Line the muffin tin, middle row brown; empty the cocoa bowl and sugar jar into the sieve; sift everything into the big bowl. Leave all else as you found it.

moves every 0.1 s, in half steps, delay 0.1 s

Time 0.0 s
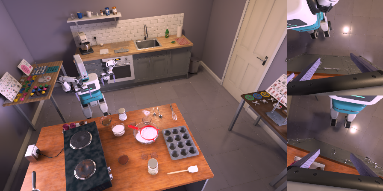C541 R313810610500600500592500540128e247762641 L378797661500600500591500540128e386763728

hold
R500496500 L500496500
R500488500e500488500 L500488500e500488500
R500476500e500474500 L500476500e502474500
R500464500e500462500 L500464500e500464500
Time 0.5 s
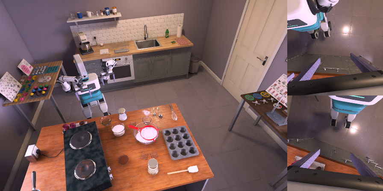C541 R313808610500600500591500540128e247761641 L378795661500600500591500540128e386762728

R500456500e502460500 L500456500e498458500
R500448500e504460500 L500448500e494456497
R500452500e502460500 L500452500e496458498
R500460500e500460500 L500460500e500460500
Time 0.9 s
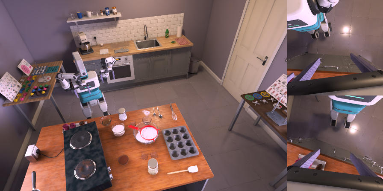C541 R313799610500600500592500540128e248752642 L378786661500600500591500541128e386753728

R500462500e500460500 L500462500e502460500
R500460500e500460500 L500460500e500460500
R500462500e500460500 L500462500e502460500
R500462500e500460500 L500462500e502460500
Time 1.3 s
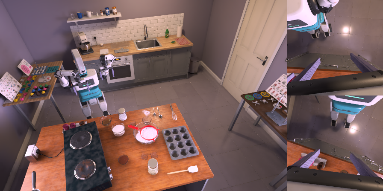C541 R313788610500600500592500540128e248743642 L378776661500600500591500540128e386744728

R500460500e500460500 L500460500e500460500
R500460500e500460500 L500460500e500460500
R500462500e500460500 L500462500e500460500
R500462500e500460500 L500460500e500460500
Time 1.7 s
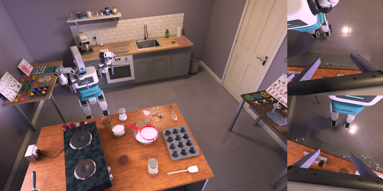C541 R313779610500600500592500540128e248734642 L378767661500600500591500540128e386735728

R500462500e500460500 L500460500e500460500
R500460500e500460500 L500460500e500460500
R500460500e500460500 L500462500e500460500
R500466500e498460498 L500466500e502462502
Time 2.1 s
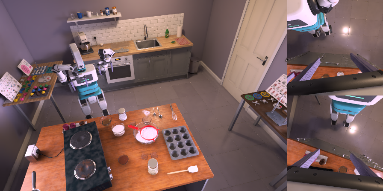C541 R313771610500600500592500540128e248725642 L378758661500600500591500540128e386726728

R500478500e494464497 L500478500e506468505
R500490500e496480500 L500490500
hold
hold
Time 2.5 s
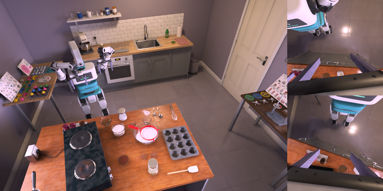C541 R313767610500600500592500540128e247718641 L378754661500600500591500540128e386720728

hold
hold
B502500498
B508500489
B518500475
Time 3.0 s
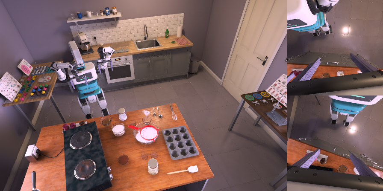C541 R313767610500600500592500540128e247718641 L378754661500600500592500540128e387720728

L501502494 B529499460
R499502494 B538498448
B544497439
L498500496 B548497433
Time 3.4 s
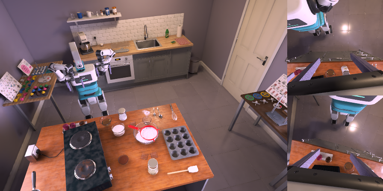C541 R305766596500600500596500530128e243718635 L376754640500600500596500530128e391720705

R498500500 L496498498 B550497430
R498500498 B550497430
B547497434
B542497441
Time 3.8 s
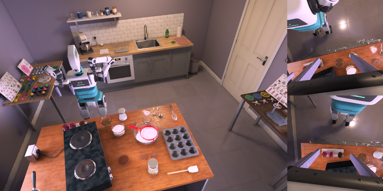C541 R285767573500600500600500509128e233718624 L364754600500600500600500509128e393720661

B535498450
L502498504 B527499462
B517500476
R504498504 L504500504
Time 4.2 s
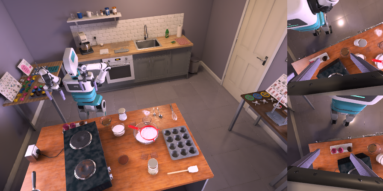C541 R268767559500600500600500493128e225718618 L350754573500600500600500493128e388720629

R506498505 L503498506
hold
R500500500
hold
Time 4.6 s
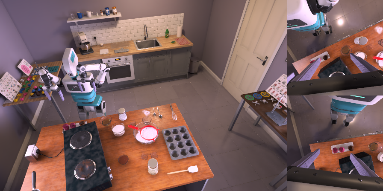C541 R267766558500600500600500491128e224718617 L349754572500600500600500491128e388720626

hold
hold
hold
hold
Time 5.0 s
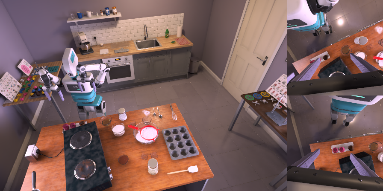C541 R267767558500600500600500491128e224718617 L349754571500600500600500491128e388720626

hold
hold
L502500498498496502500
L502498496498494504500
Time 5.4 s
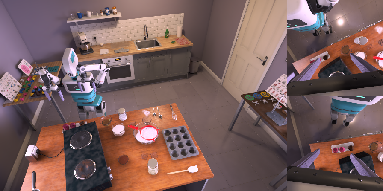C541 R267767558500600500600500491128e224718617 L349754571500600500600500491128e388720626

L504498496495490508500
L505498494493486509500e512502521
L507498493493484511500
L505496490490482515500e515502526
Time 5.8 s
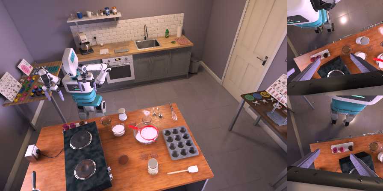C541 R267767558500600500600500491128e224718617 L349753570496600497600504497128e390720629

L507494489488478517500e519504532
L511492487488474521500e523508532
L512492485487472525500e525512535
L512490481487470527500e526514537
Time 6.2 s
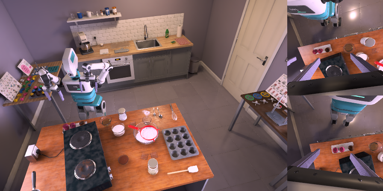C541 R267767558500600500600500491128e224718617 L351752568483598487597519515128e394722635

L512486481489468531500e528518539
L516482480488466535500e530522541
L518480478488464539500e534526544
L519478476490462543500e534532544
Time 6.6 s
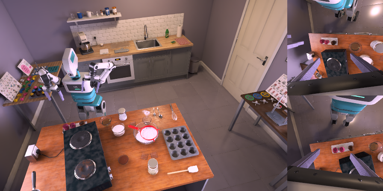C541 R267767558500600500600500491128e224718617 L354749563465590472583543535128e401726644

L519476474489462547500e534538542
L521472472491462553500e536542542
L525468470494464558500e536546538
L527466471496464562500e535552534
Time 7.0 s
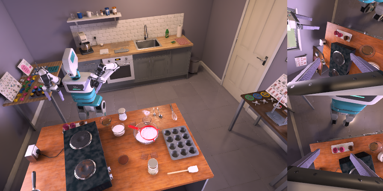C541 R267767558500600500600500491128e224718617 L358744557446570453548571551128e409734653

L529464469497466566500e533556529
L531462469501468570500e534560526
L531462469503472575500e532564517
L531464467506476579500
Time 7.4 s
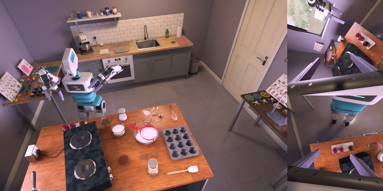C541 R267767558500600500600500491128e224718617 L365736550433538436493582556128e417746659

L532466465510480581500
L527466467512486584500e527568495
L519462470511492588500e525572486
L511456473513498590500e520564480
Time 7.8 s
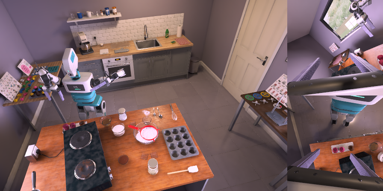C541 R267767558500600500600500491128e224718617 L371728543432499427438554557128e423761660

L504448480517506594500e515556471
L497442488519514594500
L492444495520520584500
L490452499519522574500
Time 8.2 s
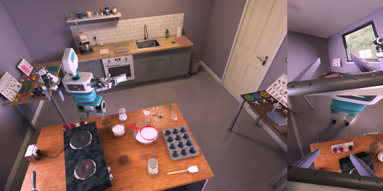C541 R267767558500600500600500491128e224718617 L372717539443464427423493564128e427774654

L484462498521524566500
L476474498524526559500
L470486497529526551500
L462498496535528548500
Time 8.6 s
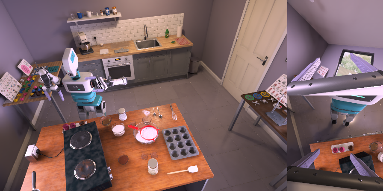C541 R267767558500600500600500491128e224718617 L369708538452450428452446569128e427780646

L453514489542532546500e501502470
L444530482552534545500e498506460
L434554473567536549500e496502455
L429584463585538555500e491498453
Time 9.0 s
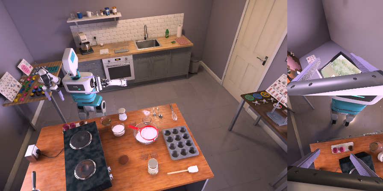C541 R267767558500600500600500491128e224718617 L358711536452458423493415552128e427781639

Re498498500 L436606457597532556500e491488451
L450616461599518550500e489484455
L469610469594506544500e488478461
L484604476587496539500e487478465
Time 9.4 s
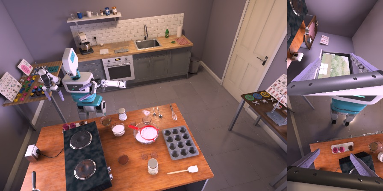C541 R267767558500600500600500491128e224718617 L344733528444494417536409482128e425779629

L496596483581486534500e489476471
L503590490575480530500e487474471
L510582497572476527500e488476475
L516578504568470523500e488474477
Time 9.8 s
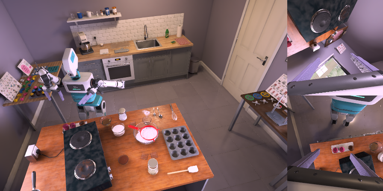C541 R267767558500600500600500491128e224718617 L342755524447532421560449439128e423774622

L521570510562466518500e488472481
L522564516557464516500e488474483
L526556521553462513500e487474485
L530548523549460511500e487472487
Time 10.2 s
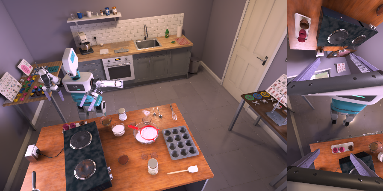C541 R267767558500600500600500491128e224718617 L347771526458561433581491442128e420768618

L531540527544460506500e487472489
L531536529540460504500e487474489
L533528529536460504500e489478491
L531522529532462501500e489476493
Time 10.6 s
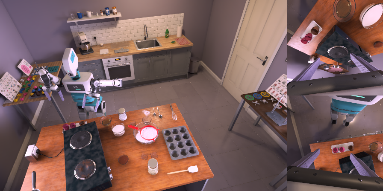C541 R267767558500600500600500491128e224718617 L354780531473580446595512470128e417763615

L531518529528464499500e488476495
L529514529526466499500e490478497
L527510529522468498500
L525506527518472498500
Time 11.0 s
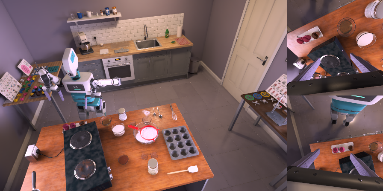C541 R267767558500600500600500491128e224718617 L361784538486590460599516501128e415758615

L522504522516474498500
L520500520512478497500e492482499
L516500518510482497500
L513500515508484497500
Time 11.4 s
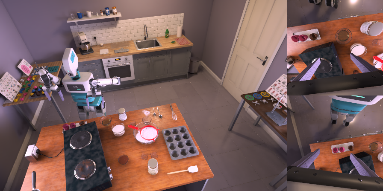C541 R267767558500600500600500491128e224718617 L365785543494595468597513521128e414755614

L511502511506488497500
L507500507504492498500
hold
hold
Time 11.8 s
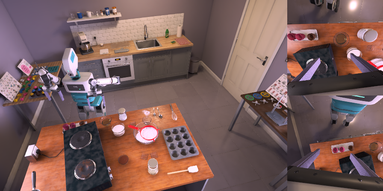C541 R267767558500600500600500491128e224718617 L368785546500596474594509533128e413754614

R478508502498500500500e468504501 L478510498502492500500
R452518501496502500500e437506506 L454520495506482501460
R426526501494502501500e416510512 L432526495506474501460
R411532501492504501500e407512521 L418530494506468503460
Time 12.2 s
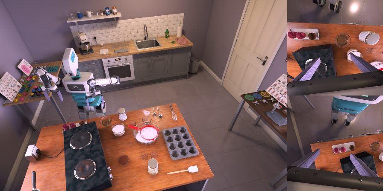C541 R262768558500600498600500491128e217719618 L364788545501597476591509540128e411752611

R409534503490504501500e405520525 L416534496508464503500
R407532503490502501500e407528525 L416536494508464503500
R407532503492502501500e409538523 L414534493508466505465
R407532503492504501500e415544524 L414534493508466505500e436478457
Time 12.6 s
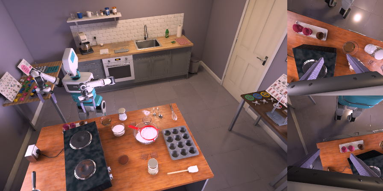C541 R242776559499600491599500488128e196723623 L345795544506598482578507563088e399745601

R407532503492504503500 L414534493508466505500e434482459
R407534503492504503500e427546531 L412534493506466505500e434490459
R407534503490504501500e427558529 L414534493505466507500e434496461
R407534503492502501500 L412534493505466507500e433500465
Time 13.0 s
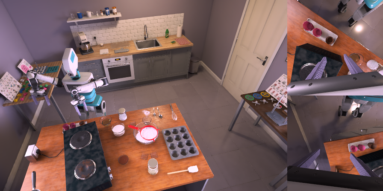C541 R221783560498599484599500486128e178733630 L326802543507599490558504581074e384742592

R409532503492502503500 L412534493505466507500e433504467
R413530503492504503500e449562531 L414534493503466506500e433508469
R429524503494504501500 L412534493503466508500e432510473
R448518501496502502500 L412536491503466508500
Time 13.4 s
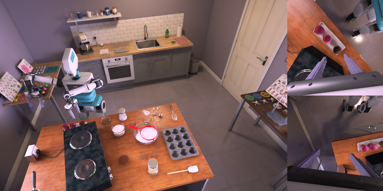C541 R203790561497597477599500484128e165747638 L309809542505600496537502593074e367742584

R474508501 L422546492503468506500
L434558495503474506500
L456578496502484504500
L478590496500492502500e487534485
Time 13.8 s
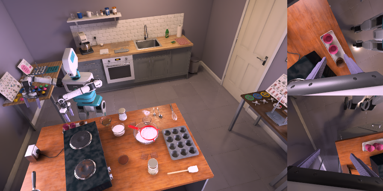C541 R194793561496597475599500483128e162751641 L289821541501600500510500599074e353747579

L492578499500496502500e495528487
R500500500 L500556502e501522490
L502530500e505514494
Le502504498
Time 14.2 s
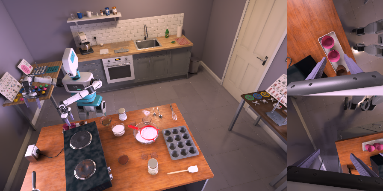C541 R194793561495597475598500483128e162751640 L286836541500600501506499600074e350754576

L500500500
hold
L500502500
L501510494500502500500
L503522490498504500500
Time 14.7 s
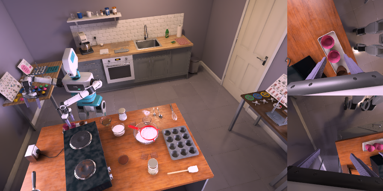C541 R194793561495597475598500483128e162751640 L286839541500600500506500600074e351755576

L503536494
L502544498
L500542500
L500534500
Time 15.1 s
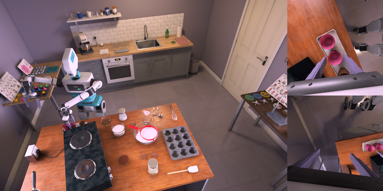C541 R194793561496597475598500483128e162751640 L287846540500600500508500600074e350759574

L500520500
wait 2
L500498500500500500497
L500500500500500500496
L500500500
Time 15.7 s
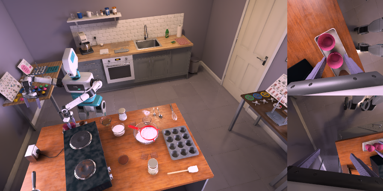C541 R194793561496597475598500483128e162751640 L287851540500600500508500600074e350761573

hold
L500500500500500500497
hold
L500500500500500500497
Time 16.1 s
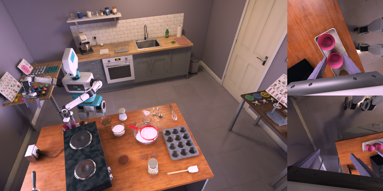C541 R194793561496597475598500483128e162751640 L287851540500600500508500600067e350761573

hold
L500500500500500500497
hold
L500500500500500500497
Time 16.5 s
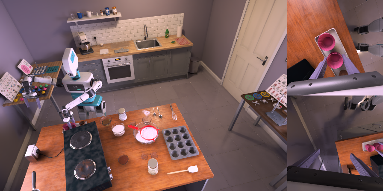C541 R194793561496597475598500483128e162751640 L287851540500600500508500600061e350761573

hold
hold
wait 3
R523508492502500500500 L500474500e499482506
R550518485504498500497 L500446500e503470510
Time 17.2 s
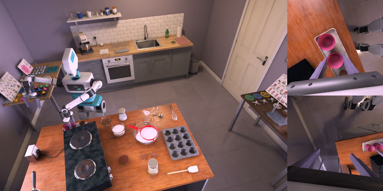C541 R194793561496597475598500483128e162751640 L287850540500600500508500600059e350761573

R570524479506496499500 L500420500e505462515
R585528474508496499500 L500406498502498500500e504460517
R591532471508498499497 L500400500e502460518
R592532469508498497500 L504402500e502464518
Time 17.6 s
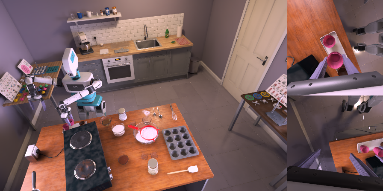C541 R211799556496598480599501485122e168745631 L287831539500600500507500600059e351753576

R591532471508496497497 L516406502500504500500e510464519
R591532473508496499500 L534416503500508500500e526466521
R591532471506496499497 L559434508500510500500e548472521
R591530471506496497500 L579448510502514500500e566480523
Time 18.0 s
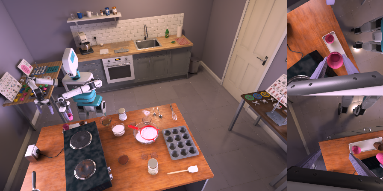C541 R231806549497599488599501487116e181741616 L292812540499600500511500599059e354745581

R591530471508496497497 L589456511502516500500e574486524
R591532471508496499500 L591462511500516498500e576492526
R591532471508496499497 L593464511500518498500e573496530
R587534473508496499500 L595464512502518500500e569498533
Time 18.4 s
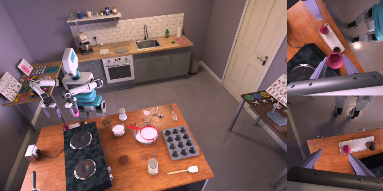C541 R251813542499600494600501490110e198742601 L312802542499600500523500597059e371741586

R577546476506496499497 L593462511502516500500
R564560480504498498500 L593462511500516498500
R540576486502498498497 L593462511500518498500
R519586494 L593462511500518498500
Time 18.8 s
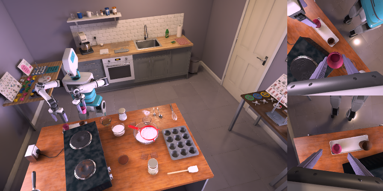C541 R267825537499600500600501492104e214749591 L333794544499600500536501593059e386742593

R504574496498500498497 L591464511500516498500e543504532
R500554500 L591462511502516498500e539502534
R500528500498500500497 L593462511502516498500e533498535
R500508500500500500500 L589464511500516498500e526494537
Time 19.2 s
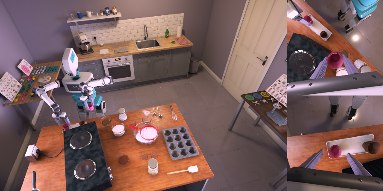C541 R269839537500600500600500493098e215756587 L354785547499600500548500588059e397744601

R500500500500500500497 L571472509500514498500e519496528
L550480505500510498500e510496519
R498500500500500500497 L526488501e503494510
L508496501
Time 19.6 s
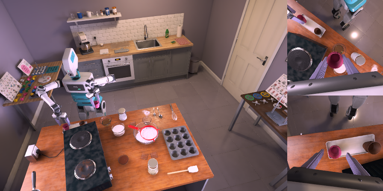C541 R269840537500600500600500493092e215757587 L368780548499600500556500583059e402743607

R500500500500500500497
hold
R500500500500500500497
hold
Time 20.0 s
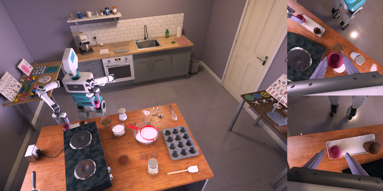C541 R269840537500600500600500493086e215756587 L368779548500600500556500583059e402742608

R500500500500500500497
hold
R500500500500500500497
hold
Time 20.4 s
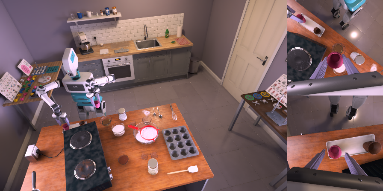C541 R269840537500600500600500493080e215756587 L368779548500600500556500583059e402742608

R500500500500500500494
hold
hold
hold
R500522498
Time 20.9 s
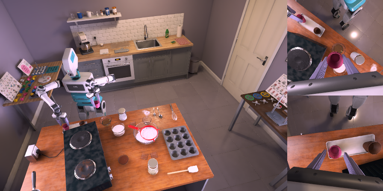C541 R269840537500600500600500493074e215756587 L368779548500600500556500583059e402742608

R500544498
R498550498
R498542498
R500526498
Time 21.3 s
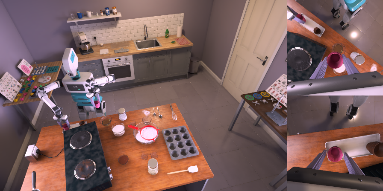C541 R268848536500600500600500493074e215760586 L368779548500600500556500583059e402742608

hold
hold
R500500500500500500497
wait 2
R500500502500500500496
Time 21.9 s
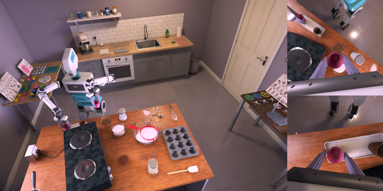C541 R268851536500600500600500493074e216762585 L368779548500600500556500583059e402742608

hold
R500498500500500500497
hold
R500500500500500500497
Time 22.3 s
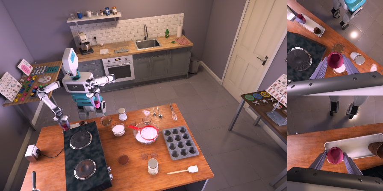C541 R268851536500600500600500493067e215762585 L368779548500600500556500583059e402742608

hold
R500500500500500500497
hold
R500500500500500500497
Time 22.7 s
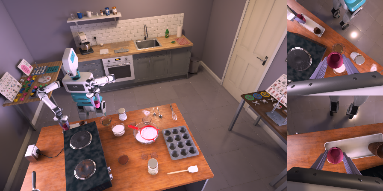C541 R268850536500600500600500493061e215762585 L368779548500600500556500583059e402742608

hold
hold
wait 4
R500480500e504484504
R500456500
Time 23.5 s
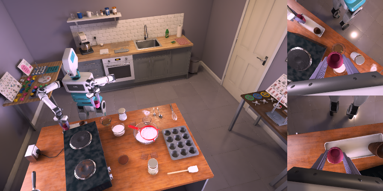C541 R268850536500600500600500493059e215762585 L368779548500600500556500583059e402742608

R500432500
R500418500502500500500
R500412498
R500412500
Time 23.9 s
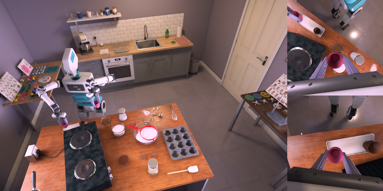C541 R268837536500600500600500493059e215755587 L368779548500600500556500583059e402742608

R500414500e508462517
R500418500
R500434500
R500456500
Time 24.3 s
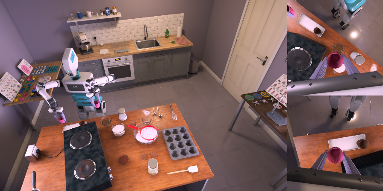C541 R268817536500600500600500493059e217748591 L368779548500600500556500583059e402742608

R500478500
R500494500
hold
hold
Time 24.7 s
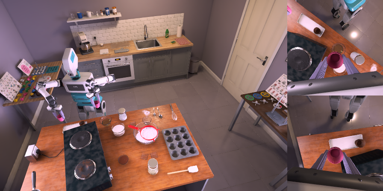C541 R269811536500600500600500493059e218746591 L368779548500600500556500583059e402742608

B500500502
B499500507
B499500514
B499500522
R502500500 L502500500 B498500530
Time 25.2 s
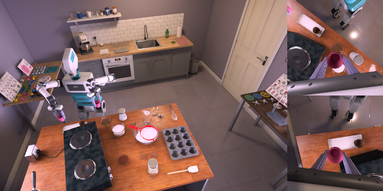C541 R270811536500600501600500494059e220746590 L370779549500600501555500584059e403742610

B497500537
L502500502 B497500544
L502500502 B497500550
R502500500 B496500556
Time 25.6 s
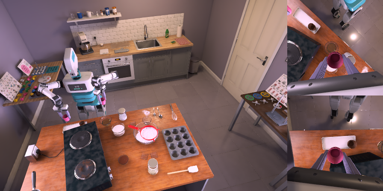C541 R284811535500600501600500504059e229746584 L381779559500600500546500589059e409742624

B496500561
B496499566
B495499570
B495500574
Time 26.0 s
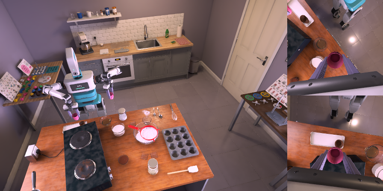C541 R311811539500600501597500524059e246746575 L402780582500600500527500596059e415742649

B495500577
R502498500500498498500 L502500502 B495500579
B494500580
B494499581
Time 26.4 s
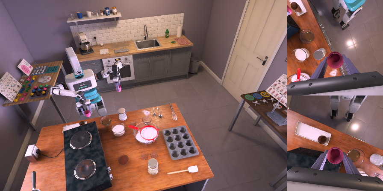C541 R340811549500600501588500547059e268746569 L418780613500600500503500600059e415743681

R500500502 B495499581
B495500580
B495500579
B495499577
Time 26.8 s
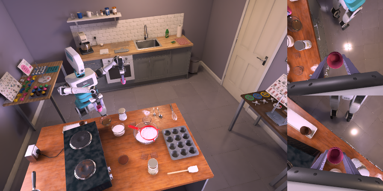C541 R368811567500600501573500568059e292746569 L427779649500600500478500598059e407743714

B495499574
B495500570
B495500566
B496500561
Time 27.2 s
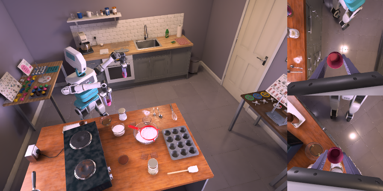C541 R388811590500600501556500583059e315746574 L427779682500600500456500590059e392743742

B497500556
B497500550
R500500498 L500500498 B497500544
B497500537
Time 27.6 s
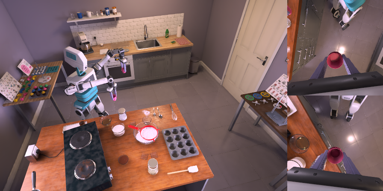C541 R400811610500600501540500592059e330746581 L422780708500600500441500581059e378743760

R498500498 B498500530
L500500498 B498500523
R500500498500502500500 B499500515
R500500498 L500500498 B500500508
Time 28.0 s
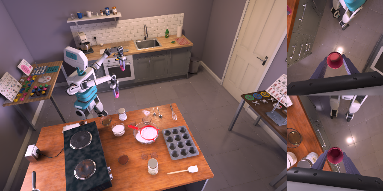C541 R404811622500600501531500595059e338746586 L417779721500600500434500575059e368743769

B503500505
L502500498 B509500508
B517500517
B527500526
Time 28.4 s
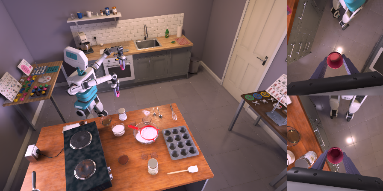C541 R407811624500600500530500596059e342746587 L417779724500600500432500573059e367742770

B535501535
L502502500 B543502542
R502500502 B549502548
L502500502 B555503554
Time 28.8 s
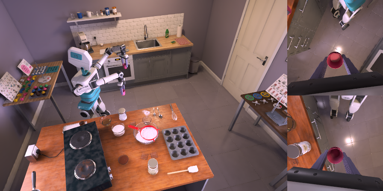C541 R426811632500600500520500598059e365746589 L426779733500600500425500566059e371742774

R502502502 L502500502 B560503559
B563504562
B566504565
B567504566
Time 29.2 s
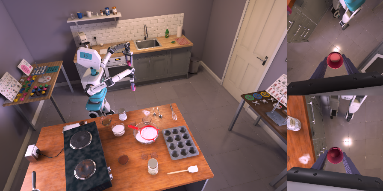C541 R457811652499600500502500600059e404746599 L439779752500600500414500551059e378743782

B568504567
L498500500 B567504566
B565504564
B561504561
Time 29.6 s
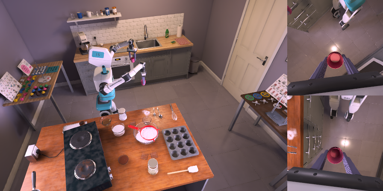C541 R488811682499600500481500598059e447746619 L450779775500600500405500532059e383743792

B557503556
B552503551
B546502545
L500500500 B538501538
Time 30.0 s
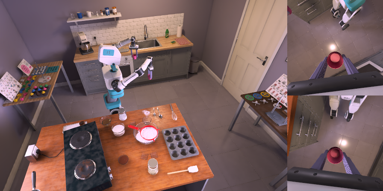C541 R508812712499600500464500593059e480746642 L454779797500600500401500515059e386743802

R498498498 B530501531
B522501523
L498498498 B514500514
R500498498 L500498498 B506500505
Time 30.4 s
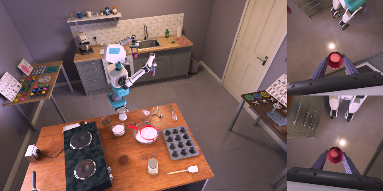C541 R517812729499600500456500590059e496746658 L455780808500600500400500506059e387743807

R500498496 B505500500
B509500497
B517499496
B525499495
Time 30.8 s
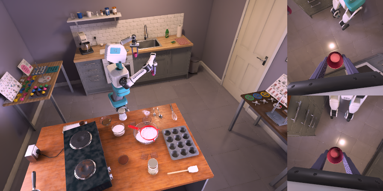C541 R519811731500600500454500589059e499746660 L457779810500600500400500505059e389742809

B532500494
B538500492
B543500491
B549500490
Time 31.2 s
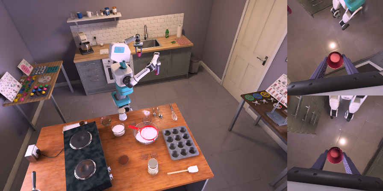C541 R533811735500600500456500590059e510746663 L472779815500600500400500507059e404742814

B554499489
B558499488
B561499487
B564499486
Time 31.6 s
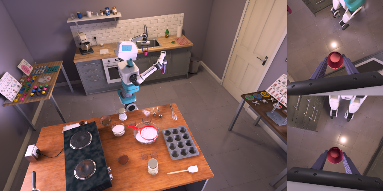C541 R556811740500600500459500591059e531746670 L498779823500600500401500510059e430742824

B567499486
B569500486
B570499485
B570499485
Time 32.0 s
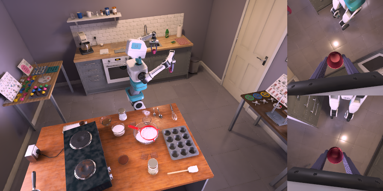C541 R585811746499600500463500593059e557746676 L531779831500600500401500514059e463742835

B570499486
B569499486
B567499486
B564499486
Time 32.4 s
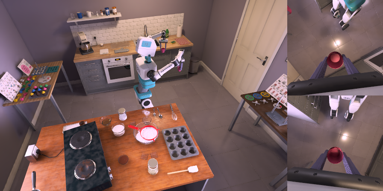C541 R616811751499600500468500595059e585746682 L566779838500600500402500519059e498742845

B561499487
B558500488
B553500489
B548500490
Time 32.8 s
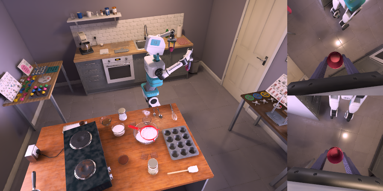C541 R644811753499600500472500596059e610746687 L597779843499600500403499523059e529742853

B542499491
B537499492
B530500494
B524500495
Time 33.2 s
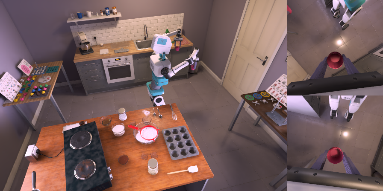C541 R664811755499600500474500597059e628746689 L619779845499600500403499526059e552742857

B517500496
B510500498
B504500499
B504500495
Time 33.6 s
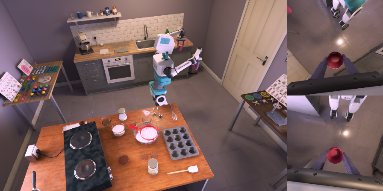C541 R672812755499600500475500597059e635746690 L629780846499600500404499527059e561742859

B510500487
B517500479
L506502499 B524499472
R502502498 L504502498 B531499465
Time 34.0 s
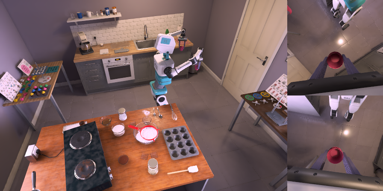C541 R676811751500600500479500598059e637746687 L636779844500600500405500530059e569742859

B537499458
B541498451
R502502498 B546498445
B551497440
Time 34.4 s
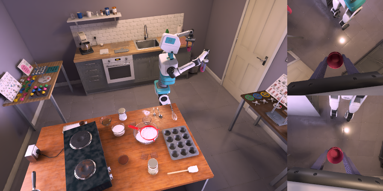C541 R690811739500600500490500599059e646746678 L660779835500600500409500540059e601742857

L502500498 B555497435
B558496430
R500500498 B561496426
L500498496 B564495424
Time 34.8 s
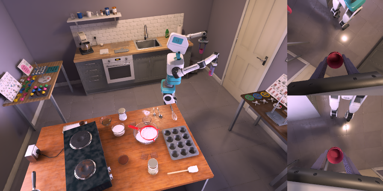C541 R714811710500600500512500599059e656746661 L706780810499600500420500559059e648742846

B566495422
L500500498 B567495420
B568495419
B568495419
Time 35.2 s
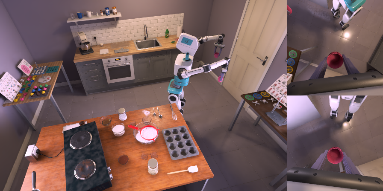C541 R731811672500600501535500594059e664746639 L749780771499600500436499577059e701742820

B567495420
B566495421
B564495424
B561496427
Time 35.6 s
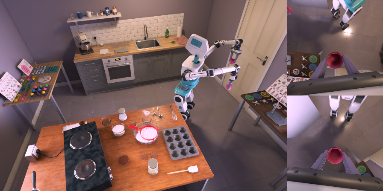C541 R740811630500600501557500582059e666746615 L781780722499600500458499591059e747742781

B558497431
B554497435
B550497440
B546497445
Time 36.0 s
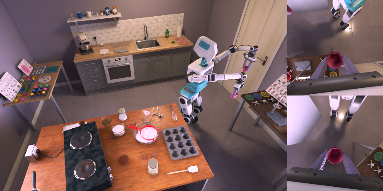C541 R738811593500600501574500568059e663746594 L798780674499600501478499598059e778742739

B541498451
B535499458
L500498504 B529500466
L499498506498500500500 B523500473
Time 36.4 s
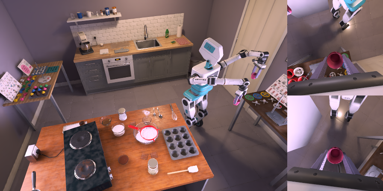C541 R732812567500600501583499555059e658746580 L804780638500600501493499600059e794742706

R502498502 B517499480
B510499487
hold
R500498504 L500500504
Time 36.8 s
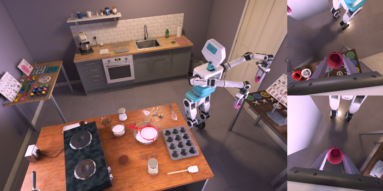C541 R729811556500600501587499550059e656746574 L805780622500600500500500600059e799742691

hold
hold
hold
hold
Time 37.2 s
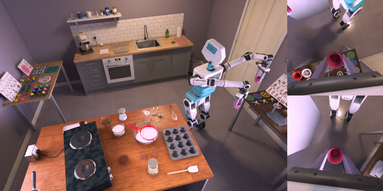C541 R729811557500600501587500550059e656746575 L805780623500600500500500600059e799743692

R500500500
hold
hold
B502500498
B506500490
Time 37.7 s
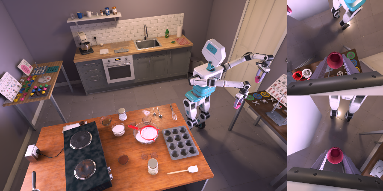C541 R729811557500600501587500550059e656746575 L805780623500600500500500600059e799743691

B513500480
B521499469
R498502496 L501502494 B527499459
B533499451
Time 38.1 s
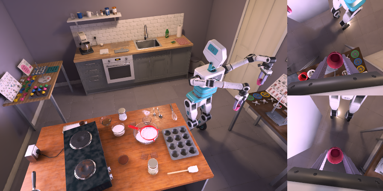C541 R723811547500600500590500543059e652746571 L804779607500600500507500600059e803743679

L498500498 B538498443
B542497436
R498500498 B546497431
L496498498 B549497427
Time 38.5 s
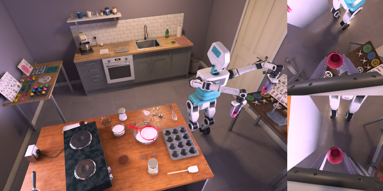C541 R705811524500600500597500526059e641746561 L796780569500600500526500597059e808743642

R498500500 L498500498 B550497424
B550496423
R498500500 B550496423
B550496425
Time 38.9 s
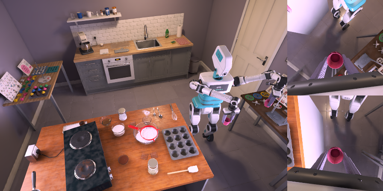C541 R677811501500600500600500502059e623746552 L775780522500600500548500588059e804742591

B548497428
B544497433
B540498440
B535498447
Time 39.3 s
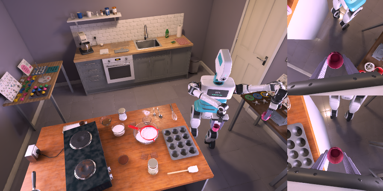C541 R646811485501600501598499481059e605746547 L747780485500600501566500576059e790742545

L502498502 B529499455
B523499464
R504498502 L504498502 B517500474
B511500484
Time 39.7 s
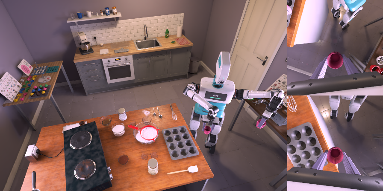C541 R627811479501600500595499468059e593746546 L727780466500600501575500566059e776742517

R504498500 L504500502
hold
hold
R500500500
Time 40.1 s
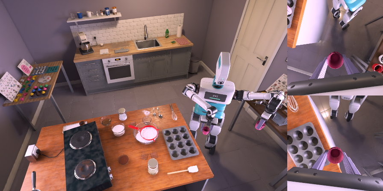C541 R625811479501600500594500466059e591746546 L724780464500600500576500565059e773743512

hold
L500500500
hold
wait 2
B498500501
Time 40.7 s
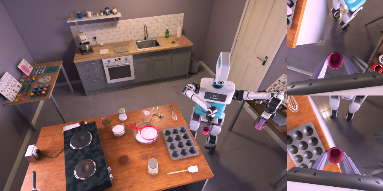C541 R625811479500600500594500466059e591746546 L724779464500600500576500565059e773743512

B490500509
B477500520
B470499526
B475499522
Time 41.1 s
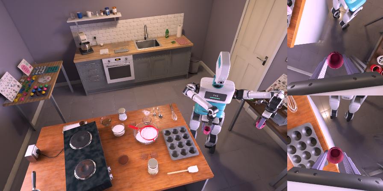C541 R628812480501600501595500468059e594746547 L727780467500600501575500566059e777743520

B490500510
B509500499
B527500492
B541500489
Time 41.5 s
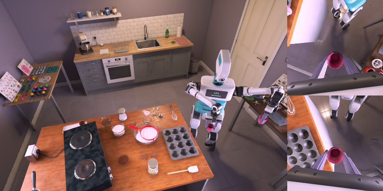C541 R636811485500600500596500473059e598746549 L737779477499600500571501570059e782743528

B550499488
B552499487
B549500488
B540500490
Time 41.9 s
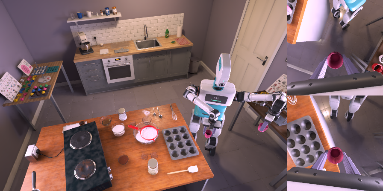C541 R625811467500600500595500469059e589746533 L725780455500600500574500567059e773743505

B526500494
B510500497
hold
hold
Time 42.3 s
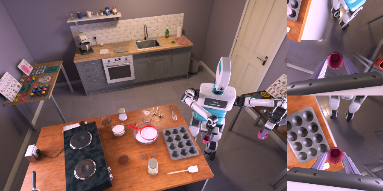C541 R618812455501600501594500467059e584746523 L718780441500600501575499566059e766743491

hold
hold
hold
hold
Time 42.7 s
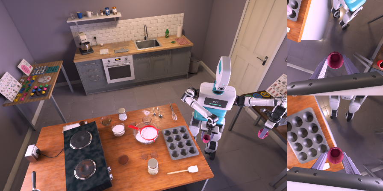C541 R619811457500600500594500467059e584746523 L719780443500600500575500566059e767743492

hold
hold
R482520498
R462544498
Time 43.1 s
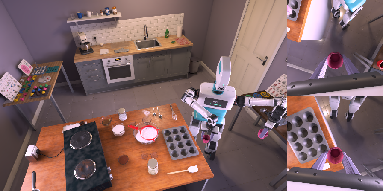C541 R619812456500600500594500467059e584746523 L719780443500600500575500566059e767743492

R444564496
R434574495500502500500
R432578495
R434576495
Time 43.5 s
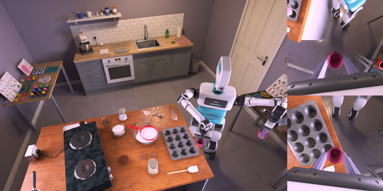C541 R607824456500600501594500467059e576752524 L718780443500600500575500566059e767743492

R446562497e475524506
R460546498498500502500
R480522498
hold
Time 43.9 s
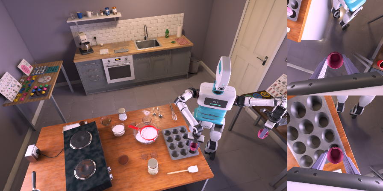C541 R595839455500600500594500466059e570758525 L718780443500600500575500566059e767743492

hold
R500500500
hold
R500510500
R500530500
R500544500502502500500
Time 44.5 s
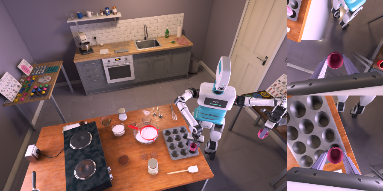C541 R595840455500600500594500466059e570759525 L719779443500600500575500566059e767743492

R498546498
R500534498500500500509
hold
R500502500
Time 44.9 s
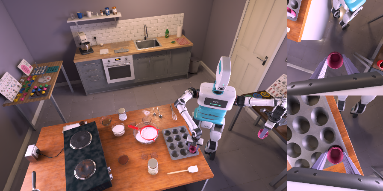C541 R595849455500600501594500466059e570764523 L718780443500600500575500566059e767743492

hold
R500500500
hold
R500496502500500500497
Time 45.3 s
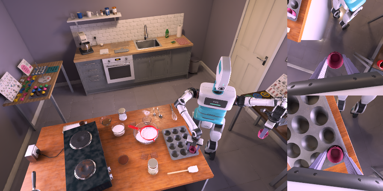C541 R595849455500600500594500466068e570764523 L718780443500600500575500566059e767743492

R500492502
R502492502500500500496
R502496502
R500498502500500500497
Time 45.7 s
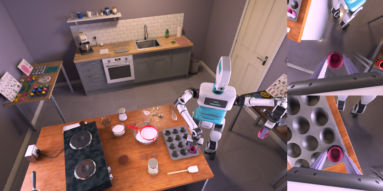C541 R595848455500600500594500466064e569763524 L719780443500600500575500566059e767743492

hold
R500500500500500500497
hold
hold
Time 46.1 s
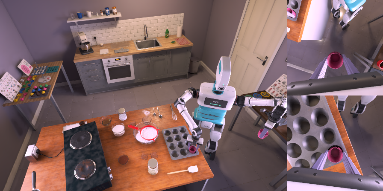C541 R595848456500600500594500466059e569763524 L719780443500600500575500566059e767743492

hold
R500490500
R500472500
R500460500
R500460500
R500472500
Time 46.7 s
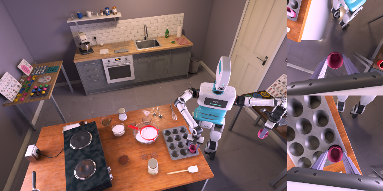C541 R595843456500600500594500466059e569761525 L719780443500600500575500566059e767743492

R500488500
hold
hold
R494500523
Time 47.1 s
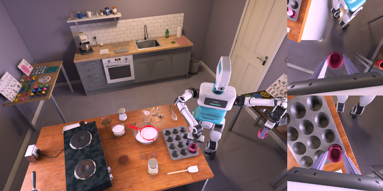C541 R595839456500600500594500466058e569759525 L719780443500600500575500566059e767743492

R487502551
R483502573e453476551
R484506579
R488516561
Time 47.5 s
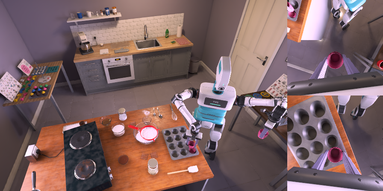C541 R593839465500600500594500466058e562756533 L718780443500600500575500566059e767743492

R492528535
R496538516
R499542506502500500509
R500528500
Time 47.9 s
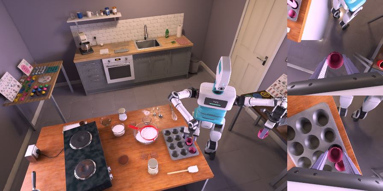C541 R591845475500600500594500466059e557757538 L719780443500600500575500566059e767743492

hold
hold
R500498500500500500497
R500496500
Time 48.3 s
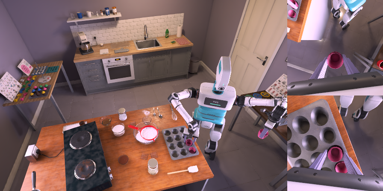C541 R591848475500600500594500466068e557758537 L719780443500600500575500566059e767743492

R500496502
R502496502500500500497
hold
R500500500500500500497
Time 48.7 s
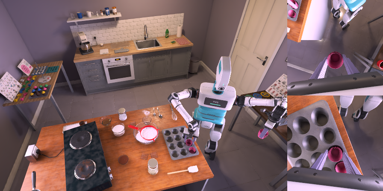C541 R591848475500600500594500466062e557758538 L719780443500600500575500566059e767743492

hold
R500500500500500500497
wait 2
R500498500500500500496
R500482500500500500509
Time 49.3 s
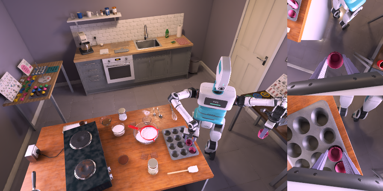C541 R591848475500600500594500466058e557758538 L719780443500600500575500566059e767743492

R500464500
R500458500e503478510
R500464500e503480508
R500480500e502490504
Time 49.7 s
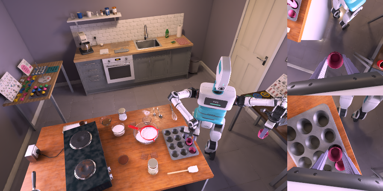C541 R591841475500600500594500466058e557755539 L719780443500600500575500566059e767743492

R500494500
hold
hold
hold
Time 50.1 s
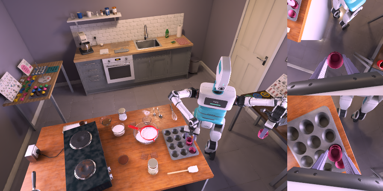C541 R591839475500600500594500466058e557754540 L719780443500600500575500566059e767743492

hold
R495502526
R488502555
R484502575498500498500
R484506581 L500498502500500500497
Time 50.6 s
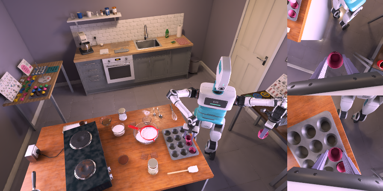C541 R589839483500600500594500466058e554753544 L719780443500600500575500566058e767743492

R488516563e473502548 L500500500
R492528537
R498540518 L500502498500500500509
R499544506502498500510
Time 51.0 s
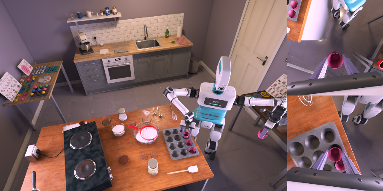C541 R587844495501600499594499466058e547754555 L719780443500600500575500566058e767743492

R500528500
hold
R500500500
hold
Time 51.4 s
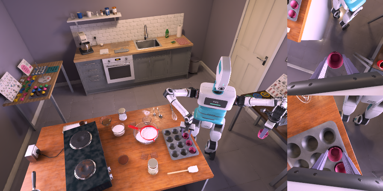C541 R587849495501600500594500467064e547757554 L718780443500600500575500566058e767743492

hold
R500500500500500500497
R500498498
R500496498500502500496
R500496500
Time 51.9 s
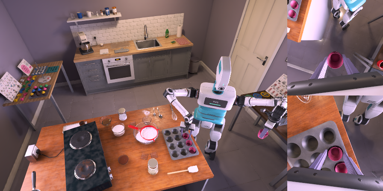C541 R587848495501600500594500466064e547757554 L718780443500600500575500566058e767743492

R500498500500500500497
hold
R500500500500500500497
hold
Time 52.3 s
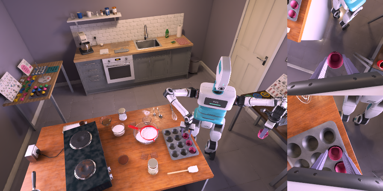C541 R587848495500600500594500466058e547757554 L718780443500600500575500566058e767743492

R500500500500500500497
hold
R500498500
R500482500
R500464500
R500458500500500500496
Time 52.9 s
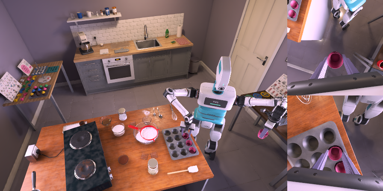C541 R587846495501600500594500466057e547756554 L718780443500600500575500566058e767743492

R500464500500500500509e503482510
R500480500
hold
R500500500500500500497
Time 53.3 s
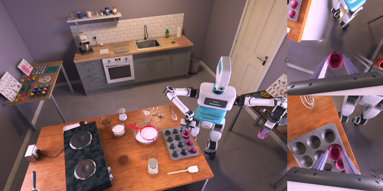C541 R587839495501600500594499466056e547753556 L718780443500600500575500566058e767743492

R500500500500500500509
hold
hold
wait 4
R495502528
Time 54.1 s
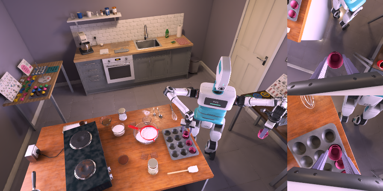C541 R587839495501600500594499466057e547753556 L718780443500600500575500566058e767743492

R488502557
R484502577e465530569 L500498502
R484506581e465538573
R488520561
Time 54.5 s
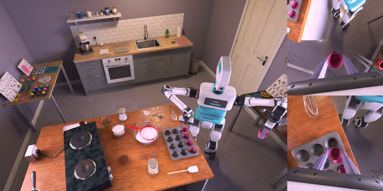C541 R585839508501600499594499466057e543756566 L718780443500600500575500566058e767743492

R492532535502498502500
R496542516
R500544504500500500511e492530495
R500528500e494526495
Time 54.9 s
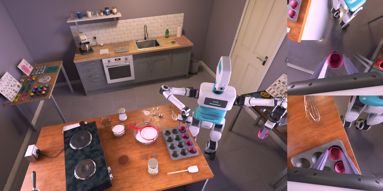C541 R584847515500600500594500467057e539762573 L719780443500600500575500566058e767743492

R500510500
hold
hold
hold
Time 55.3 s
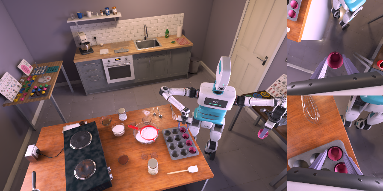C541 R584849515500600499594500467068e538765573 L718780443500600500575500566058e767743492

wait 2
R500476500
R500450500
R500430500
R500416500
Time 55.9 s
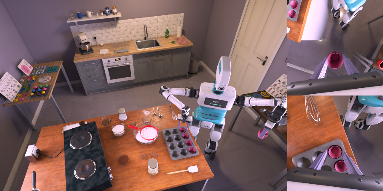C541 R584842515500600499594500467068e539764574 L719780443500600500575500566058e767743492

R500408500
R500412500e512466505
R500430500
R500450500
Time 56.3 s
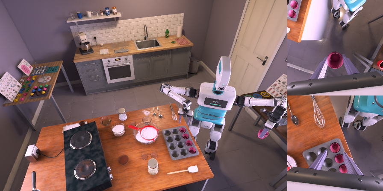C541 R584822515500600499594500466068e540758577 L719780443500600500575500566058e767743492

R500474500
hold
hold
hold
B500500498
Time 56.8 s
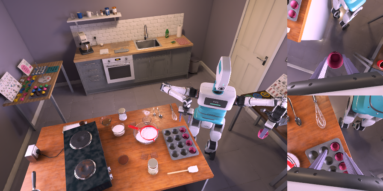C541 R584818515500600499594500467068e541756577 L719779443500600500575500566058e767743492

B500500492
B500500482
B500500473
L498500500 B500500464
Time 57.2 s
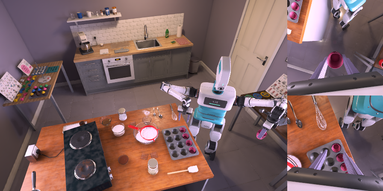C541 R582818518500600499593500463068e541756580 L714780441500600500578500563058e765743489

R498500502 L498500500 B500500456
L498500500 B500500448
B500500442
L498500500 B500500436
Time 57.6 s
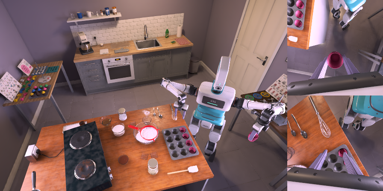C541 R574818533500600499587500450068e543756598 L693780437500600501586500551058e752743478

B500500431
B500500426
B500500423
B500500422
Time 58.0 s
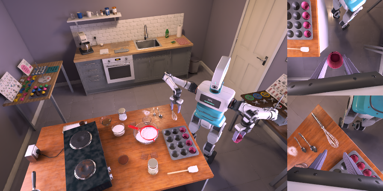C541 R567818555500600499573500432068e550756626 L662780436500600501595500531058e729743463

B500500421
R500500502502502500500 B500500421
B500500422
R500500500500500500500 B500500425
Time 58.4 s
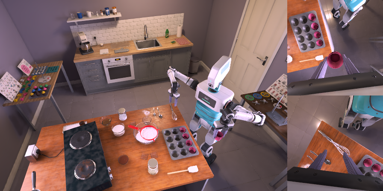C541 R565818582500600500554500416068e566756654 L628780443500600501600500507058e700743453

B500500429
B500500433
B500500438
B500500445
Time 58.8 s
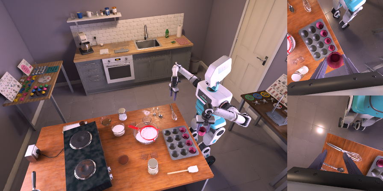C541 R569818606500600500535500406068e586756676 L601780456500600500599500485058e672743451

R500500498 B500500452
B500500460
B500500468
B500500477
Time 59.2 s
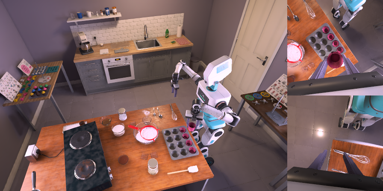C541 R574818620500600500521500402068e603756688 L585780467500600500596500471058e653743452

L502500498 B500500486
R500500498
hold
hold
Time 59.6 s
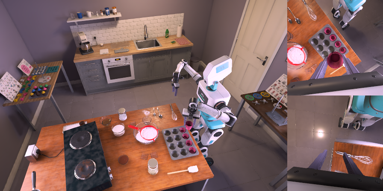C541 R576818623500600500518500402068e608756691 L581780471500600500595500468058e647743453

hold
L498504500
L491522491
L480544482
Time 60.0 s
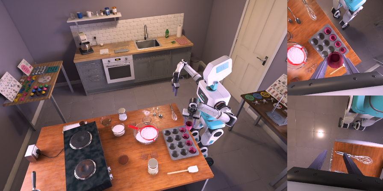C541 R576818623500600500518500402068e608756691 L581780470500600500595500468058e648743453

L468566475
L463580470
L461586468e485528490
L459586468e482526494
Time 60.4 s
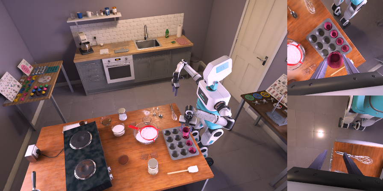C541 R576818623500600500518500402068e608756691 L574796465501600501595500468058e645749451

L459586468500502502500e478528496
L459586468
L459586466
L461586468498500502500
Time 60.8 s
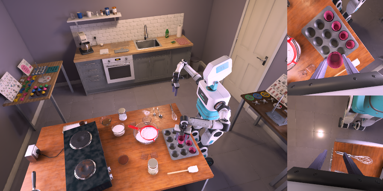C541 R576818623500600500518500402068e608756691 L564815457501600501594500467058e639755450

L461586468
L461582470
L466566474e469524511
L476546481
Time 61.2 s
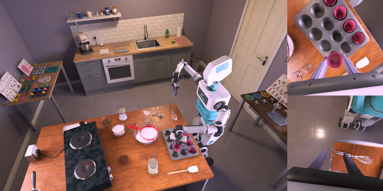C541 R576818623500600500518500402068e608756691 L556834451501600500594500467058e632763451

L489522493
L498506498
hold
hold
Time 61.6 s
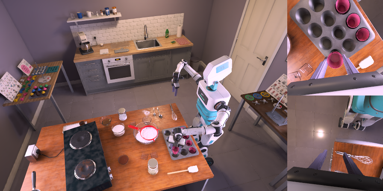C541 R576818623500600500518500402068e608756691 L554838449500600500594500467058e629765453

L500518496500502500500
L501538490
L501548492
L500548498500500500510
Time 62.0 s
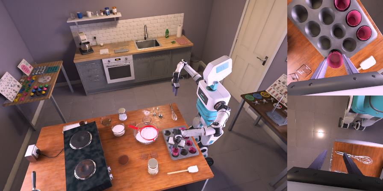C541 R576818623500600500518500402068e608756691 L554844448500600500594500466058e628767452

L500530500
hold
hold
hold
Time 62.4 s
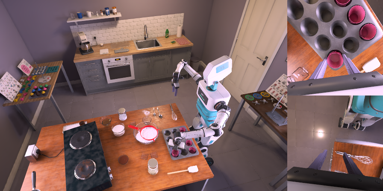C541 R576818623500600500518500402068e608756691 L554849447500600500594500466068e628770452

hold
L500498502500500500497
L500494502
L502490502500500500496
L502492502
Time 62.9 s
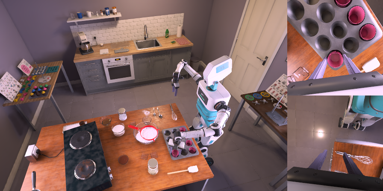C541 R576818623500600500518500402068e608756691 L554849448500600500594500466065e628770452

L500496502500500500497
hold
L498500500500500500497
hold
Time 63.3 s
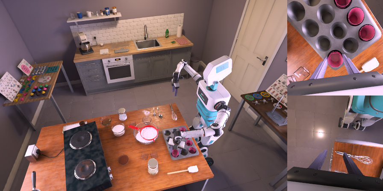C541 R576818623500600500518500402068e608756691 L554847448500600500594500466058e628770452

L500500500500500500497
hold
L500496500
L500482500500500500496
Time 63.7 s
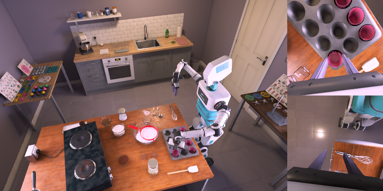C541 R576818623500600500518500402068e608756691 L554847448500600500594500466057e628770452

L500464500500500500509e502480504
L500458500
L500464500
L500480500
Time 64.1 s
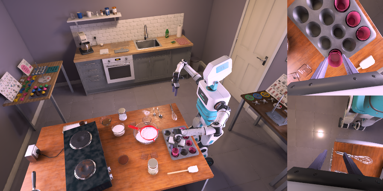C541 R576818623500600500518500402068e608756691 L554840448500600500594500466057e629766452

hold
hold
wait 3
L495502526
L491502553
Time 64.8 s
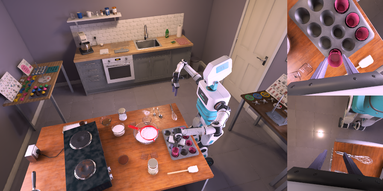C541 R576818623500600500518500402068e608756691 L554838448500600500594500466058e629766453

L485502573
L484504579502500500500e478490518
L488516561
L492528535
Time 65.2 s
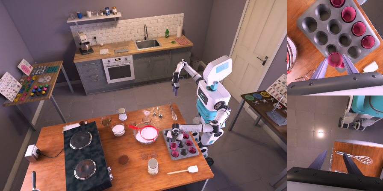C541 R576818623500600500518500402068e608756691 L551839462500600500594500466058e626764455

L499542514
L500544504500500500510
L500528500
hold
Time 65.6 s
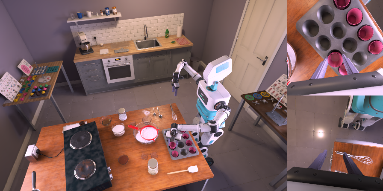C541 R576818623500600500518500402068e608756691 L551847467501600500594500466058e623767456

hold
L500498500500500500497
L500496500
hold
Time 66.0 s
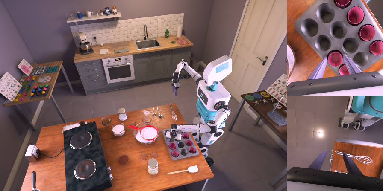C541 R576818623500600500518500402068e608756691 L550848467500600500594500466068e623767456

L500496502
hold
L500500500500500500497
hold
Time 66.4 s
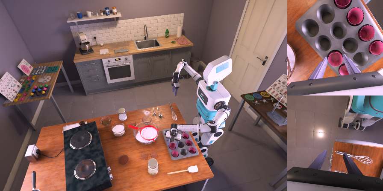C541 R576818623500600500518500402068e608756691 L550847468500600500594500466062e623767456

L500500500500500500497
L500500500
L500500500500500500497
hold
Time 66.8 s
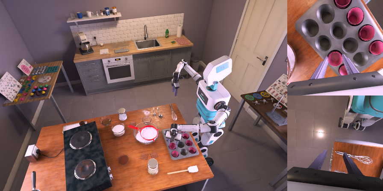C541 R576818623500600500518500402068e608756691 L550847468500600500594500466058e623767456

hold
L500498500
L500482500
L500464500500500500496
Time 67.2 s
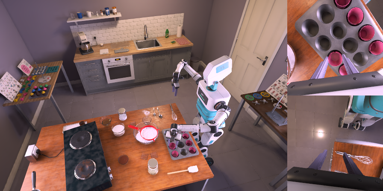C541 R576818623500600500518500402068e608756691 L550847468501600500594499466057e623767456

L500458500500500500509
L500464500e508480503
L502480500
hold
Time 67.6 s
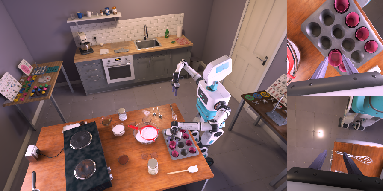C541 R576818623500600500518500402068e608756691 L550839467500600500594500466057e624764457

hold
hold
hold
L493500525
L487502553500498502500
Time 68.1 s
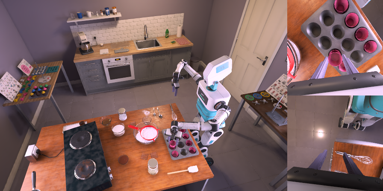C541 R576818623500600500518500402068e608756691 L550839468500600500594500466057e624763457

L483502573
L484504579e471492529
L488516563e475496526
L492528537
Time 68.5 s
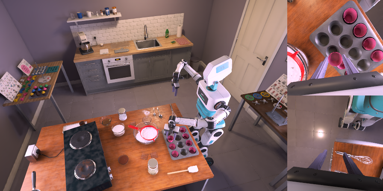C541 R576818623500600500518500402068e608756691 L547840484500600499594500467057e619762462

L496540516
L498542504502500500510
L500526500
L500508500
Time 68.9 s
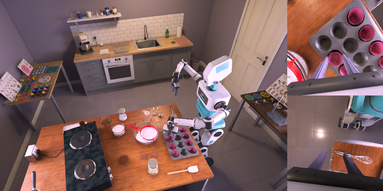C541 R576818623500600500518500402068e608756691 L546848487500600500594500467058e616765464

hold
L500500500500500500497
L500496500
L500494500
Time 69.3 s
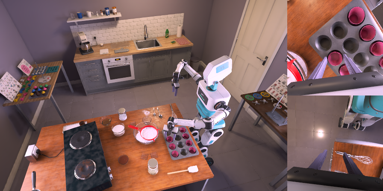C541 R576818623500600500518500402068e608756691 L546848487500600500594500467068e616766464

hold
L500500500500500500497
hold
L500500500500500500497
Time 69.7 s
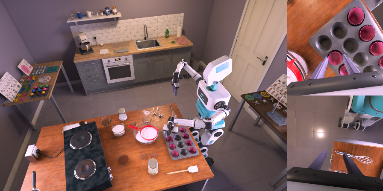C541 R576818623500600500518500402068e608756691 L546847487500600500594500467062e616765464

hold
L500500500500500500497
hold
L500498500
L500482500
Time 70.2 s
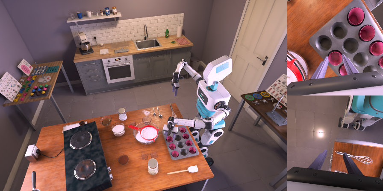C541 R576818623500600500518500402068e608756691 L546847487500600500594500467057e616765464

L500464500
L500458500
L500462500
L500480500
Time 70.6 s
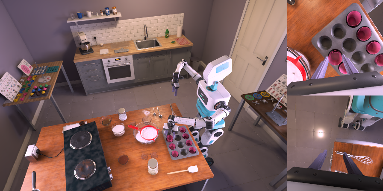C541 R576818623500600500518500402068e608756691 L546841487500600500594500467057e617763464

L500494500
hold
hold
L495502528e490490515
L488502557
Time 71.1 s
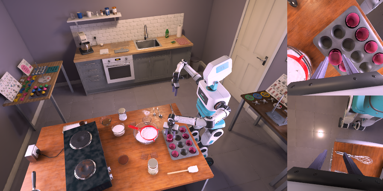C541 R576818623500600500518500402068e608756691 L546838487500600500594500467057e618762464

L484502577498502500500
L484508581
L488518561
L493532533
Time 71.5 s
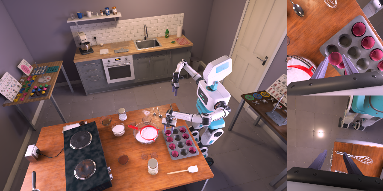C541 R576818623500600500518500402068e608756691 L544839503500600500594500466057e611761472

L497544514
L498546504500500502511e494516501
L500528500e498506500
L500508500
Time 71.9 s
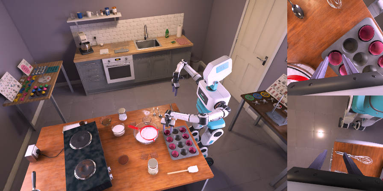C541 R576818623500600500518500402068e608756691 L543848507500600499594500466057e608765474

hold
hold
hold
hold
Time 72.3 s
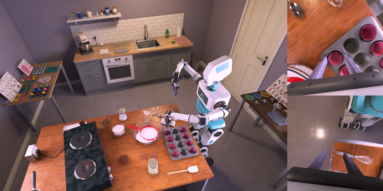C541 R576818623500600500518500402068e608756691 L543849507499600499594500466068e608765474

hold
L500476500
L500452500
L500428500
L502414500e509462507
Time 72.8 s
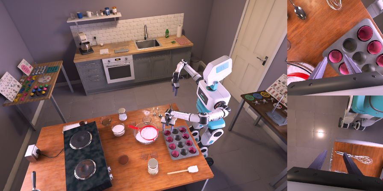C541 R576818623500600500518500402068e608756691 L543842507499600499594500466068e609763474

L500408500e509460511
L500412500e507464515
L500430500e505472513
L500452500500500498500e503482510
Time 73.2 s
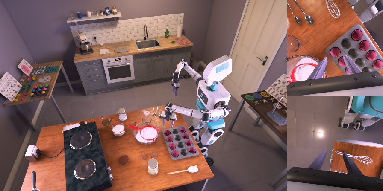C541 R576818623500600500518500402068e608756691 L543822507499600499594501466068e611754476

L500476500
L500492500
hold
hold
hold
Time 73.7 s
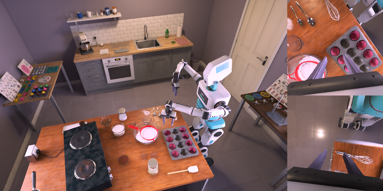C541 R576818623500600500518500402068e608756691 L543817507500600500594500466068e612752477

B498500494
B496500484
B493500473
R502500502 L500500504 B490500462
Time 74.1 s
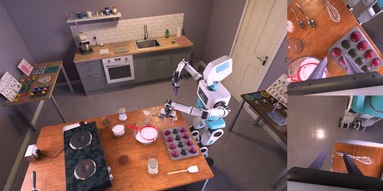C541 R579818626500600500514500401068e611756693 L542818512500600500593500463068e610752479

B487501453
B485501444
B483501437
R502500502 L500498502 B481501431
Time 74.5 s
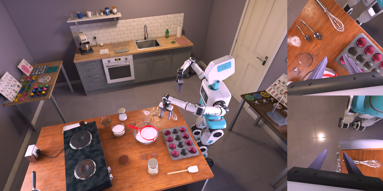C541 R591818639500600500501500400068e634756701 L539818530500600500587500451068e602752490

B480501427
B480501424
L500500500 B480502424
B480502425
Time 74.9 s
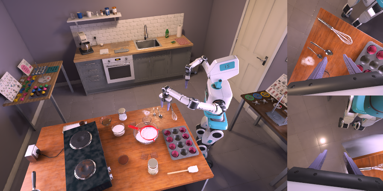C541 R620818659499600500476500403068e672756708 L542818567500600499572499431068e594752509

B480501427
B481501431
B483501437
B485501444
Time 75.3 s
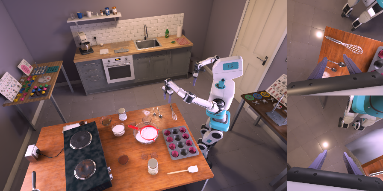C541 R645818668499600500458500409068e711756705 L551818593500600499557499418068e590752529

B487501452
R498500500 B490500462
L498500498 B493500472
B496500483
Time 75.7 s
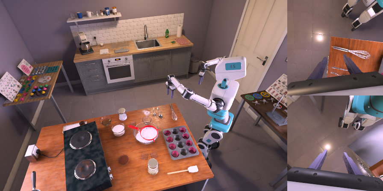C541 R667818672499600500443500418068e736756699 L562817613500600499543500410068e589752543

R496500500 L498502496 B499500493
B505500491
L498500500 B514500479
R500502502 B523499464
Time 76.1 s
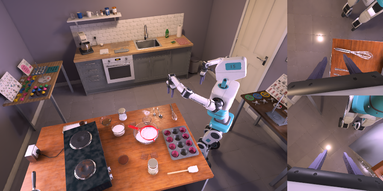C541 R670817674499600500440500420068e740756697 L562817618499600500540500408068e588752547

L499502506 B531499452
L502502504 B538498442
R502500500 B542497435
R502500502 L500502504 B545497430
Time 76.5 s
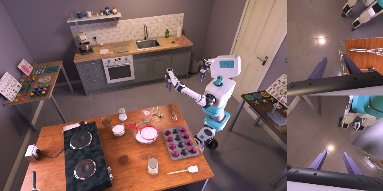C541 R675818687500600500428500430068e748756699 L561817650500600500525500403068e576752572

B546497428
B545497430
B541497435
B536498442
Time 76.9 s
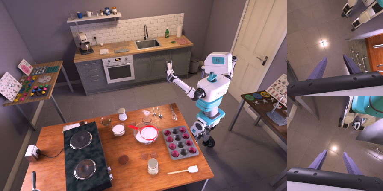C541 R687818704500600500415500447068e760756700 L566818693500600499503499400068e565752613

B530499452
L500498496 B523499464
R498500498 B515499477
L498498498 B507500490
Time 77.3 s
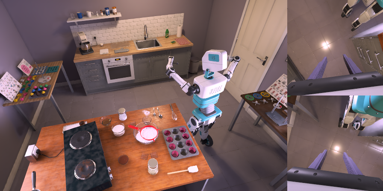C541 R696818713500600500409500459068e769756698 L575818718500600499490499401068e563752643

R498498498 L498498496 B506500499
B514500501
B527500500
B539500499
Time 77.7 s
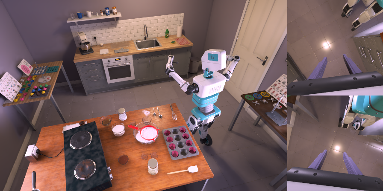C541 R694817717500600501408500460068e768756701 L574817722499600500489500401068e561752648

B548500499
B555500499
B560500500
B563500500
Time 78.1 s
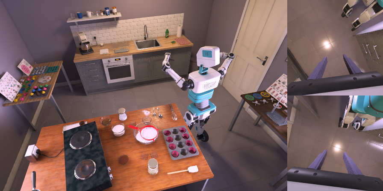C541 R686818738500600501408500460068e761756719 L565817743499600500489500401068e553752667

B564500499
B563500499
L500500500 B561500499
B557500499
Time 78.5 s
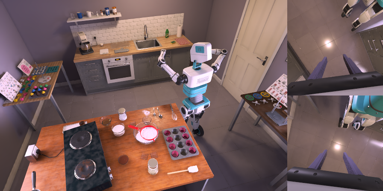C541 R675818764500600500408500461068e749756745 L554818770500600500488500401068e542752693

B550500499
B542500500
B532500500
B522500500
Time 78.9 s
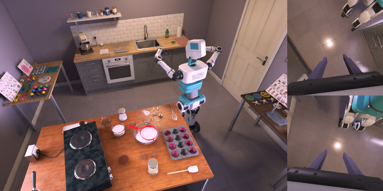C541 R666818784500600500408500461068e741756766 L546818790500600500488499401068e533752714

B511500500
B504500502
B505500506
B510500513
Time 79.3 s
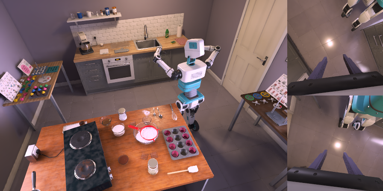C541 R664818788500600500408500460068e738756772 L544818794500600500489500401068e530752720

B517501520
B523501527
B528501533
L498500500 B533501539
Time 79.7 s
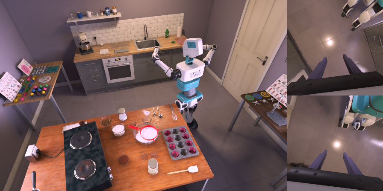C541 R653818796500600500411500454068e730756784 L533818794499600500496500400068e525752720

R498502502 B538501544
L498502500 B542502550
L498502500 B546502555
B550503560
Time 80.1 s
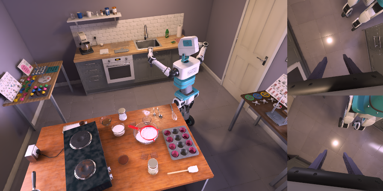C541 R628818813500600500419500442068e707756810 L509818793499600500510500401068e514752718

B553503564
R498500500 B556504568
B560504572
L498500498 B563504575
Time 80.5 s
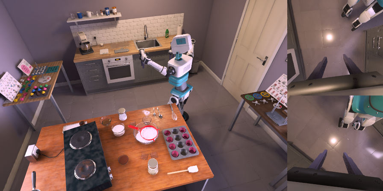C541 R590818829500600500432500426068e669756841 L478817785500600500530500405068e498752713

B564504577
B566505579
B567505581
B568506582
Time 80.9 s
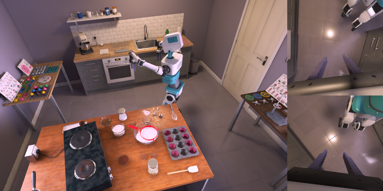C541 R541818838500600500452500412068e616756868 L443817768500600500552500415068e480752703

B568506583
R498498498 B568505583
B568505582
B567505580
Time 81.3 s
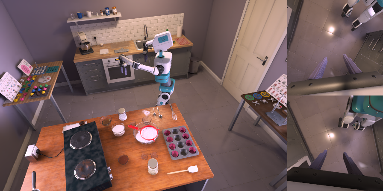C541 R489818833500600500476500403068e553756882 L412818741500600500572500431068e464752687

B566505579
B564504577
B561504574
R502500500 B558504571
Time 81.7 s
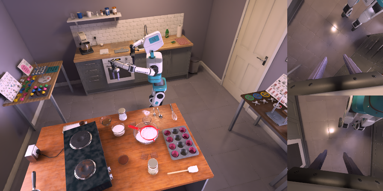C541 R442818817500600500500500400068e492756880 L389818709500600500587500450068e453752669

B556504567
B553503563
B549502559
B544502554
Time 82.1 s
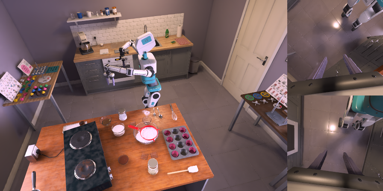C541 R406818795500600500521500402068e441756866 L377818678500600500595500469068e447752652

B540502548
B536502543
L500500502 B531501538
R502500502 B526500531
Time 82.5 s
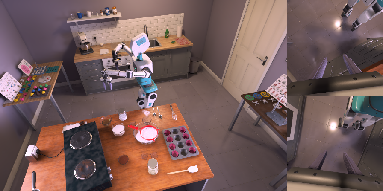C541 R384818775500600500535500406068e407756850 L372818655500600500599500483068e446752639

B521500524
B515500518
B509500512
R502498502 L500498502 B504500506
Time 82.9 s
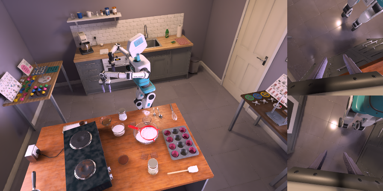C541 R375818765500600500541500409068e390756839 L371818644500600500600500490068e445752633

hold
R500500502
hold
hold
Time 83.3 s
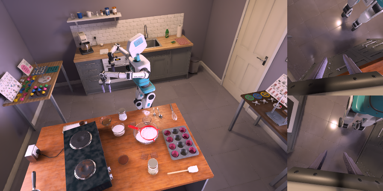C541 R374818765500600500542500409068e388756838 L371818644500600500600500491068e445752632

hold
B502500503
B505500511
B510500520
B515500529
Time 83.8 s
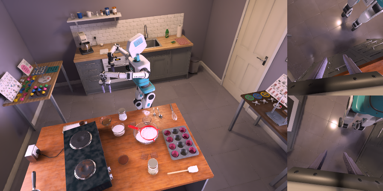C541 R373818762500600500544500410068e386756837 L372817641500600499600500493068e446752631

R498500498 L500502498 B520501537
B524501545
R500500496 L500500496 B527501552
B530502559
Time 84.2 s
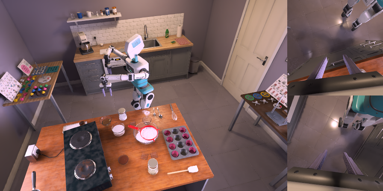C541 R363818744500600500555500416068e369756822 L377817624500600499600500506068e451752624

B533502565
L502502498 B536502569
B538502573
B540503576
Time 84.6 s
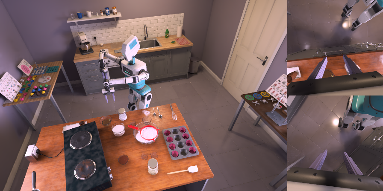C541 R352818711500600500571500429068e343756790 L391818597500600500597500526068e463752613

B541503579
R500500498 B541503580
B541503579
B540503578
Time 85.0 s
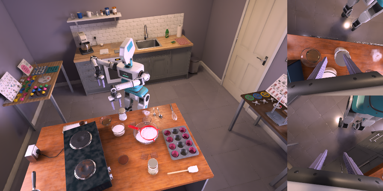C541 R348818671500600500586500448068e320756746 L414818570500600500587500549068e480752603

B539503576
B538503573
B536503569
B533502564
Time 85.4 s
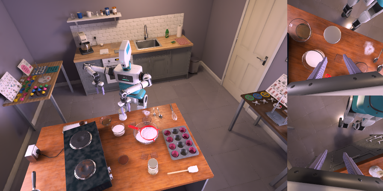C541 R354818633500600500595500470068e309756699 L441818550500600500574500568068e498752597

B530501558
B526501552
L498498502 B523501545
R500498502 B519501537
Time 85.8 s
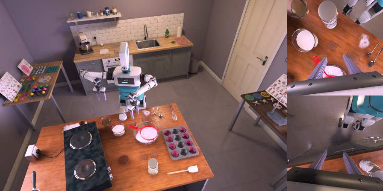C541 R363818606500600500599500487068e308756661 L464818540500600500561500579068e512752596

L498500500 B515500528
B510500519
R498500502 B505500510
R498500504 L498498502
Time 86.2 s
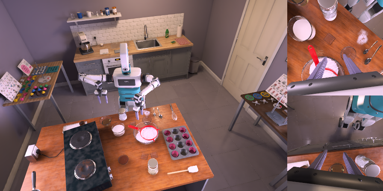C541 R369818595500600500600500495068e310756642 L474818536500600500554500584068e519752596

hold
hold
hold
hold
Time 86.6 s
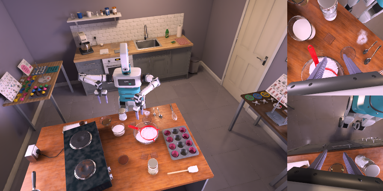C541 R369818595500600500600500495068e310756642 L474817536500600500554500584068e519752596

R480500482498506500500
R458502462496512502506
R439502444494516501500
R429502430492520501500
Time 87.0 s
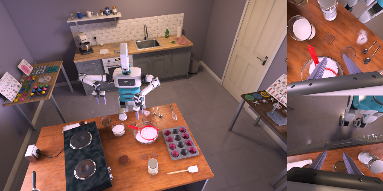C541 R363818590500600498599500489068e309758643 L474817536501600500554500584068e519752596

R423502428492522501500
R423502428492522503500e500502498
R423502426492522503500e503498494
R423500426489522505500e505500488
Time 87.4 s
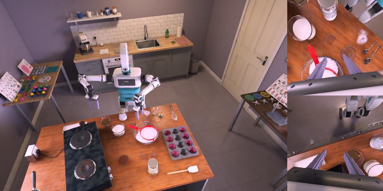C541 R345818574498600492596500472074e308760643 L474817536501600500554500584068e519752596

R421502426489522505500e508500483
R421502426491520505500e512496477
R421502426491520505500
R425504426489522505500
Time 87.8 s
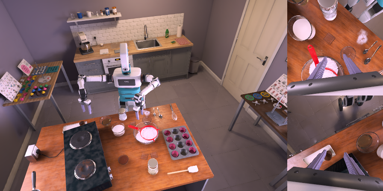C541 R328819558494599488590500457074e310760639 L474817536501600500554500584068e519752596

R432516435491520505500
R445532446494516503500
R464558462494510503500
R482576480
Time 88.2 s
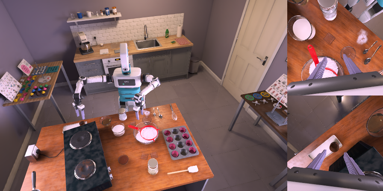C541 R314824545490598484584500445074e313761631 L474817536501600500554500584068e519752596

R493572493
R498556498
R502532498
hold
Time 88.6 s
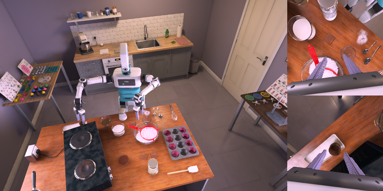C541 R312838544488598483583500444074e313767630 L474817536500600500554500584068e519752596

hold
hold
R498520504
R495540506500498500500
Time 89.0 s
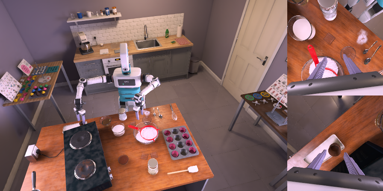C541 R312839544488598483583500445074e313767630 L474817536500600500554500584068e519752596

R496550504e498508502
R500546500e500508498
R502528500
R500510500
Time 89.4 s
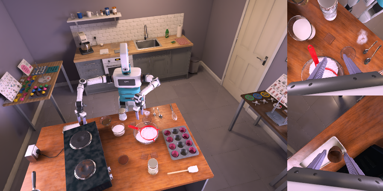C541 R312849545489598483584500445074e312770630 L474817536500600500554500584068e519752596

hold
R500500500500500500497
R500500500500500500496
hold
R500500500500500500497
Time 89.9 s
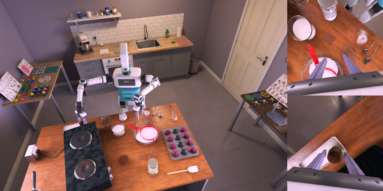C541 R312850544489598483584500445070e312770630 L474818536500600500554500584068e519752596

hold
R500500500500500500497
hold
R500500500500500500497
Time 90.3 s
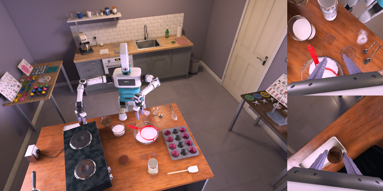C541 R312850544489598483584500445064e312770630 L474817536500600500554500584068e519752596

hold
R500500500500500500497
hold
R500500500500500500497
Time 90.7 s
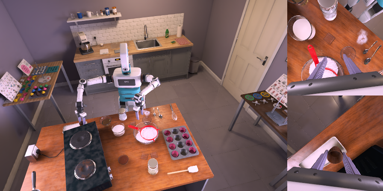C541 R312850544489598483584500445058e312770630 L474817536500600500554500584068e519752596

hold
hold
R500500500500500500496
R500500500500500500509
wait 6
R500474500 L508498523
R500444500500498500500 L517494548
R502418502 L529490569
R502406502 L534488584
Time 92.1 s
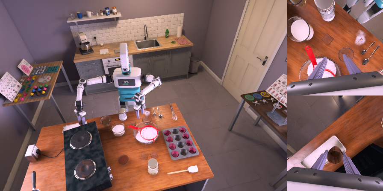C541 R312844544489598483584500446058e312769631 L476817541501600500554500584068e525751599

R500400500500500500500 L535488590e569484553
R502400500 L534488586e561486552
R511410509 L527492571e548496543
R524426519 L519494550e533500529
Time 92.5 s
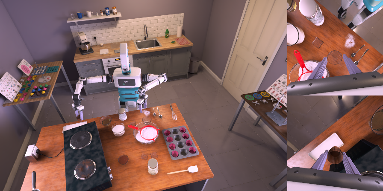C541 R312822545489598482584500446058e313762632 L484815560500600499554501584068e540748610

R545450535 L512498525
R559468550 L503498508
R570482559e486490535 L500500502
R572490560e489492531
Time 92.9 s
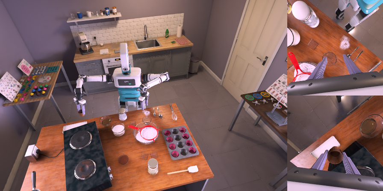C541 R321810552488598482584500446058e312758636 L487814567500600500554500584068e545748614

R561496550e492496521
R545498537
R524500519
hold
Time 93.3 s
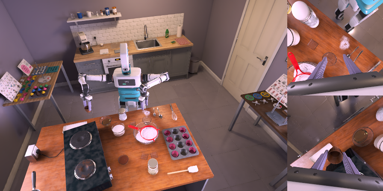C541 R335808563488598482584500446058e310756641 L487814567500600500554500584068e545748614

hold
hold
hold
B499500504
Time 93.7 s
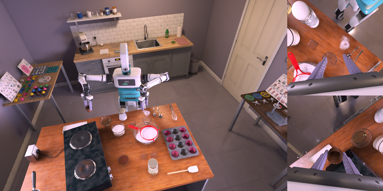C541 R335808563489598482584500446058e310756641 L487814567500600500554500584068e545748614

B498500511
R500500502 B497500519
B496500526
R502500500 L502500500 B494500534
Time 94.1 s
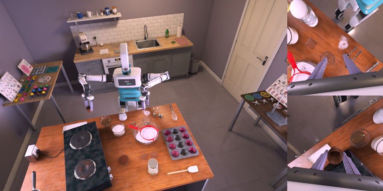C541 R339808561489598482586500449058e312756638 L490814569501600500552500586068e547748618

R502500498 B493500541
L502500502 B492500548
B491499554
B490499559
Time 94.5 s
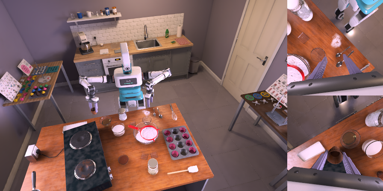C541 R355808552492598481591500460058e318756626 L504814580501600500541500591068e554748635

R500498500 B490499564
R502498500 B489499569
R502500500498498500500 L502500500 B488499573
B488500576
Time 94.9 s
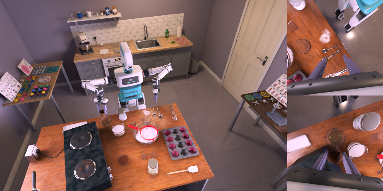C541 R381808543496598480598500478058e331756607 L522814599500600500522500598068e560748664

R500498500 B488499578
B487499580
R500500500 B487499581
B487499581
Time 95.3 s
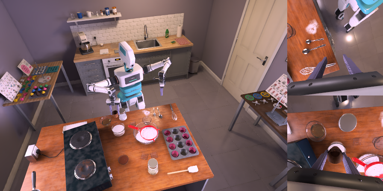C541 R416808539501598479600500503058e351756590 L539814627500600500498500600068e560748699

L500500502 B487499581
B487499579
B487499577
B488499574
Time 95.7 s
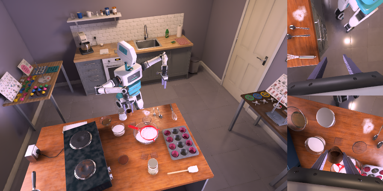C541 R451808544506598480596500528058e375756576 L548814660500600500473500596068e551748735

B489499571
L500500498 B490500567
B490500562
B491499556
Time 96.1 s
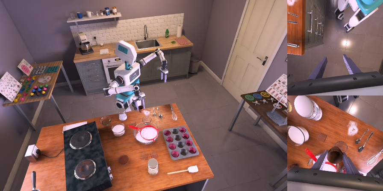C541 R481808555511598481587500549058e400756570 L549814690500600500452500588068e535748764

R498500500 B492499550
B493500544
B494500537
R500500500 L500500500 B495500530
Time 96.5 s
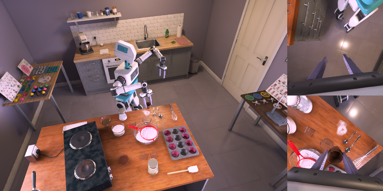C541 R499808567513598483578500562058e417756569 L546814711500600500439500579068e521748782

R498500498 B496500522
B497500514
R498500498 L500500496 B499500507
B504500505
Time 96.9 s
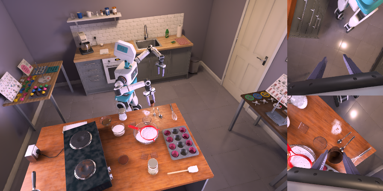C541 R507808574515598484574500568058e425756570 L543814721500600500433500575068e513748789

B512500511
B523501521
L504502502 B534501532
R506502503 B543501540
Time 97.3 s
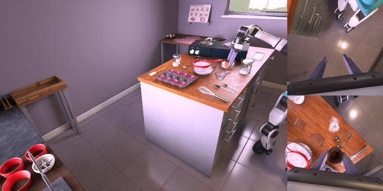C532 R662646587478598503485499401058e723594641 L725651449500600499599500483068e791586414

B551502547
B557503553
L500502497 B561503558
R498500496 B564504560
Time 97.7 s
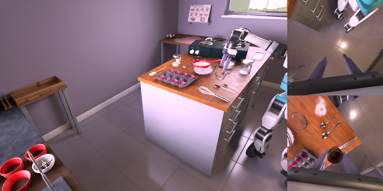C532 R636646556478598500499500400058e689594619 L718651429500600499600500498068e789586404

B565504560
B563504559
B560503557
B555503552
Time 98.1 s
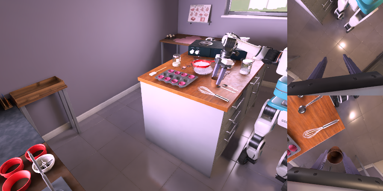C532 R609646511479598496517500402058e650594582 L714652401500600500599500516068e788586390

B548502546
B540501539
R502498504 B532501530
B522501520
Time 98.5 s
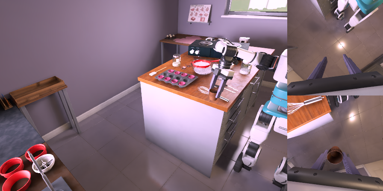C532 R596646473480598493531500405058e626594550 L715652380500600500595500530068e790586380

R502498504 B511500510
L500498503 B505500501
B508500493
R499500501 B517500487
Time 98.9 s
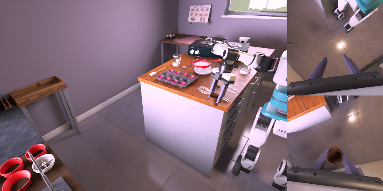C532 R593646463480598492535500406058e620594540 L715651374500600500594500534068e790586376

R497504497501502499500 B527499482
B536499476
R497502500 B544499470
L497500500 B550499466
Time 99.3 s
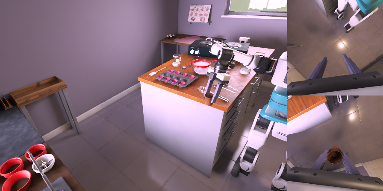C532 R584646463480598494529500404058e615594539 L701651368500600500596500529068e776586366

B555498462
B560497459
B564497456
B566497454
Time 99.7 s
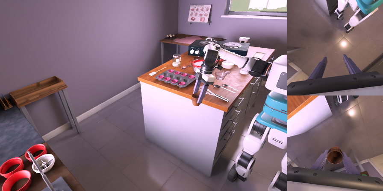C532 R565646465479598496518500402058e605594536 L670651356500600500598500517068e744586346

R500500500 B567497453
B567497453
L499500501 B567497454
B565498456
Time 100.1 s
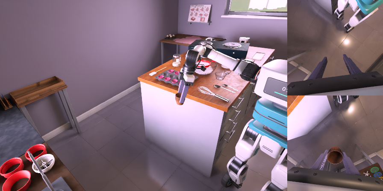C532 R541646470479598499503500400058e591594535 L630651347500600500600500503068e702586326

B561498458
B556498461
B551498464
B544499469
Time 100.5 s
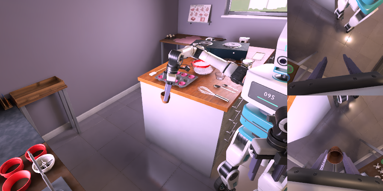C532 R520646477479598502490500400058e579594535 L592652343500600500599499490068e661586313

B537499474
B530499480
L503498500 B521500485
R501500499 L503500500 B512500491
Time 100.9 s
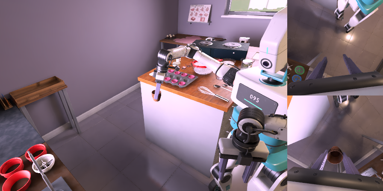C532 R508646483479598504482500402058e571594536 L568652344500600500598499482068e634586308

hold
B501500499
B502500498
B504500496
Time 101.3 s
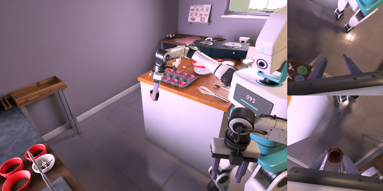C532 R506646484479598504480500402058e570594536 L564652344500600500598500480068e629586307

L499500499 B506500495
B507500494
B508500492
B508500491
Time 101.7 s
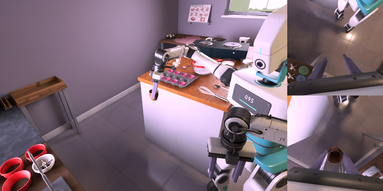C532 R505646486479598504479500402058e569594537 L561651345500600500598500478068e625586307

B509500491
B510500490
B510500490
B510500490
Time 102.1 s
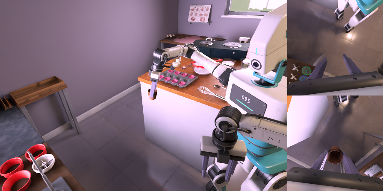C532 R503646489479598505476500403058e568594538 L555651346500600500597500476068e618586307

B510500489
B510500489
B509500490
B508500492
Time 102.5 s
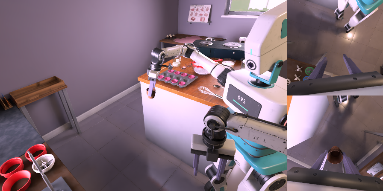C532 R500646492480598506473500404058e568594539 L548651348500600500596500472068e610586306

B508500492
B507500493
B506500494
B504500495
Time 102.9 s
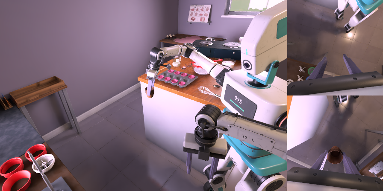C532 R499646495480598506470500405058e567594540 L542651350500600499595500470068e603586306

B503500497
hold
B501500499
hold
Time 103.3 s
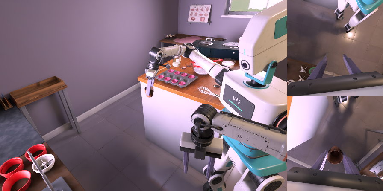C532 R498646496480598506469500405058e567594540 L540651350500600499595500469068e601586306

B502500497
B504500496
B506500494
B507500493
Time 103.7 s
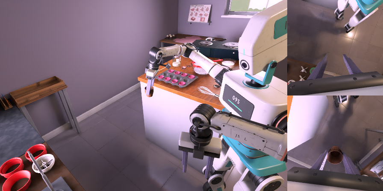C532 R498646497480598506469500405058e567594541 L539651351500600500595500468068e599586307

B508500492
B509500491
B509500491
B509499490
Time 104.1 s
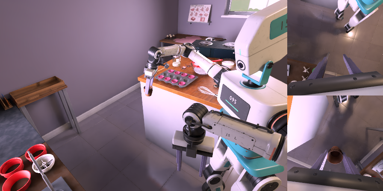C532 R496646499480598507466500406058e566594542 L533651353500600500594500466068e592586307

B510499490
B510500490
B510500490
B510500489
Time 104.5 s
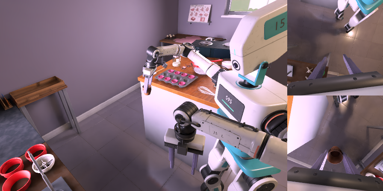C532 R494646503480598507463500407058e566594543 L527651355500600499593500463068e584586308

B509500490
R499500501 B508500491
B508500492
B507500493
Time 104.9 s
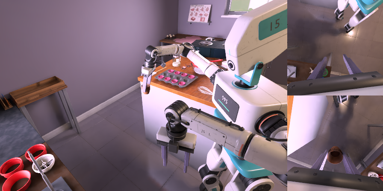C532 R492646507481598508460500408058e565594545 L520651358500600499592500460068e577586308

B506500495
B504500496
B503500497
hold
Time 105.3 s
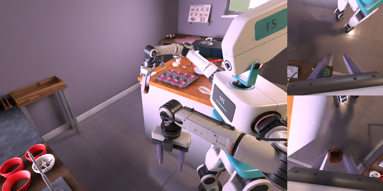C532 R491646509481598508459500409058e565594545 L517651359500600499591500459068e572586309

hold
B501500498
B503500496
B504500495
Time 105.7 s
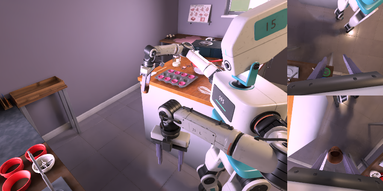C532 R491646509481598509458500409058e565594545 L516651360500600500591500458068e571586309

B506500495
B507500493
B508500492
B509500491
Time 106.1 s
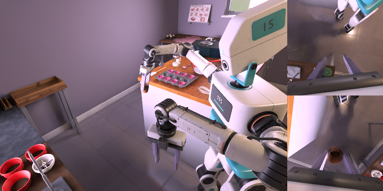C532 R490646511481598509457500410058e564594546 L512651361500600500590500457068e567586310

B509500491
B509500490
B510500489
B511500489
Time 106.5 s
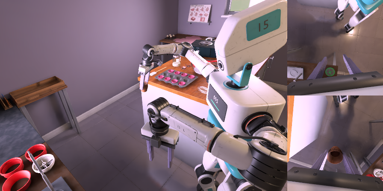C532 R489646515481598509454500411058e564594547 L507651364500600500589500454068e559586311

B510500490
B509500490
B509500491
B508500492
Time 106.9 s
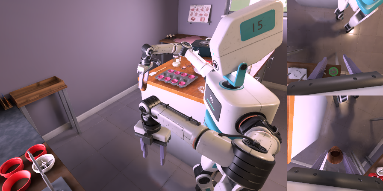C532 R487646519482598510451500413058e563594549 L500652368500600499587500451068e551586313

B507500492
B507500493
B506500495
B504500496
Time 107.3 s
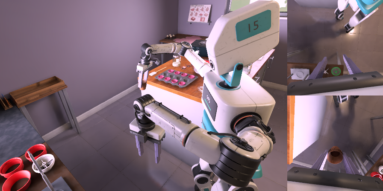C532 R486646521482598510449500414058e563594550 L496651370500600499586500449068e545586314

hold
hold
B501500499
B502500498
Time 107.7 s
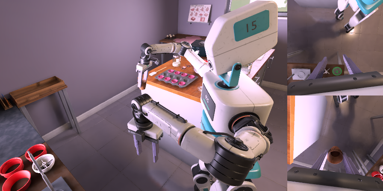C532 R486646522482598511449500414058e563594550 L494651371500600499586500448068e543586315

B504500496
B505500495
B506500494
B507500493
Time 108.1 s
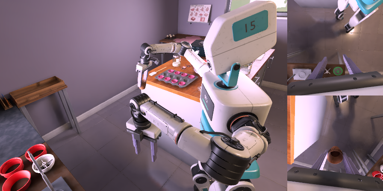C532 R485646524482598511448500415058e563594551 L492651372500600500585500447068e540586315

B508500492
B509499491
B509499490
B510500489
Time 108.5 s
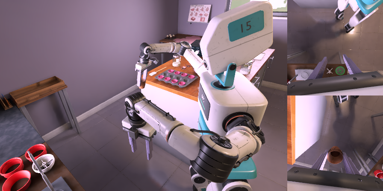C532 R484646527482598511446500416058e562594552 L487651375500600500584500445068e534586317

B510500489
B510500490
B510500490
B510500490
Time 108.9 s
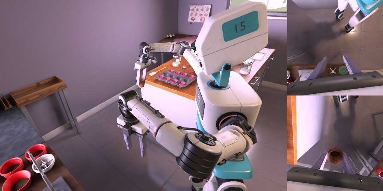C532 R483646531483598512443500418058e562594554 L481651380500600499582500443068e526586320

B509500491
B508500492
B507500493
B506500494
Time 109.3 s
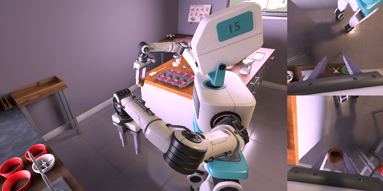C532 R482646535483598512441500420058e562594555 L476651383500600499580500440068e519586322

B505500495
B503500496
hold
B501500499
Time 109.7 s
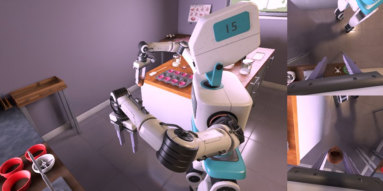C532 R482646537483598513439500421058e562594555 L473652385500600499579500439068e516586324

B502500499
B502500497
B503500496
B505500495
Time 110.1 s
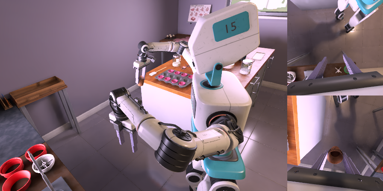C532 R482646537483598513439500421058e562594556 L472652386500600500579500439068e514586324

B507500494
B508500492
B508500491
B509500491
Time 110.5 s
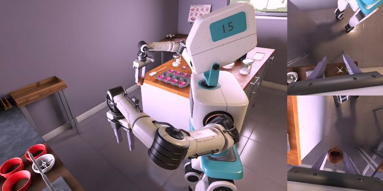C532 R481646540483598513437500422058e562594557 L469651389500600500578500437068e510586326

B509500491
B510500490
B510500489
B510500489
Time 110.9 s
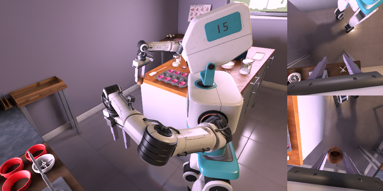C532 R481646543484598513435500424058e561594558 L464651392500600500576500435068e503586329

B510500490
B509500491
B508500491
B508500492
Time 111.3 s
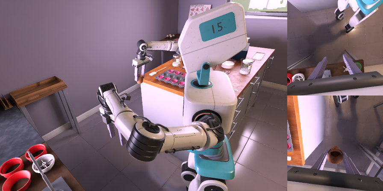C532 R480646547484598514433500426058e561594559 L458651397500600499574500433068e495586332

B507500493
B506500494
B504500495
B503500497
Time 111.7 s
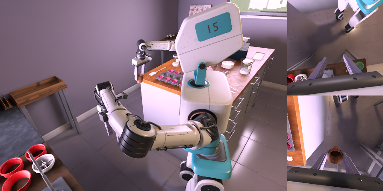C532 R480646550485598514431500428058e561594560 L455652401500600499572500431068e490586335

hold
B501500499
B501500498
B503500497
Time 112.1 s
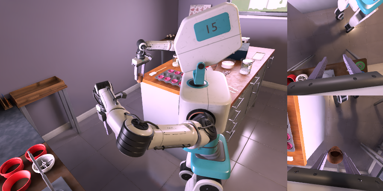C532 R480646551485598515431500428058e561594561 L454651402500600500572500430068e489586336

B504500496
B505500495
B507500493
B508499492
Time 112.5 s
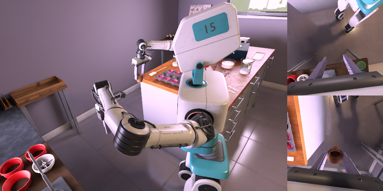C532 R480646553485598515430500429058e561594561 L452651404500600500571500430068e486586337

B508499491
B509500491
B510500490
B510500490
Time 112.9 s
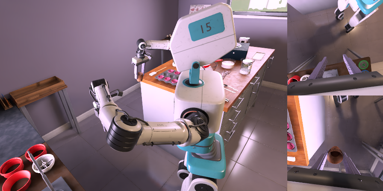C532 R480646556485598515428500431058e561594563 L448651408500600499569500428068e480586341

B510500490
B510500490
B510500490
B509500490
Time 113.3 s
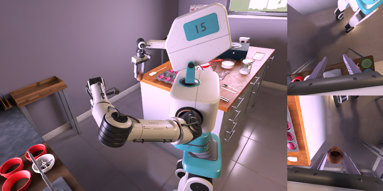C532 R479646560486598515426500433058e561594564 L443651413500600499567500426068e473586345

B508500491
B507500492
B507500493
B506500494
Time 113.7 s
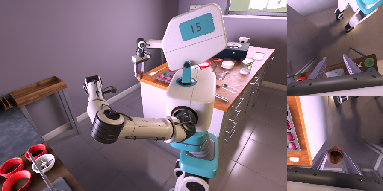C532 R479646564486598516424500435058e562594565 L439651418500600499565500424068e467586349

B504500496
B503500497
hold
hold
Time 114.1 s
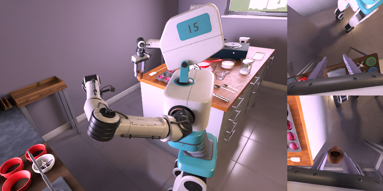C532 R479646566486598516423500436058e561594566 L437651420500600499563500423068e464586351

B501500499
B503500497
B504500495
B506500494
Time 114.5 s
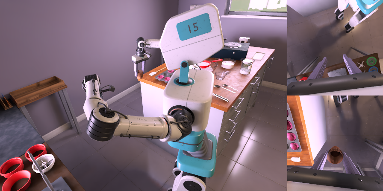C532 R480646566486598516423500437058e561594566 L436651421500600500563500422068e463586351

B507500493
B508500492
B508500491
B509500491
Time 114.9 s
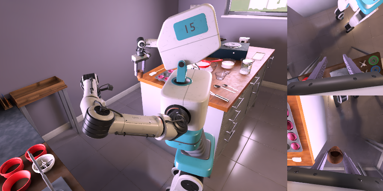C532 R480646569487598517421500438058e562594567 L433651425500600500561500421068e459586355

B510500490
B510500489
B510500489
B510500490
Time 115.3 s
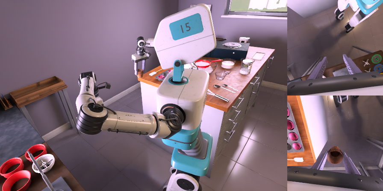C532 R480646573487598517419500441058e562594569 L429651430500600500559500419068e452586359

B510500490
B509500491
B508500492
B508500492
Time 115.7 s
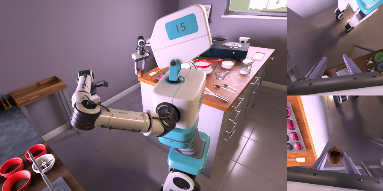C532 R480646577488598517418500443058e562594570 L425651436500600500556500417068e446586364

B507500493
B505500494
B504500496
B503500497
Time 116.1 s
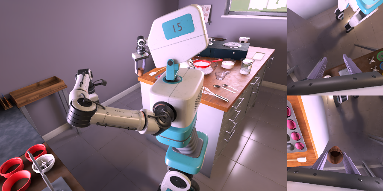C532 R480646580488598517416500445058e562594571 L422652440500600499555500416068e442586368

hold
hold
B501500499
B503500497
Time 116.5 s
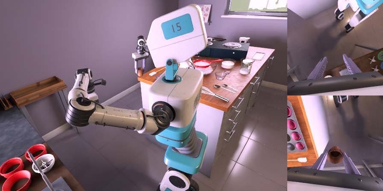C532 R481646580488598518416500446058e562594571 L421651441500600500554500416068e441586369

B505500495
B506499494
B507499493
B508500492
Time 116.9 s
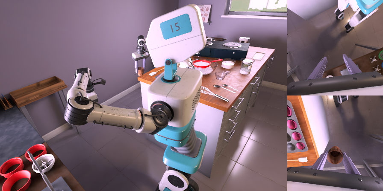C532 R481646582489598518415500447058e562594572 L420652444500600500553500415068e438586371

B509500491
B509500490
B510500490
B510500490
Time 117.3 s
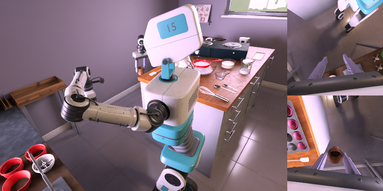C532 R481646586489598518414500449058e563594573 L417652449500600500551500414068e433586376

B510500489
B510500489
B510500490
B509500491
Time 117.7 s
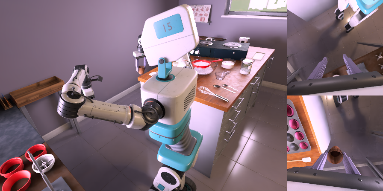C532 R482646590490598518412500452058e563594575 L413651455500600500548500412068e427586382

B508500492
B507500493
B506500494
B505500495
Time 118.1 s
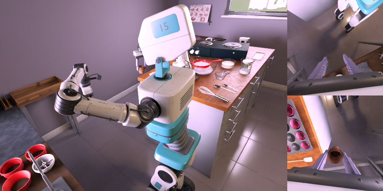C532 R483646593490598519411500454058e563594576 L410651460500600500546500411068e422586386

B503500496
B502500497
hold
B501500499
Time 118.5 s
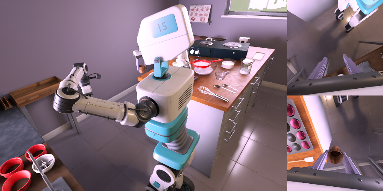C532 R484646595490598519410500455058e564594576 L409651463500600500544500410068e420586389

B503500497
B506500494
B509500491
B510500489
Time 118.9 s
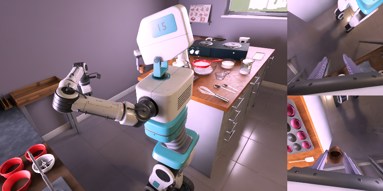C532 R484646595491598519410500456058e564594577 L409651464500600500544500410068e418586391

B512500488
B513500487
B515500485
B515499484
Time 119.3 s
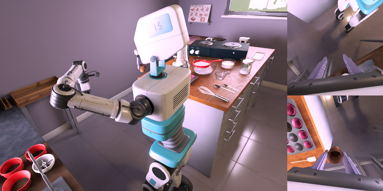C532 R485646600491598519409500460058e564594579 L405651472500600500540500408068e412586398

B516499484
B516500483
B516500483
B516500484
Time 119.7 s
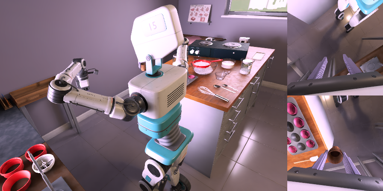C532 R487646607492598520407500464058e565594581 L400651483500600500535500406068e404586408

B515500485
B513500486
B512500487
B511500489
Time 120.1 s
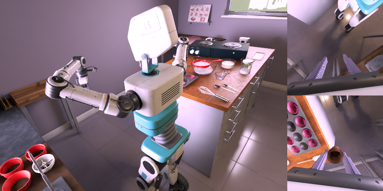C532 R489646613493598520405500469058e566594583 L397652493500600500531500405068e397586418

B509500491
B506500493
B504500495
hold
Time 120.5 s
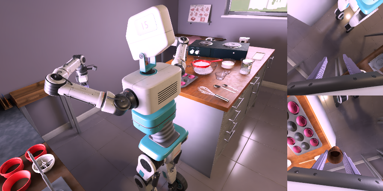C532 R491646616494598520404500472058e567594584 L395652499500600500528500404068e392586424

B503500500
B507500499
B512500497
B518500496
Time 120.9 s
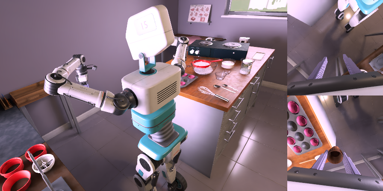C532 R491646617494598520404500472058e566594585 L394651501500600500528500404068e391586426

B525500496
B530499494
B535499493
B540500492
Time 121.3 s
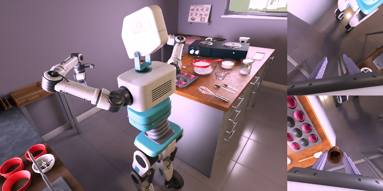C532 R485646625494598520404500474058e561594591 L387651510500600500526500403068e383586435

B545500491
B550500490
B554499490
B557499489
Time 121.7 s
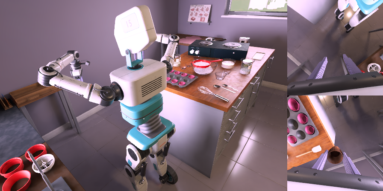C532 R476646639495598521403500476058e550594604 L374651527500600500524500403068e368586452

B560499488
B563500487
B566500487
B568499487
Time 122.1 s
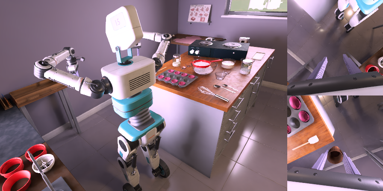C532 R464646659495598521402500480058e536594621 L358651551500600500520500402068e349586477

B570499487
B571499486
B572499486
B572499486
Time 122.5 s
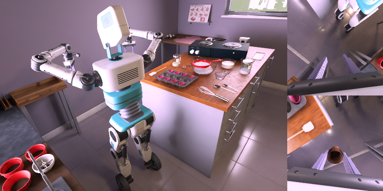C532 R450646684496598521401500484058e521594642 L340651580500600500516500401068e328586506

B571499486
B570499486
B569499486
B568499487
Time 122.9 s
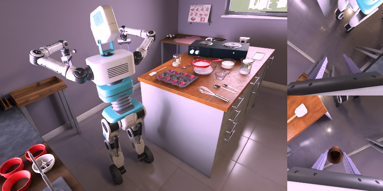C532 R438646706497598521401500488058e506594665 L324651606500600500512500401068e308586536

B566499487
B562499488
B559500488
B556500489
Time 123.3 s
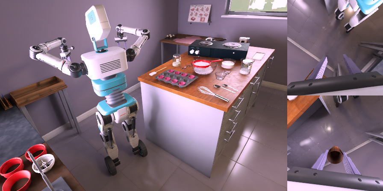C532 R427646730498598521400500492058e494594686 L309652635500600500508500400068e290586566

B552500490
B548499491
B543499491
B538500492
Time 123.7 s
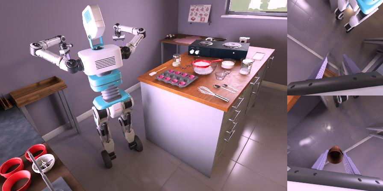C532 R418646752499598521400500495058e484594703 L297652661500600500504500400068e277586589

B533500494
B527500495
B522500496
B516500497
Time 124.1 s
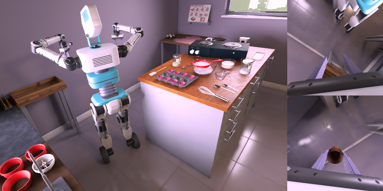C532 R413646764499598521400500498058e478594714 L290652677500600500502500400068e269586605

B511500498
hold
B501500499
B501500498
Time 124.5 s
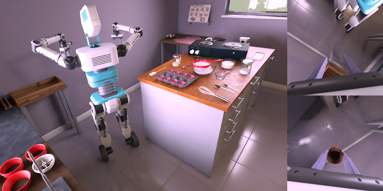C532 R412646769500598521400500498058e476594718 L288652682500600500502500400068e266586610

B504500496
B505500494
B506500493
B508500492
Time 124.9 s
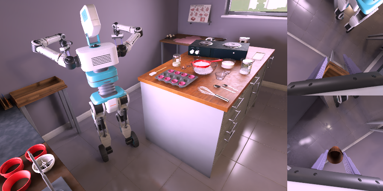C532 R413646769500598521400500499058e477594718 L288652684500600500500500400068e265586612

B509500491
B509500490
B509500490
B510500489
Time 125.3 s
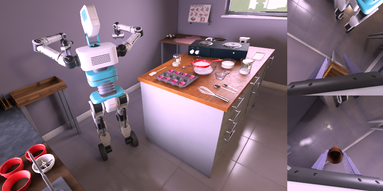C532 R415646772500598521400500502058e478594718 L288652690500600500498500400068e263586619

B510500489
B510500489
B510499489
B509499490
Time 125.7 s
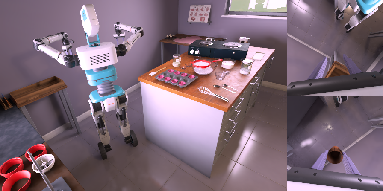C532 R419646775501598521400500506058e479594719 L289651697500600500494500400068e261586627

B508500491
B507500492
B506500493
B505500494
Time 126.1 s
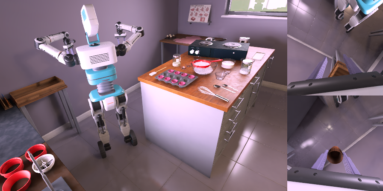C532 R421646777502598521400500508058e480594720 L289651703500600500491500400068e260586634

B504500496
B503500497
hold
hold
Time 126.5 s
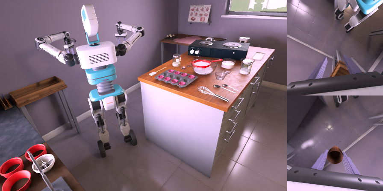C532 R423646778502598521400500510058e481594720 L290651706500600500490500400068e260586638

B502500498
B504500495
B506500494
B507500493
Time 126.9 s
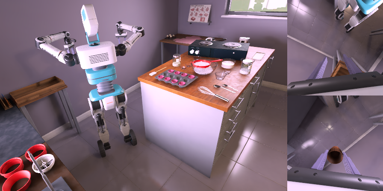C532 R424646779502598521401500511058e481594720 L290651708500600500489500401068e259586639

B508500491
B508500490
B509500490
B510500489
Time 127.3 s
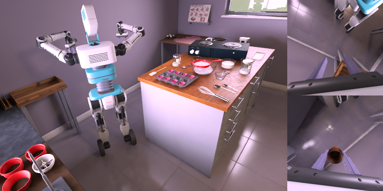C532 R426646781503598521401500513058e482594721 L291651713500600500487500401068e258586646

B510500489
B510500489
B510500489
B509500490
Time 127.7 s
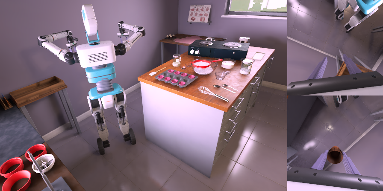C532 R430646783503598521401500517058e484594722 L292651721500600500483500401068e257586654

B508500491
B507500492
B506500493
B504500495
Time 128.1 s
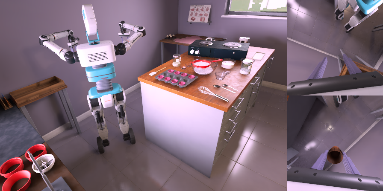C532 R433646785504598521402500519058e485594722 L293651727500600500480500402068e256586661

B503500497
hold
B501500499
B501500498
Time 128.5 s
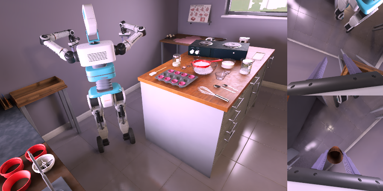C532 R434646786504598521402500520058e485594722 L294651729500600500479500402068e256586664

B503500497
B504500496
B505500495
B506500493
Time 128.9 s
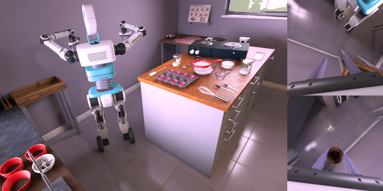C532 R435646787504598521402500521058e486594722 L294651731500600500478500402068e256586666

B507500492
B508500491
B509500491
B509500490
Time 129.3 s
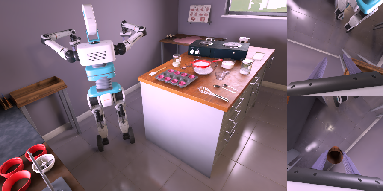C532 R437646788505598521403500524058e487594723 L295651736500600500476500403068e256586672

B509500489
B510500489
B511499489
B510499488
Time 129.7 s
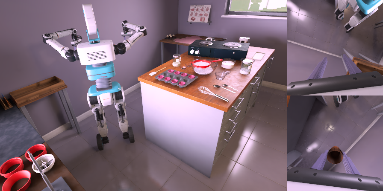C532 R441646790505598520404500527058e488594723 L297651742499600500473500404068e256586680

B510500488
B510500489
B509500490
B508500491
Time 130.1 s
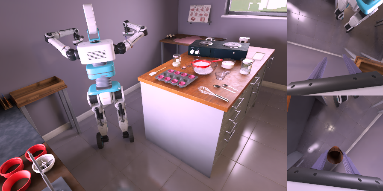C532 R445646793506598520405500530058e490594724 L300651750499600500470500405068e256586689

B508500491
B507500492
B506500493
B505500494
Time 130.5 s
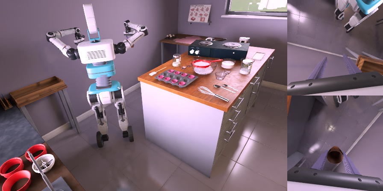C532 R448646794507598520406500533058e491594724 L302651755499600500467500406068e256586696

B504500496
B503500497
hold
hold
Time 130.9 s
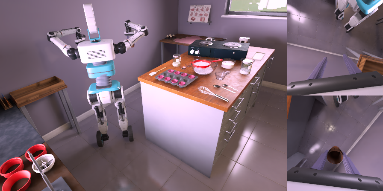C532 R449646795507598520406500534058e491594724 L303651758499600500466500406068e256586699

B501500499
B503500497
B505500495
B506500493
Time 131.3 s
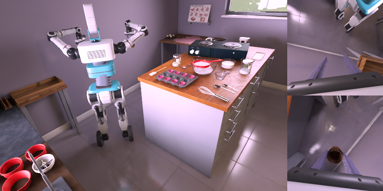C532 R450646795507598520406500535058e492594724 L303651759500600500465500406068e256586700

B507500492
B508500491
B509500490
B510500489
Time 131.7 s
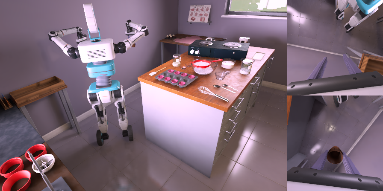C532 R453646796508598520407500537058e493594725 L305651764500600500463500407068e257586706

B510500489
B510500489
B510500489
B509500490
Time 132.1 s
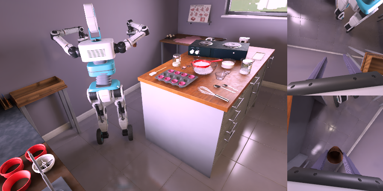C532 R457646798508598519408500540058e494594725 L308651771499600500460500408068e258586715

B509500491
B508500491
B507500492
B505500494
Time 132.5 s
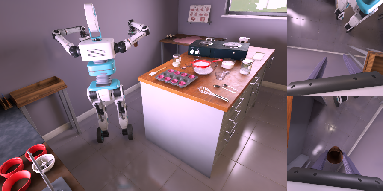C532 R460646799509598519410500543058e495594725 L311651776499600500457500410068e259586722

B504500496
B503500497
hold
hold
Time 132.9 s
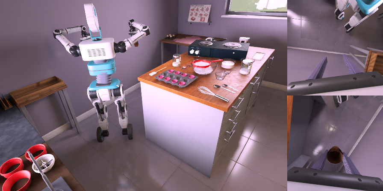C532 R462646800509598519410500544058e496594725 L312651779499600500456500410068e260586726

B501500498
B503500496
B504500495
B505500495
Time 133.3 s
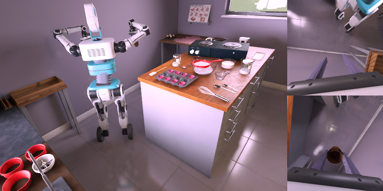C532 R463646800509598519411500545058e496594725 L313651780500600500455500411068e260586727

B506500494
B507500492
B508500491
B509500491
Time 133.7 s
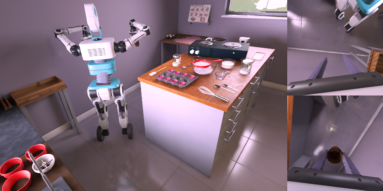C532 R465646801510598519411500546058e497594725 L315651784500600500453500412068e261586732

B509499490
B509499489
B510500489
B511500489
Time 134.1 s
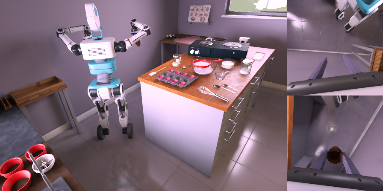C532 R469646802510598518413500549058e499594725 L318651790500600500451500413068e263586739

B510500488
B510500488
B510500489
B510500490
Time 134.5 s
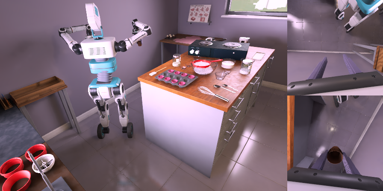C532 R473646803511598518415500552058e500594726 L322651796499600500447500415068e265586748

B509500490
B508500490
B508500491
B507500492
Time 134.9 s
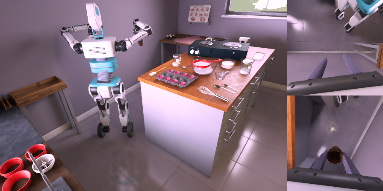C532 R477646804511598518416500555058e502594726 L325652802499600500445500416068e267586755

B506500493
B505500494
B504500496
B503500497
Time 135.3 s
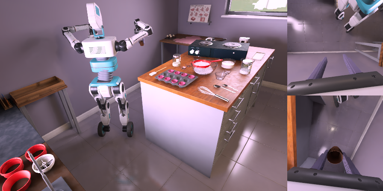C532 R480646804512598517418500557058e503594726 L328651806499600500443500418068e269586761

hold
hold
B501500499
B503500497
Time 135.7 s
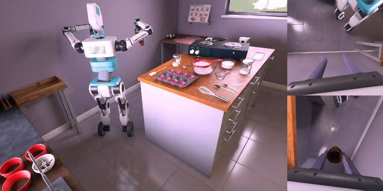C532 R481646805512598517418500557058e503594726 L329651807499600500442500418068e269586762

B505500495
B506500494
B506500493
B507500492
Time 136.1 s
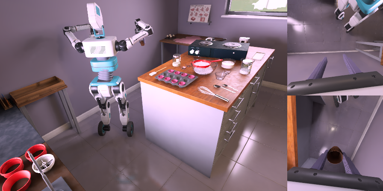C532 R482646805512598517419500558058e504594726 L331651810500600500441500419068e270586765

B509500490
B510500489
B510500489
B510500489
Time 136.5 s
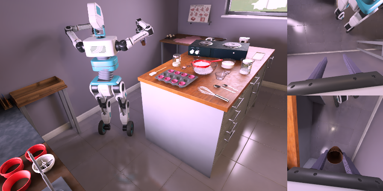C532 R486646806513598517421500561058e505594726 L335651814500600500439500421068e273586772

B510500489
B509500489
B509500490
B508500491
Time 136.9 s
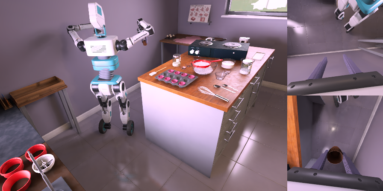C532 R490646806513598516423500563058e506594725 L339651820499600500436500423068e276586780

B508499492
B507499493
B505500494
B503501496
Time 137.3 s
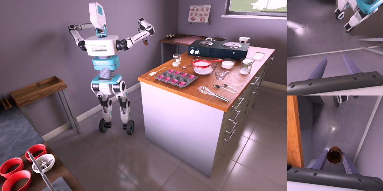C532 R494646806514598516424500565058e508594726 L343651824499600500434500425068e279586786

B502500497
hold
hold
B502500498
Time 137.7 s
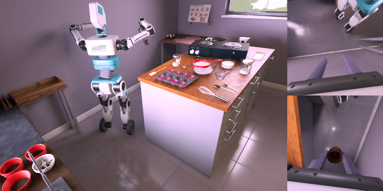C532 R495646806514598516425500566058e508594725 L345651826500600500434500425068e280586788

B504500496
B506500494
B507500493
B507500492
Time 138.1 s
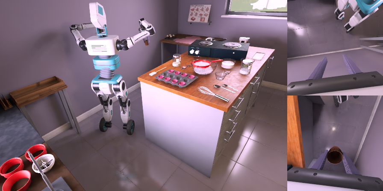C532 R496646806514598516426500567058e509594725 L346651827500600500433500426068e281586790

B508500491
B509500490
B510500489
B510500489
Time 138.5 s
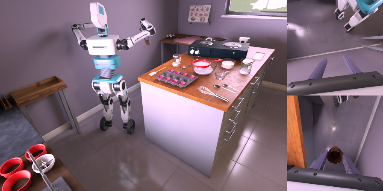C532 R500646807514598515428500569058e510594725 L350651832500600500431500428068e284586796

B510500489
B510500489
B510500489
B509500490
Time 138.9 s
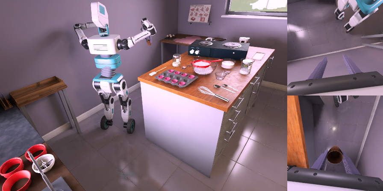C532 R504646807515598515430500571058e511594725 L356651837500600500428500430068e289586804

B508500491
B507500491
B507500492
B506500494
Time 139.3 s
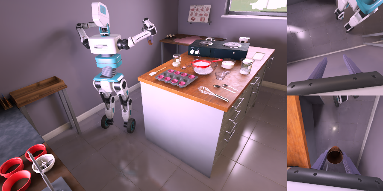C532 R508646806515598514432500574058e513594724 L360651841499600500426500432068e292586810

B504500496
B502500497
hold
hold
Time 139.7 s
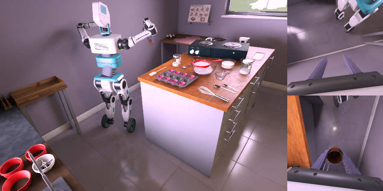C532 R510646807516598514433500574058e513594724 L363652843499600500425500433068e294586813

B501500499
B503500497
B504500496
B505500495
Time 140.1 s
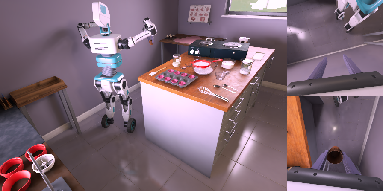C532 R510646806516598514434500575058e513594724 L364651844500600500425500434068e295586814

B506500494
B506500493
B507500492
B508500491
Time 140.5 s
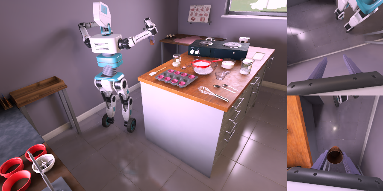C532 R513646806516598514435500576058e514594724 L367651847500600500424500435068e297586818

B509500490
B509500490
B510500489
B510500489
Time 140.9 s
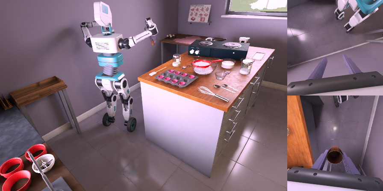C532 R517646806516598513438500578058e515594724 L372651851500600500422500438068e301586824

B510499489
B510499489
B510500488
B510500488
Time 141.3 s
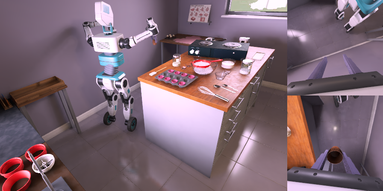C532 R521646805517598513440500580058e517594723 L378651855499600500420500441068e307586831

B510500489
B510500490
B509500490
B509500490
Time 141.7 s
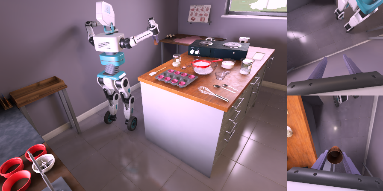C532 R525646805517598512443500582058e519594723 L384651860499600500418500443068e312586838

B508500491
B507500492
B507500493
B506500494
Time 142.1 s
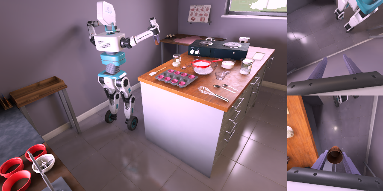C532 R529646804518598512445500584058e520594722 L389651863500600500416500446068e316586843

B505500495
B503500496
B502500497
B501500498
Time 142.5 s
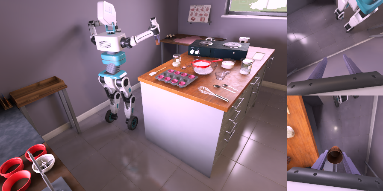C532 R531646803518598511447500585058e520594722 L392651864500600500415500447068e319586846

hold
B501500499
B502500498
B503500497
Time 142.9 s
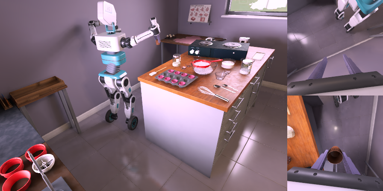C532 R531646803518598511447500585058e520594722 L392651865500600500415500447068e320586847

B504500496
B505500494
B506500493
B507500492
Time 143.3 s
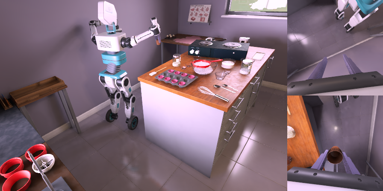C532 R533646803518598511448500586058e521594722 L395651866500600500414500449068e322586849

B508500491
B509500490
B510500490
B511500489
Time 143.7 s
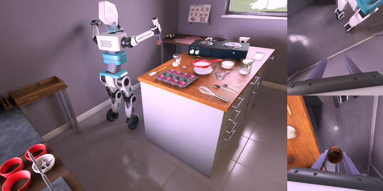C532 R536646802518598511451500587058e522594721 L401651869500600500413500451068e327586854

B511500487
B512500486
B513500485
B514499485
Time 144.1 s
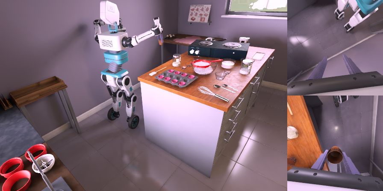C532 R541646800519598510454500589058e524594720 L408651873500600500411500455068e333586861

B514499484
B515500484
B515500483
B516500482
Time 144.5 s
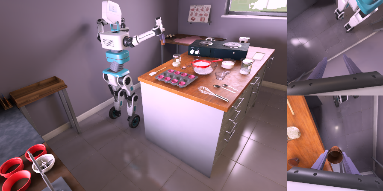C532 R547646798519598509459500591058e526594719 L418651878500600500409500459068e343586869

B516500482
B517500482
B517499482
B517499481
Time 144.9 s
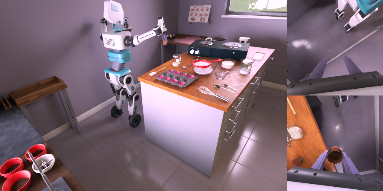C532 R554646796520598508464500593058e528594718 L430651882500600500407500464068e353586877

B517500481
L501500499 B517500481
B517500481
B517500481
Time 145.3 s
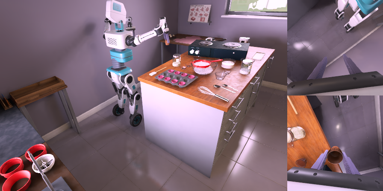C532 R560646792520598507470500595058e530594716 L442652886500600500405500470068e365586886

L500500500 B517500481
B516499481
B516499482
B516500482
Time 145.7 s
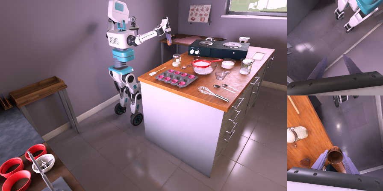C532 R567646789520598505475500597058e532594714 L454652889500600500403500476068e378586894

B516500483
B515500483
B515500484
B514500484
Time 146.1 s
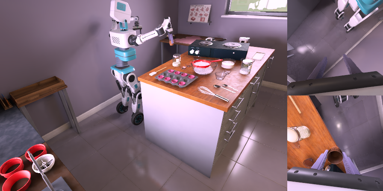C532 R573646785521598504481500598058e534594713 L465652892500600500402500481068e389586900

B513500485
B513500486
B512500487
B511499488
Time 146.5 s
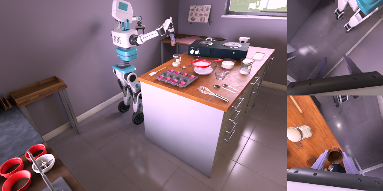C532 R577646782521598503485500599058e535594711 L475651893500600500401500485068e400586905

B510499488
B510500489
B509500491
B507500492
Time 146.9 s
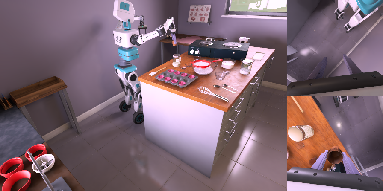C532 R581646779521598503489500599058e536594710 L482651894500600500401500489068e408586909

B506500493
B506500494
B505500495
B503500496
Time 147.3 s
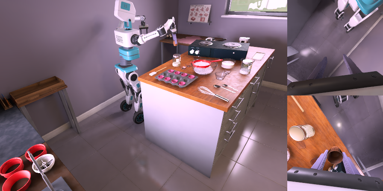C532 R583646778521598502490500600058e537594709 L486651894500600500400500491068e413586911

B502500497
hold
hold
hold
hold
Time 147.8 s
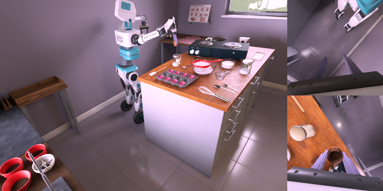C532 R584646777521598502491500600058e537594709 L488652894500600500400500492068e415586912

B501500499
B503500494
B505500486
B509500477
L501500499 B513500468
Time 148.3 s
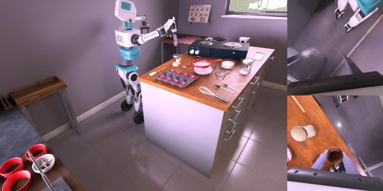C532 R584646774521598501493500600058e537594708 L491652894500600500400500494068e419586912

R501502499 B516499461
B518499454
R500500497 L501500499 B521499447
L501500499 B524499441
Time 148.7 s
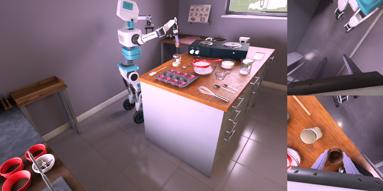C532 R587646760521598499505500600058e532594699 L509652889500600500400500505068e440586916

B526498435
B527498431
R500500497 B529498427
B530498424
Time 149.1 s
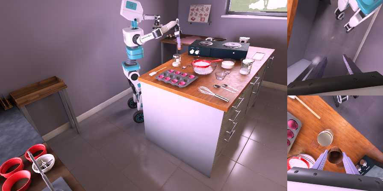C532 R589646734521598495525500597058e523594685 L538652877500600500403500525068e475586917

L501500499 B531498421
L501500499 B532498420
B532498420
B532497420
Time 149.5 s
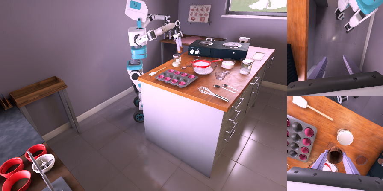C532 R584646704519598490547500588058e508594672 L569652854500600501412500548068e518586908

B531497422
B530498424
B529498427
B527498431
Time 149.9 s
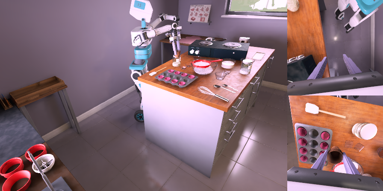C532 R571646675516598486567500574058e490594663 L594652824500600501426499568068e557586890

B525499436
B523499441
B521499447
B518499455
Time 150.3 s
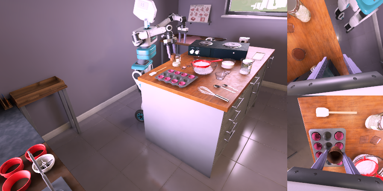C532 R556646654513598483581500559058e474594659 L608652796500600501441499581068e585586867

R500500500 B515500462
R501500501 L500500503 B512500469
B509500477
B506500486
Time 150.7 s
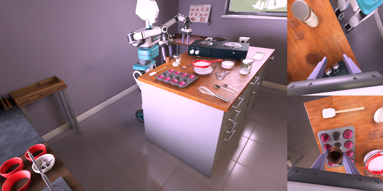C532 R545646643510598482587500548058e464594658 L614652778500600501452500588068e600586851

R501498501 L499498501
hold
hold
hold
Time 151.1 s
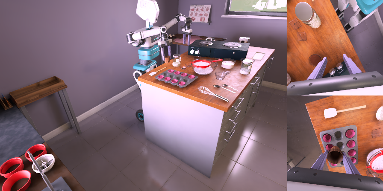C532 R543646641510598481589500546058e463594658 L615651774500600501454500589068e603586848

hold
hold
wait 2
B502500500
B504500500
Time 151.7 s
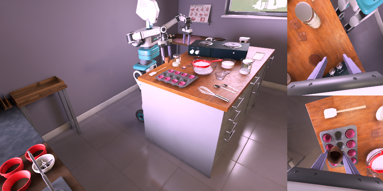C532 R543646641510598481589500546058e462594658 L615651774500600500454500589068e603586848

B505500500
B507500500
B509500500
B509500500
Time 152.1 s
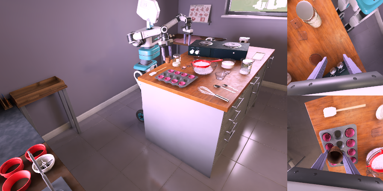C532 R545646640510598481589500546058e464594657 L617651773500600500454500589068e604586847

B509500500
B509500499
B509500499
B508500500
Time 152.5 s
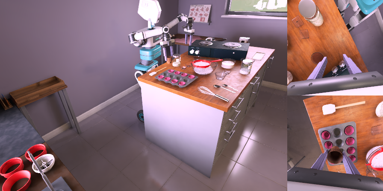C532 R548646638510598481589500546058e468594655 L620651771500600500454500589068e608586845

B507500500
B505500500
B503500500
hold
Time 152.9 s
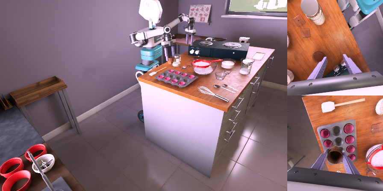C532 R551646636510598481589500546058e470594653 L623651769500600500454500589068e611586843

hold
R499504501
R492522512500508500500
R484546523500516500500
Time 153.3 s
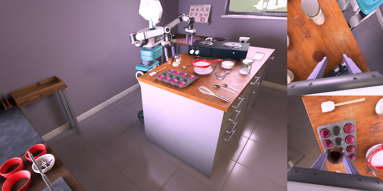C532 R551646636510598481589500546058e470594653 L623651769500600500454500589068e611586843

R478568534500522500500
R472582540501526501500
R471586544501528501500
R472582542501528499500e491516498
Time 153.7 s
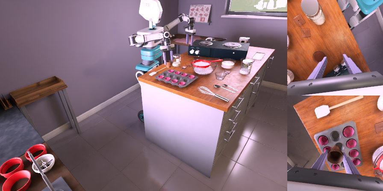C532 R546660643506598480595500531058e467599652 L623651769500600500454500589068e611586843

R476568535500524500500e494512497
R483548525500518500500e500512497
R491526513
hold
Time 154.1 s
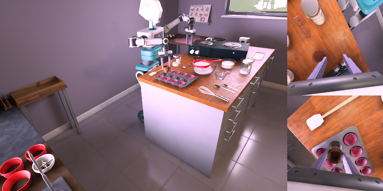C532 R541675651503598479599500513058e466603651 L623651769500600500454500589068e611586843

hold
hold
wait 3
R501500499
hold
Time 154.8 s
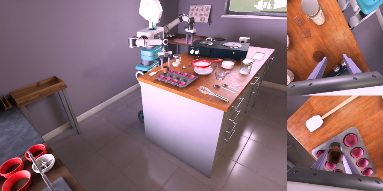C532 R541676651503598479599500513058e466603651 L623651769500600500454500589068e611586843

hold
hold
R500520500
R500542500500502500500
R500548500e501526493
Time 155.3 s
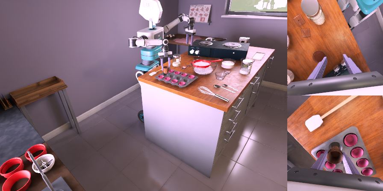C532 R541678651503598479599500513058e466603651 L623651769500600500454500589068e611586843

R501540501501500499510
R500524500
hold
hold
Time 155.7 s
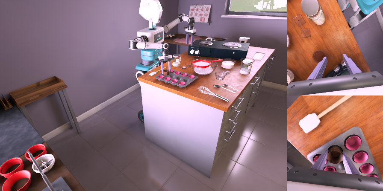C532 R541686651503598479599500512067e467608650 L623651769500600500454500589068e611586843

R500500500500500500497
R501496501
R500492503
hold
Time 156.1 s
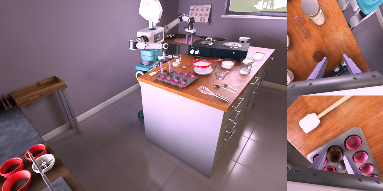C532 R541686651503598479599500512065e467607650 L623651769500600500454500589068e611586843

R500498500500500500497
hold
R500500500500500500497
hold
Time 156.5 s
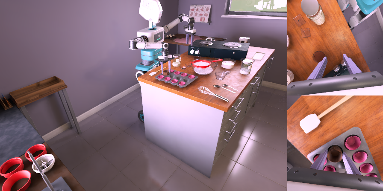C532 R541685652503598480599500512062e467607650 L623651769500600500454500589068e611586843

R500500500500500500497
hold
R500496500
R500482500
R500464500
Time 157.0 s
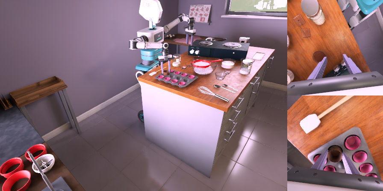C532 R541684652503598480599500512058e467607650 L623651769500600500454500589068e611586843

R500458500500500500496
R500464500500500500509
R500480500
hold
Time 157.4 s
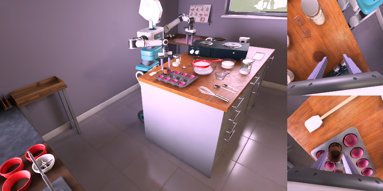C532 R541676652503598479599499512058e466606650 L623651769500600500454500589068e611586843

hold
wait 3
R520500483
R541502464
R556504451
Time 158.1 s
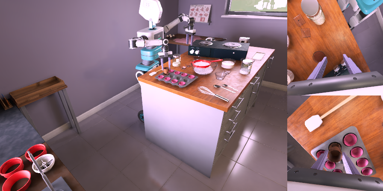C532 R543676650503598479599500512058e467605650 L623651769500600500454500589068e611586843

R560506446499500501500e557486500
R549514458e545492501
R529526475e527502500
R512538490
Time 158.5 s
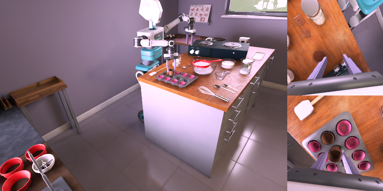C532 R554678640501598480599501512058e479603650 L623651769500600500454500589068e611586843

R504542496500500497510
R501526499
R499508501500500500500
R499500501
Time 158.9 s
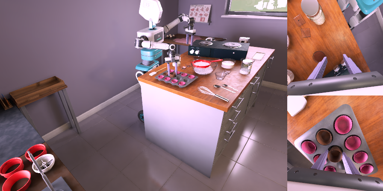C532 R556686638502598480599500512058e481605649 L623651769500600500454500589068e611586843

R500500500500500500497
R500498497
R500496497
R500496500500500500497
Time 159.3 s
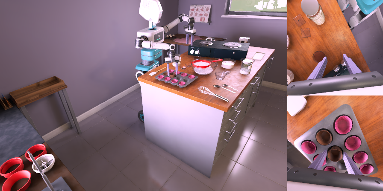C532 R556686638502598480599500512065e481605649 L623651769500600500454500589068e611586843

R500498500
R500498500500500500497
hold
R500500500500500500497
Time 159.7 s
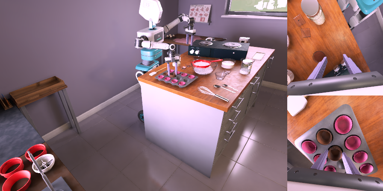C532 R556685638502598480599500512059e480605649 L623651769500600500454500589068e611586843

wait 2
R500498500
R500482500
R500464500
R500458500
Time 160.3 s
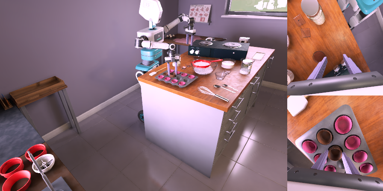C532 R556685638502598480599500512057e480605649 L623651769500600500454500589068e611586843

R500464500
R500480500
hold
hold
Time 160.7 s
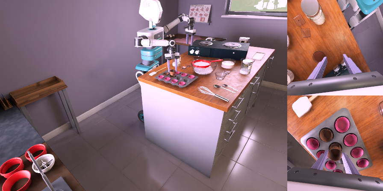C532 R556676638502598480599500512057e479603650 L623651769500600500454500589068e611586843

hold
hold
hold
hold
R501500501
hold
R500500500500500500496
R500500500500500500509
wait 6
R519502482
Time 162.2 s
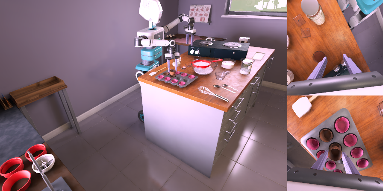C532 R556676638502598480599500512058e480603650 L623651769500600500454500589068e611586843

R539502463
R556504451e556494507
R561506445
R547514457497500497500
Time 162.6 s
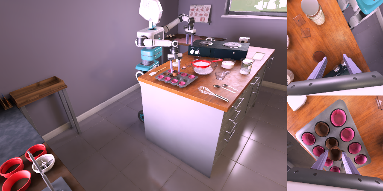C532 R563677631502598480599501512058e488602651 L623651769500600500454500589068e611586843

R527526473
R512538487
R503542497500500500510
R500528500
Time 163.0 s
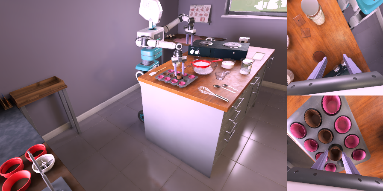C532 R570682624502598479599500512058e496605651 L623651769500600500454500589068e611586843

hold
hold
hold
hold
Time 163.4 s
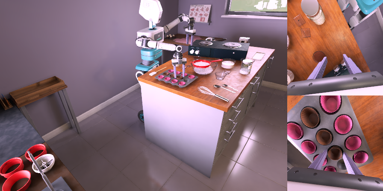C532 R570686624502598480599500512068e496606651 L623651769500600500454500589068e611586843

R500500500500498500497
R500498500
R500496500
R500496500500502500497
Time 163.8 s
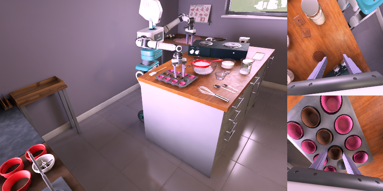C532 R570686624502598480599500513065e496606651 L623651769500600500454500589068e611586843

hold
R500500500500500500497
hold
R500500500500500500497
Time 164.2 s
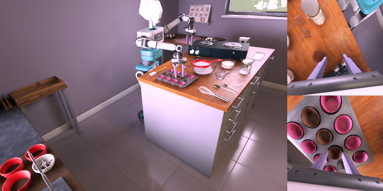C532 R570685624502598480599500512059e496606651 L623651769500600500454500589068e611586843

hold
hold
R500498500
R500482500
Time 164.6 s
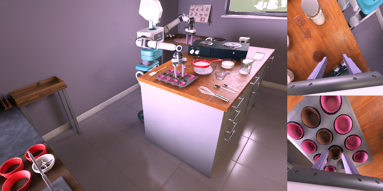C532 R570685624502598480599500512057e496606651 L623651769500600500454500589068e611586843

R500464500
R500458500
R500464500
R500480500
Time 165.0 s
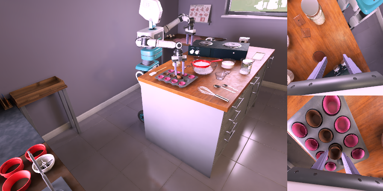C532 R570678624502598480599500512057e495604651 L623651769500600500454500589068e611586843

hold
hold
R500500500
R503500497
R520500483
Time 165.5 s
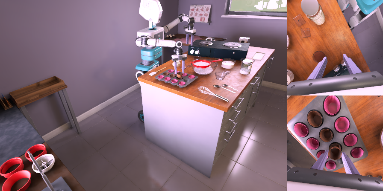C532 R570676624502598480599500512057e495603652 L623651769500600500454500589068e611586843

R541502467
R556504453
R561508448
R548518460
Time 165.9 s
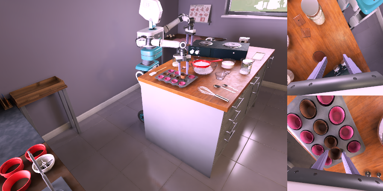C532 R580677616502598480599500512057e505605654 L623651769500600500454500589068e611586843

R527532476
R511542488
R504542496497498497511
R501528499
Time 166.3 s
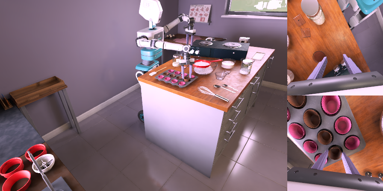C532 R585684611502598480599500512057e516611658 L623651769500600500454500589068e611586843

hold
hold
hold
hold
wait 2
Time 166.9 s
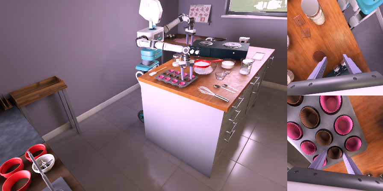C532 R585687611503598479599500513068e515613657 L623651769500600500454500589068e611586843

R500470500 L511490515498506496500
R500438500 L523478531500514492500
R500412503 L532466548498522487500
R502400504e508452515 L540458558498526485500
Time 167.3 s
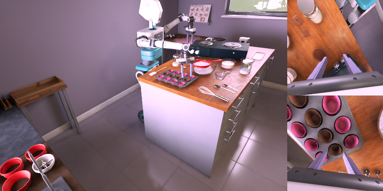C532 R585678611503598479599500513068e515610658 L626648774505600500461502592068e610586846

R506406514497496500500 L543456560496528483500
R513422531496490499500 L543456560496528483500
R522450556493482496500 L541456559497528486500
R531474576490474493540 L539458555497526486500e477516549
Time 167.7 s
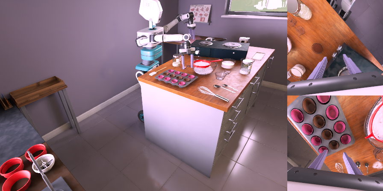C532 R587658616506597477598499518068e515600660 L636638787516598493482510598068e606590860

R537490590487468494540 L533468544498520487500
R540496596485466492540 L523476531498514490500
R540498599487466491540 L512488516
R540500599487468491520e499480507 L503496506
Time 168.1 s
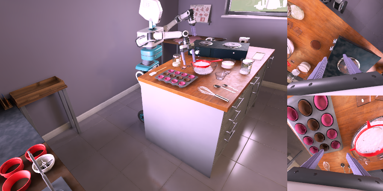C532 R596656636518593469591497542107e509594659 L642632795523597488497513599068e602593869

R542498600487466491500
R540498601488466492500 L500502500500500500500
R540498601488466492500
R543498601487466491500
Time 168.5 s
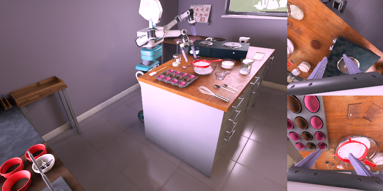C532 R605656659532588465577497564116e511591661 L642632796523597488497513599068e602593869

R542500603488466489500
R543500604491466489500e527490524
R543500604494466486500e527490524
R542500606495466485500
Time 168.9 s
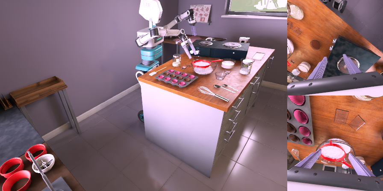C532 R615655682548582468557498582116e517589666 L642632796523597488497513599068e602594869

R542500606495466485500
R542500606496466483500
R540500607496466483500
R539500606496466483500
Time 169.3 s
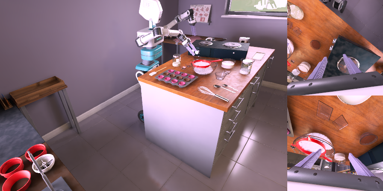C532 R625655705564574480534497594116e524589671 L642632796523597488497513599068e602593869

R539500606496466483500
R540500607496466483500
R539502606496466483500e536514532
R536508603496466483500
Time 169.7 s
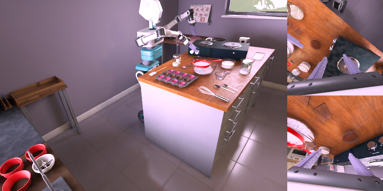C532 R634656729576565495508498600116e533592678 L642632796523597488497513599068e602593869

R529526584498472487500
R521544560498480490500
R511554532500490494500
R505554513500496497500
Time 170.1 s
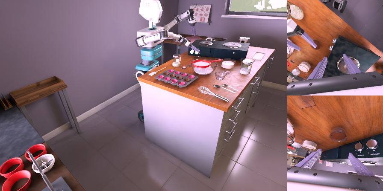C532 R640663746581558509489500599116e540598684 L642632796523597488497513599068e602593869

R500532503
R500510500
hold
hold
R506522500
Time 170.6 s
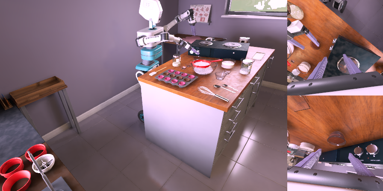C532 R641668746581557509488500599116e542604684 L642632796523597488497513599068e602593869

R513546501
R518562501500498500500 L501500499
R520568499
R511558499
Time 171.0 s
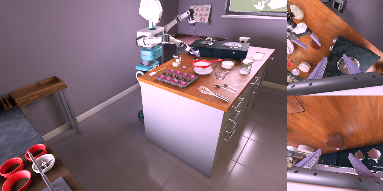C532 R643677746581558510488500599116e544610685 L643632796523597488497513599068e602593869

R504540498501500499500
R500520500
R500506500
hold
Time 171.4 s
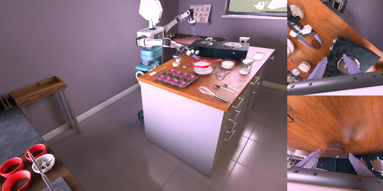C532 R645686746581557510487500599116e546618686 L643632795523597488497513599068e602593869

R500500500501500501460
R500500500501500501460
R501500499500500500460
hold
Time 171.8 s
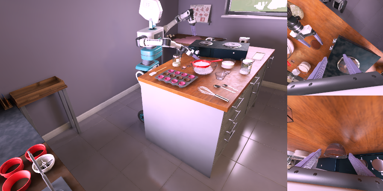C532 R645687746581557511487499599116e546618686 L643632795523597488497513599068e602593869

hold
R499500499500500500460
R499500499499500501490
R500500500499500501490
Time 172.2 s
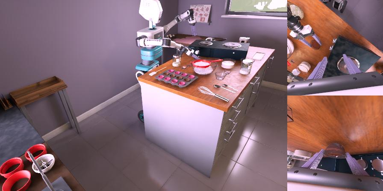C532 R645686746581557511487499599092e546618686 L643632795523597488497513599068e602593869

R500500500500500500490
hold
hold
hold
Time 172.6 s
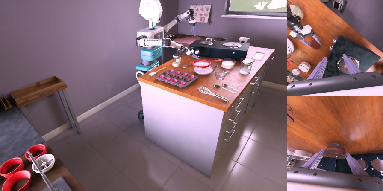C532 R645687746581557511487500599092e546618686 L643632795523597488497513599068e602593869

hold
R500474500500502500500
R501446501
R501420501
R500404500
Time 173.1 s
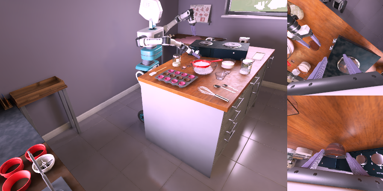C532 R645679746581558510488500599092e545614686 L643632795523597488497513599068e602593869

R501396499
R500398497500502500500
R498410487501506501500e478436504
R499424472504512501500
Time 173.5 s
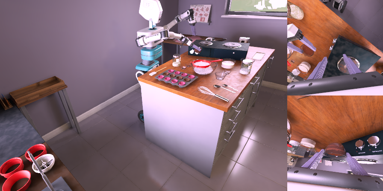C532 R645657746581558509489499599092e542599686 L643632795523597488497513599068e602593869

R501450452509518502500
R498474436512524505500
R497488427513530506500
R495494425514532505500
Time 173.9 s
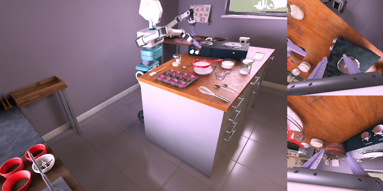C532 R644647734580560501505492600092e537591684 L643631795523597488497513599068e602594869

R495496422514532505500
R495498422514530505500
R495498422514532505500
R495500422516532503500
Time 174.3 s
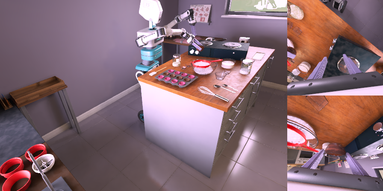C532 R643647717576564489529481594092e533591679 L643632795523597488497513599068e602594869

R495500425514530502500
R495500422514532502500
R495500422516532501500
R495500425514530499500e488500486
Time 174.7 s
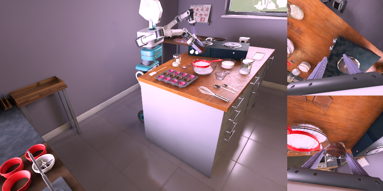C532 R641647700571567479551471581092e530593675 L643632795523597488497513599068e602594869

R495502434511528499500
R495506446511522499500
R497522468508514500500
R499530483503508500500
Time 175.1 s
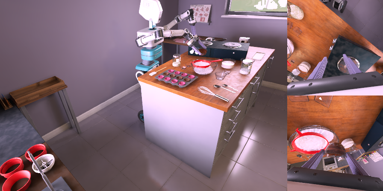C532 R640648686567569472565464567092e528594672 L643632795523597488497513599068e602593869

R500522494
R500506500
hold
hold
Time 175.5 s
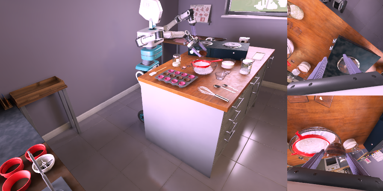C532 R640652685566569471567464565092e529596672 L643632795523597488497513599068e602593869

hold
R500498500
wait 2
R496496496511500497500
R494494492521500495500
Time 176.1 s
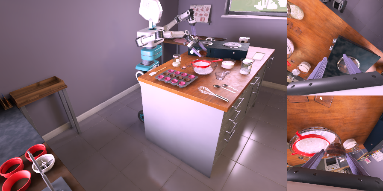C532 R640652685566569472566463565092e529596672 L643632795523597488497513599068e602593869

R491494489529500494500
R491496489534500493500
R492496488536498490500
R495498487538498491500
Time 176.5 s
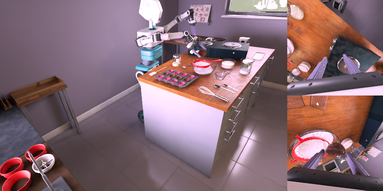C532 R638651683569571485565448556092e522599665 L643632795523597488497513599068e602593869

R497500486536500493500
R497500486536500493500
R497500486538500491500
R498502487538500491500
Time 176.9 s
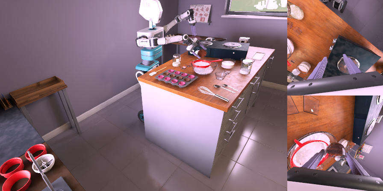C532 R637651679575566508560428536092e514607658 L643632795523597488497513599068e602593869

R498504487536500493500
R497504486536500493500
R497504486538500491500
R496502483538500491500
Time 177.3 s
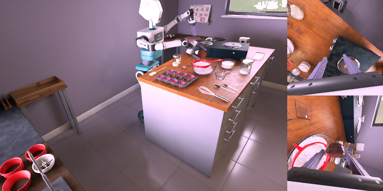C532 R637652676579556526555417514092e509617654 L643632795523597488497513599068e602593869

R496500483536500493500
R496498483536500493500
R496498483536500493500
R496498480538500491500
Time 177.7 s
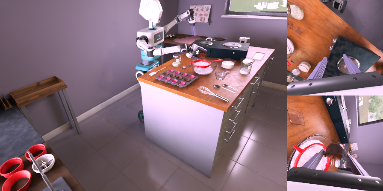C532 R636652672582542540549414489092e506629653 L643632795523597488497513599068e602593869

R496500478538500491500
R496500478535500491500
R495498479535500491500
R495498476536500493500
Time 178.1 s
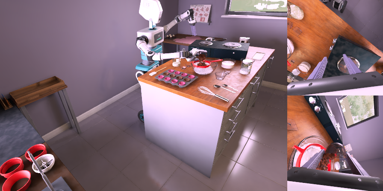C532 R635651667584523549543417465092e506639655 L643632795523597488497513599068e602593869

R495500476536500493500
R496502478538500491500
R496502478538500491500
R496500478535500494500
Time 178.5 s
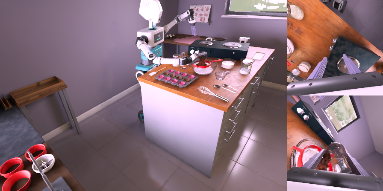C532 R633651663585505553539426445092e508648658 L643632795523597488497513599068e602593869

R496498483529500494500
R498498487521500495500
R498500493511502497500
hold
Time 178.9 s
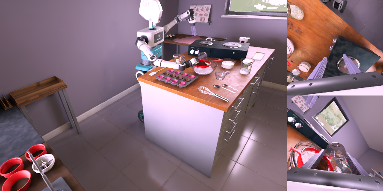C532 R633652658585488552535439429092e511652662 L643632795523597488497513599068e602593869

R500498500
hold
hold
hold
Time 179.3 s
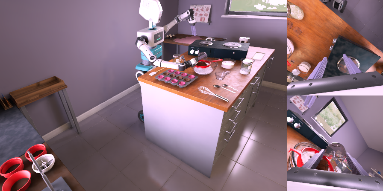C532 R633651658585488551534439429092e511653662 L643632795523597488497513599068e602593869

hold
hold
hold
hold
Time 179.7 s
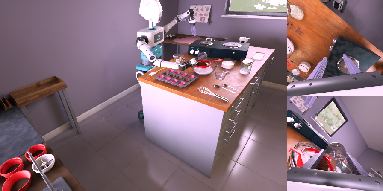C532 R633651658585488551534439429092e511653662 L643632795523597488497513599068e602593869

R502500507492498503500
R502502513482498505500
R504502517472500507500
R505502521466500507500e482468478
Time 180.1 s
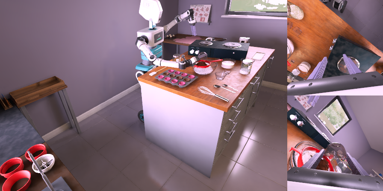C532 R633651660585493553536435433092e510651661 L643632795523597488497513599068e602593869

R505500524465500509500
R504500522465500509500
R504498522464500507500
R504500522464500507500
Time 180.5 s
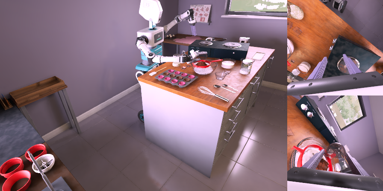C532 R634652665584515551542421455092e507644656 L643632795523597488497513599068e602594869

R504500522464500507500
R504500522466500507500
R504500522466500507500
R504502522464500507500
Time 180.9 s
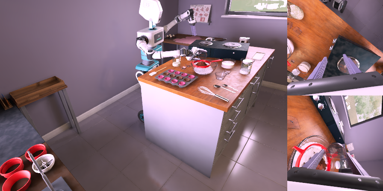C532 R635652670583534544547414478092e505636654 L643632795523597488497513599068e602594869

R504500520464500507500
R504500517465500509500
R504500517465500509500
R504498517465500509500
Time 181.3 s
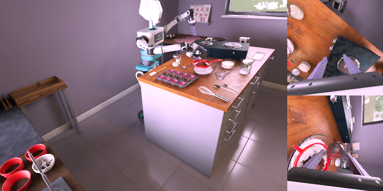C532 R636652675580550532552415502092e507625653 L643632795523597488497513599068e602594869

R502496515465500509500
R502494513464500507500
R502496513464500507500
R502496513466500507500
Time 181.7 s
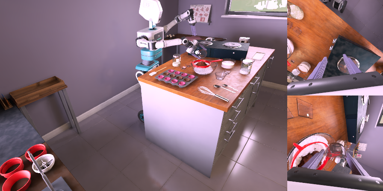C532 R637651678577562517558422525092e511614655 L643632795523597488497513599068e602594869

R502496513469500507500e522456520
R502494510472500507500
R502484507480498504500
R500476506490498502500
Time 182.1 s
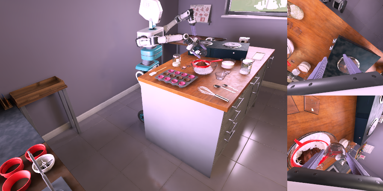C532 R638651680573568503561432540092e515604659 L643631795523597488497513599068e602593869

R501480514492494500500
R501488528490488499500
R503494544484482499500
R506498556479476500500
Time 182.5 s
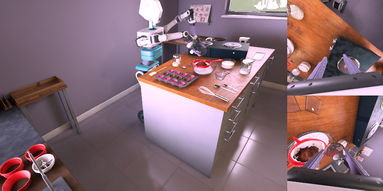C532 R638647685573569501559437551092e517601661 L643632795523597488497513599068e602594869

R506500562477472498500
R506500565477472498500
R504500564477472498500
R504500564477472498500
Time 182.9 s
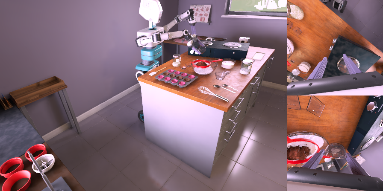C532 R640647699572569504545448572092e522599664 L643632795523597488497513599068e602594869

R504500564476472497500e522482526
R506498565477472495500
R506498565477472493500
R507500563478474491500
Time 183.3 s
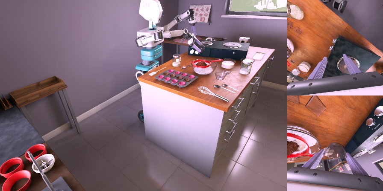C532 R641647713573568507527462589092e526596670 L643632795523597488497513599068e602594869

R507500563478474491500
R507500563478472488500
R506500565480472487500
R506502565481472488500
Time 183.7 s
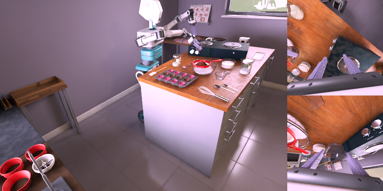C532 R643647727576564511504477597092e531595674 L643632795523597488497513599068e602594869

R506502565481472488500
R506504562481474488500
R504514555484478488500
R503532544487482491500
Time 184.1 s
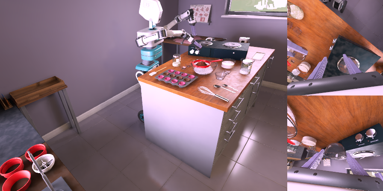C532 R645648741579559518483493598092e535595679 L643632795523597488497513599068e602594869

R501564528491488495500
R501590514496494496500
R500600506499496499500 L500500500
R500602500
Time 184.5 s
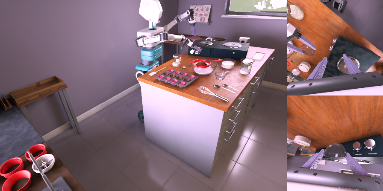C532 R645664747579557521475500597092e540603681 L643632795523597488497513599068e602594869

R500594500
R500582500
R499560501
R500538500500500500518
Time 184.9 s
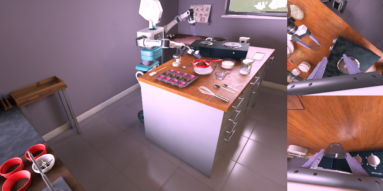C532 R645683747579558521474500597092e542619681 L643632795523597488497513599068e602594869

R499516499
hold
hold
R500500500
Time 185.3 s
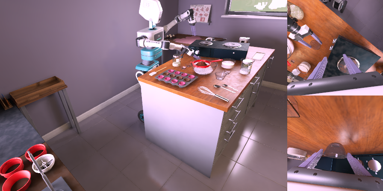C532 R645686747579557521474500597110e543623681 L642631795523597488497513599068e602594869

hold
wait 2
R490476499
R480446495
R473420491499500499500e481432480
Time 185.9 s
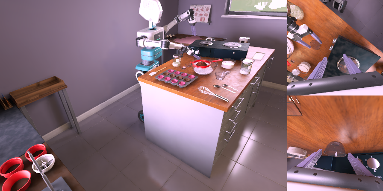C532 R644683747579557521474500597110e542621681 L643632795523597488497513599068e602594869

R473408491
R478404494499498501500
R484410494497498506500
R476438491496496513500
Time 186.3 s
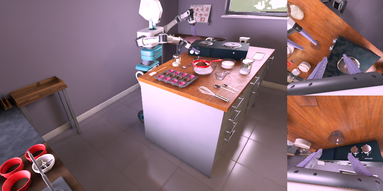C532 R638662745579558521474501596110e537605677 L642631795523597488497513599068e602594869

R458468486494492519494
R444488479490490526500
R432498473489488530500
R427502474487486532500
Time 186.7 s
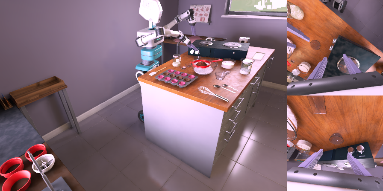C532 R628656741567571522468502595104e531591677 L642631795523597488497513599068e602594869

R425502475486486533500
R424502474486486533500
R425502472486486533500
R425502470485486532500
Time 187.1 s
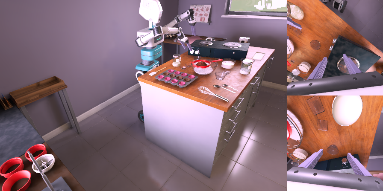C532 R611656736546586520458501591104e525587673 L643632796523597488497513599068e602594869

R425504470482486532500
R425504470482486532500e495484506
R425502470480488531500
R426502468480488531500
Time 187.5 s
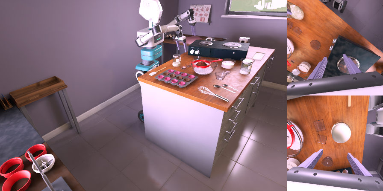C532 R594656730523596513448501585104e522584673 L643631795523597488497513599068e602593869

R428502469482488529500
R441502473484490523500
R457500479488492519500
R478500488e507506501
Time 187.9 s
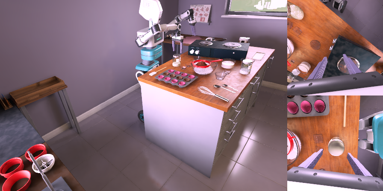C532 R580656724504600502440501580104e521582674 L642631795523597488497513599068e602593869

Re506508500
R500502497499500501500
hold
R500504500
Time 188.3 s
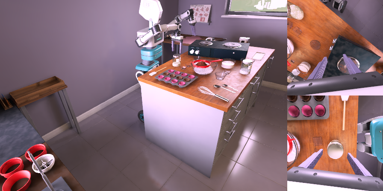C532 R578656723500600500440500580104e522583674 L643632795523597488497513599068e602594869

R499524501
R499544501
R500550500
R503546500499500501500
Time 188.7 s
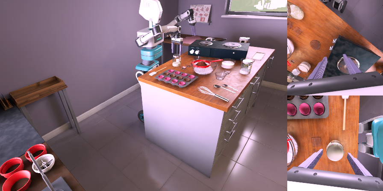C532 R578663723500600500440500580104e523585673 L642631795523597488497513599068e602594869

R500528500
hold
hold
R500498500501500499460
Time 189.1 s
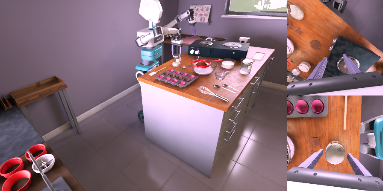C532 R578668723499600499439500580104e525588673 L643631796523597488497513599068e602594869

R500500500500500500460
R500500500500500500460
R500500500500500500460
R500500500500500500460
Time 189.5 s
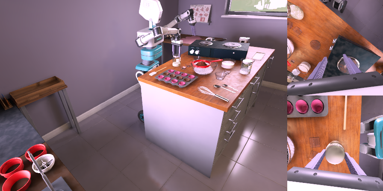C532 R578667723500600500439500580080e524588673 L643631796523597488497513599068e602594869

R500500500500500500490
R500500500500500500490
R501500499500500500490
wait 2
R500500500
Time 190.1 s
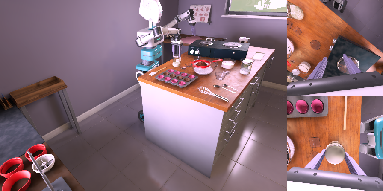C532 R578667723500600500439500580080e525588673 L642631796523597488497513599068e602594869

hold
hold
R500500500500500500520
hold
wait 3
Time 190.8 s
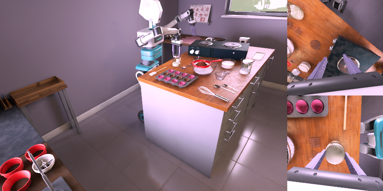C532 R578667723500600499439500580088e525588673 L642631796523597488497513599068e602594869

hold
R500500500500502500500
R500500500500516500500
R500500500500534500500e497486506
R500500500500562500500
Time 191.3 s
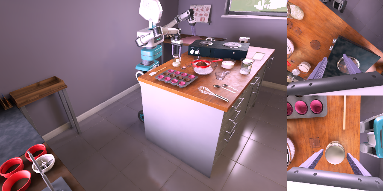C532 R578667723500600499444500583100e524587673 L642631795523597488497513599068e602594869

R500500500500586500500
R501500499500596500500e494474516
R500498500499600499500
R500498500499600499500
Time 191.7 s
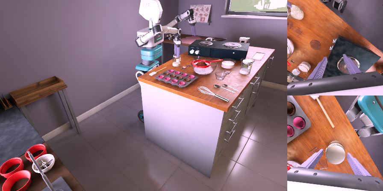C532 R578668723499600500500500600100e524583675 L643632795523597488497513599068e602594869

R500500500500598500500e494472519
R500500500501598499500
R500500500500598500500
R499500501500598500500e494470527
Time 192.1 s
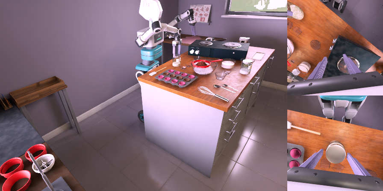C532 R578667723500600499562501578100e522576680 L643631795523597488497513599068e602593869

R501500501499598499500
R500500500499598499500
R500500500501600499500e492472530
R499500499501598499500
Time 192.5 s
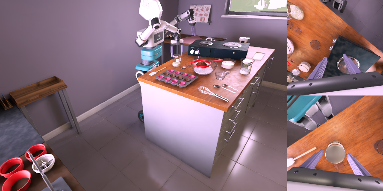C532 R578667723500600499600500505100e521570686 L642631796523597488497513599068e602593869

R500498500500598500500
R500500500500598500500e495472541
R500500500499598499500e496480529
R500500500499598499500e499494510
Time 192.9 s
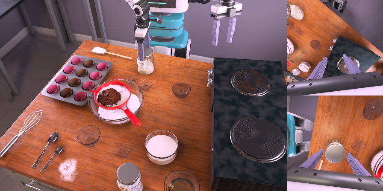C547 R490725546500600500474500403100e441622590 L580689511497597474592513538068e635651575

R500500500500598500500e499502498
R500500500500598500500e500500500
R500500500500598500500e504498503
R500500500498598501500e501498502
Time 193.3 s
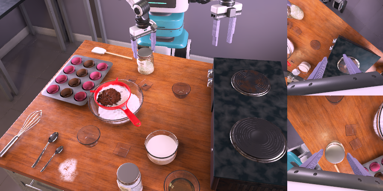C547 R490725546499600501410500456100e443621590 L580689511497597474592513538068e635651575

R500500500498598501500e501498502
R500500500500600500500e497500499
R500500500500600500500e500500500
R500500500498598501500e504498503
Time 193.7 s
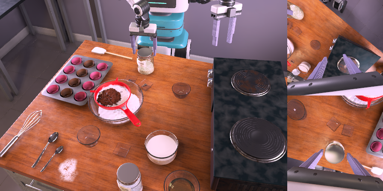C547 R490725546499600500405499531100e443621590 L580689511497597474592513538068e635651575

R500500500498594501500e501498502
R500500500500572500500
R500500500500546500500e499500498
R500500500500522500500
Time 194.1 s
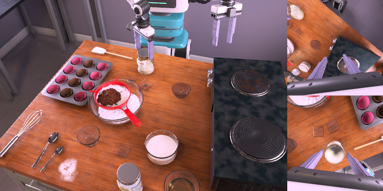C547 R490725546499600500445500583100e444620591 L580689511497597474592513538068e635651575

R500500500
hold
R500500500500500500460
R500500500500500500460
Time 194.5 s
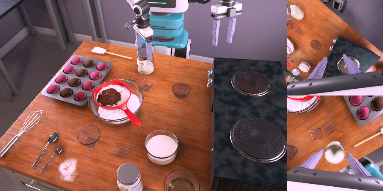C547 R490725545500600500453500588100e443620591 L580689511497597474592513538068e635651575

R500500500500500500460
R500500500500498500460
R501500502500500500490
R500500500500500500490
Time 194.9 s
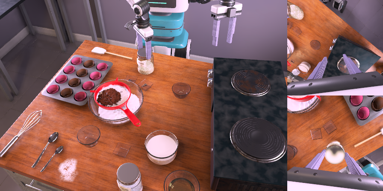C547 R490725545499600500453500588080e443620590 L580689511497597474592513538068e635651575

R500500500500500500490
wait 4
R500472500 L489498501495510498500
R500446500 L478498500490518498500
R502434495501506497500 L467496501487526497500
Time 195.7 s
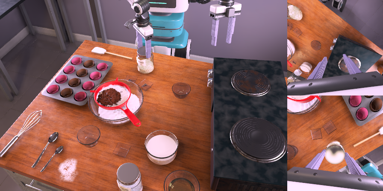C547 R490721545499600500453499588080e443620591 L578689511496596472594513533068e635651575

R500438491502512495500e470504506 L461496502486530498540
R500446482504520489500 L458498501483532497540
R499454476506528486500 L458498501483534497540
R500454473506532486500 L458496501483534497540
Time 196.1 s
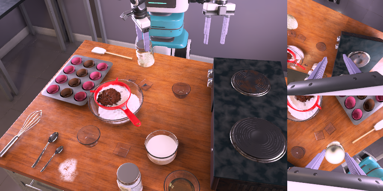C547 R490709543506600503464500593080e437620594 L570689512491592462599514509068e635652575

R500454473506532486500 L457496504484532499540
R502454472506532486500 L457496504484532499522
R501452470505532484500e474516493 L456494502483532497500e503500505
R500452469503532483500e470516495 L456494502483532497500e503500505
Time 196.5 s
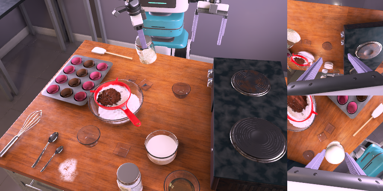C547 R490699536517598505488497599080e435621593 L560688512481587454598512482112e636654576

R498452470503532483500 L455496505483534497500e504504503
R501452470503532483500 L458496506484534499500
R502452468501532484500 L457496504484532499500
R500452469498532483500 L455496505483532502500
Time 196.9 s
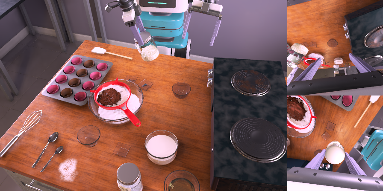C547 R489689530531595501513495599080e430623593 L551687513470581450590506457120e636654576

R498454470498532483500 L454494506484534504500
R501460475500526487500 L454494507486534507500
R502470481501518488500 L454496507487534509500
R502484490 L454494507488532511500
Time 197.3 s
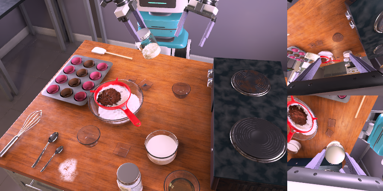C547 R489680523540591493533493594080e428622595 L540686515454574450575502434120e637657576

L453494508488532513500
R500496500499500498500 L454494510487532513500
L455492509487532513500
L455494509488534513500e500510496
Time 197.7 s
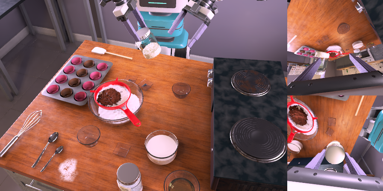C547 R489679522541591492535493593080e428622595 L530684517436564457557501418120e639661576

L455494509488534513500e499508494
L454494512488532513500
L456492511488532513500
L456494511488532513500
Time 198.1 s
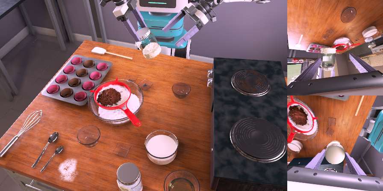C547 R489679522541591492535493593080e428622595 L520683519421554470534498406120e638663574

L456494511488532515500
L459496512488532513500
L459498512489528510500
L450506507493520508500
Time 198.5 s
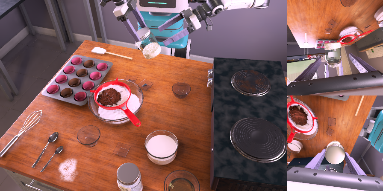C547 R489679522541591492535493593080e428622595 L511682521412545485513493401120e635666568

L437518500494512505500e463498458
L427528497497506504500e458490456
L425532493
L441528494
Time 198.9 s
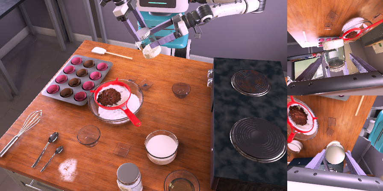C547 R489679522541591492535493593080e428622595 L496686522409541493502489401120e627666559

L460518496
L481508498
hold
hold
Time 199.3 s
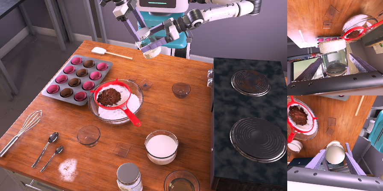C547 R489679522541591492535493593080e428622595 L488690521409541493503489401120e620666553

L503500501500500500460
L501500502500500500460
L500500500500500500460
hold
L500500500500500500460
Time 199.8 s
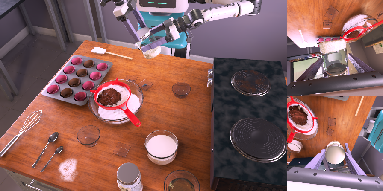C547 R489679522541591492535493593080e428622595 L488690521409541493503489401101e620666553

L500498500500500500490
L500500500500500500490
L500500500500500500490
hold
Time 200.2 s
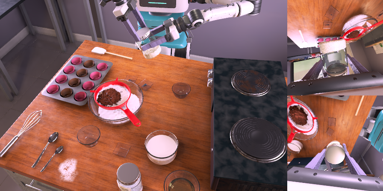C547 R489679522541591491535493593080e428622595 L488690521409541493503489401091e620666553

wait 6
R502498504
hold
hold
hold
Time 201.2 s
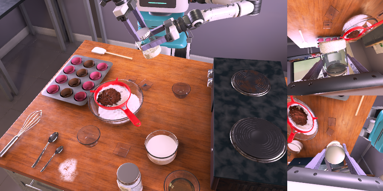C547 R489679523541591491536493593080e427622596 L488690521409541493502489401091e620666553

R501498502493486499500
R501498502485468501500
R500498504473438505500 L499498503502502499500
R500498504461412506500
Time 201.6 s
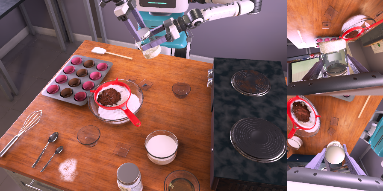C547 R489679522541591491522500597080e427623595 L488690521409540490505487401091e620665554

R500498504457402508500
R499498503457402508500
R501500502457406508500
R500500504459406507500e487520488
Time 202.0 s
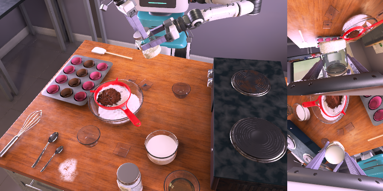C547 R489679522541591491454529584080e422628592 L488690521409541493503489401091e620666553

R500498504459406507500
R502498504459406507500
R500500504459406507500
R499500503459408507500
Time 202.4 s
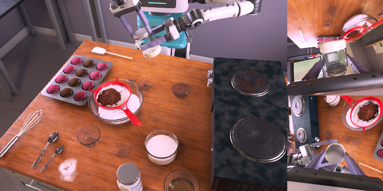C547 R489679522541591491412542522080e420633589 L488690521409541493502489401091e620666553

R499500503459408507500
R499498503459406507500e495518489 L501498497
R499498503459406507500
R500500504459406507500
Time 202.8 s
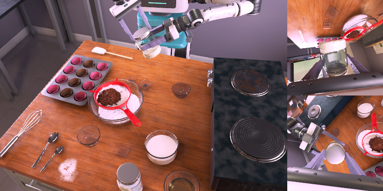C547 R489678522541591490421531448080e418637587 L488690521409541493503489401091e620665553

R497500504459406507500
R497500504459408507500
R497500504459408507500
R497500504460408509500e499514489
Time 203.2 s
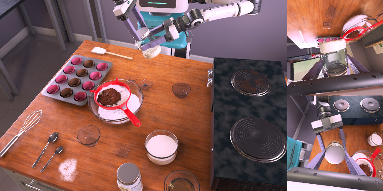C547 R489678523542590490474501403080e416642584 L488690521409541493503489401091e619665553

R496500502460408509500
R498500501457406508500
R496500502457406508500
R496500502460408509500
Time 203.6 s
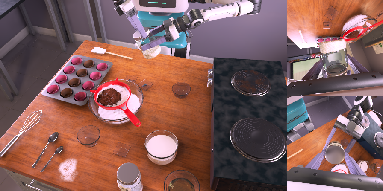C547 R489678523542590490535474410080e416646582 L488690521409541493503489401091e619665553

R498500501460410509500e504512491
R498500501462412508500
R498498501470432506500
R498498501479458504500
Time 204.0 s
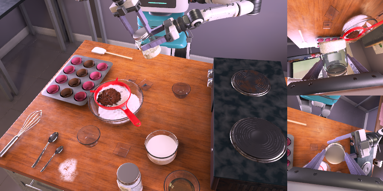C547 R489678523542590491585457470080e416650580 L488690521409541493503489401091e619665553

R500500500490480503500
hold
hold
R495488503
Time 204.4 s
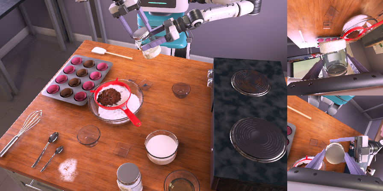C547 R489678523542590491589457485080e416651579 L488690521409541493503489401091e620666553

R488474504
R480456505
R476446505
R476448505
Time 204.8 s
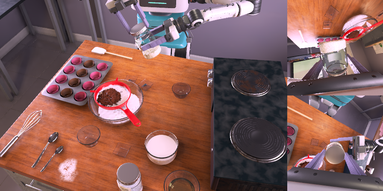C547 R485671523542590491589457485080e417649580 L488690521409541493503489401091e620666553

R480456505
R488474504
hold
hold
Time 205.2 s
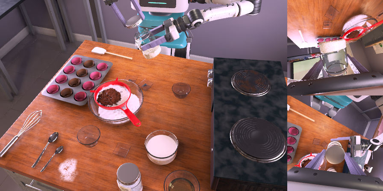C547 R482663524542590491589457485080e418644581 L488690521409541493503489401091e620666553

hold
L494498474495492503500
L484498443490484507500
L475498419487478509500e472480485
L471500403486474512500e458458483
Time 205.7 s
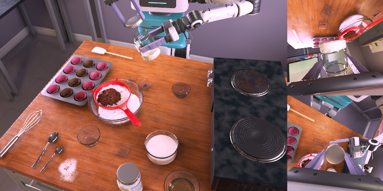C547 R482663524542590491589457485080e418644581 L486690515409538486509485401091e618665552

L472498404483474511500e446432487
L475498412483474511500e426404495
L476496409483474511500e401394499
L479494396481470507500e394424493
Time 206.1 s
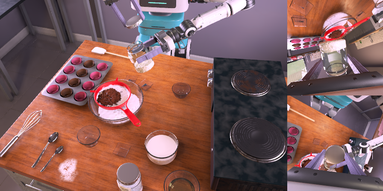C547 R482663524542590491589457485080e418644581 L479691495410527465529476407091e606653549

L478492390479468506500e399464486
L479494392479468506500e409500479
L476498395479470506500e421530473
L475500398479470506500e428554469
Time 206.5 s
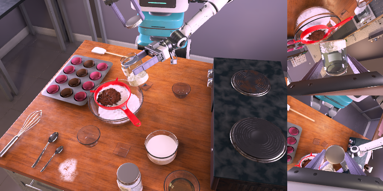C547 R482663524542590491589457485080e418644581 L473690472419514443550466420091e584645546

L480514412480474505500e440570470
L485534431485480505500e456580475
L491546455490486503500e475578481
L498550479496492500500e490570485
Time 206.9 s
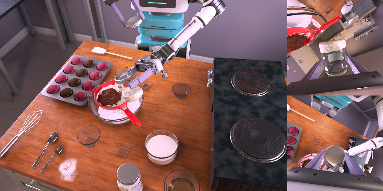C547 R482663524542590491589457485080e418644581 L468694453430502428565459436091e571660539

L501536493498496501500e501546493
L502514499
hold
hold
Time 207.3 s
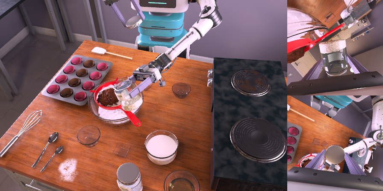C547 R482663524542590491589457485080e418644581 L467702450433500426567458439091e570670537

hold
hold
hold
L500496500
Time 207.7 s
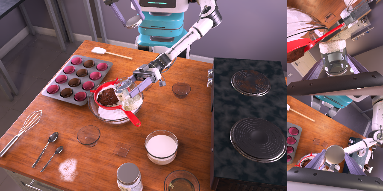C547 R482663524542590491589457485080e418644581 L467702450433500426567458439091e570670537

hold
L500496500
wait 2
L492494497498508501500
L484494495498516501500
L485498492500518500500
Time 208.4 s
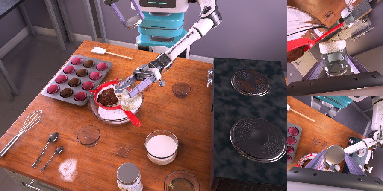C547 R482663524542590491589457485080e418644581 L467701450432500426567458439091e570671537

L485498492500518500500
L487498491498516501500e496532500
L488498490498516501500e479514499
L484500490498518501500e462504501
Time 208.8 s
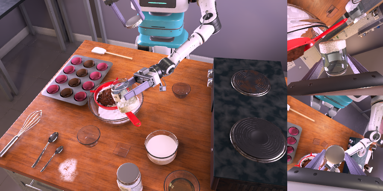C547 R482663524542590491589457485080e418644581 L463701448423500436558458430091e570679537

L484502490499518498500e450498503
Re499496503 L485502492499518498500e445504507
L486498494500514500500e451516509
L490498498500510500500
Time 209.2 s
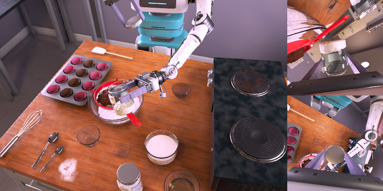C547 R482663524542590491589457485080e418644582 L460702446414500449546457422091e560679538

L496498500
hold
hold
hold
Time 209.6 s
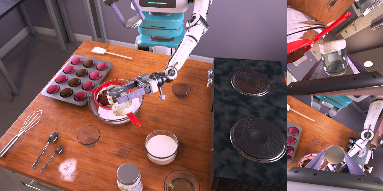C547 R482663524542590491589457485080e418644582 L458702446412500453542457420091e555682539

hold
hold
hold
L499498503491500496500
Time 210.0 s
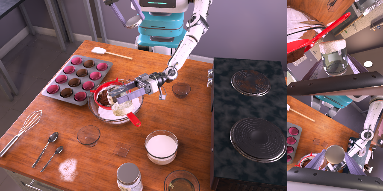C547 R482663524542590491589457485080e418644582 L458702445412500453542457420091e555682539

L499498503482500491500
L497498504475500486500
L498500505471500483500
L496500506469500482500
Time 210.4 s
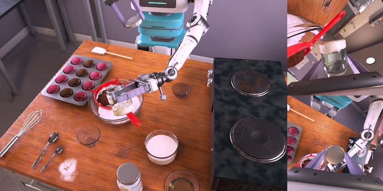C547 R482663524542590491589457485080e418644582 L458702446412500453539445426091e556682539

L496502506466500481500
L496504506467500483500
L497506508467500483500
L497506508467500483500
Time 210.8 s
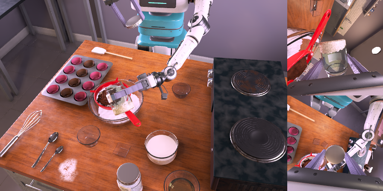C547 R482663524542590491589457485080e418644582 L457703447412500453531424443091e557682539

L497502508469500482500
L496500509468500480500
L494496510466500481500
L495496512467500483500
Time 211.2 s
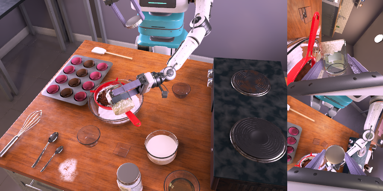C547 R482663524542590491589457485080e418644582 L456704449412500453519409464091e559683538

L495496512467500483500
L494496514466502481500
L491494518466502481500
L490494516469500482500
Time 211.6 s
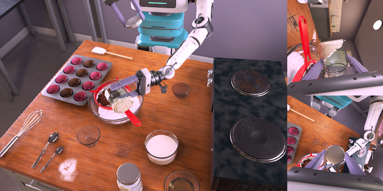C547 R482663524542590491589457485080e418644582 L455704451412500453506401489091e562683538

L489494519469500482500
L488494522467500483500
L489494523467500483500
L488494524466502481500
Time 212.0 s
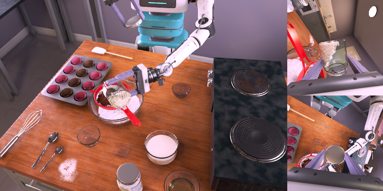C547 R482663524542590491589457485080e418644582 L453703455412500453493401513091e565685537

L486494525466502481500
L486496525467500483500
L487500527467500483500
L487502527467500483500
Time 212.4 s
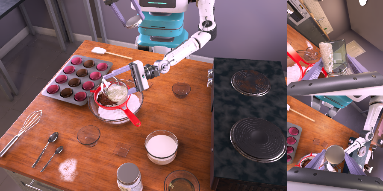C547 R482663524542590491589457485080e418644582 L450702460412500453480410538091e568689538

L487502527467500483500
L487502527467500483500
L486504525467502483500
L487506522469502482500
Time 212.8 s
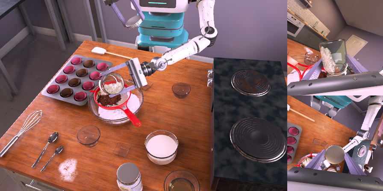C547 R482663524542590491589457485080e418644582 L447703466412500453468426559091e570699539

L488504522470500484500
L492502515473500487500
L495502512481500489500
L496502506491500496500
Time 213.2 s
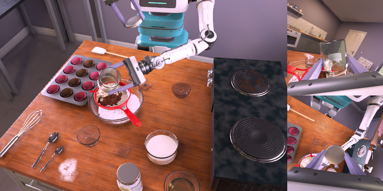C547 R482663524542590491589457485080e418644582 L445704470412500453461446574091e569704541

L499500503497500499500
hold
hold
hold
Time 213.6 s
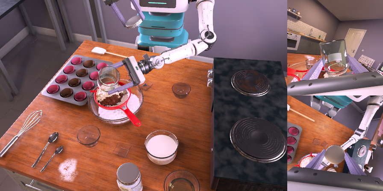C547 R482663524542590491589457485080e418644582 L445705471412500453459450576091e569705541

hold
hold
hold
hold
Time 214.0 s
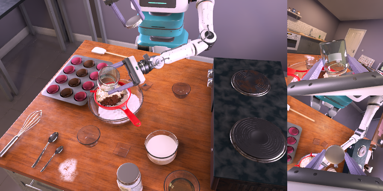C547 R482663524542590491589457485080e418644582 L445705471412500453459450576091e569705541

hold
hold
hold
L502498495509500504500
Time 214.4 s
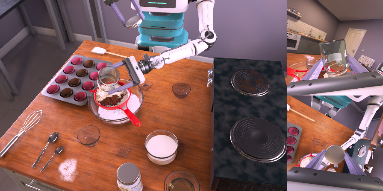C547 R482663524542590491589457485080e418644582 L445705471412500453459450576091e569705541

L504496491519500511500
L509494487525500514500
L511494481529500517500
L512492478531500518500
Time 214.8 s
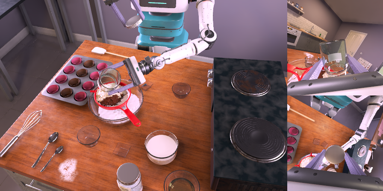C547 R482663524542590491589457485080e418644582 L445704469412500453463438569091e569702540

L514494475531500518500
L516492474531500518500
L516494474533500517500
L514496475533500517500
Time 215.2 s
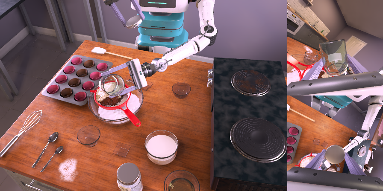C547 R482663524542590491589457485080e418644582 L448703464412499453474418551091e569695538

L512496476531500518500
L512498476531500518500
L513500478531498518500
L513502478531498518500
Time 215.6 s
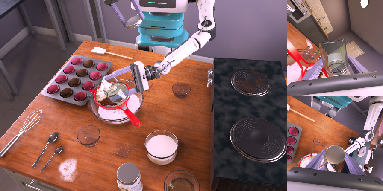C547 R482663524542590491589457485080e418644582 L451702458411500454486405528091e567687537

L513504478531500518500
L512502478531500518500
L509500482530500516500
L508498485527500513500
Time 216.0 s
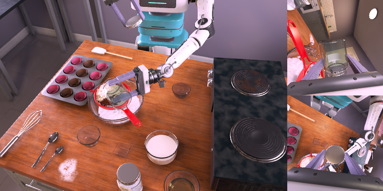C547 R482663524542590491589457485080e418644582 L454703453412499453499400503091e564685538

L506490490522500512500
L504470496513500507500
L504454500508500503500
L508456516510500502500e529456496
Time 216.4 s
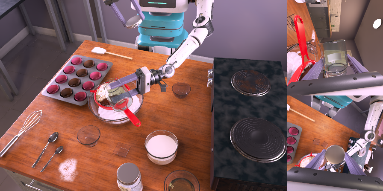C547 R482663524542590491589457485080e418644582 L455701451412500453507401486091e563682538

L514470533516500501500
L524484548525502501500
L529492562532504502500
L531496570537504502500
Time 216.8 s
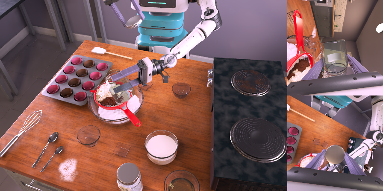C547 R482663524542590491589457485080e418644582 L458694456412504453508403476091e573673537

L530496572537504502500
L530496572537504502500
L530496572537504502500
L530496572537504502500
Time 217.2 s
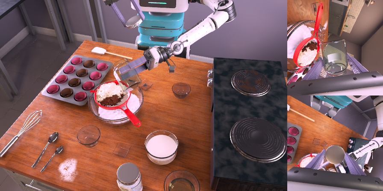C547 R482663524542590491589457485080e418644582 L466693473411517459508416447091e588663540

L529496571537504502500e516412537
L529496571537504502500e506406542
L532496571538504499500e506416544
L532496571538504499500e511432544
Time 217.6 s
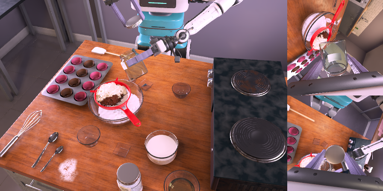C547 R482663524542590491589457485080e418644582 L473692488409527467508434425091e593646547

L532496571538502499500e513444543
L532496571538502499500e515450542
L533494570538504499500e515456542
L532494571538504501500e518466540
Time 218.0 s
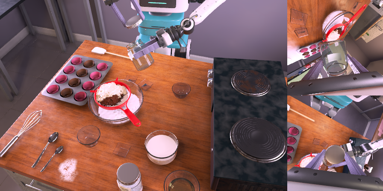C547 R482663524542590491589457485080e418644582 L480691504409536478506459409091e597633556

L530496568536504500500e526480534
L524496555529502499500e528492524
L518496540522502500500e523496515
L511498521e513498507
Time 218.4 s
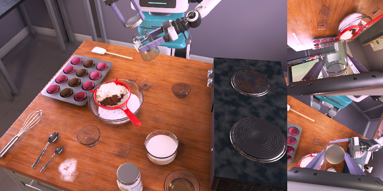C547 R482663524542590491589457485080e418644582 L487690519409540490504484401091e603628564

Le504500503
hold
L499498498502500499500
L500498500
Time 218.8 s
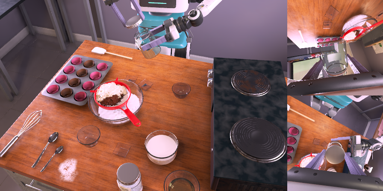C547 R482663524542590491589457485080e418644582 L488690521409541492503489401091e605629565

hold
hold
hold
R508516498
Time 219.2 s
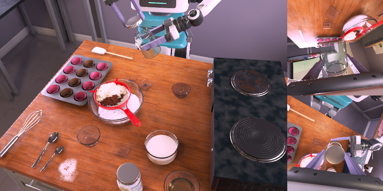C547 R482663524542590491589457485080e418644582 L488690521409541493503489401091e604628565

R516536496
R520548495
R521550494502498499500
R519542497
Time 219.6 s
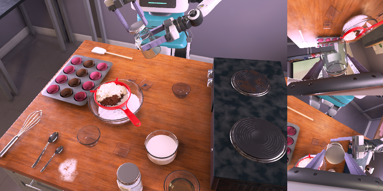C547 R486671523542590491589457485080e417647581 L488690521409541493503489401091e604628565

R515530499
R511522499
R508518498
R504514498501504502500
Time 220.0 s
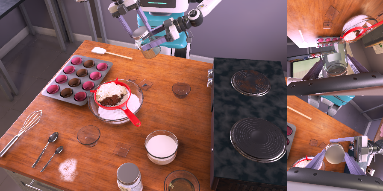C547 R489678523542590492589457485080e417651579 L488690521409541493503489401091e604628565

R502506499504514500500 L501498502498502501500
R500504500521546498500
R500502500538580494500e500480509
R499504498546596493500
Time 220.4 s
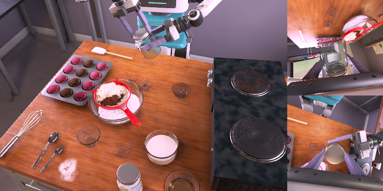C547 R489679523542590492581458460080e416651579 L488691521409541493503490401091e604628564

R500504500546598493500
R500504500546598494500
R500504500548600493500
R500504500547600492500e501478511
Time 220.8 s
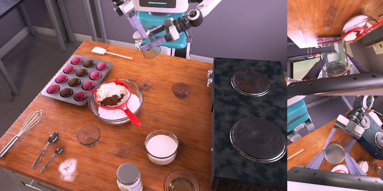C547 R489679523542590492526479406080e416647581 L488691521409541493503490401091e604628564

R498504501547598492500
R498504501547598492500 L500494500
R500504500547598492500
R501504502547598492500e507476510
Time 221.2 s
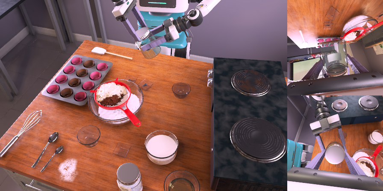C547 R489679522543590491453514413080e416642584 L488691521409542493503490401091e604628565

R501504502547598492500
R501504502549598491500
R501504502549598491500
R502504504547598492500e512474514
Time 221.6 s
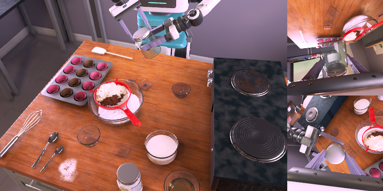C547 R489679522542590491411540477080e417638587 L488690521409542493503489401091e604627565

R502504504547596492500
R504504503547596492500
R504504503547598492500
R502504504547598492500e515472517
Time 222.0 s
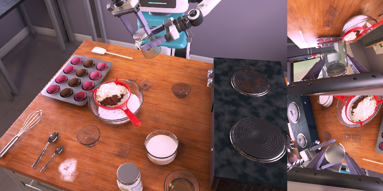C547 R489679522542590491426540555080e420633590 L488690521409541493503489401091e604628565

R504504503546598490500
R504504503546598490500
R504504503546596493500
R503502501538578494500
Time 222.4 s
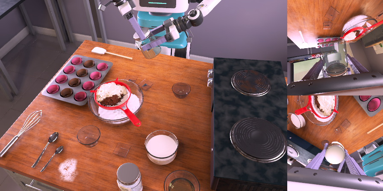C547 R489679522542590491489515598080e423627593 L488690521409541493502489401091e604628565

R504502500527558495500
R502502499516536496500
R502502499
R502502499504510498500
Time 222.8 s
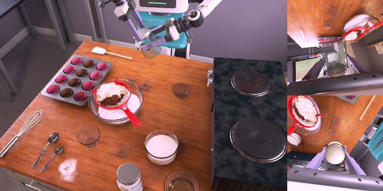C547 R489679523542590492521499598080e425624594 L488690522409541496500490400091e603628564

hold
L499496498496494502529
hold
hold
L499498498497494499500
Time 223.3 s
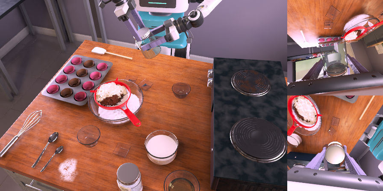C547 R489679523542591492522499598080e426624594 L488690522409541496500490400095e603628564

hold
hold
hold
hold
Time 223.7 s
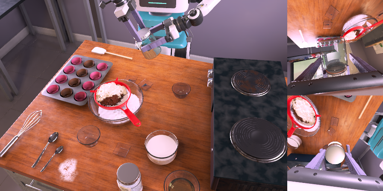C547 R489680523542590492525498597080e426624594 L488690521409541493503489401120e604628565

L500502500
hold
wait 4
L501502502
hold
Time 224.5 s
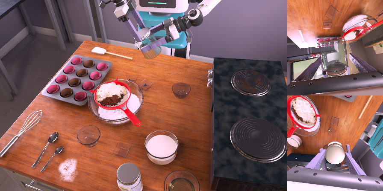C547 R489680523542590492525498597080e426624594 L488690521409541493503489401120e604628565

L500500500
hold
hold
L521490503e528510506
L545480504e554518518
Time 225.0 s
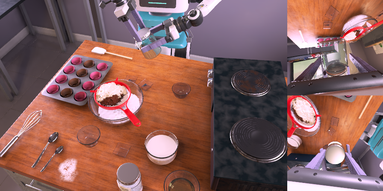C547 R489680523542590492525498597080e426624595 L489690521409541493503489401120e604628565

L565470505501502502500e569524530
L575468507503504501500e573530537
R500498500 L564472506e559528533
L547480503e540522522
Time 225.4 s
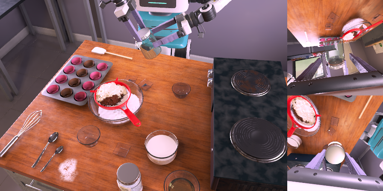C547 R489680523542590492525498597080e426624594 L503684522409540494502490401120e619633571

L523490502e520512512
Le504504503
L500500500
hold
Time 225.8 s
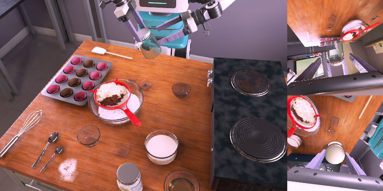C547 R489680522542590492525498597080e426624594 L508682522409541495501490400120e624637574

hold
R500508509499492503500 L519502497497500490500e506500508
R500522518499482507500 L540504495496500479500e513500516
R501532524499474512500 L559506493495498473500e516500523
R501536529500470513500 L573512490494498467500e517500525
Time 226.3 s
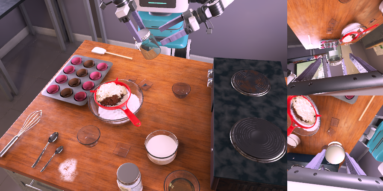C547 R489682524540592494518499598080e426624594 L512682522412547494500488401120e626637576

R502540530499468516500 L580512489494498465500e513496525
R502542530498468514500 L580510489493496463500e509494522
R500540531498468514500 L580512489494496462500e505494518
R499538530498468514500 L580510489494498462500e504496512
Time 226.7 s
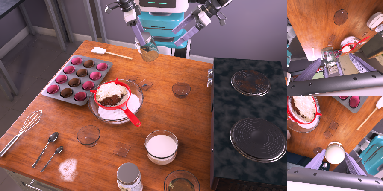C547 R490691531529596502494500600080e428625592 L529685519427567489499483401120e630637581

R498540528497468515500 L580510489494498462500e505500506
R498540528496468513500 L580510491494496462500e505504502
R500538527496468513500 L580508491494498462500e504506500
R500538527493468513500 L580508491494498462500e503508496
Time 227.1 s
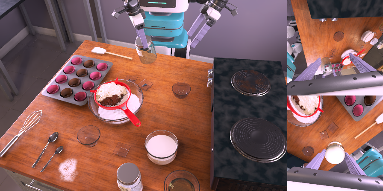C547 R490701537517598505469501595080e430625591 L547687516448584484496479402120e631637583

R500538527493468513500 L582508490496498462500e501508493
R500536527493468513500 L582506490496498462500e502510490
R500536522495472512500 L580506491495498464500e502512490
R500536518496478509500 L579506492495498464500e504514489
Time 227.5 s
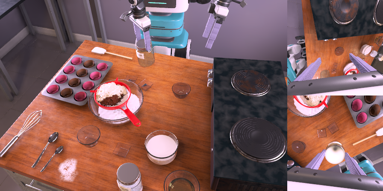C547 R490710543505600502447501584080e432624591 L565688513474594479492476403120e632640582

R501546511497488504500 L563504493496498471500e503514487
R500556504499494503500 L546504494498498479500e502510490
R499548503 L523502497500498487500e499504494
R501534502500500500520 L506500499500500496500
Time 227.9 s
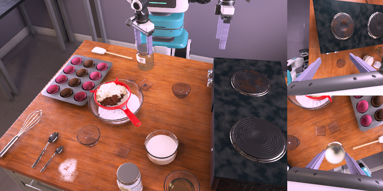C547 R490720545500600500437500578080e434625588 L579689511495597475488475404120e633643580

R500516500
hold
hold
hold
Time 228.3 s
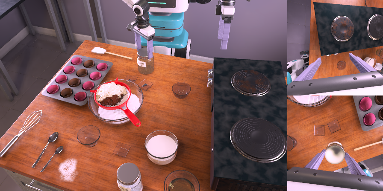C547 R490725545500600500437500578093e435627587 L580689511497597475488475404120e633643580

hold
hold
hold
R498474501
R497450499501500502500
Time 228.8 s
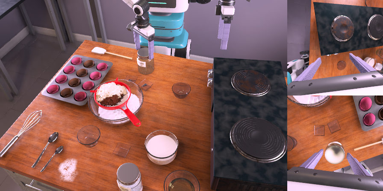C547 R490724546500600500437500578100e435627587 L580689511497597475488475404120e633643580

R495452491499494503500e504484516
R492466479497486504500
R486480464496478506500
R483492453495470507460 L500500500
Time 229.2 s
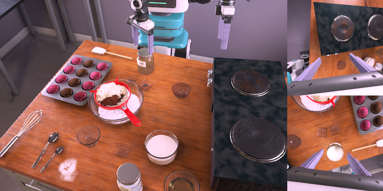C547 R488715542498600498432500573100e435624590 L580689511497597475488475404120e633643580

R480500447493466508460
R478500444493466508460
R478498444493466508500
R480498443493466508460
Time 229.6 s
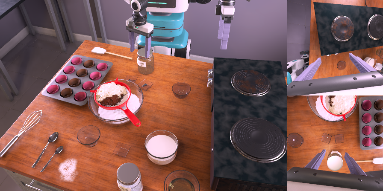C547 R483714531493600493415498553070e435628586 L580689511497597475488475404120e633643580

R481498445493466508468
R481498445491464509500
R480498443490464507500
R482498442491466505500
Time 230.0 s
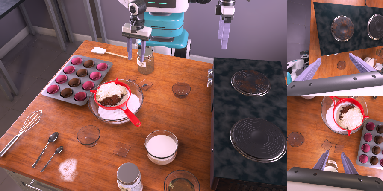C547 R479714518490598486404494528041e436632582 L580689511497597475488475404120e633643580

R482500442491466505500
R482498442488464504500
R483498444488464504500
R483500444489466501500
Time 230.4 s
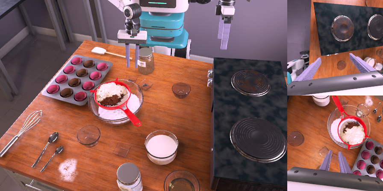C547 R475713505492597476400492502028e434636579 L580689511497597475488475404120e633643580

R483500444489466501500
R484498443487466502500e488516495
R484498443487466502500
R484500446490466503500
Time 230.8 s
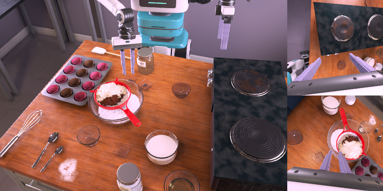C547 R471713493498594467403489476028e431641577 L580689511497597475488475404120e633643580

R486500451490468503500
R487504457489472501500
R493514472494482501500
R497524486497490499500
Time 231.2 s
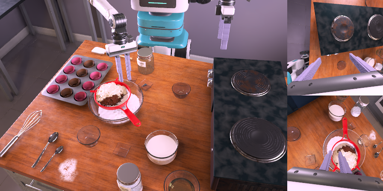C547 R467714483505592461411486456028e428646575 L580689511497597475488475404120e633643580

R501518493497496499500
hold
hold
hold
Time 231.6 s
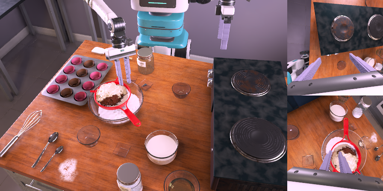C547 R467717481506592460413486454028e427649574 L580689511497597475488475404120e633643580

R509512500501502502500
R516526501501504502500
R513536503
R504540503
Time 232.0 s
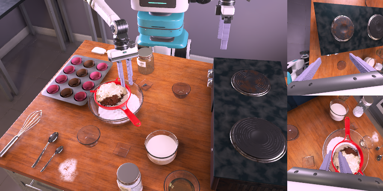C547 R470721482504592460412485455028e429650573 L580689511497597475488475404120e633643580

R500538500
R500534500
R500520500
R500506500
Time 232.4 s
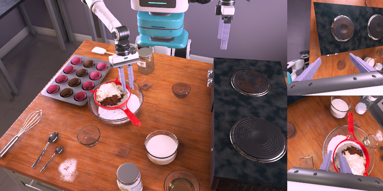C547 R470728482505592460412485455028e429653572 L580689511497597475488475404120e633643580

hold
R500500500502500499472
hold
hold
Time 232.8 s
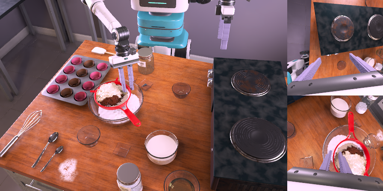C547 R470729482505592461412486455028e429653572 L580689511497597475488475404120e633643580

hold
hold
hold
hold
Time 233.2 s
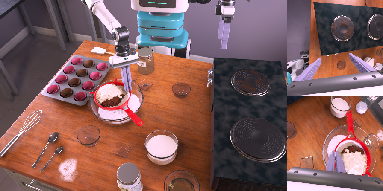C547 R470729482505592461412486455005e429653572 L580689511497597475488475404120e633643580

hold
hold
hold
R499500498
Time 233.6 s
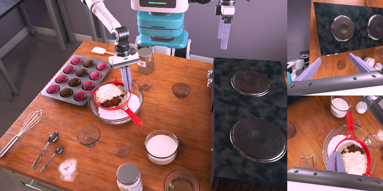C547 R470729482505592461412486455004e429653572 L580689511497597475488475404120e633643580

hold
hold
hold
hold
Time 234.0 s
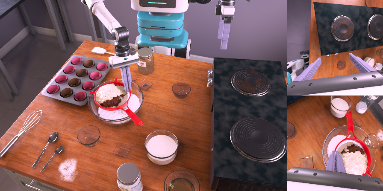C547 R470729482505592461412486455004e429654572 L580689511497597475488475404120e633643580

R499482498498500501500
R501466497
R508462489496500502500
R517470480
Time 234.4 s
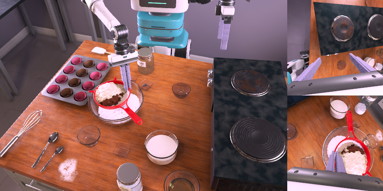C547 R470725481506592461411487456005e428653572 L580689511497597475488475404120e633643580

R518480473
R518486473497500504500
R512492485
R504494496
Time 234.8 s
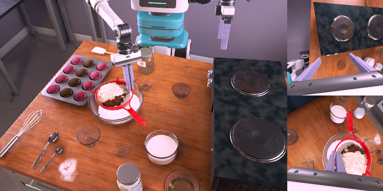C547 R474722476505592461412486455005e435654569 L580689511497597475488475404120e633643580

hold
hold
hold
hold
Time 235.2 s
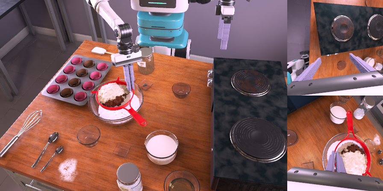C547 R474722476505592460412486455005e436654569 L580689511497597475488475404120e633643580

R500448500497500504500
R500422500
R500524500
R500630500e492546484
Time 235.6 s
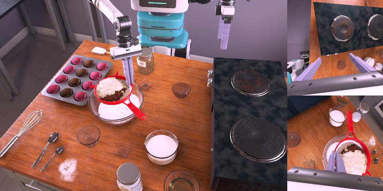C547 R474713475504591459412484456005e437650570 L580689511497597475488475404120e633643580

R497536499e496508497
R497390499e511456512
R500460504e508482503
R503604505e495538487
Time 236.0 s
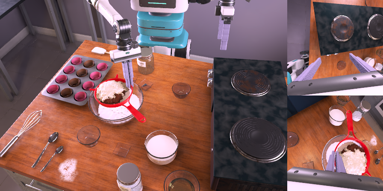C547 R474713475505591459412485456005e436651570 L580689511497597475488475404120e633643580

R498538496e497512495
R496394496e511458512
R500458504e505484502
R505602509e495538485
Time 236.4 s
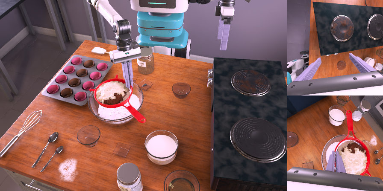C547 R473714475505591459412485456005e436651570 L580689511497597475488475404120e633643579

R499538498e497510495
R496394496e513456512
R502458504e506484504
R506602508e495540485
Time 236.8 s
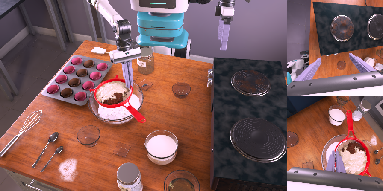C547 R473713475505591459412485456005e436651570 L580689511497597475488475404120e633643579

R499538498e497510495
R496396496e511456512
R500460504e505484502
R505602509e493540486
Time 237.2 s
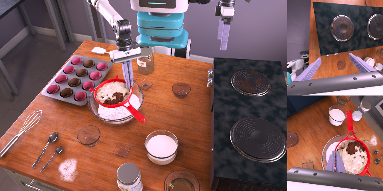C547 R473714475505591459412485456005e436651570 L580689511497597475488475404120e633643579

R498536496e498510496
R496394496e513456512
R502458504e506482504
R506604508e495536487
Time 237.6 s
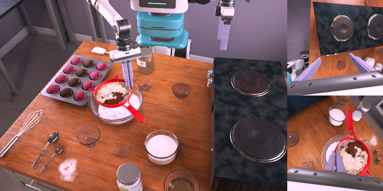C547 R473713475505591459412485456005e436651570 L580689511497597475488475404120e633643579

R499538498e497510495
R496394496e508460512
R500458504e505484502
R504602507e495536487
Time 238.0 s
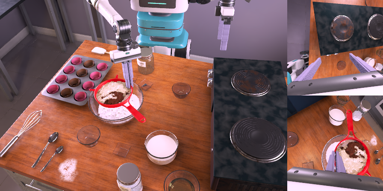C547 R473716475505591460412485456005e436651570 L580689510497597476488475404120e633643579

R498536496e497512495
R496394496e510460511
R502460504e506484504
R506602508e496538484
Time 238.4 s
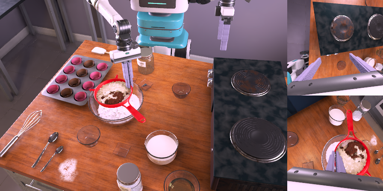C547 R473714475505591459412485456005e436651570 L580689511497597475488475404120e633643579

R499536498e496510496
R495394494e511458512
R500460504e505484502
R506602508e494536488
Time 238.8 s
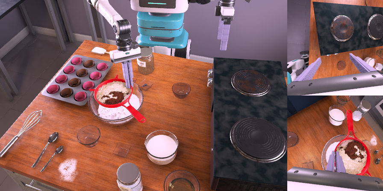C547 R473714475505591459412485456005e437651570 L580689511497597475488475404120e633643579

R498536496e498508496
R496394496e510460511
R500458504e502486504
R505604509e495538485
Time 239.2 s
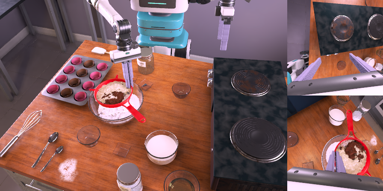C547 R473714475505591459412485456005e436651570 L580689511497597475488475404120e633643579

R499538498e498508496
R497394495e511458512
R501458502e506484504
R504602507e495536487
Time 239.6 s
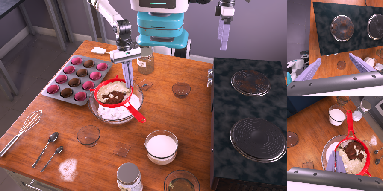C547 R473714475505591459412485456005e436651570 L580689511497597475488475404120e633643579

R499536498e497510495
R496394496e508460512
R500460504e505484502
R504604507e495536487
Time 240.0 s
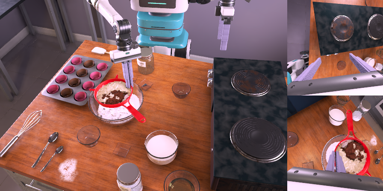C547 R473714475505591459412485456005e436651570 L580689511497597475488475404120e633643579

R499536498e497510495
R496394496e510460511
R502460504e504484504
R506604508e495536487
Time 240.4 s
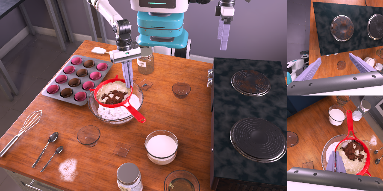C547 R473714475505591459412485456005e436651570 L580689511497597475488475404120e633643579

R499536498e497510495
R496394496e510460511
R500460504e505484502
R505602506e495538487
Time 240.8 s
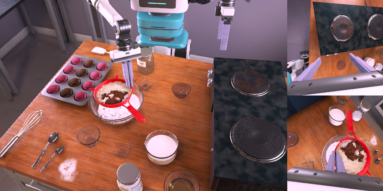C547 R473714475505591459412485456005e436651570 L580689511497597475488475404120e633643579

R498536496e498508496
R496394496e511456512
R500460504e504486503
R506604508e495540485
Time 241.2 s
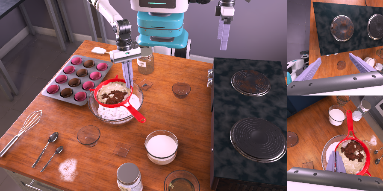C547 R473713475505591459412485456005e437651570 L580689511497597475488475404120e633643579

R499538498e497510495
R496394496e511456512
R500460504e505484502
R506602508e493540486
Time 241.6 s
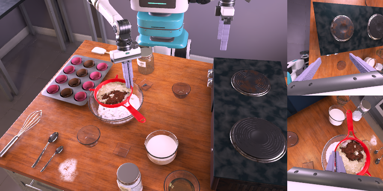C547 R473714475505591459412485456005e437651570 L580689511497597475488475404120e633643579

R499538498e497510495
R495388494e513456512
R502418504e510472506
R506548508e497516495
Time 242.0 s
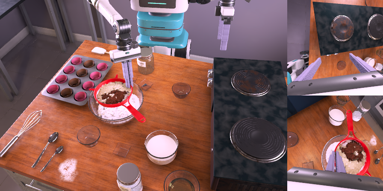C547 R473712475505591459412485456005e437651570 L580689511497597475488475404120e633643579

R499572498e494522492
R496514496e497502499
Re503492501
hold
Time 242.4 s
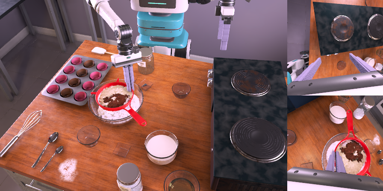C547 R474722475505591460412485456005e436653569 L580689511497597475488475404120e633643580

hold
hold
hold
hold
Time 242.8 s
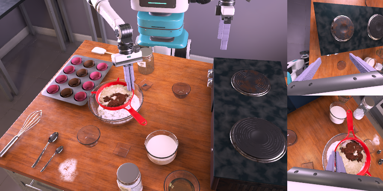C547 R474722475504591460412485456005e436653569 L580689511497597475488475404120e633643580

hold
R498496501
hold
hold
hold
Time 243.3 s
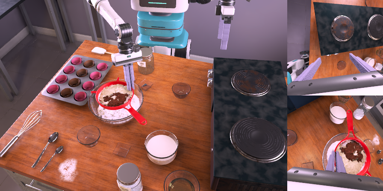C547 R474721476504591460412485456005e436653569 L580689511497597475488475404120e633643580

R500450500
R500424500
R500524500
R503630501
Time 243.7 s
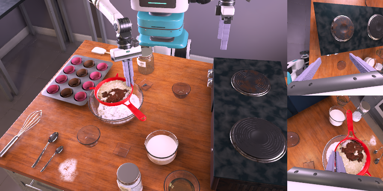C547 R473712476504591460412485456005e437650570 L580689511497597475488475404120e633643580

R499534498
R497390499
R500460504e505484502
R505606506e495536487
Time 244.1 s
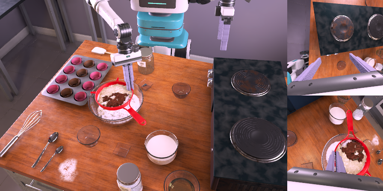C547 R473716475505591460412485456005e436651570 L580689511497597475488475404120e633643580

R498538496e500508496
R496394496e511458512
R500458504e502486504
R505602506e494538488
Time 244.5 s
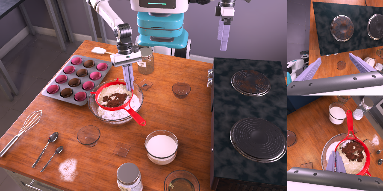C547 R473716475505591460412485456005e437651570 L580689510497597476488475404120e633643579

R498536496e498508496
R496394496e511458512
R500460504e502486504
R506604508e493540486
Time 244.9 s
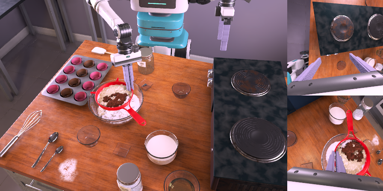C547 R473716475505591460412485456005e437651570 L580689510497597476488475404120e633643579

R499538498e497510495
R496394496e511458512
R500458504e504484503
R505604506e495536487
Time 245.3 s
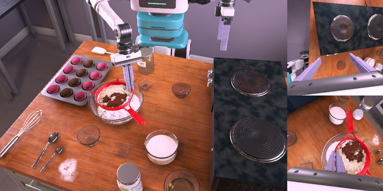C547 R473716475505591460412485456005e436651570 L580689510497597476488475404120e633643579

R498538496e498508496
R496394496e510460511
R500460504e504486503
R506604508e494538488
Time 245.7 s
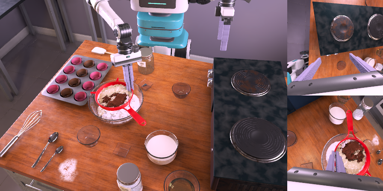C547 R473716475505591460412485456005e437651570 L580689510497597476488475404120e633643579

R499538498e497510495
R496394496e511456512
R500460504e505484502
R505602506e494538488
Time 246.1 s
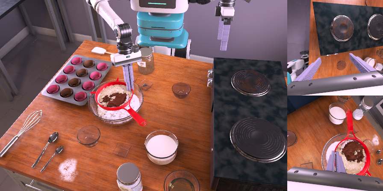C547 R473716475505591460412485456005e437651570 L580689510497597476488475404120e633643579

R498536496e496512496
R496394496e510460511
R500462504e504486503
R506604508e494536488
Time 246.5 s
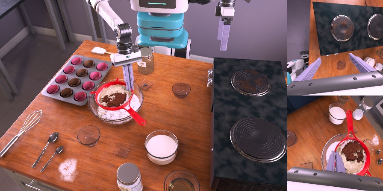C547 R473716475505591460412485456005e437651570 L580689510497597476488475404120e633643579

R499538498e497510495
R496394496e510460511
R500460504e504486503
R505602506e495538487
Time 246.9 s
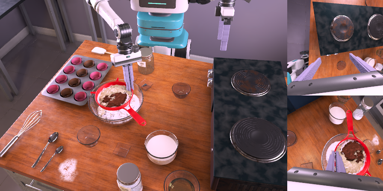C547 R473716475505592460412485456005e436651570 L580689510497597476488475404120e633643579

R498536496e498508496
R496394496e511456512
R502460504e504486503
R506604508e493540486
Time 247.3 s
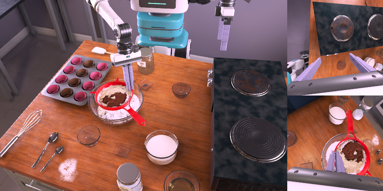C547 R473716475505591460412485456005e437651570 L580689510497597476488475404120e633643579

R499538498e494512496
R496394496e511458512
R500460504e504486503
R505602506e495540485
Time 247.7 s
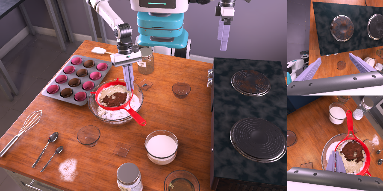C547 R473716475505591460412485456005e437651570 L580689510497597476488475404120e633643579

R498536496e497510495
R496394496e511456512
R502462504e506484504
R505604506e494538488
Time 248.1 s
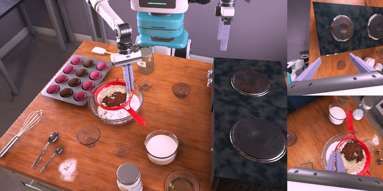C547 R473716475505591460412485456005e437651570 L580689510497597476488475404120e633643579

R499536498e496510496
R496394496500500500500e511460512
R500462504e505488502
R505604506e494538488
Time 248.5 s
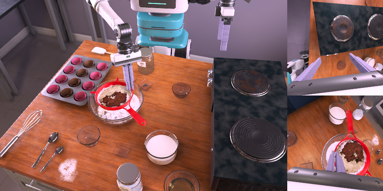C547 R473716475505592460412485456005e437651570 L580689510497597476488475404120e633643579

R499536498e496510496
R496394497e509458513
R500462504e504486503
R505604506e493540486
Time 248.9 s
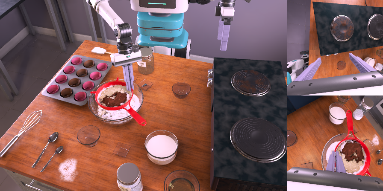C547 R473716475505592460412485456005e437651570 L580689510497597476488475404120e633643579

R500538496e496510497
R496394496e511458512
R500460504e504486503
R506604508e494538488
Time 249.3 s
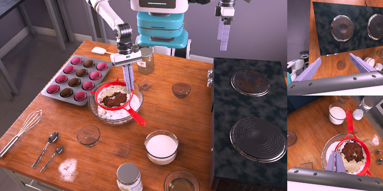C547 R473716475505592460412485456005e437651570 L580689510497597476488475404120e633643579

R499538498e496508497
R496396496e509458513
R500462504e504486503
R505604506e494538488
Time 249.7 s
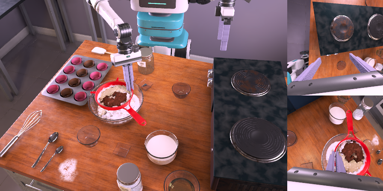C547 R473716475505592460412485456005e437651570 L580689510497597476488475404120e633643579

R500536496e496512497
R496388496e511458512
R501422506e506472508
R506548508e496514496
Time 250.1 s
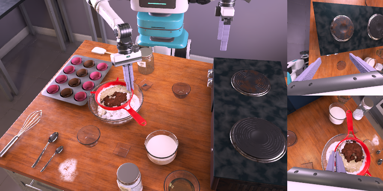C547 R473715475505592460412485456004e437651570 L580689510497597476488475404120e633643579

R498572496e492522493
R496516496e497504499
Re501496502
hold
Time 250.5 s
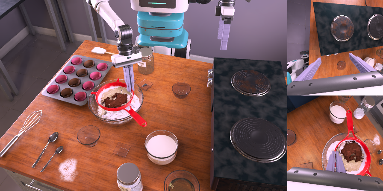C547 R473722475505592460412485455004e436653569 L580689511497597475488475404120e633643580

R500498500
hold
hold
hold
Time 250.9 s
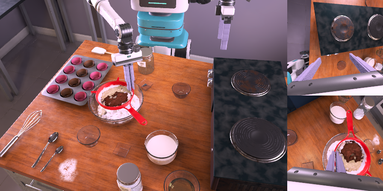C547 R474721476504592460412485455005e436653569 L580689511497597475488475404120e633643580

R500490500
R499450498
R500430500
R503530501
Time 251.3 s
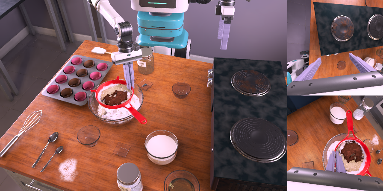C547 R474717476504592460412485455005e437651570 L580689511497597475488475404120e633643580

R502630499
R497534499e496506497
R497390499e512454514
R502462504e504484504
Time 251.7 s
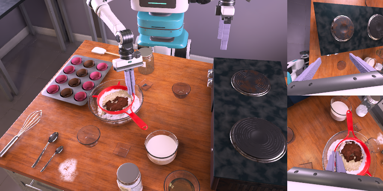C547 R474726475504592460412485455005e436654569 L580689510497597475488475404120e633643580

R504608504e493540486
R498536496e496512496
R496394497e509458513
R501462506e502486504
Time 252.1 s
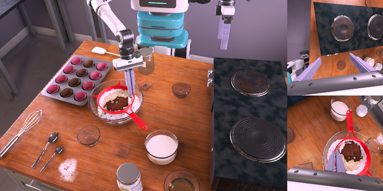C547 R474729476504592461412485455004e436654569 L580689511497597475488475404120e633643580

R505604506e492538488
R498536496e498510496
R496394496e511460512
R500462504e504486503
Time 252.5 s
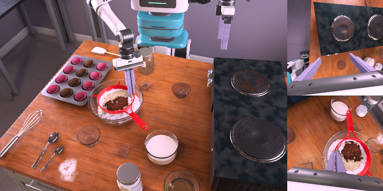C547 R474726475504592460412485455004e436654569 L580689510497597475488475404120e633643580

R505606506e493538486
R499538498e496510496
R496396497e509458513
R502462504e504486504
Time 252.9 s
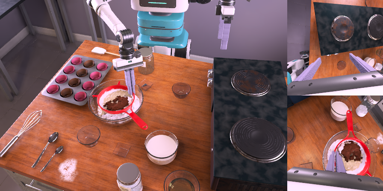C547 R474726475504592460412485455004e436654569 L580689510497597475488475404120e633643580

R505604506e494538488
R498536496e496512496
R496394496e509460513
R500464504e504484504
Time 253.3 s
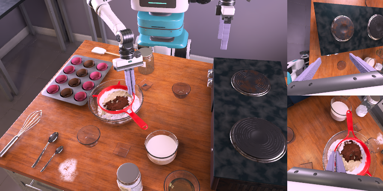C547 R474726475504592460412485455004e436654569 L580689510497597475488475404120e633643580

R505604506 L503498505
R500536496
R496396496
R501464506
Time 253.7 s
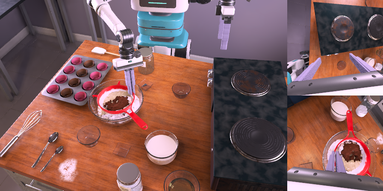C547 R474725475504592460412485455004e436654569 L580689510497597475488475404120e633643580

R505604506
R498536496
R496394497
R503462505e506484504
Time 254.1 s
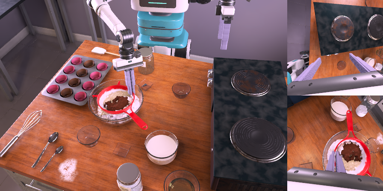C547 R474726475504592460412485455004e436654569 L580689510497597475488475404120e633643580

R505606506e495536487
R498538496e496510497
R496394496e509460513
R500462504e504488503
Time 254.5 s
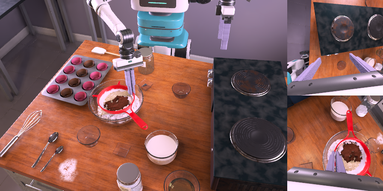C547 R474726475504592460412485455004e436654569 L580689510497597475488475404120e633643580

R505604506e494536488
R499538498e496510496
R496396496e509460513
R500464504e504488503
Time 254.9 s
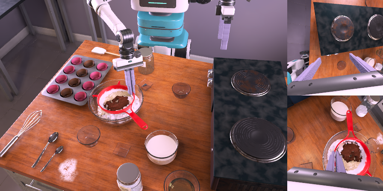C547 R474725475504592460412485455004e436654569 L580689510497597475488475404120e633643580

R505604506e492538488
R498536496e496508497
R496396497e510460511
R503464505e504488503
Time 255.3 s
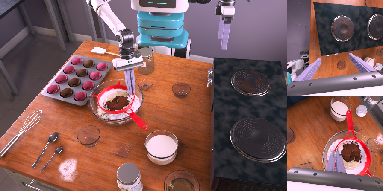C547 R474725475504592460412485455004e436654569 L580689510497597475488475404120e633643580

R505604506e495540485
R498536496e496510497
R496396496e509458513
R502464504e504488503
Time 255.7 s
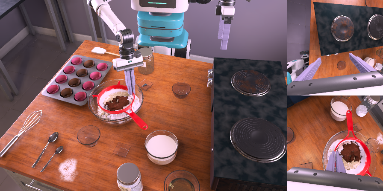C547 R474726475504592460412485455004e436654569 L580689510497597475488475404120e633643580

R505604506e495540485
R498536496e496510497
R496394496e509458513
R501464506e504486503
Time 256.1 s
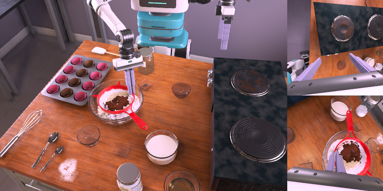C547 R474726475504592460412485455004e436654569 L580689510497597475488475404120e633643580

R505606506e494538488
R498536496e496510497
R496394496e509460513
R501464506e504486503
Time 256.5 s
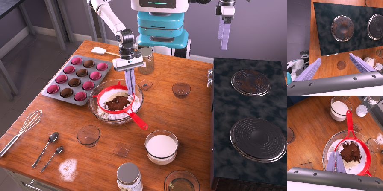C547 R474726475504592460412485455004e436654569 L580689510497597475488475404120e633643580

R505606506e491540487
R500536496e496510497
R496394496e509458513
R501464506e502488504
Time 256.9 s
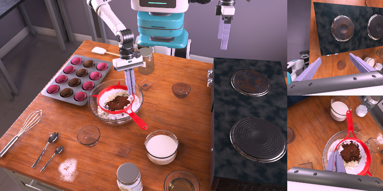C547 R474726475504592460412485455004e436654569 L580689510497597475488475404120e633643580

R505604506e493540486
R498536496e496508497
R496394496e509458513
R501466506e504488503
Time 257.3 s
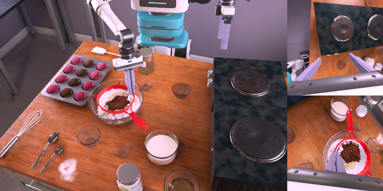C547 R474725475504592460412485455004e436654569 L580689510497597475488475404120e633643580

R505606506e494538488
R500536496e496510497
R496388496e511458512
R501424506e506474508
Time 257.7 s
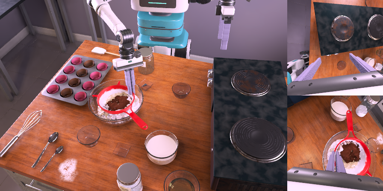C547 R474729476504592461412484455004e436654569 L580689511497597475488475404120e633643580

R505548506e495518494
R498570496e492522493
R496516497e497504499
Re501494502
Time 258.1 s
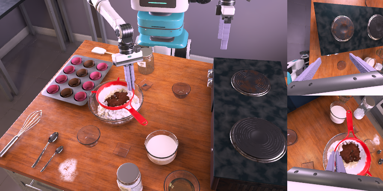C547 R474723475504592460412484455004e436653569 L580689511497597475488475404120e633643580

hold
hold
hold
R500498500
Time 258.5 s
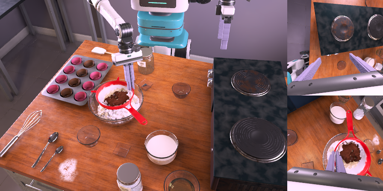C547 R474721476504591460412484455004e436652569 L580689511497597475488475404120e633643580

hold
hold
R500468500
R500422500
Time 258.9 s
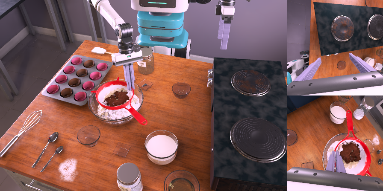C547 R474721476504592460412484455005e436652569 L580689511497597475488475404120e633643580

R500480500
R500616500
R497592499
R497424499
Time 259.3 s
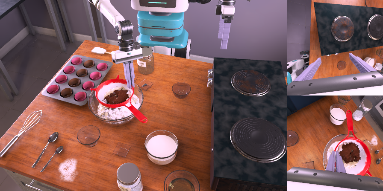C547 R474724476504591460412484455004e436654569 L580689512497597475488475404120e633643580

R501414502
R505576506e500524491
R499588498
R496428496
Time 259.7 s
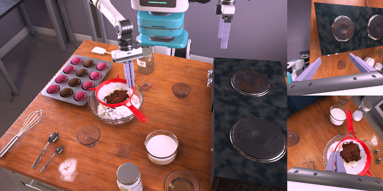C547 R474723476504591459412484456004e437654569 L580689512497597475488475404120e633643580

R499416503
R505576509
R500590500
R497430495
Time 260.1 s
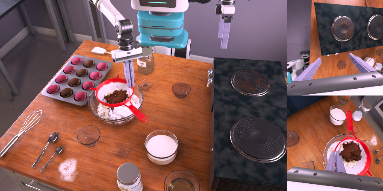C547 R474723476504591459412484456004e437654569 L581688512497597475488475404120e633643580

R499416503
R505576509e497526490
R500590500e494526492
R497430495e507470510
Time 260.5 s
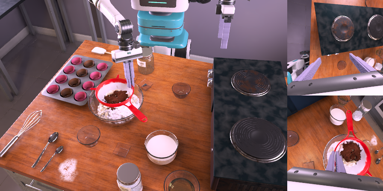C547 R474723476504591459412484456004e437654569 L581688512497597475488475404120e633643580

R499418503e507470510
R505576509e495530491
R500588500e493530490
R497430495e507472510
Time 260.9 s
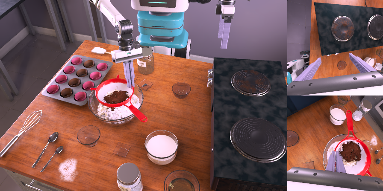C547 R474723476504591459412484456004e437654569 L581689512497597475488475404120e633643580

R499416503e507468510
R505574509e495530489
R500588500e491530491
R498432496e507470510
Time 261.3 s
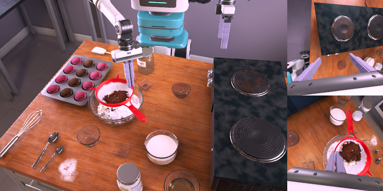C547 R474723476504591459412484456004e437654569 L581688512497597475488475404120e633643580

R500418504
R505574509
R499588498
R497430495
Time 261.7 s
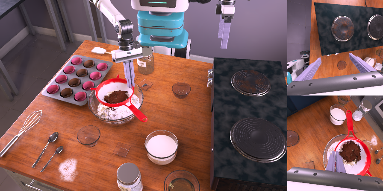C547 R474717476504591459412484456004e437653569 L580688512497597475488475404120e633643580

R499418503
R505574509
R500588500
R497430495e510468511
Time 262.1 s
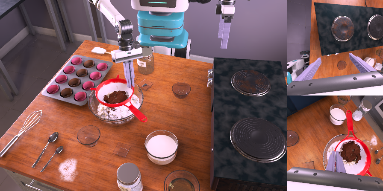C547 R474723476504591459412484456004e436654569 L581688512497597475488475404120e633643580

R501416502e512466510
R505574509e498528487
R500588500e491530491
R496430496e505472509
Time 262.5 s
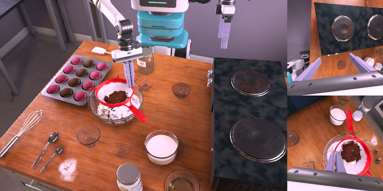C547 R474717476504591459412484456004e437654569 L580688512497597475488475404120e633643580

R499418503e507470510
R505574509e495530489
R502588499e493530490
R497430495e507470510
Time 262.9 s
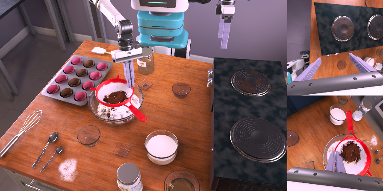C547 R474717476504591459412484456004e437654569 L580689512497597475488475404120e633643580

R500418504e507470510
R505574509e496530488
R500588500e493528490
R497430495e507470510
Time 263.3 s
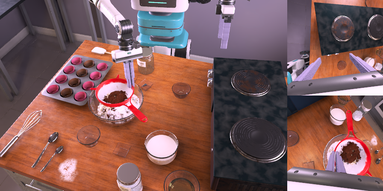C547 R474723476504591459412484456004e437654569 L581688512497597475488475404120e633643580

R499418503e506472508
R505576509e495532489
R500588500e493530490
R497430495e507470510
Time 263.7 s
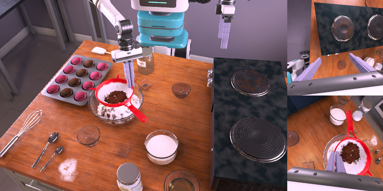C547 R474717476504591459412484456004e437654569 L580688512497597475488475404120e633643580

R499418503e507470510
R505576509e495530489
R500588500e493528490
R497430495e507472510
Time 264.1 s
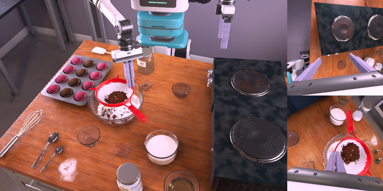C547 R474723476504591459412484456004e437654569 L581689512497597475488475404120e633643580

R500418504e506472508
R505576509e495530489
R499588498e493530490
R497432495e507472510
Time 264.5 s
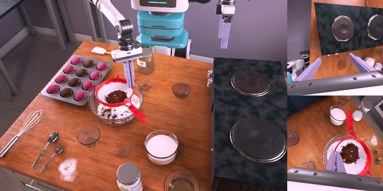C547 R474723476504591459412484456004e437653569 L581688512497597475488475404120e633643580

R500420504e507470510
R505576509e495530489
R500588500e492532488
R497430495e507472510
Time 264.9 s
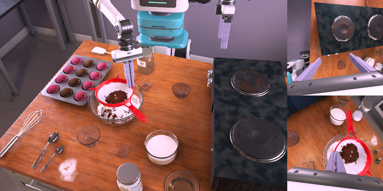C547 R474723476504591459412484456004e437653569 L581688512497597475488475404120e633643580

R499420503e507470510
R505576509e495530489
R500588500e493530490
R497430495e507472510
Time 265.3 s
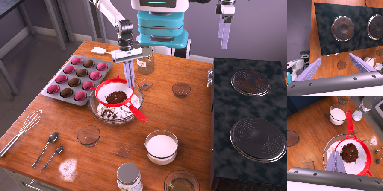C547 R474723476504591459412484456004e437653569 L581688512497597475488475404120e633643580

R500392504e510462511
R505512509e499506498
R502578499e494526492
R497540495e496512496
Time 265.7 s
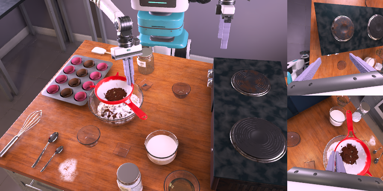C547 R474717476504591459412484455004e437651570 L580689512497597475488475404120e633643580

R499494503e498496501
Re501494502
hold
hold
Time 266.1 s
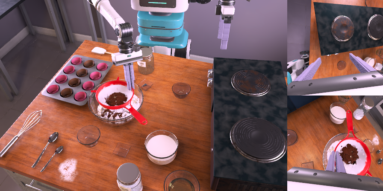C547 R474721476504591459412484456004e437652569 L580689512497597475488475404120e633643580

hold
R500498500
R500488500500500500500
R500446500
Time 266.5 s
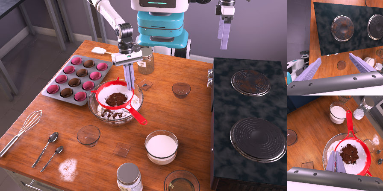C547 R474721476504591460412484455004e437652569 L580689511497597475488475404120e633643580

R500436500
R500546500
R502628499
R498516496
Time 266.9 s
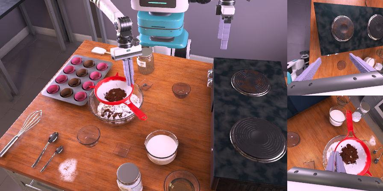C547 R474713476504591459412484456004e437652569 L580689511497597475488475404120e633643580

R497390499
R501484506
R504608503e494536488
R498520496
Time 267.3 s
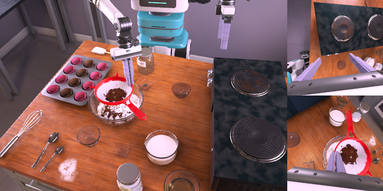C547 R474718476504591460412484456004e437652569 L580689512497597475488475404120e633643580

R499394498
R501484506
R502608504
R498520496
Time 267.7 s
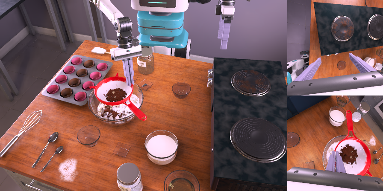C547 R474714475504591459412484456004e437652569 L580689511497597475488475404120e633643580

R499394498
R504484507e505492502
R504608504e497538486
R498520496e499504498
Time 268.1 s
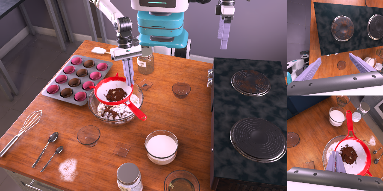C547 R474717476504591459412484456004e437651569 L580689512497597475488475404120e633643580

R496396497e509460513
R501486506e501496502
R503608505e491540487
R498520496e497504499
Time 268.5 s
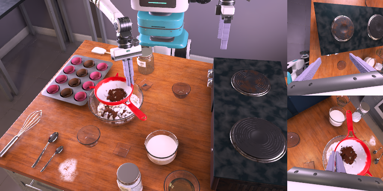C547 R474718476504591459412484456004e437651570 L580688512497597475488475404120e633643580

R498396496e511460512
R503486505e503496501
R503608505e491540487
R498520496e497504499
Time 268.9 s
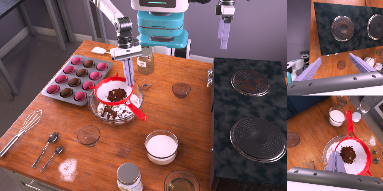C547 R474718476504591459412484456004e437651569 L580688512497597475488475404120e633643580

R496394497e509460513
R501484506e503498501
R503608505e491542487
R498520496e497504499
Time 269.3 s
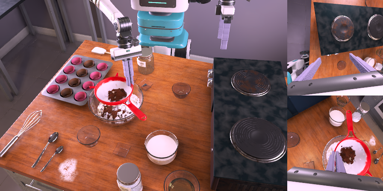C547 R474717476504591460412484456004e437651570 L580689512497597475488475404120e633643580

R499396498e511458512
R504486507e503496501
R502608504e491542487
R497520495e497506499
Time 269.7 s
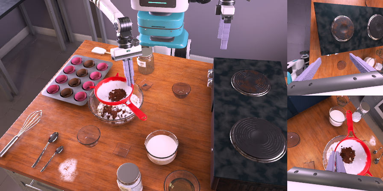C547 R474714475504591459412484456004e437651570 L580689511497597475488475404120e633643580

R497396499e509460513
R502486508e503494501
R504608504
R500518496
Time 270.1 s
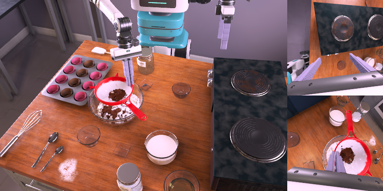C547 R474718476504591460412484456004e437651570 L580688512497597475488475404120e633643580

R496396497
R501484506
R503608505
R498520496
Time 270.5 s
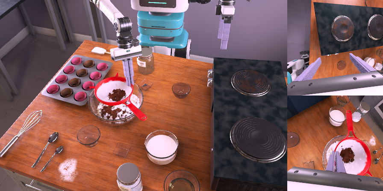C547 R474718476504591460412484456004e437652569 L580688512497597475488475404120e633643580

R499396498
R503484505
R504608503e494538488
R498520496
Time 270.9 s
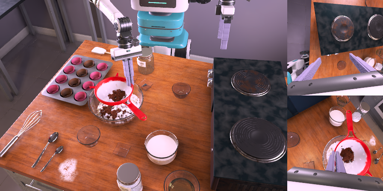C547 R474718476504591460412484456004e437652569 L580688512497597475488475404120e633643580

R497394499
R501486506
R504610504
R500520496e500502500
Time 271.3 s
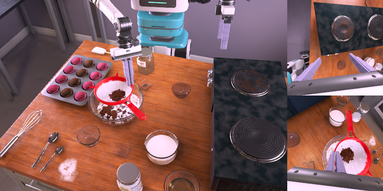C547 R474717476504591460412484456004e437652569 L580688512497597475488475404120e633643580

R499394498e512456514
R504486507e503496501
R502608504e492540488
R496520496e497504499
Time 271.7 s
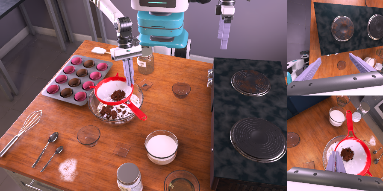C547 R474718476504591459412484456004e437651569 L580688512497597475488475404120e633643580

R497396499e509460513
R504486507e503496501
R504608503
R497520495
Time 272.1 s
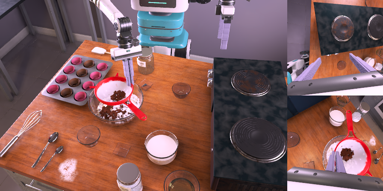C547 R474718476504591459412484456004e437651570 L580688512497597475488475404120e633643580

R497396499
R502484508
R503608505
R497520495
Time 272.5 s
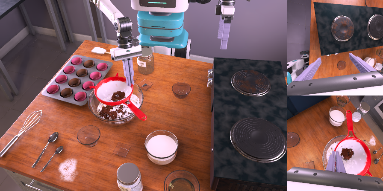C547 R474717476504591460412484456004e437651569 L580688512497597475488475404120e633643580

R499396498
R504486507e505492502
R504608504
R498520496
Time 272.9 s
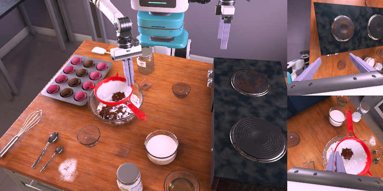C547 R474718476504591459412484456004e437651569 L580689512497597475488475404120e633643580

R496386497
R501440506
R504558504
R498566496
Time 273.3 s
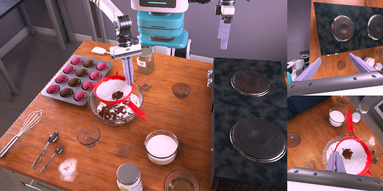C547 R474712475504591459412484456004e438650570 L580689511497597475488475404120e633643580

R497514499
hold
R502494504
hold
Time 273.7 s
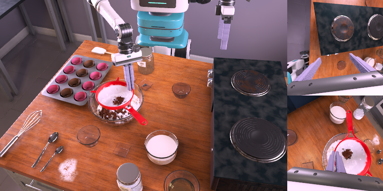C547 R474721476504591460412484456004e436652569 L580689511497597475488475404120e633643580

R499502498
hold
R500484500
R500442500
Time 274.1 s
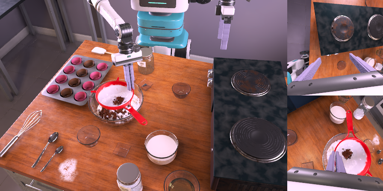C547 R474721476504592460412484455004e436653569 L580689511497597475488475404120e633643580

R500444500
R500560500
R502622499e491542487
R499498498e501492502
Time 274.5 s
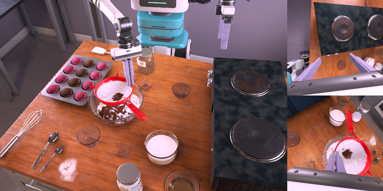C547 R474714476504591459412484456004e437652569 L580689511497597475488475404120e633643580

R498394501e509458513
R501504506e499504498
R501608502e493542486
R497502495e501498502
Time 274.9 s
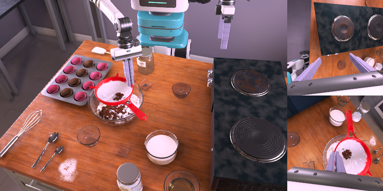C547 R474719476504591460412484455004e437652569 L580689512497597475488475404120e633643580

R500398500e509460513
R504504507e499504498
R501606502e491542487
R497502495e499498503
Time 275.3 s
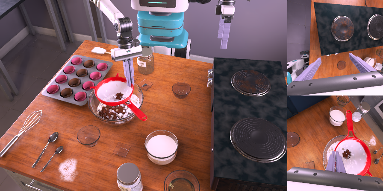C547 R474719476504591459412484456004e437652569 L580688512497597475488475404120e633643580

R498398501e509460513
R502504508e499504498
R502608504e491540487
R497502495e500498500
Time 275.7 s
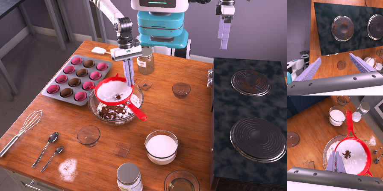C547 R474719476504591459412484456004e437652569 L580688512497597475488475404120e633643580

R499396498e511462512
R504504507e502504499
R502608504e491542487
R498502496e498498501
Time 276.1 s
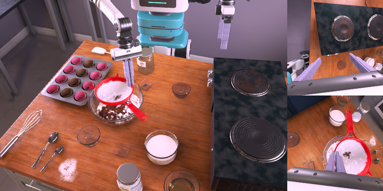C547 R474714475504591459412484456004e437652569 L580689512497597475488475404120e633643580

R498396501e509460513
R502504508e502502499
R502608504
R497502495
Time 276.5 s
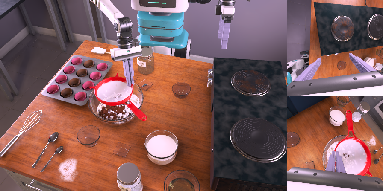C547 R474719476504591459412484456004e437652570 L580689512497597475488475404120e633643580

R499396498
R504502507
R502608504
R498504496
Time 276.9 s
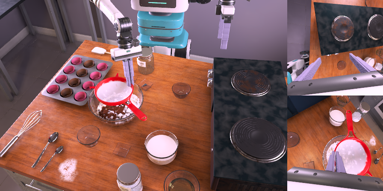C547 R474718476504591459412484456004e437652569 L580688512497597475488475404120e633643580

R498398501
R502504508e502500499
R504606503e494536488
R500502496e501496502
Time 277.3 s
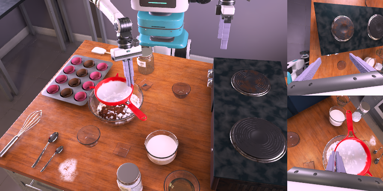C547 R474719476504591459412484456004e437652569 L580688512497597475488475404120e633643580

R497398499e509462513
R502504508e499504498
R502606504e491540487
R497502495e501498502
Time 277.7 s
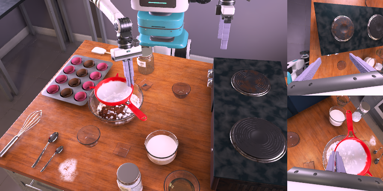C547 R474714476504591459412484456004e437652569 L580689512497597475488475404120e633643580

R499398498e511462512
R504502507e501504497
R502606504e491540487
R498504496e498500501
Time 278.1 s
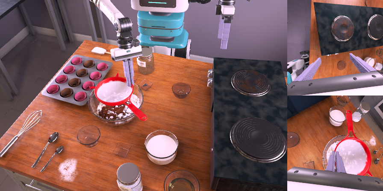C547 R474718476504591459412484456004e437652569 L580688512497597475488475404120e633643580

R498398501e509460513
R502504508e502500499
R502606504
R498502496
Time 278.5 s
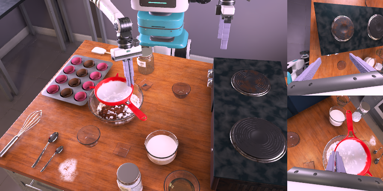C547 R474719476504591459412484456004e437651569 L580688512497597475488475404120e633643580

R499398498
R503504505
R502606504
R498502496
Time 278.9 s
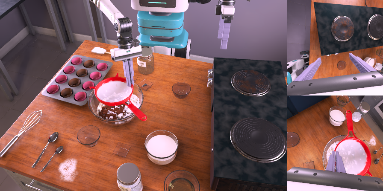C547 R474719476504591459412484456004e437652569 L580688512497597475488475404120e633643580

R498398501
R502504508
R504608503e494538488
R498502496e503494501
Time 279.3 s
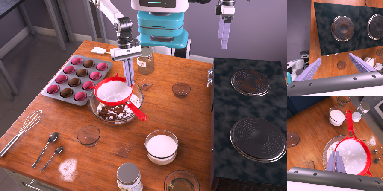C547 R474719476504591459412484456004e437652569 L580688512497597475488475404120e633643580

R500396500e511460512
R501504506e501504497
R501608502e493542486
R498504496e499498503
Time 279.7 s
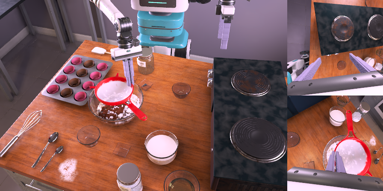C547 R474718476504591459412484456004e437651569 L580688512497597475488475404120e633643580

R498398501e509460513
R504502507e501504497
R504606503e493540486
R497504495e500498500
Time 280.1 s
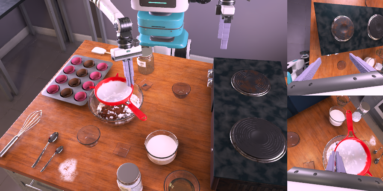C547 R474714476504591459412484456004e437652569 L580689512497597475488475404120e633643580

R497398499e509462513
R502502508e500504500
R502606504e491540487
R498502496e498498501
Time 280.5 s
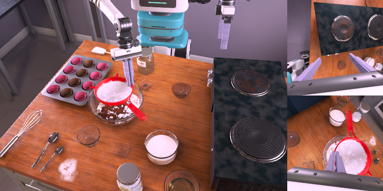C547 R474719476504591459412484456004e437652569 L580689512497597475488475404120e633643580

R498386501e512456514
R504456507e506486504
R504564503e494524492
Re493520495
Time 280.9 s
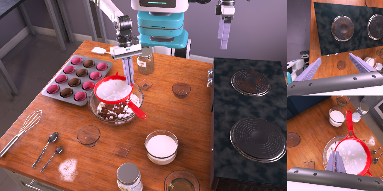C547 R474714476504591459412484456004e438650570 L580689512497597475488475404120e633643580

R497508499
hold
hold
hold
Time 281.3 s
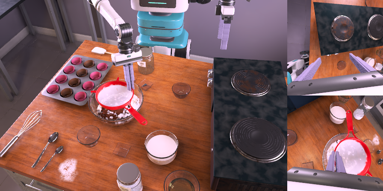C547 R474721476504591460412484455004e437652569 L580689511497597475488475404120e633643580

hold
hold
R488502517500502500500
R474508533500504500500
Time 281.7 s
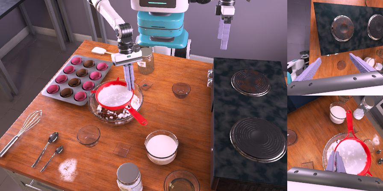C547 R474721476504592460412484455004e437652569 L580689511497597475488475404120e633643580

R474514533
R485522523502502499500
R495528512
R497530504500500500522
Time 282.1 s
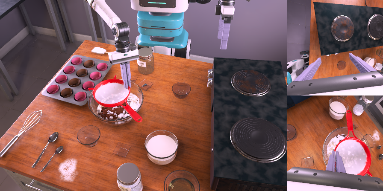C547 R469724482504591460411485457004e429650573 L580689511497597475488475404120e633643580

R500518500
hold
hold
hold
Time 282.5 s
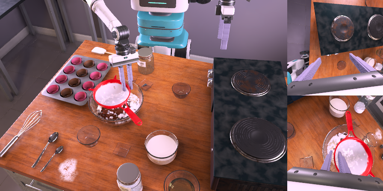C547 R469728483504591460411485458026e429651573 L580689511497597475488475404120e633643580

hold
hold
hold
R500502500
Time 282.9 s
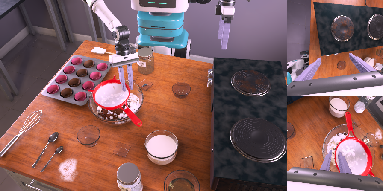C547 R469728483504591460411485457026e429651573 L580689511497597475488475404120e633643580

hold
hold
hold
hold
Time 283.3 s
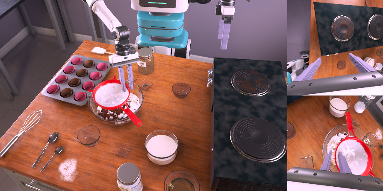C547 R469729482504591460411485457026e429651573 L580689511497597475488475404120e633643580

R500482500
R499460498
R499440498
R500434500502502499500
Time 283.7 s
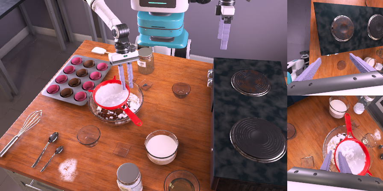C547 R469726482504592460411485457026e429650573 L580689511497597475488475404120e633643580

R501444502
R500460500
R500478500
hold
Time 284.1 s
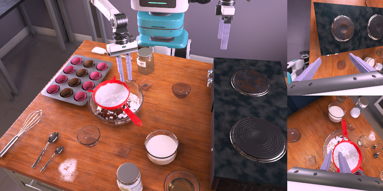C547 R469712482504592460410486458026e430646575 L580689511497597475488475404120e633643580

hold
hold
hold
hold
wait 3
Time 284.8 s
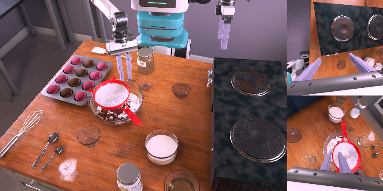C547 R469711482504592460410486458026e430645575 L580689511497597475488475404120e633643580

R505492522500500500540e494478514
R509480549500500500540
R514470571500500500540
R515466587500500500540
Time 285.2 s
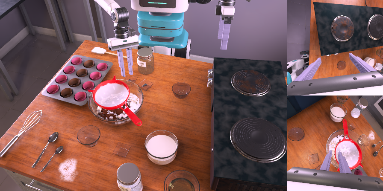C547 R471708490504592460410485458027e428641578 L580689511497597475488475404120e633643580

R517464592500500500540
R517466590503500501532
R515472573
R511480553
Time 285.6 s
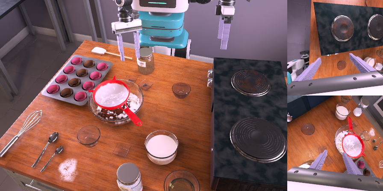C547 R475701509503591460410485458066e421631589 L580689511497597475488475404120e633643580

R506490529
hold
hold
hold
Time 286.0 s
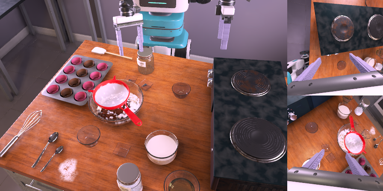C547 R476699514503592460410485458090e420629593 L580689511497597475488475404120e633643580

hold
hold
hold
hold
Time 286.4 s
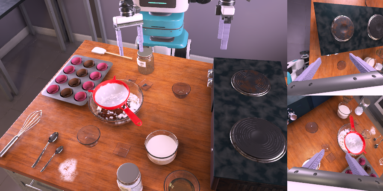C547 R476699514503592461410485458090e420629593 L580689511497597475488475404120e633643580

hold
hold
hold
hold
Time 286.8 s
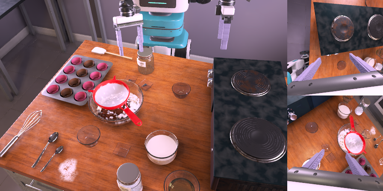C547 R476699514503592461410485458090e420629593 L580689511497597475488475404120e633643580

done
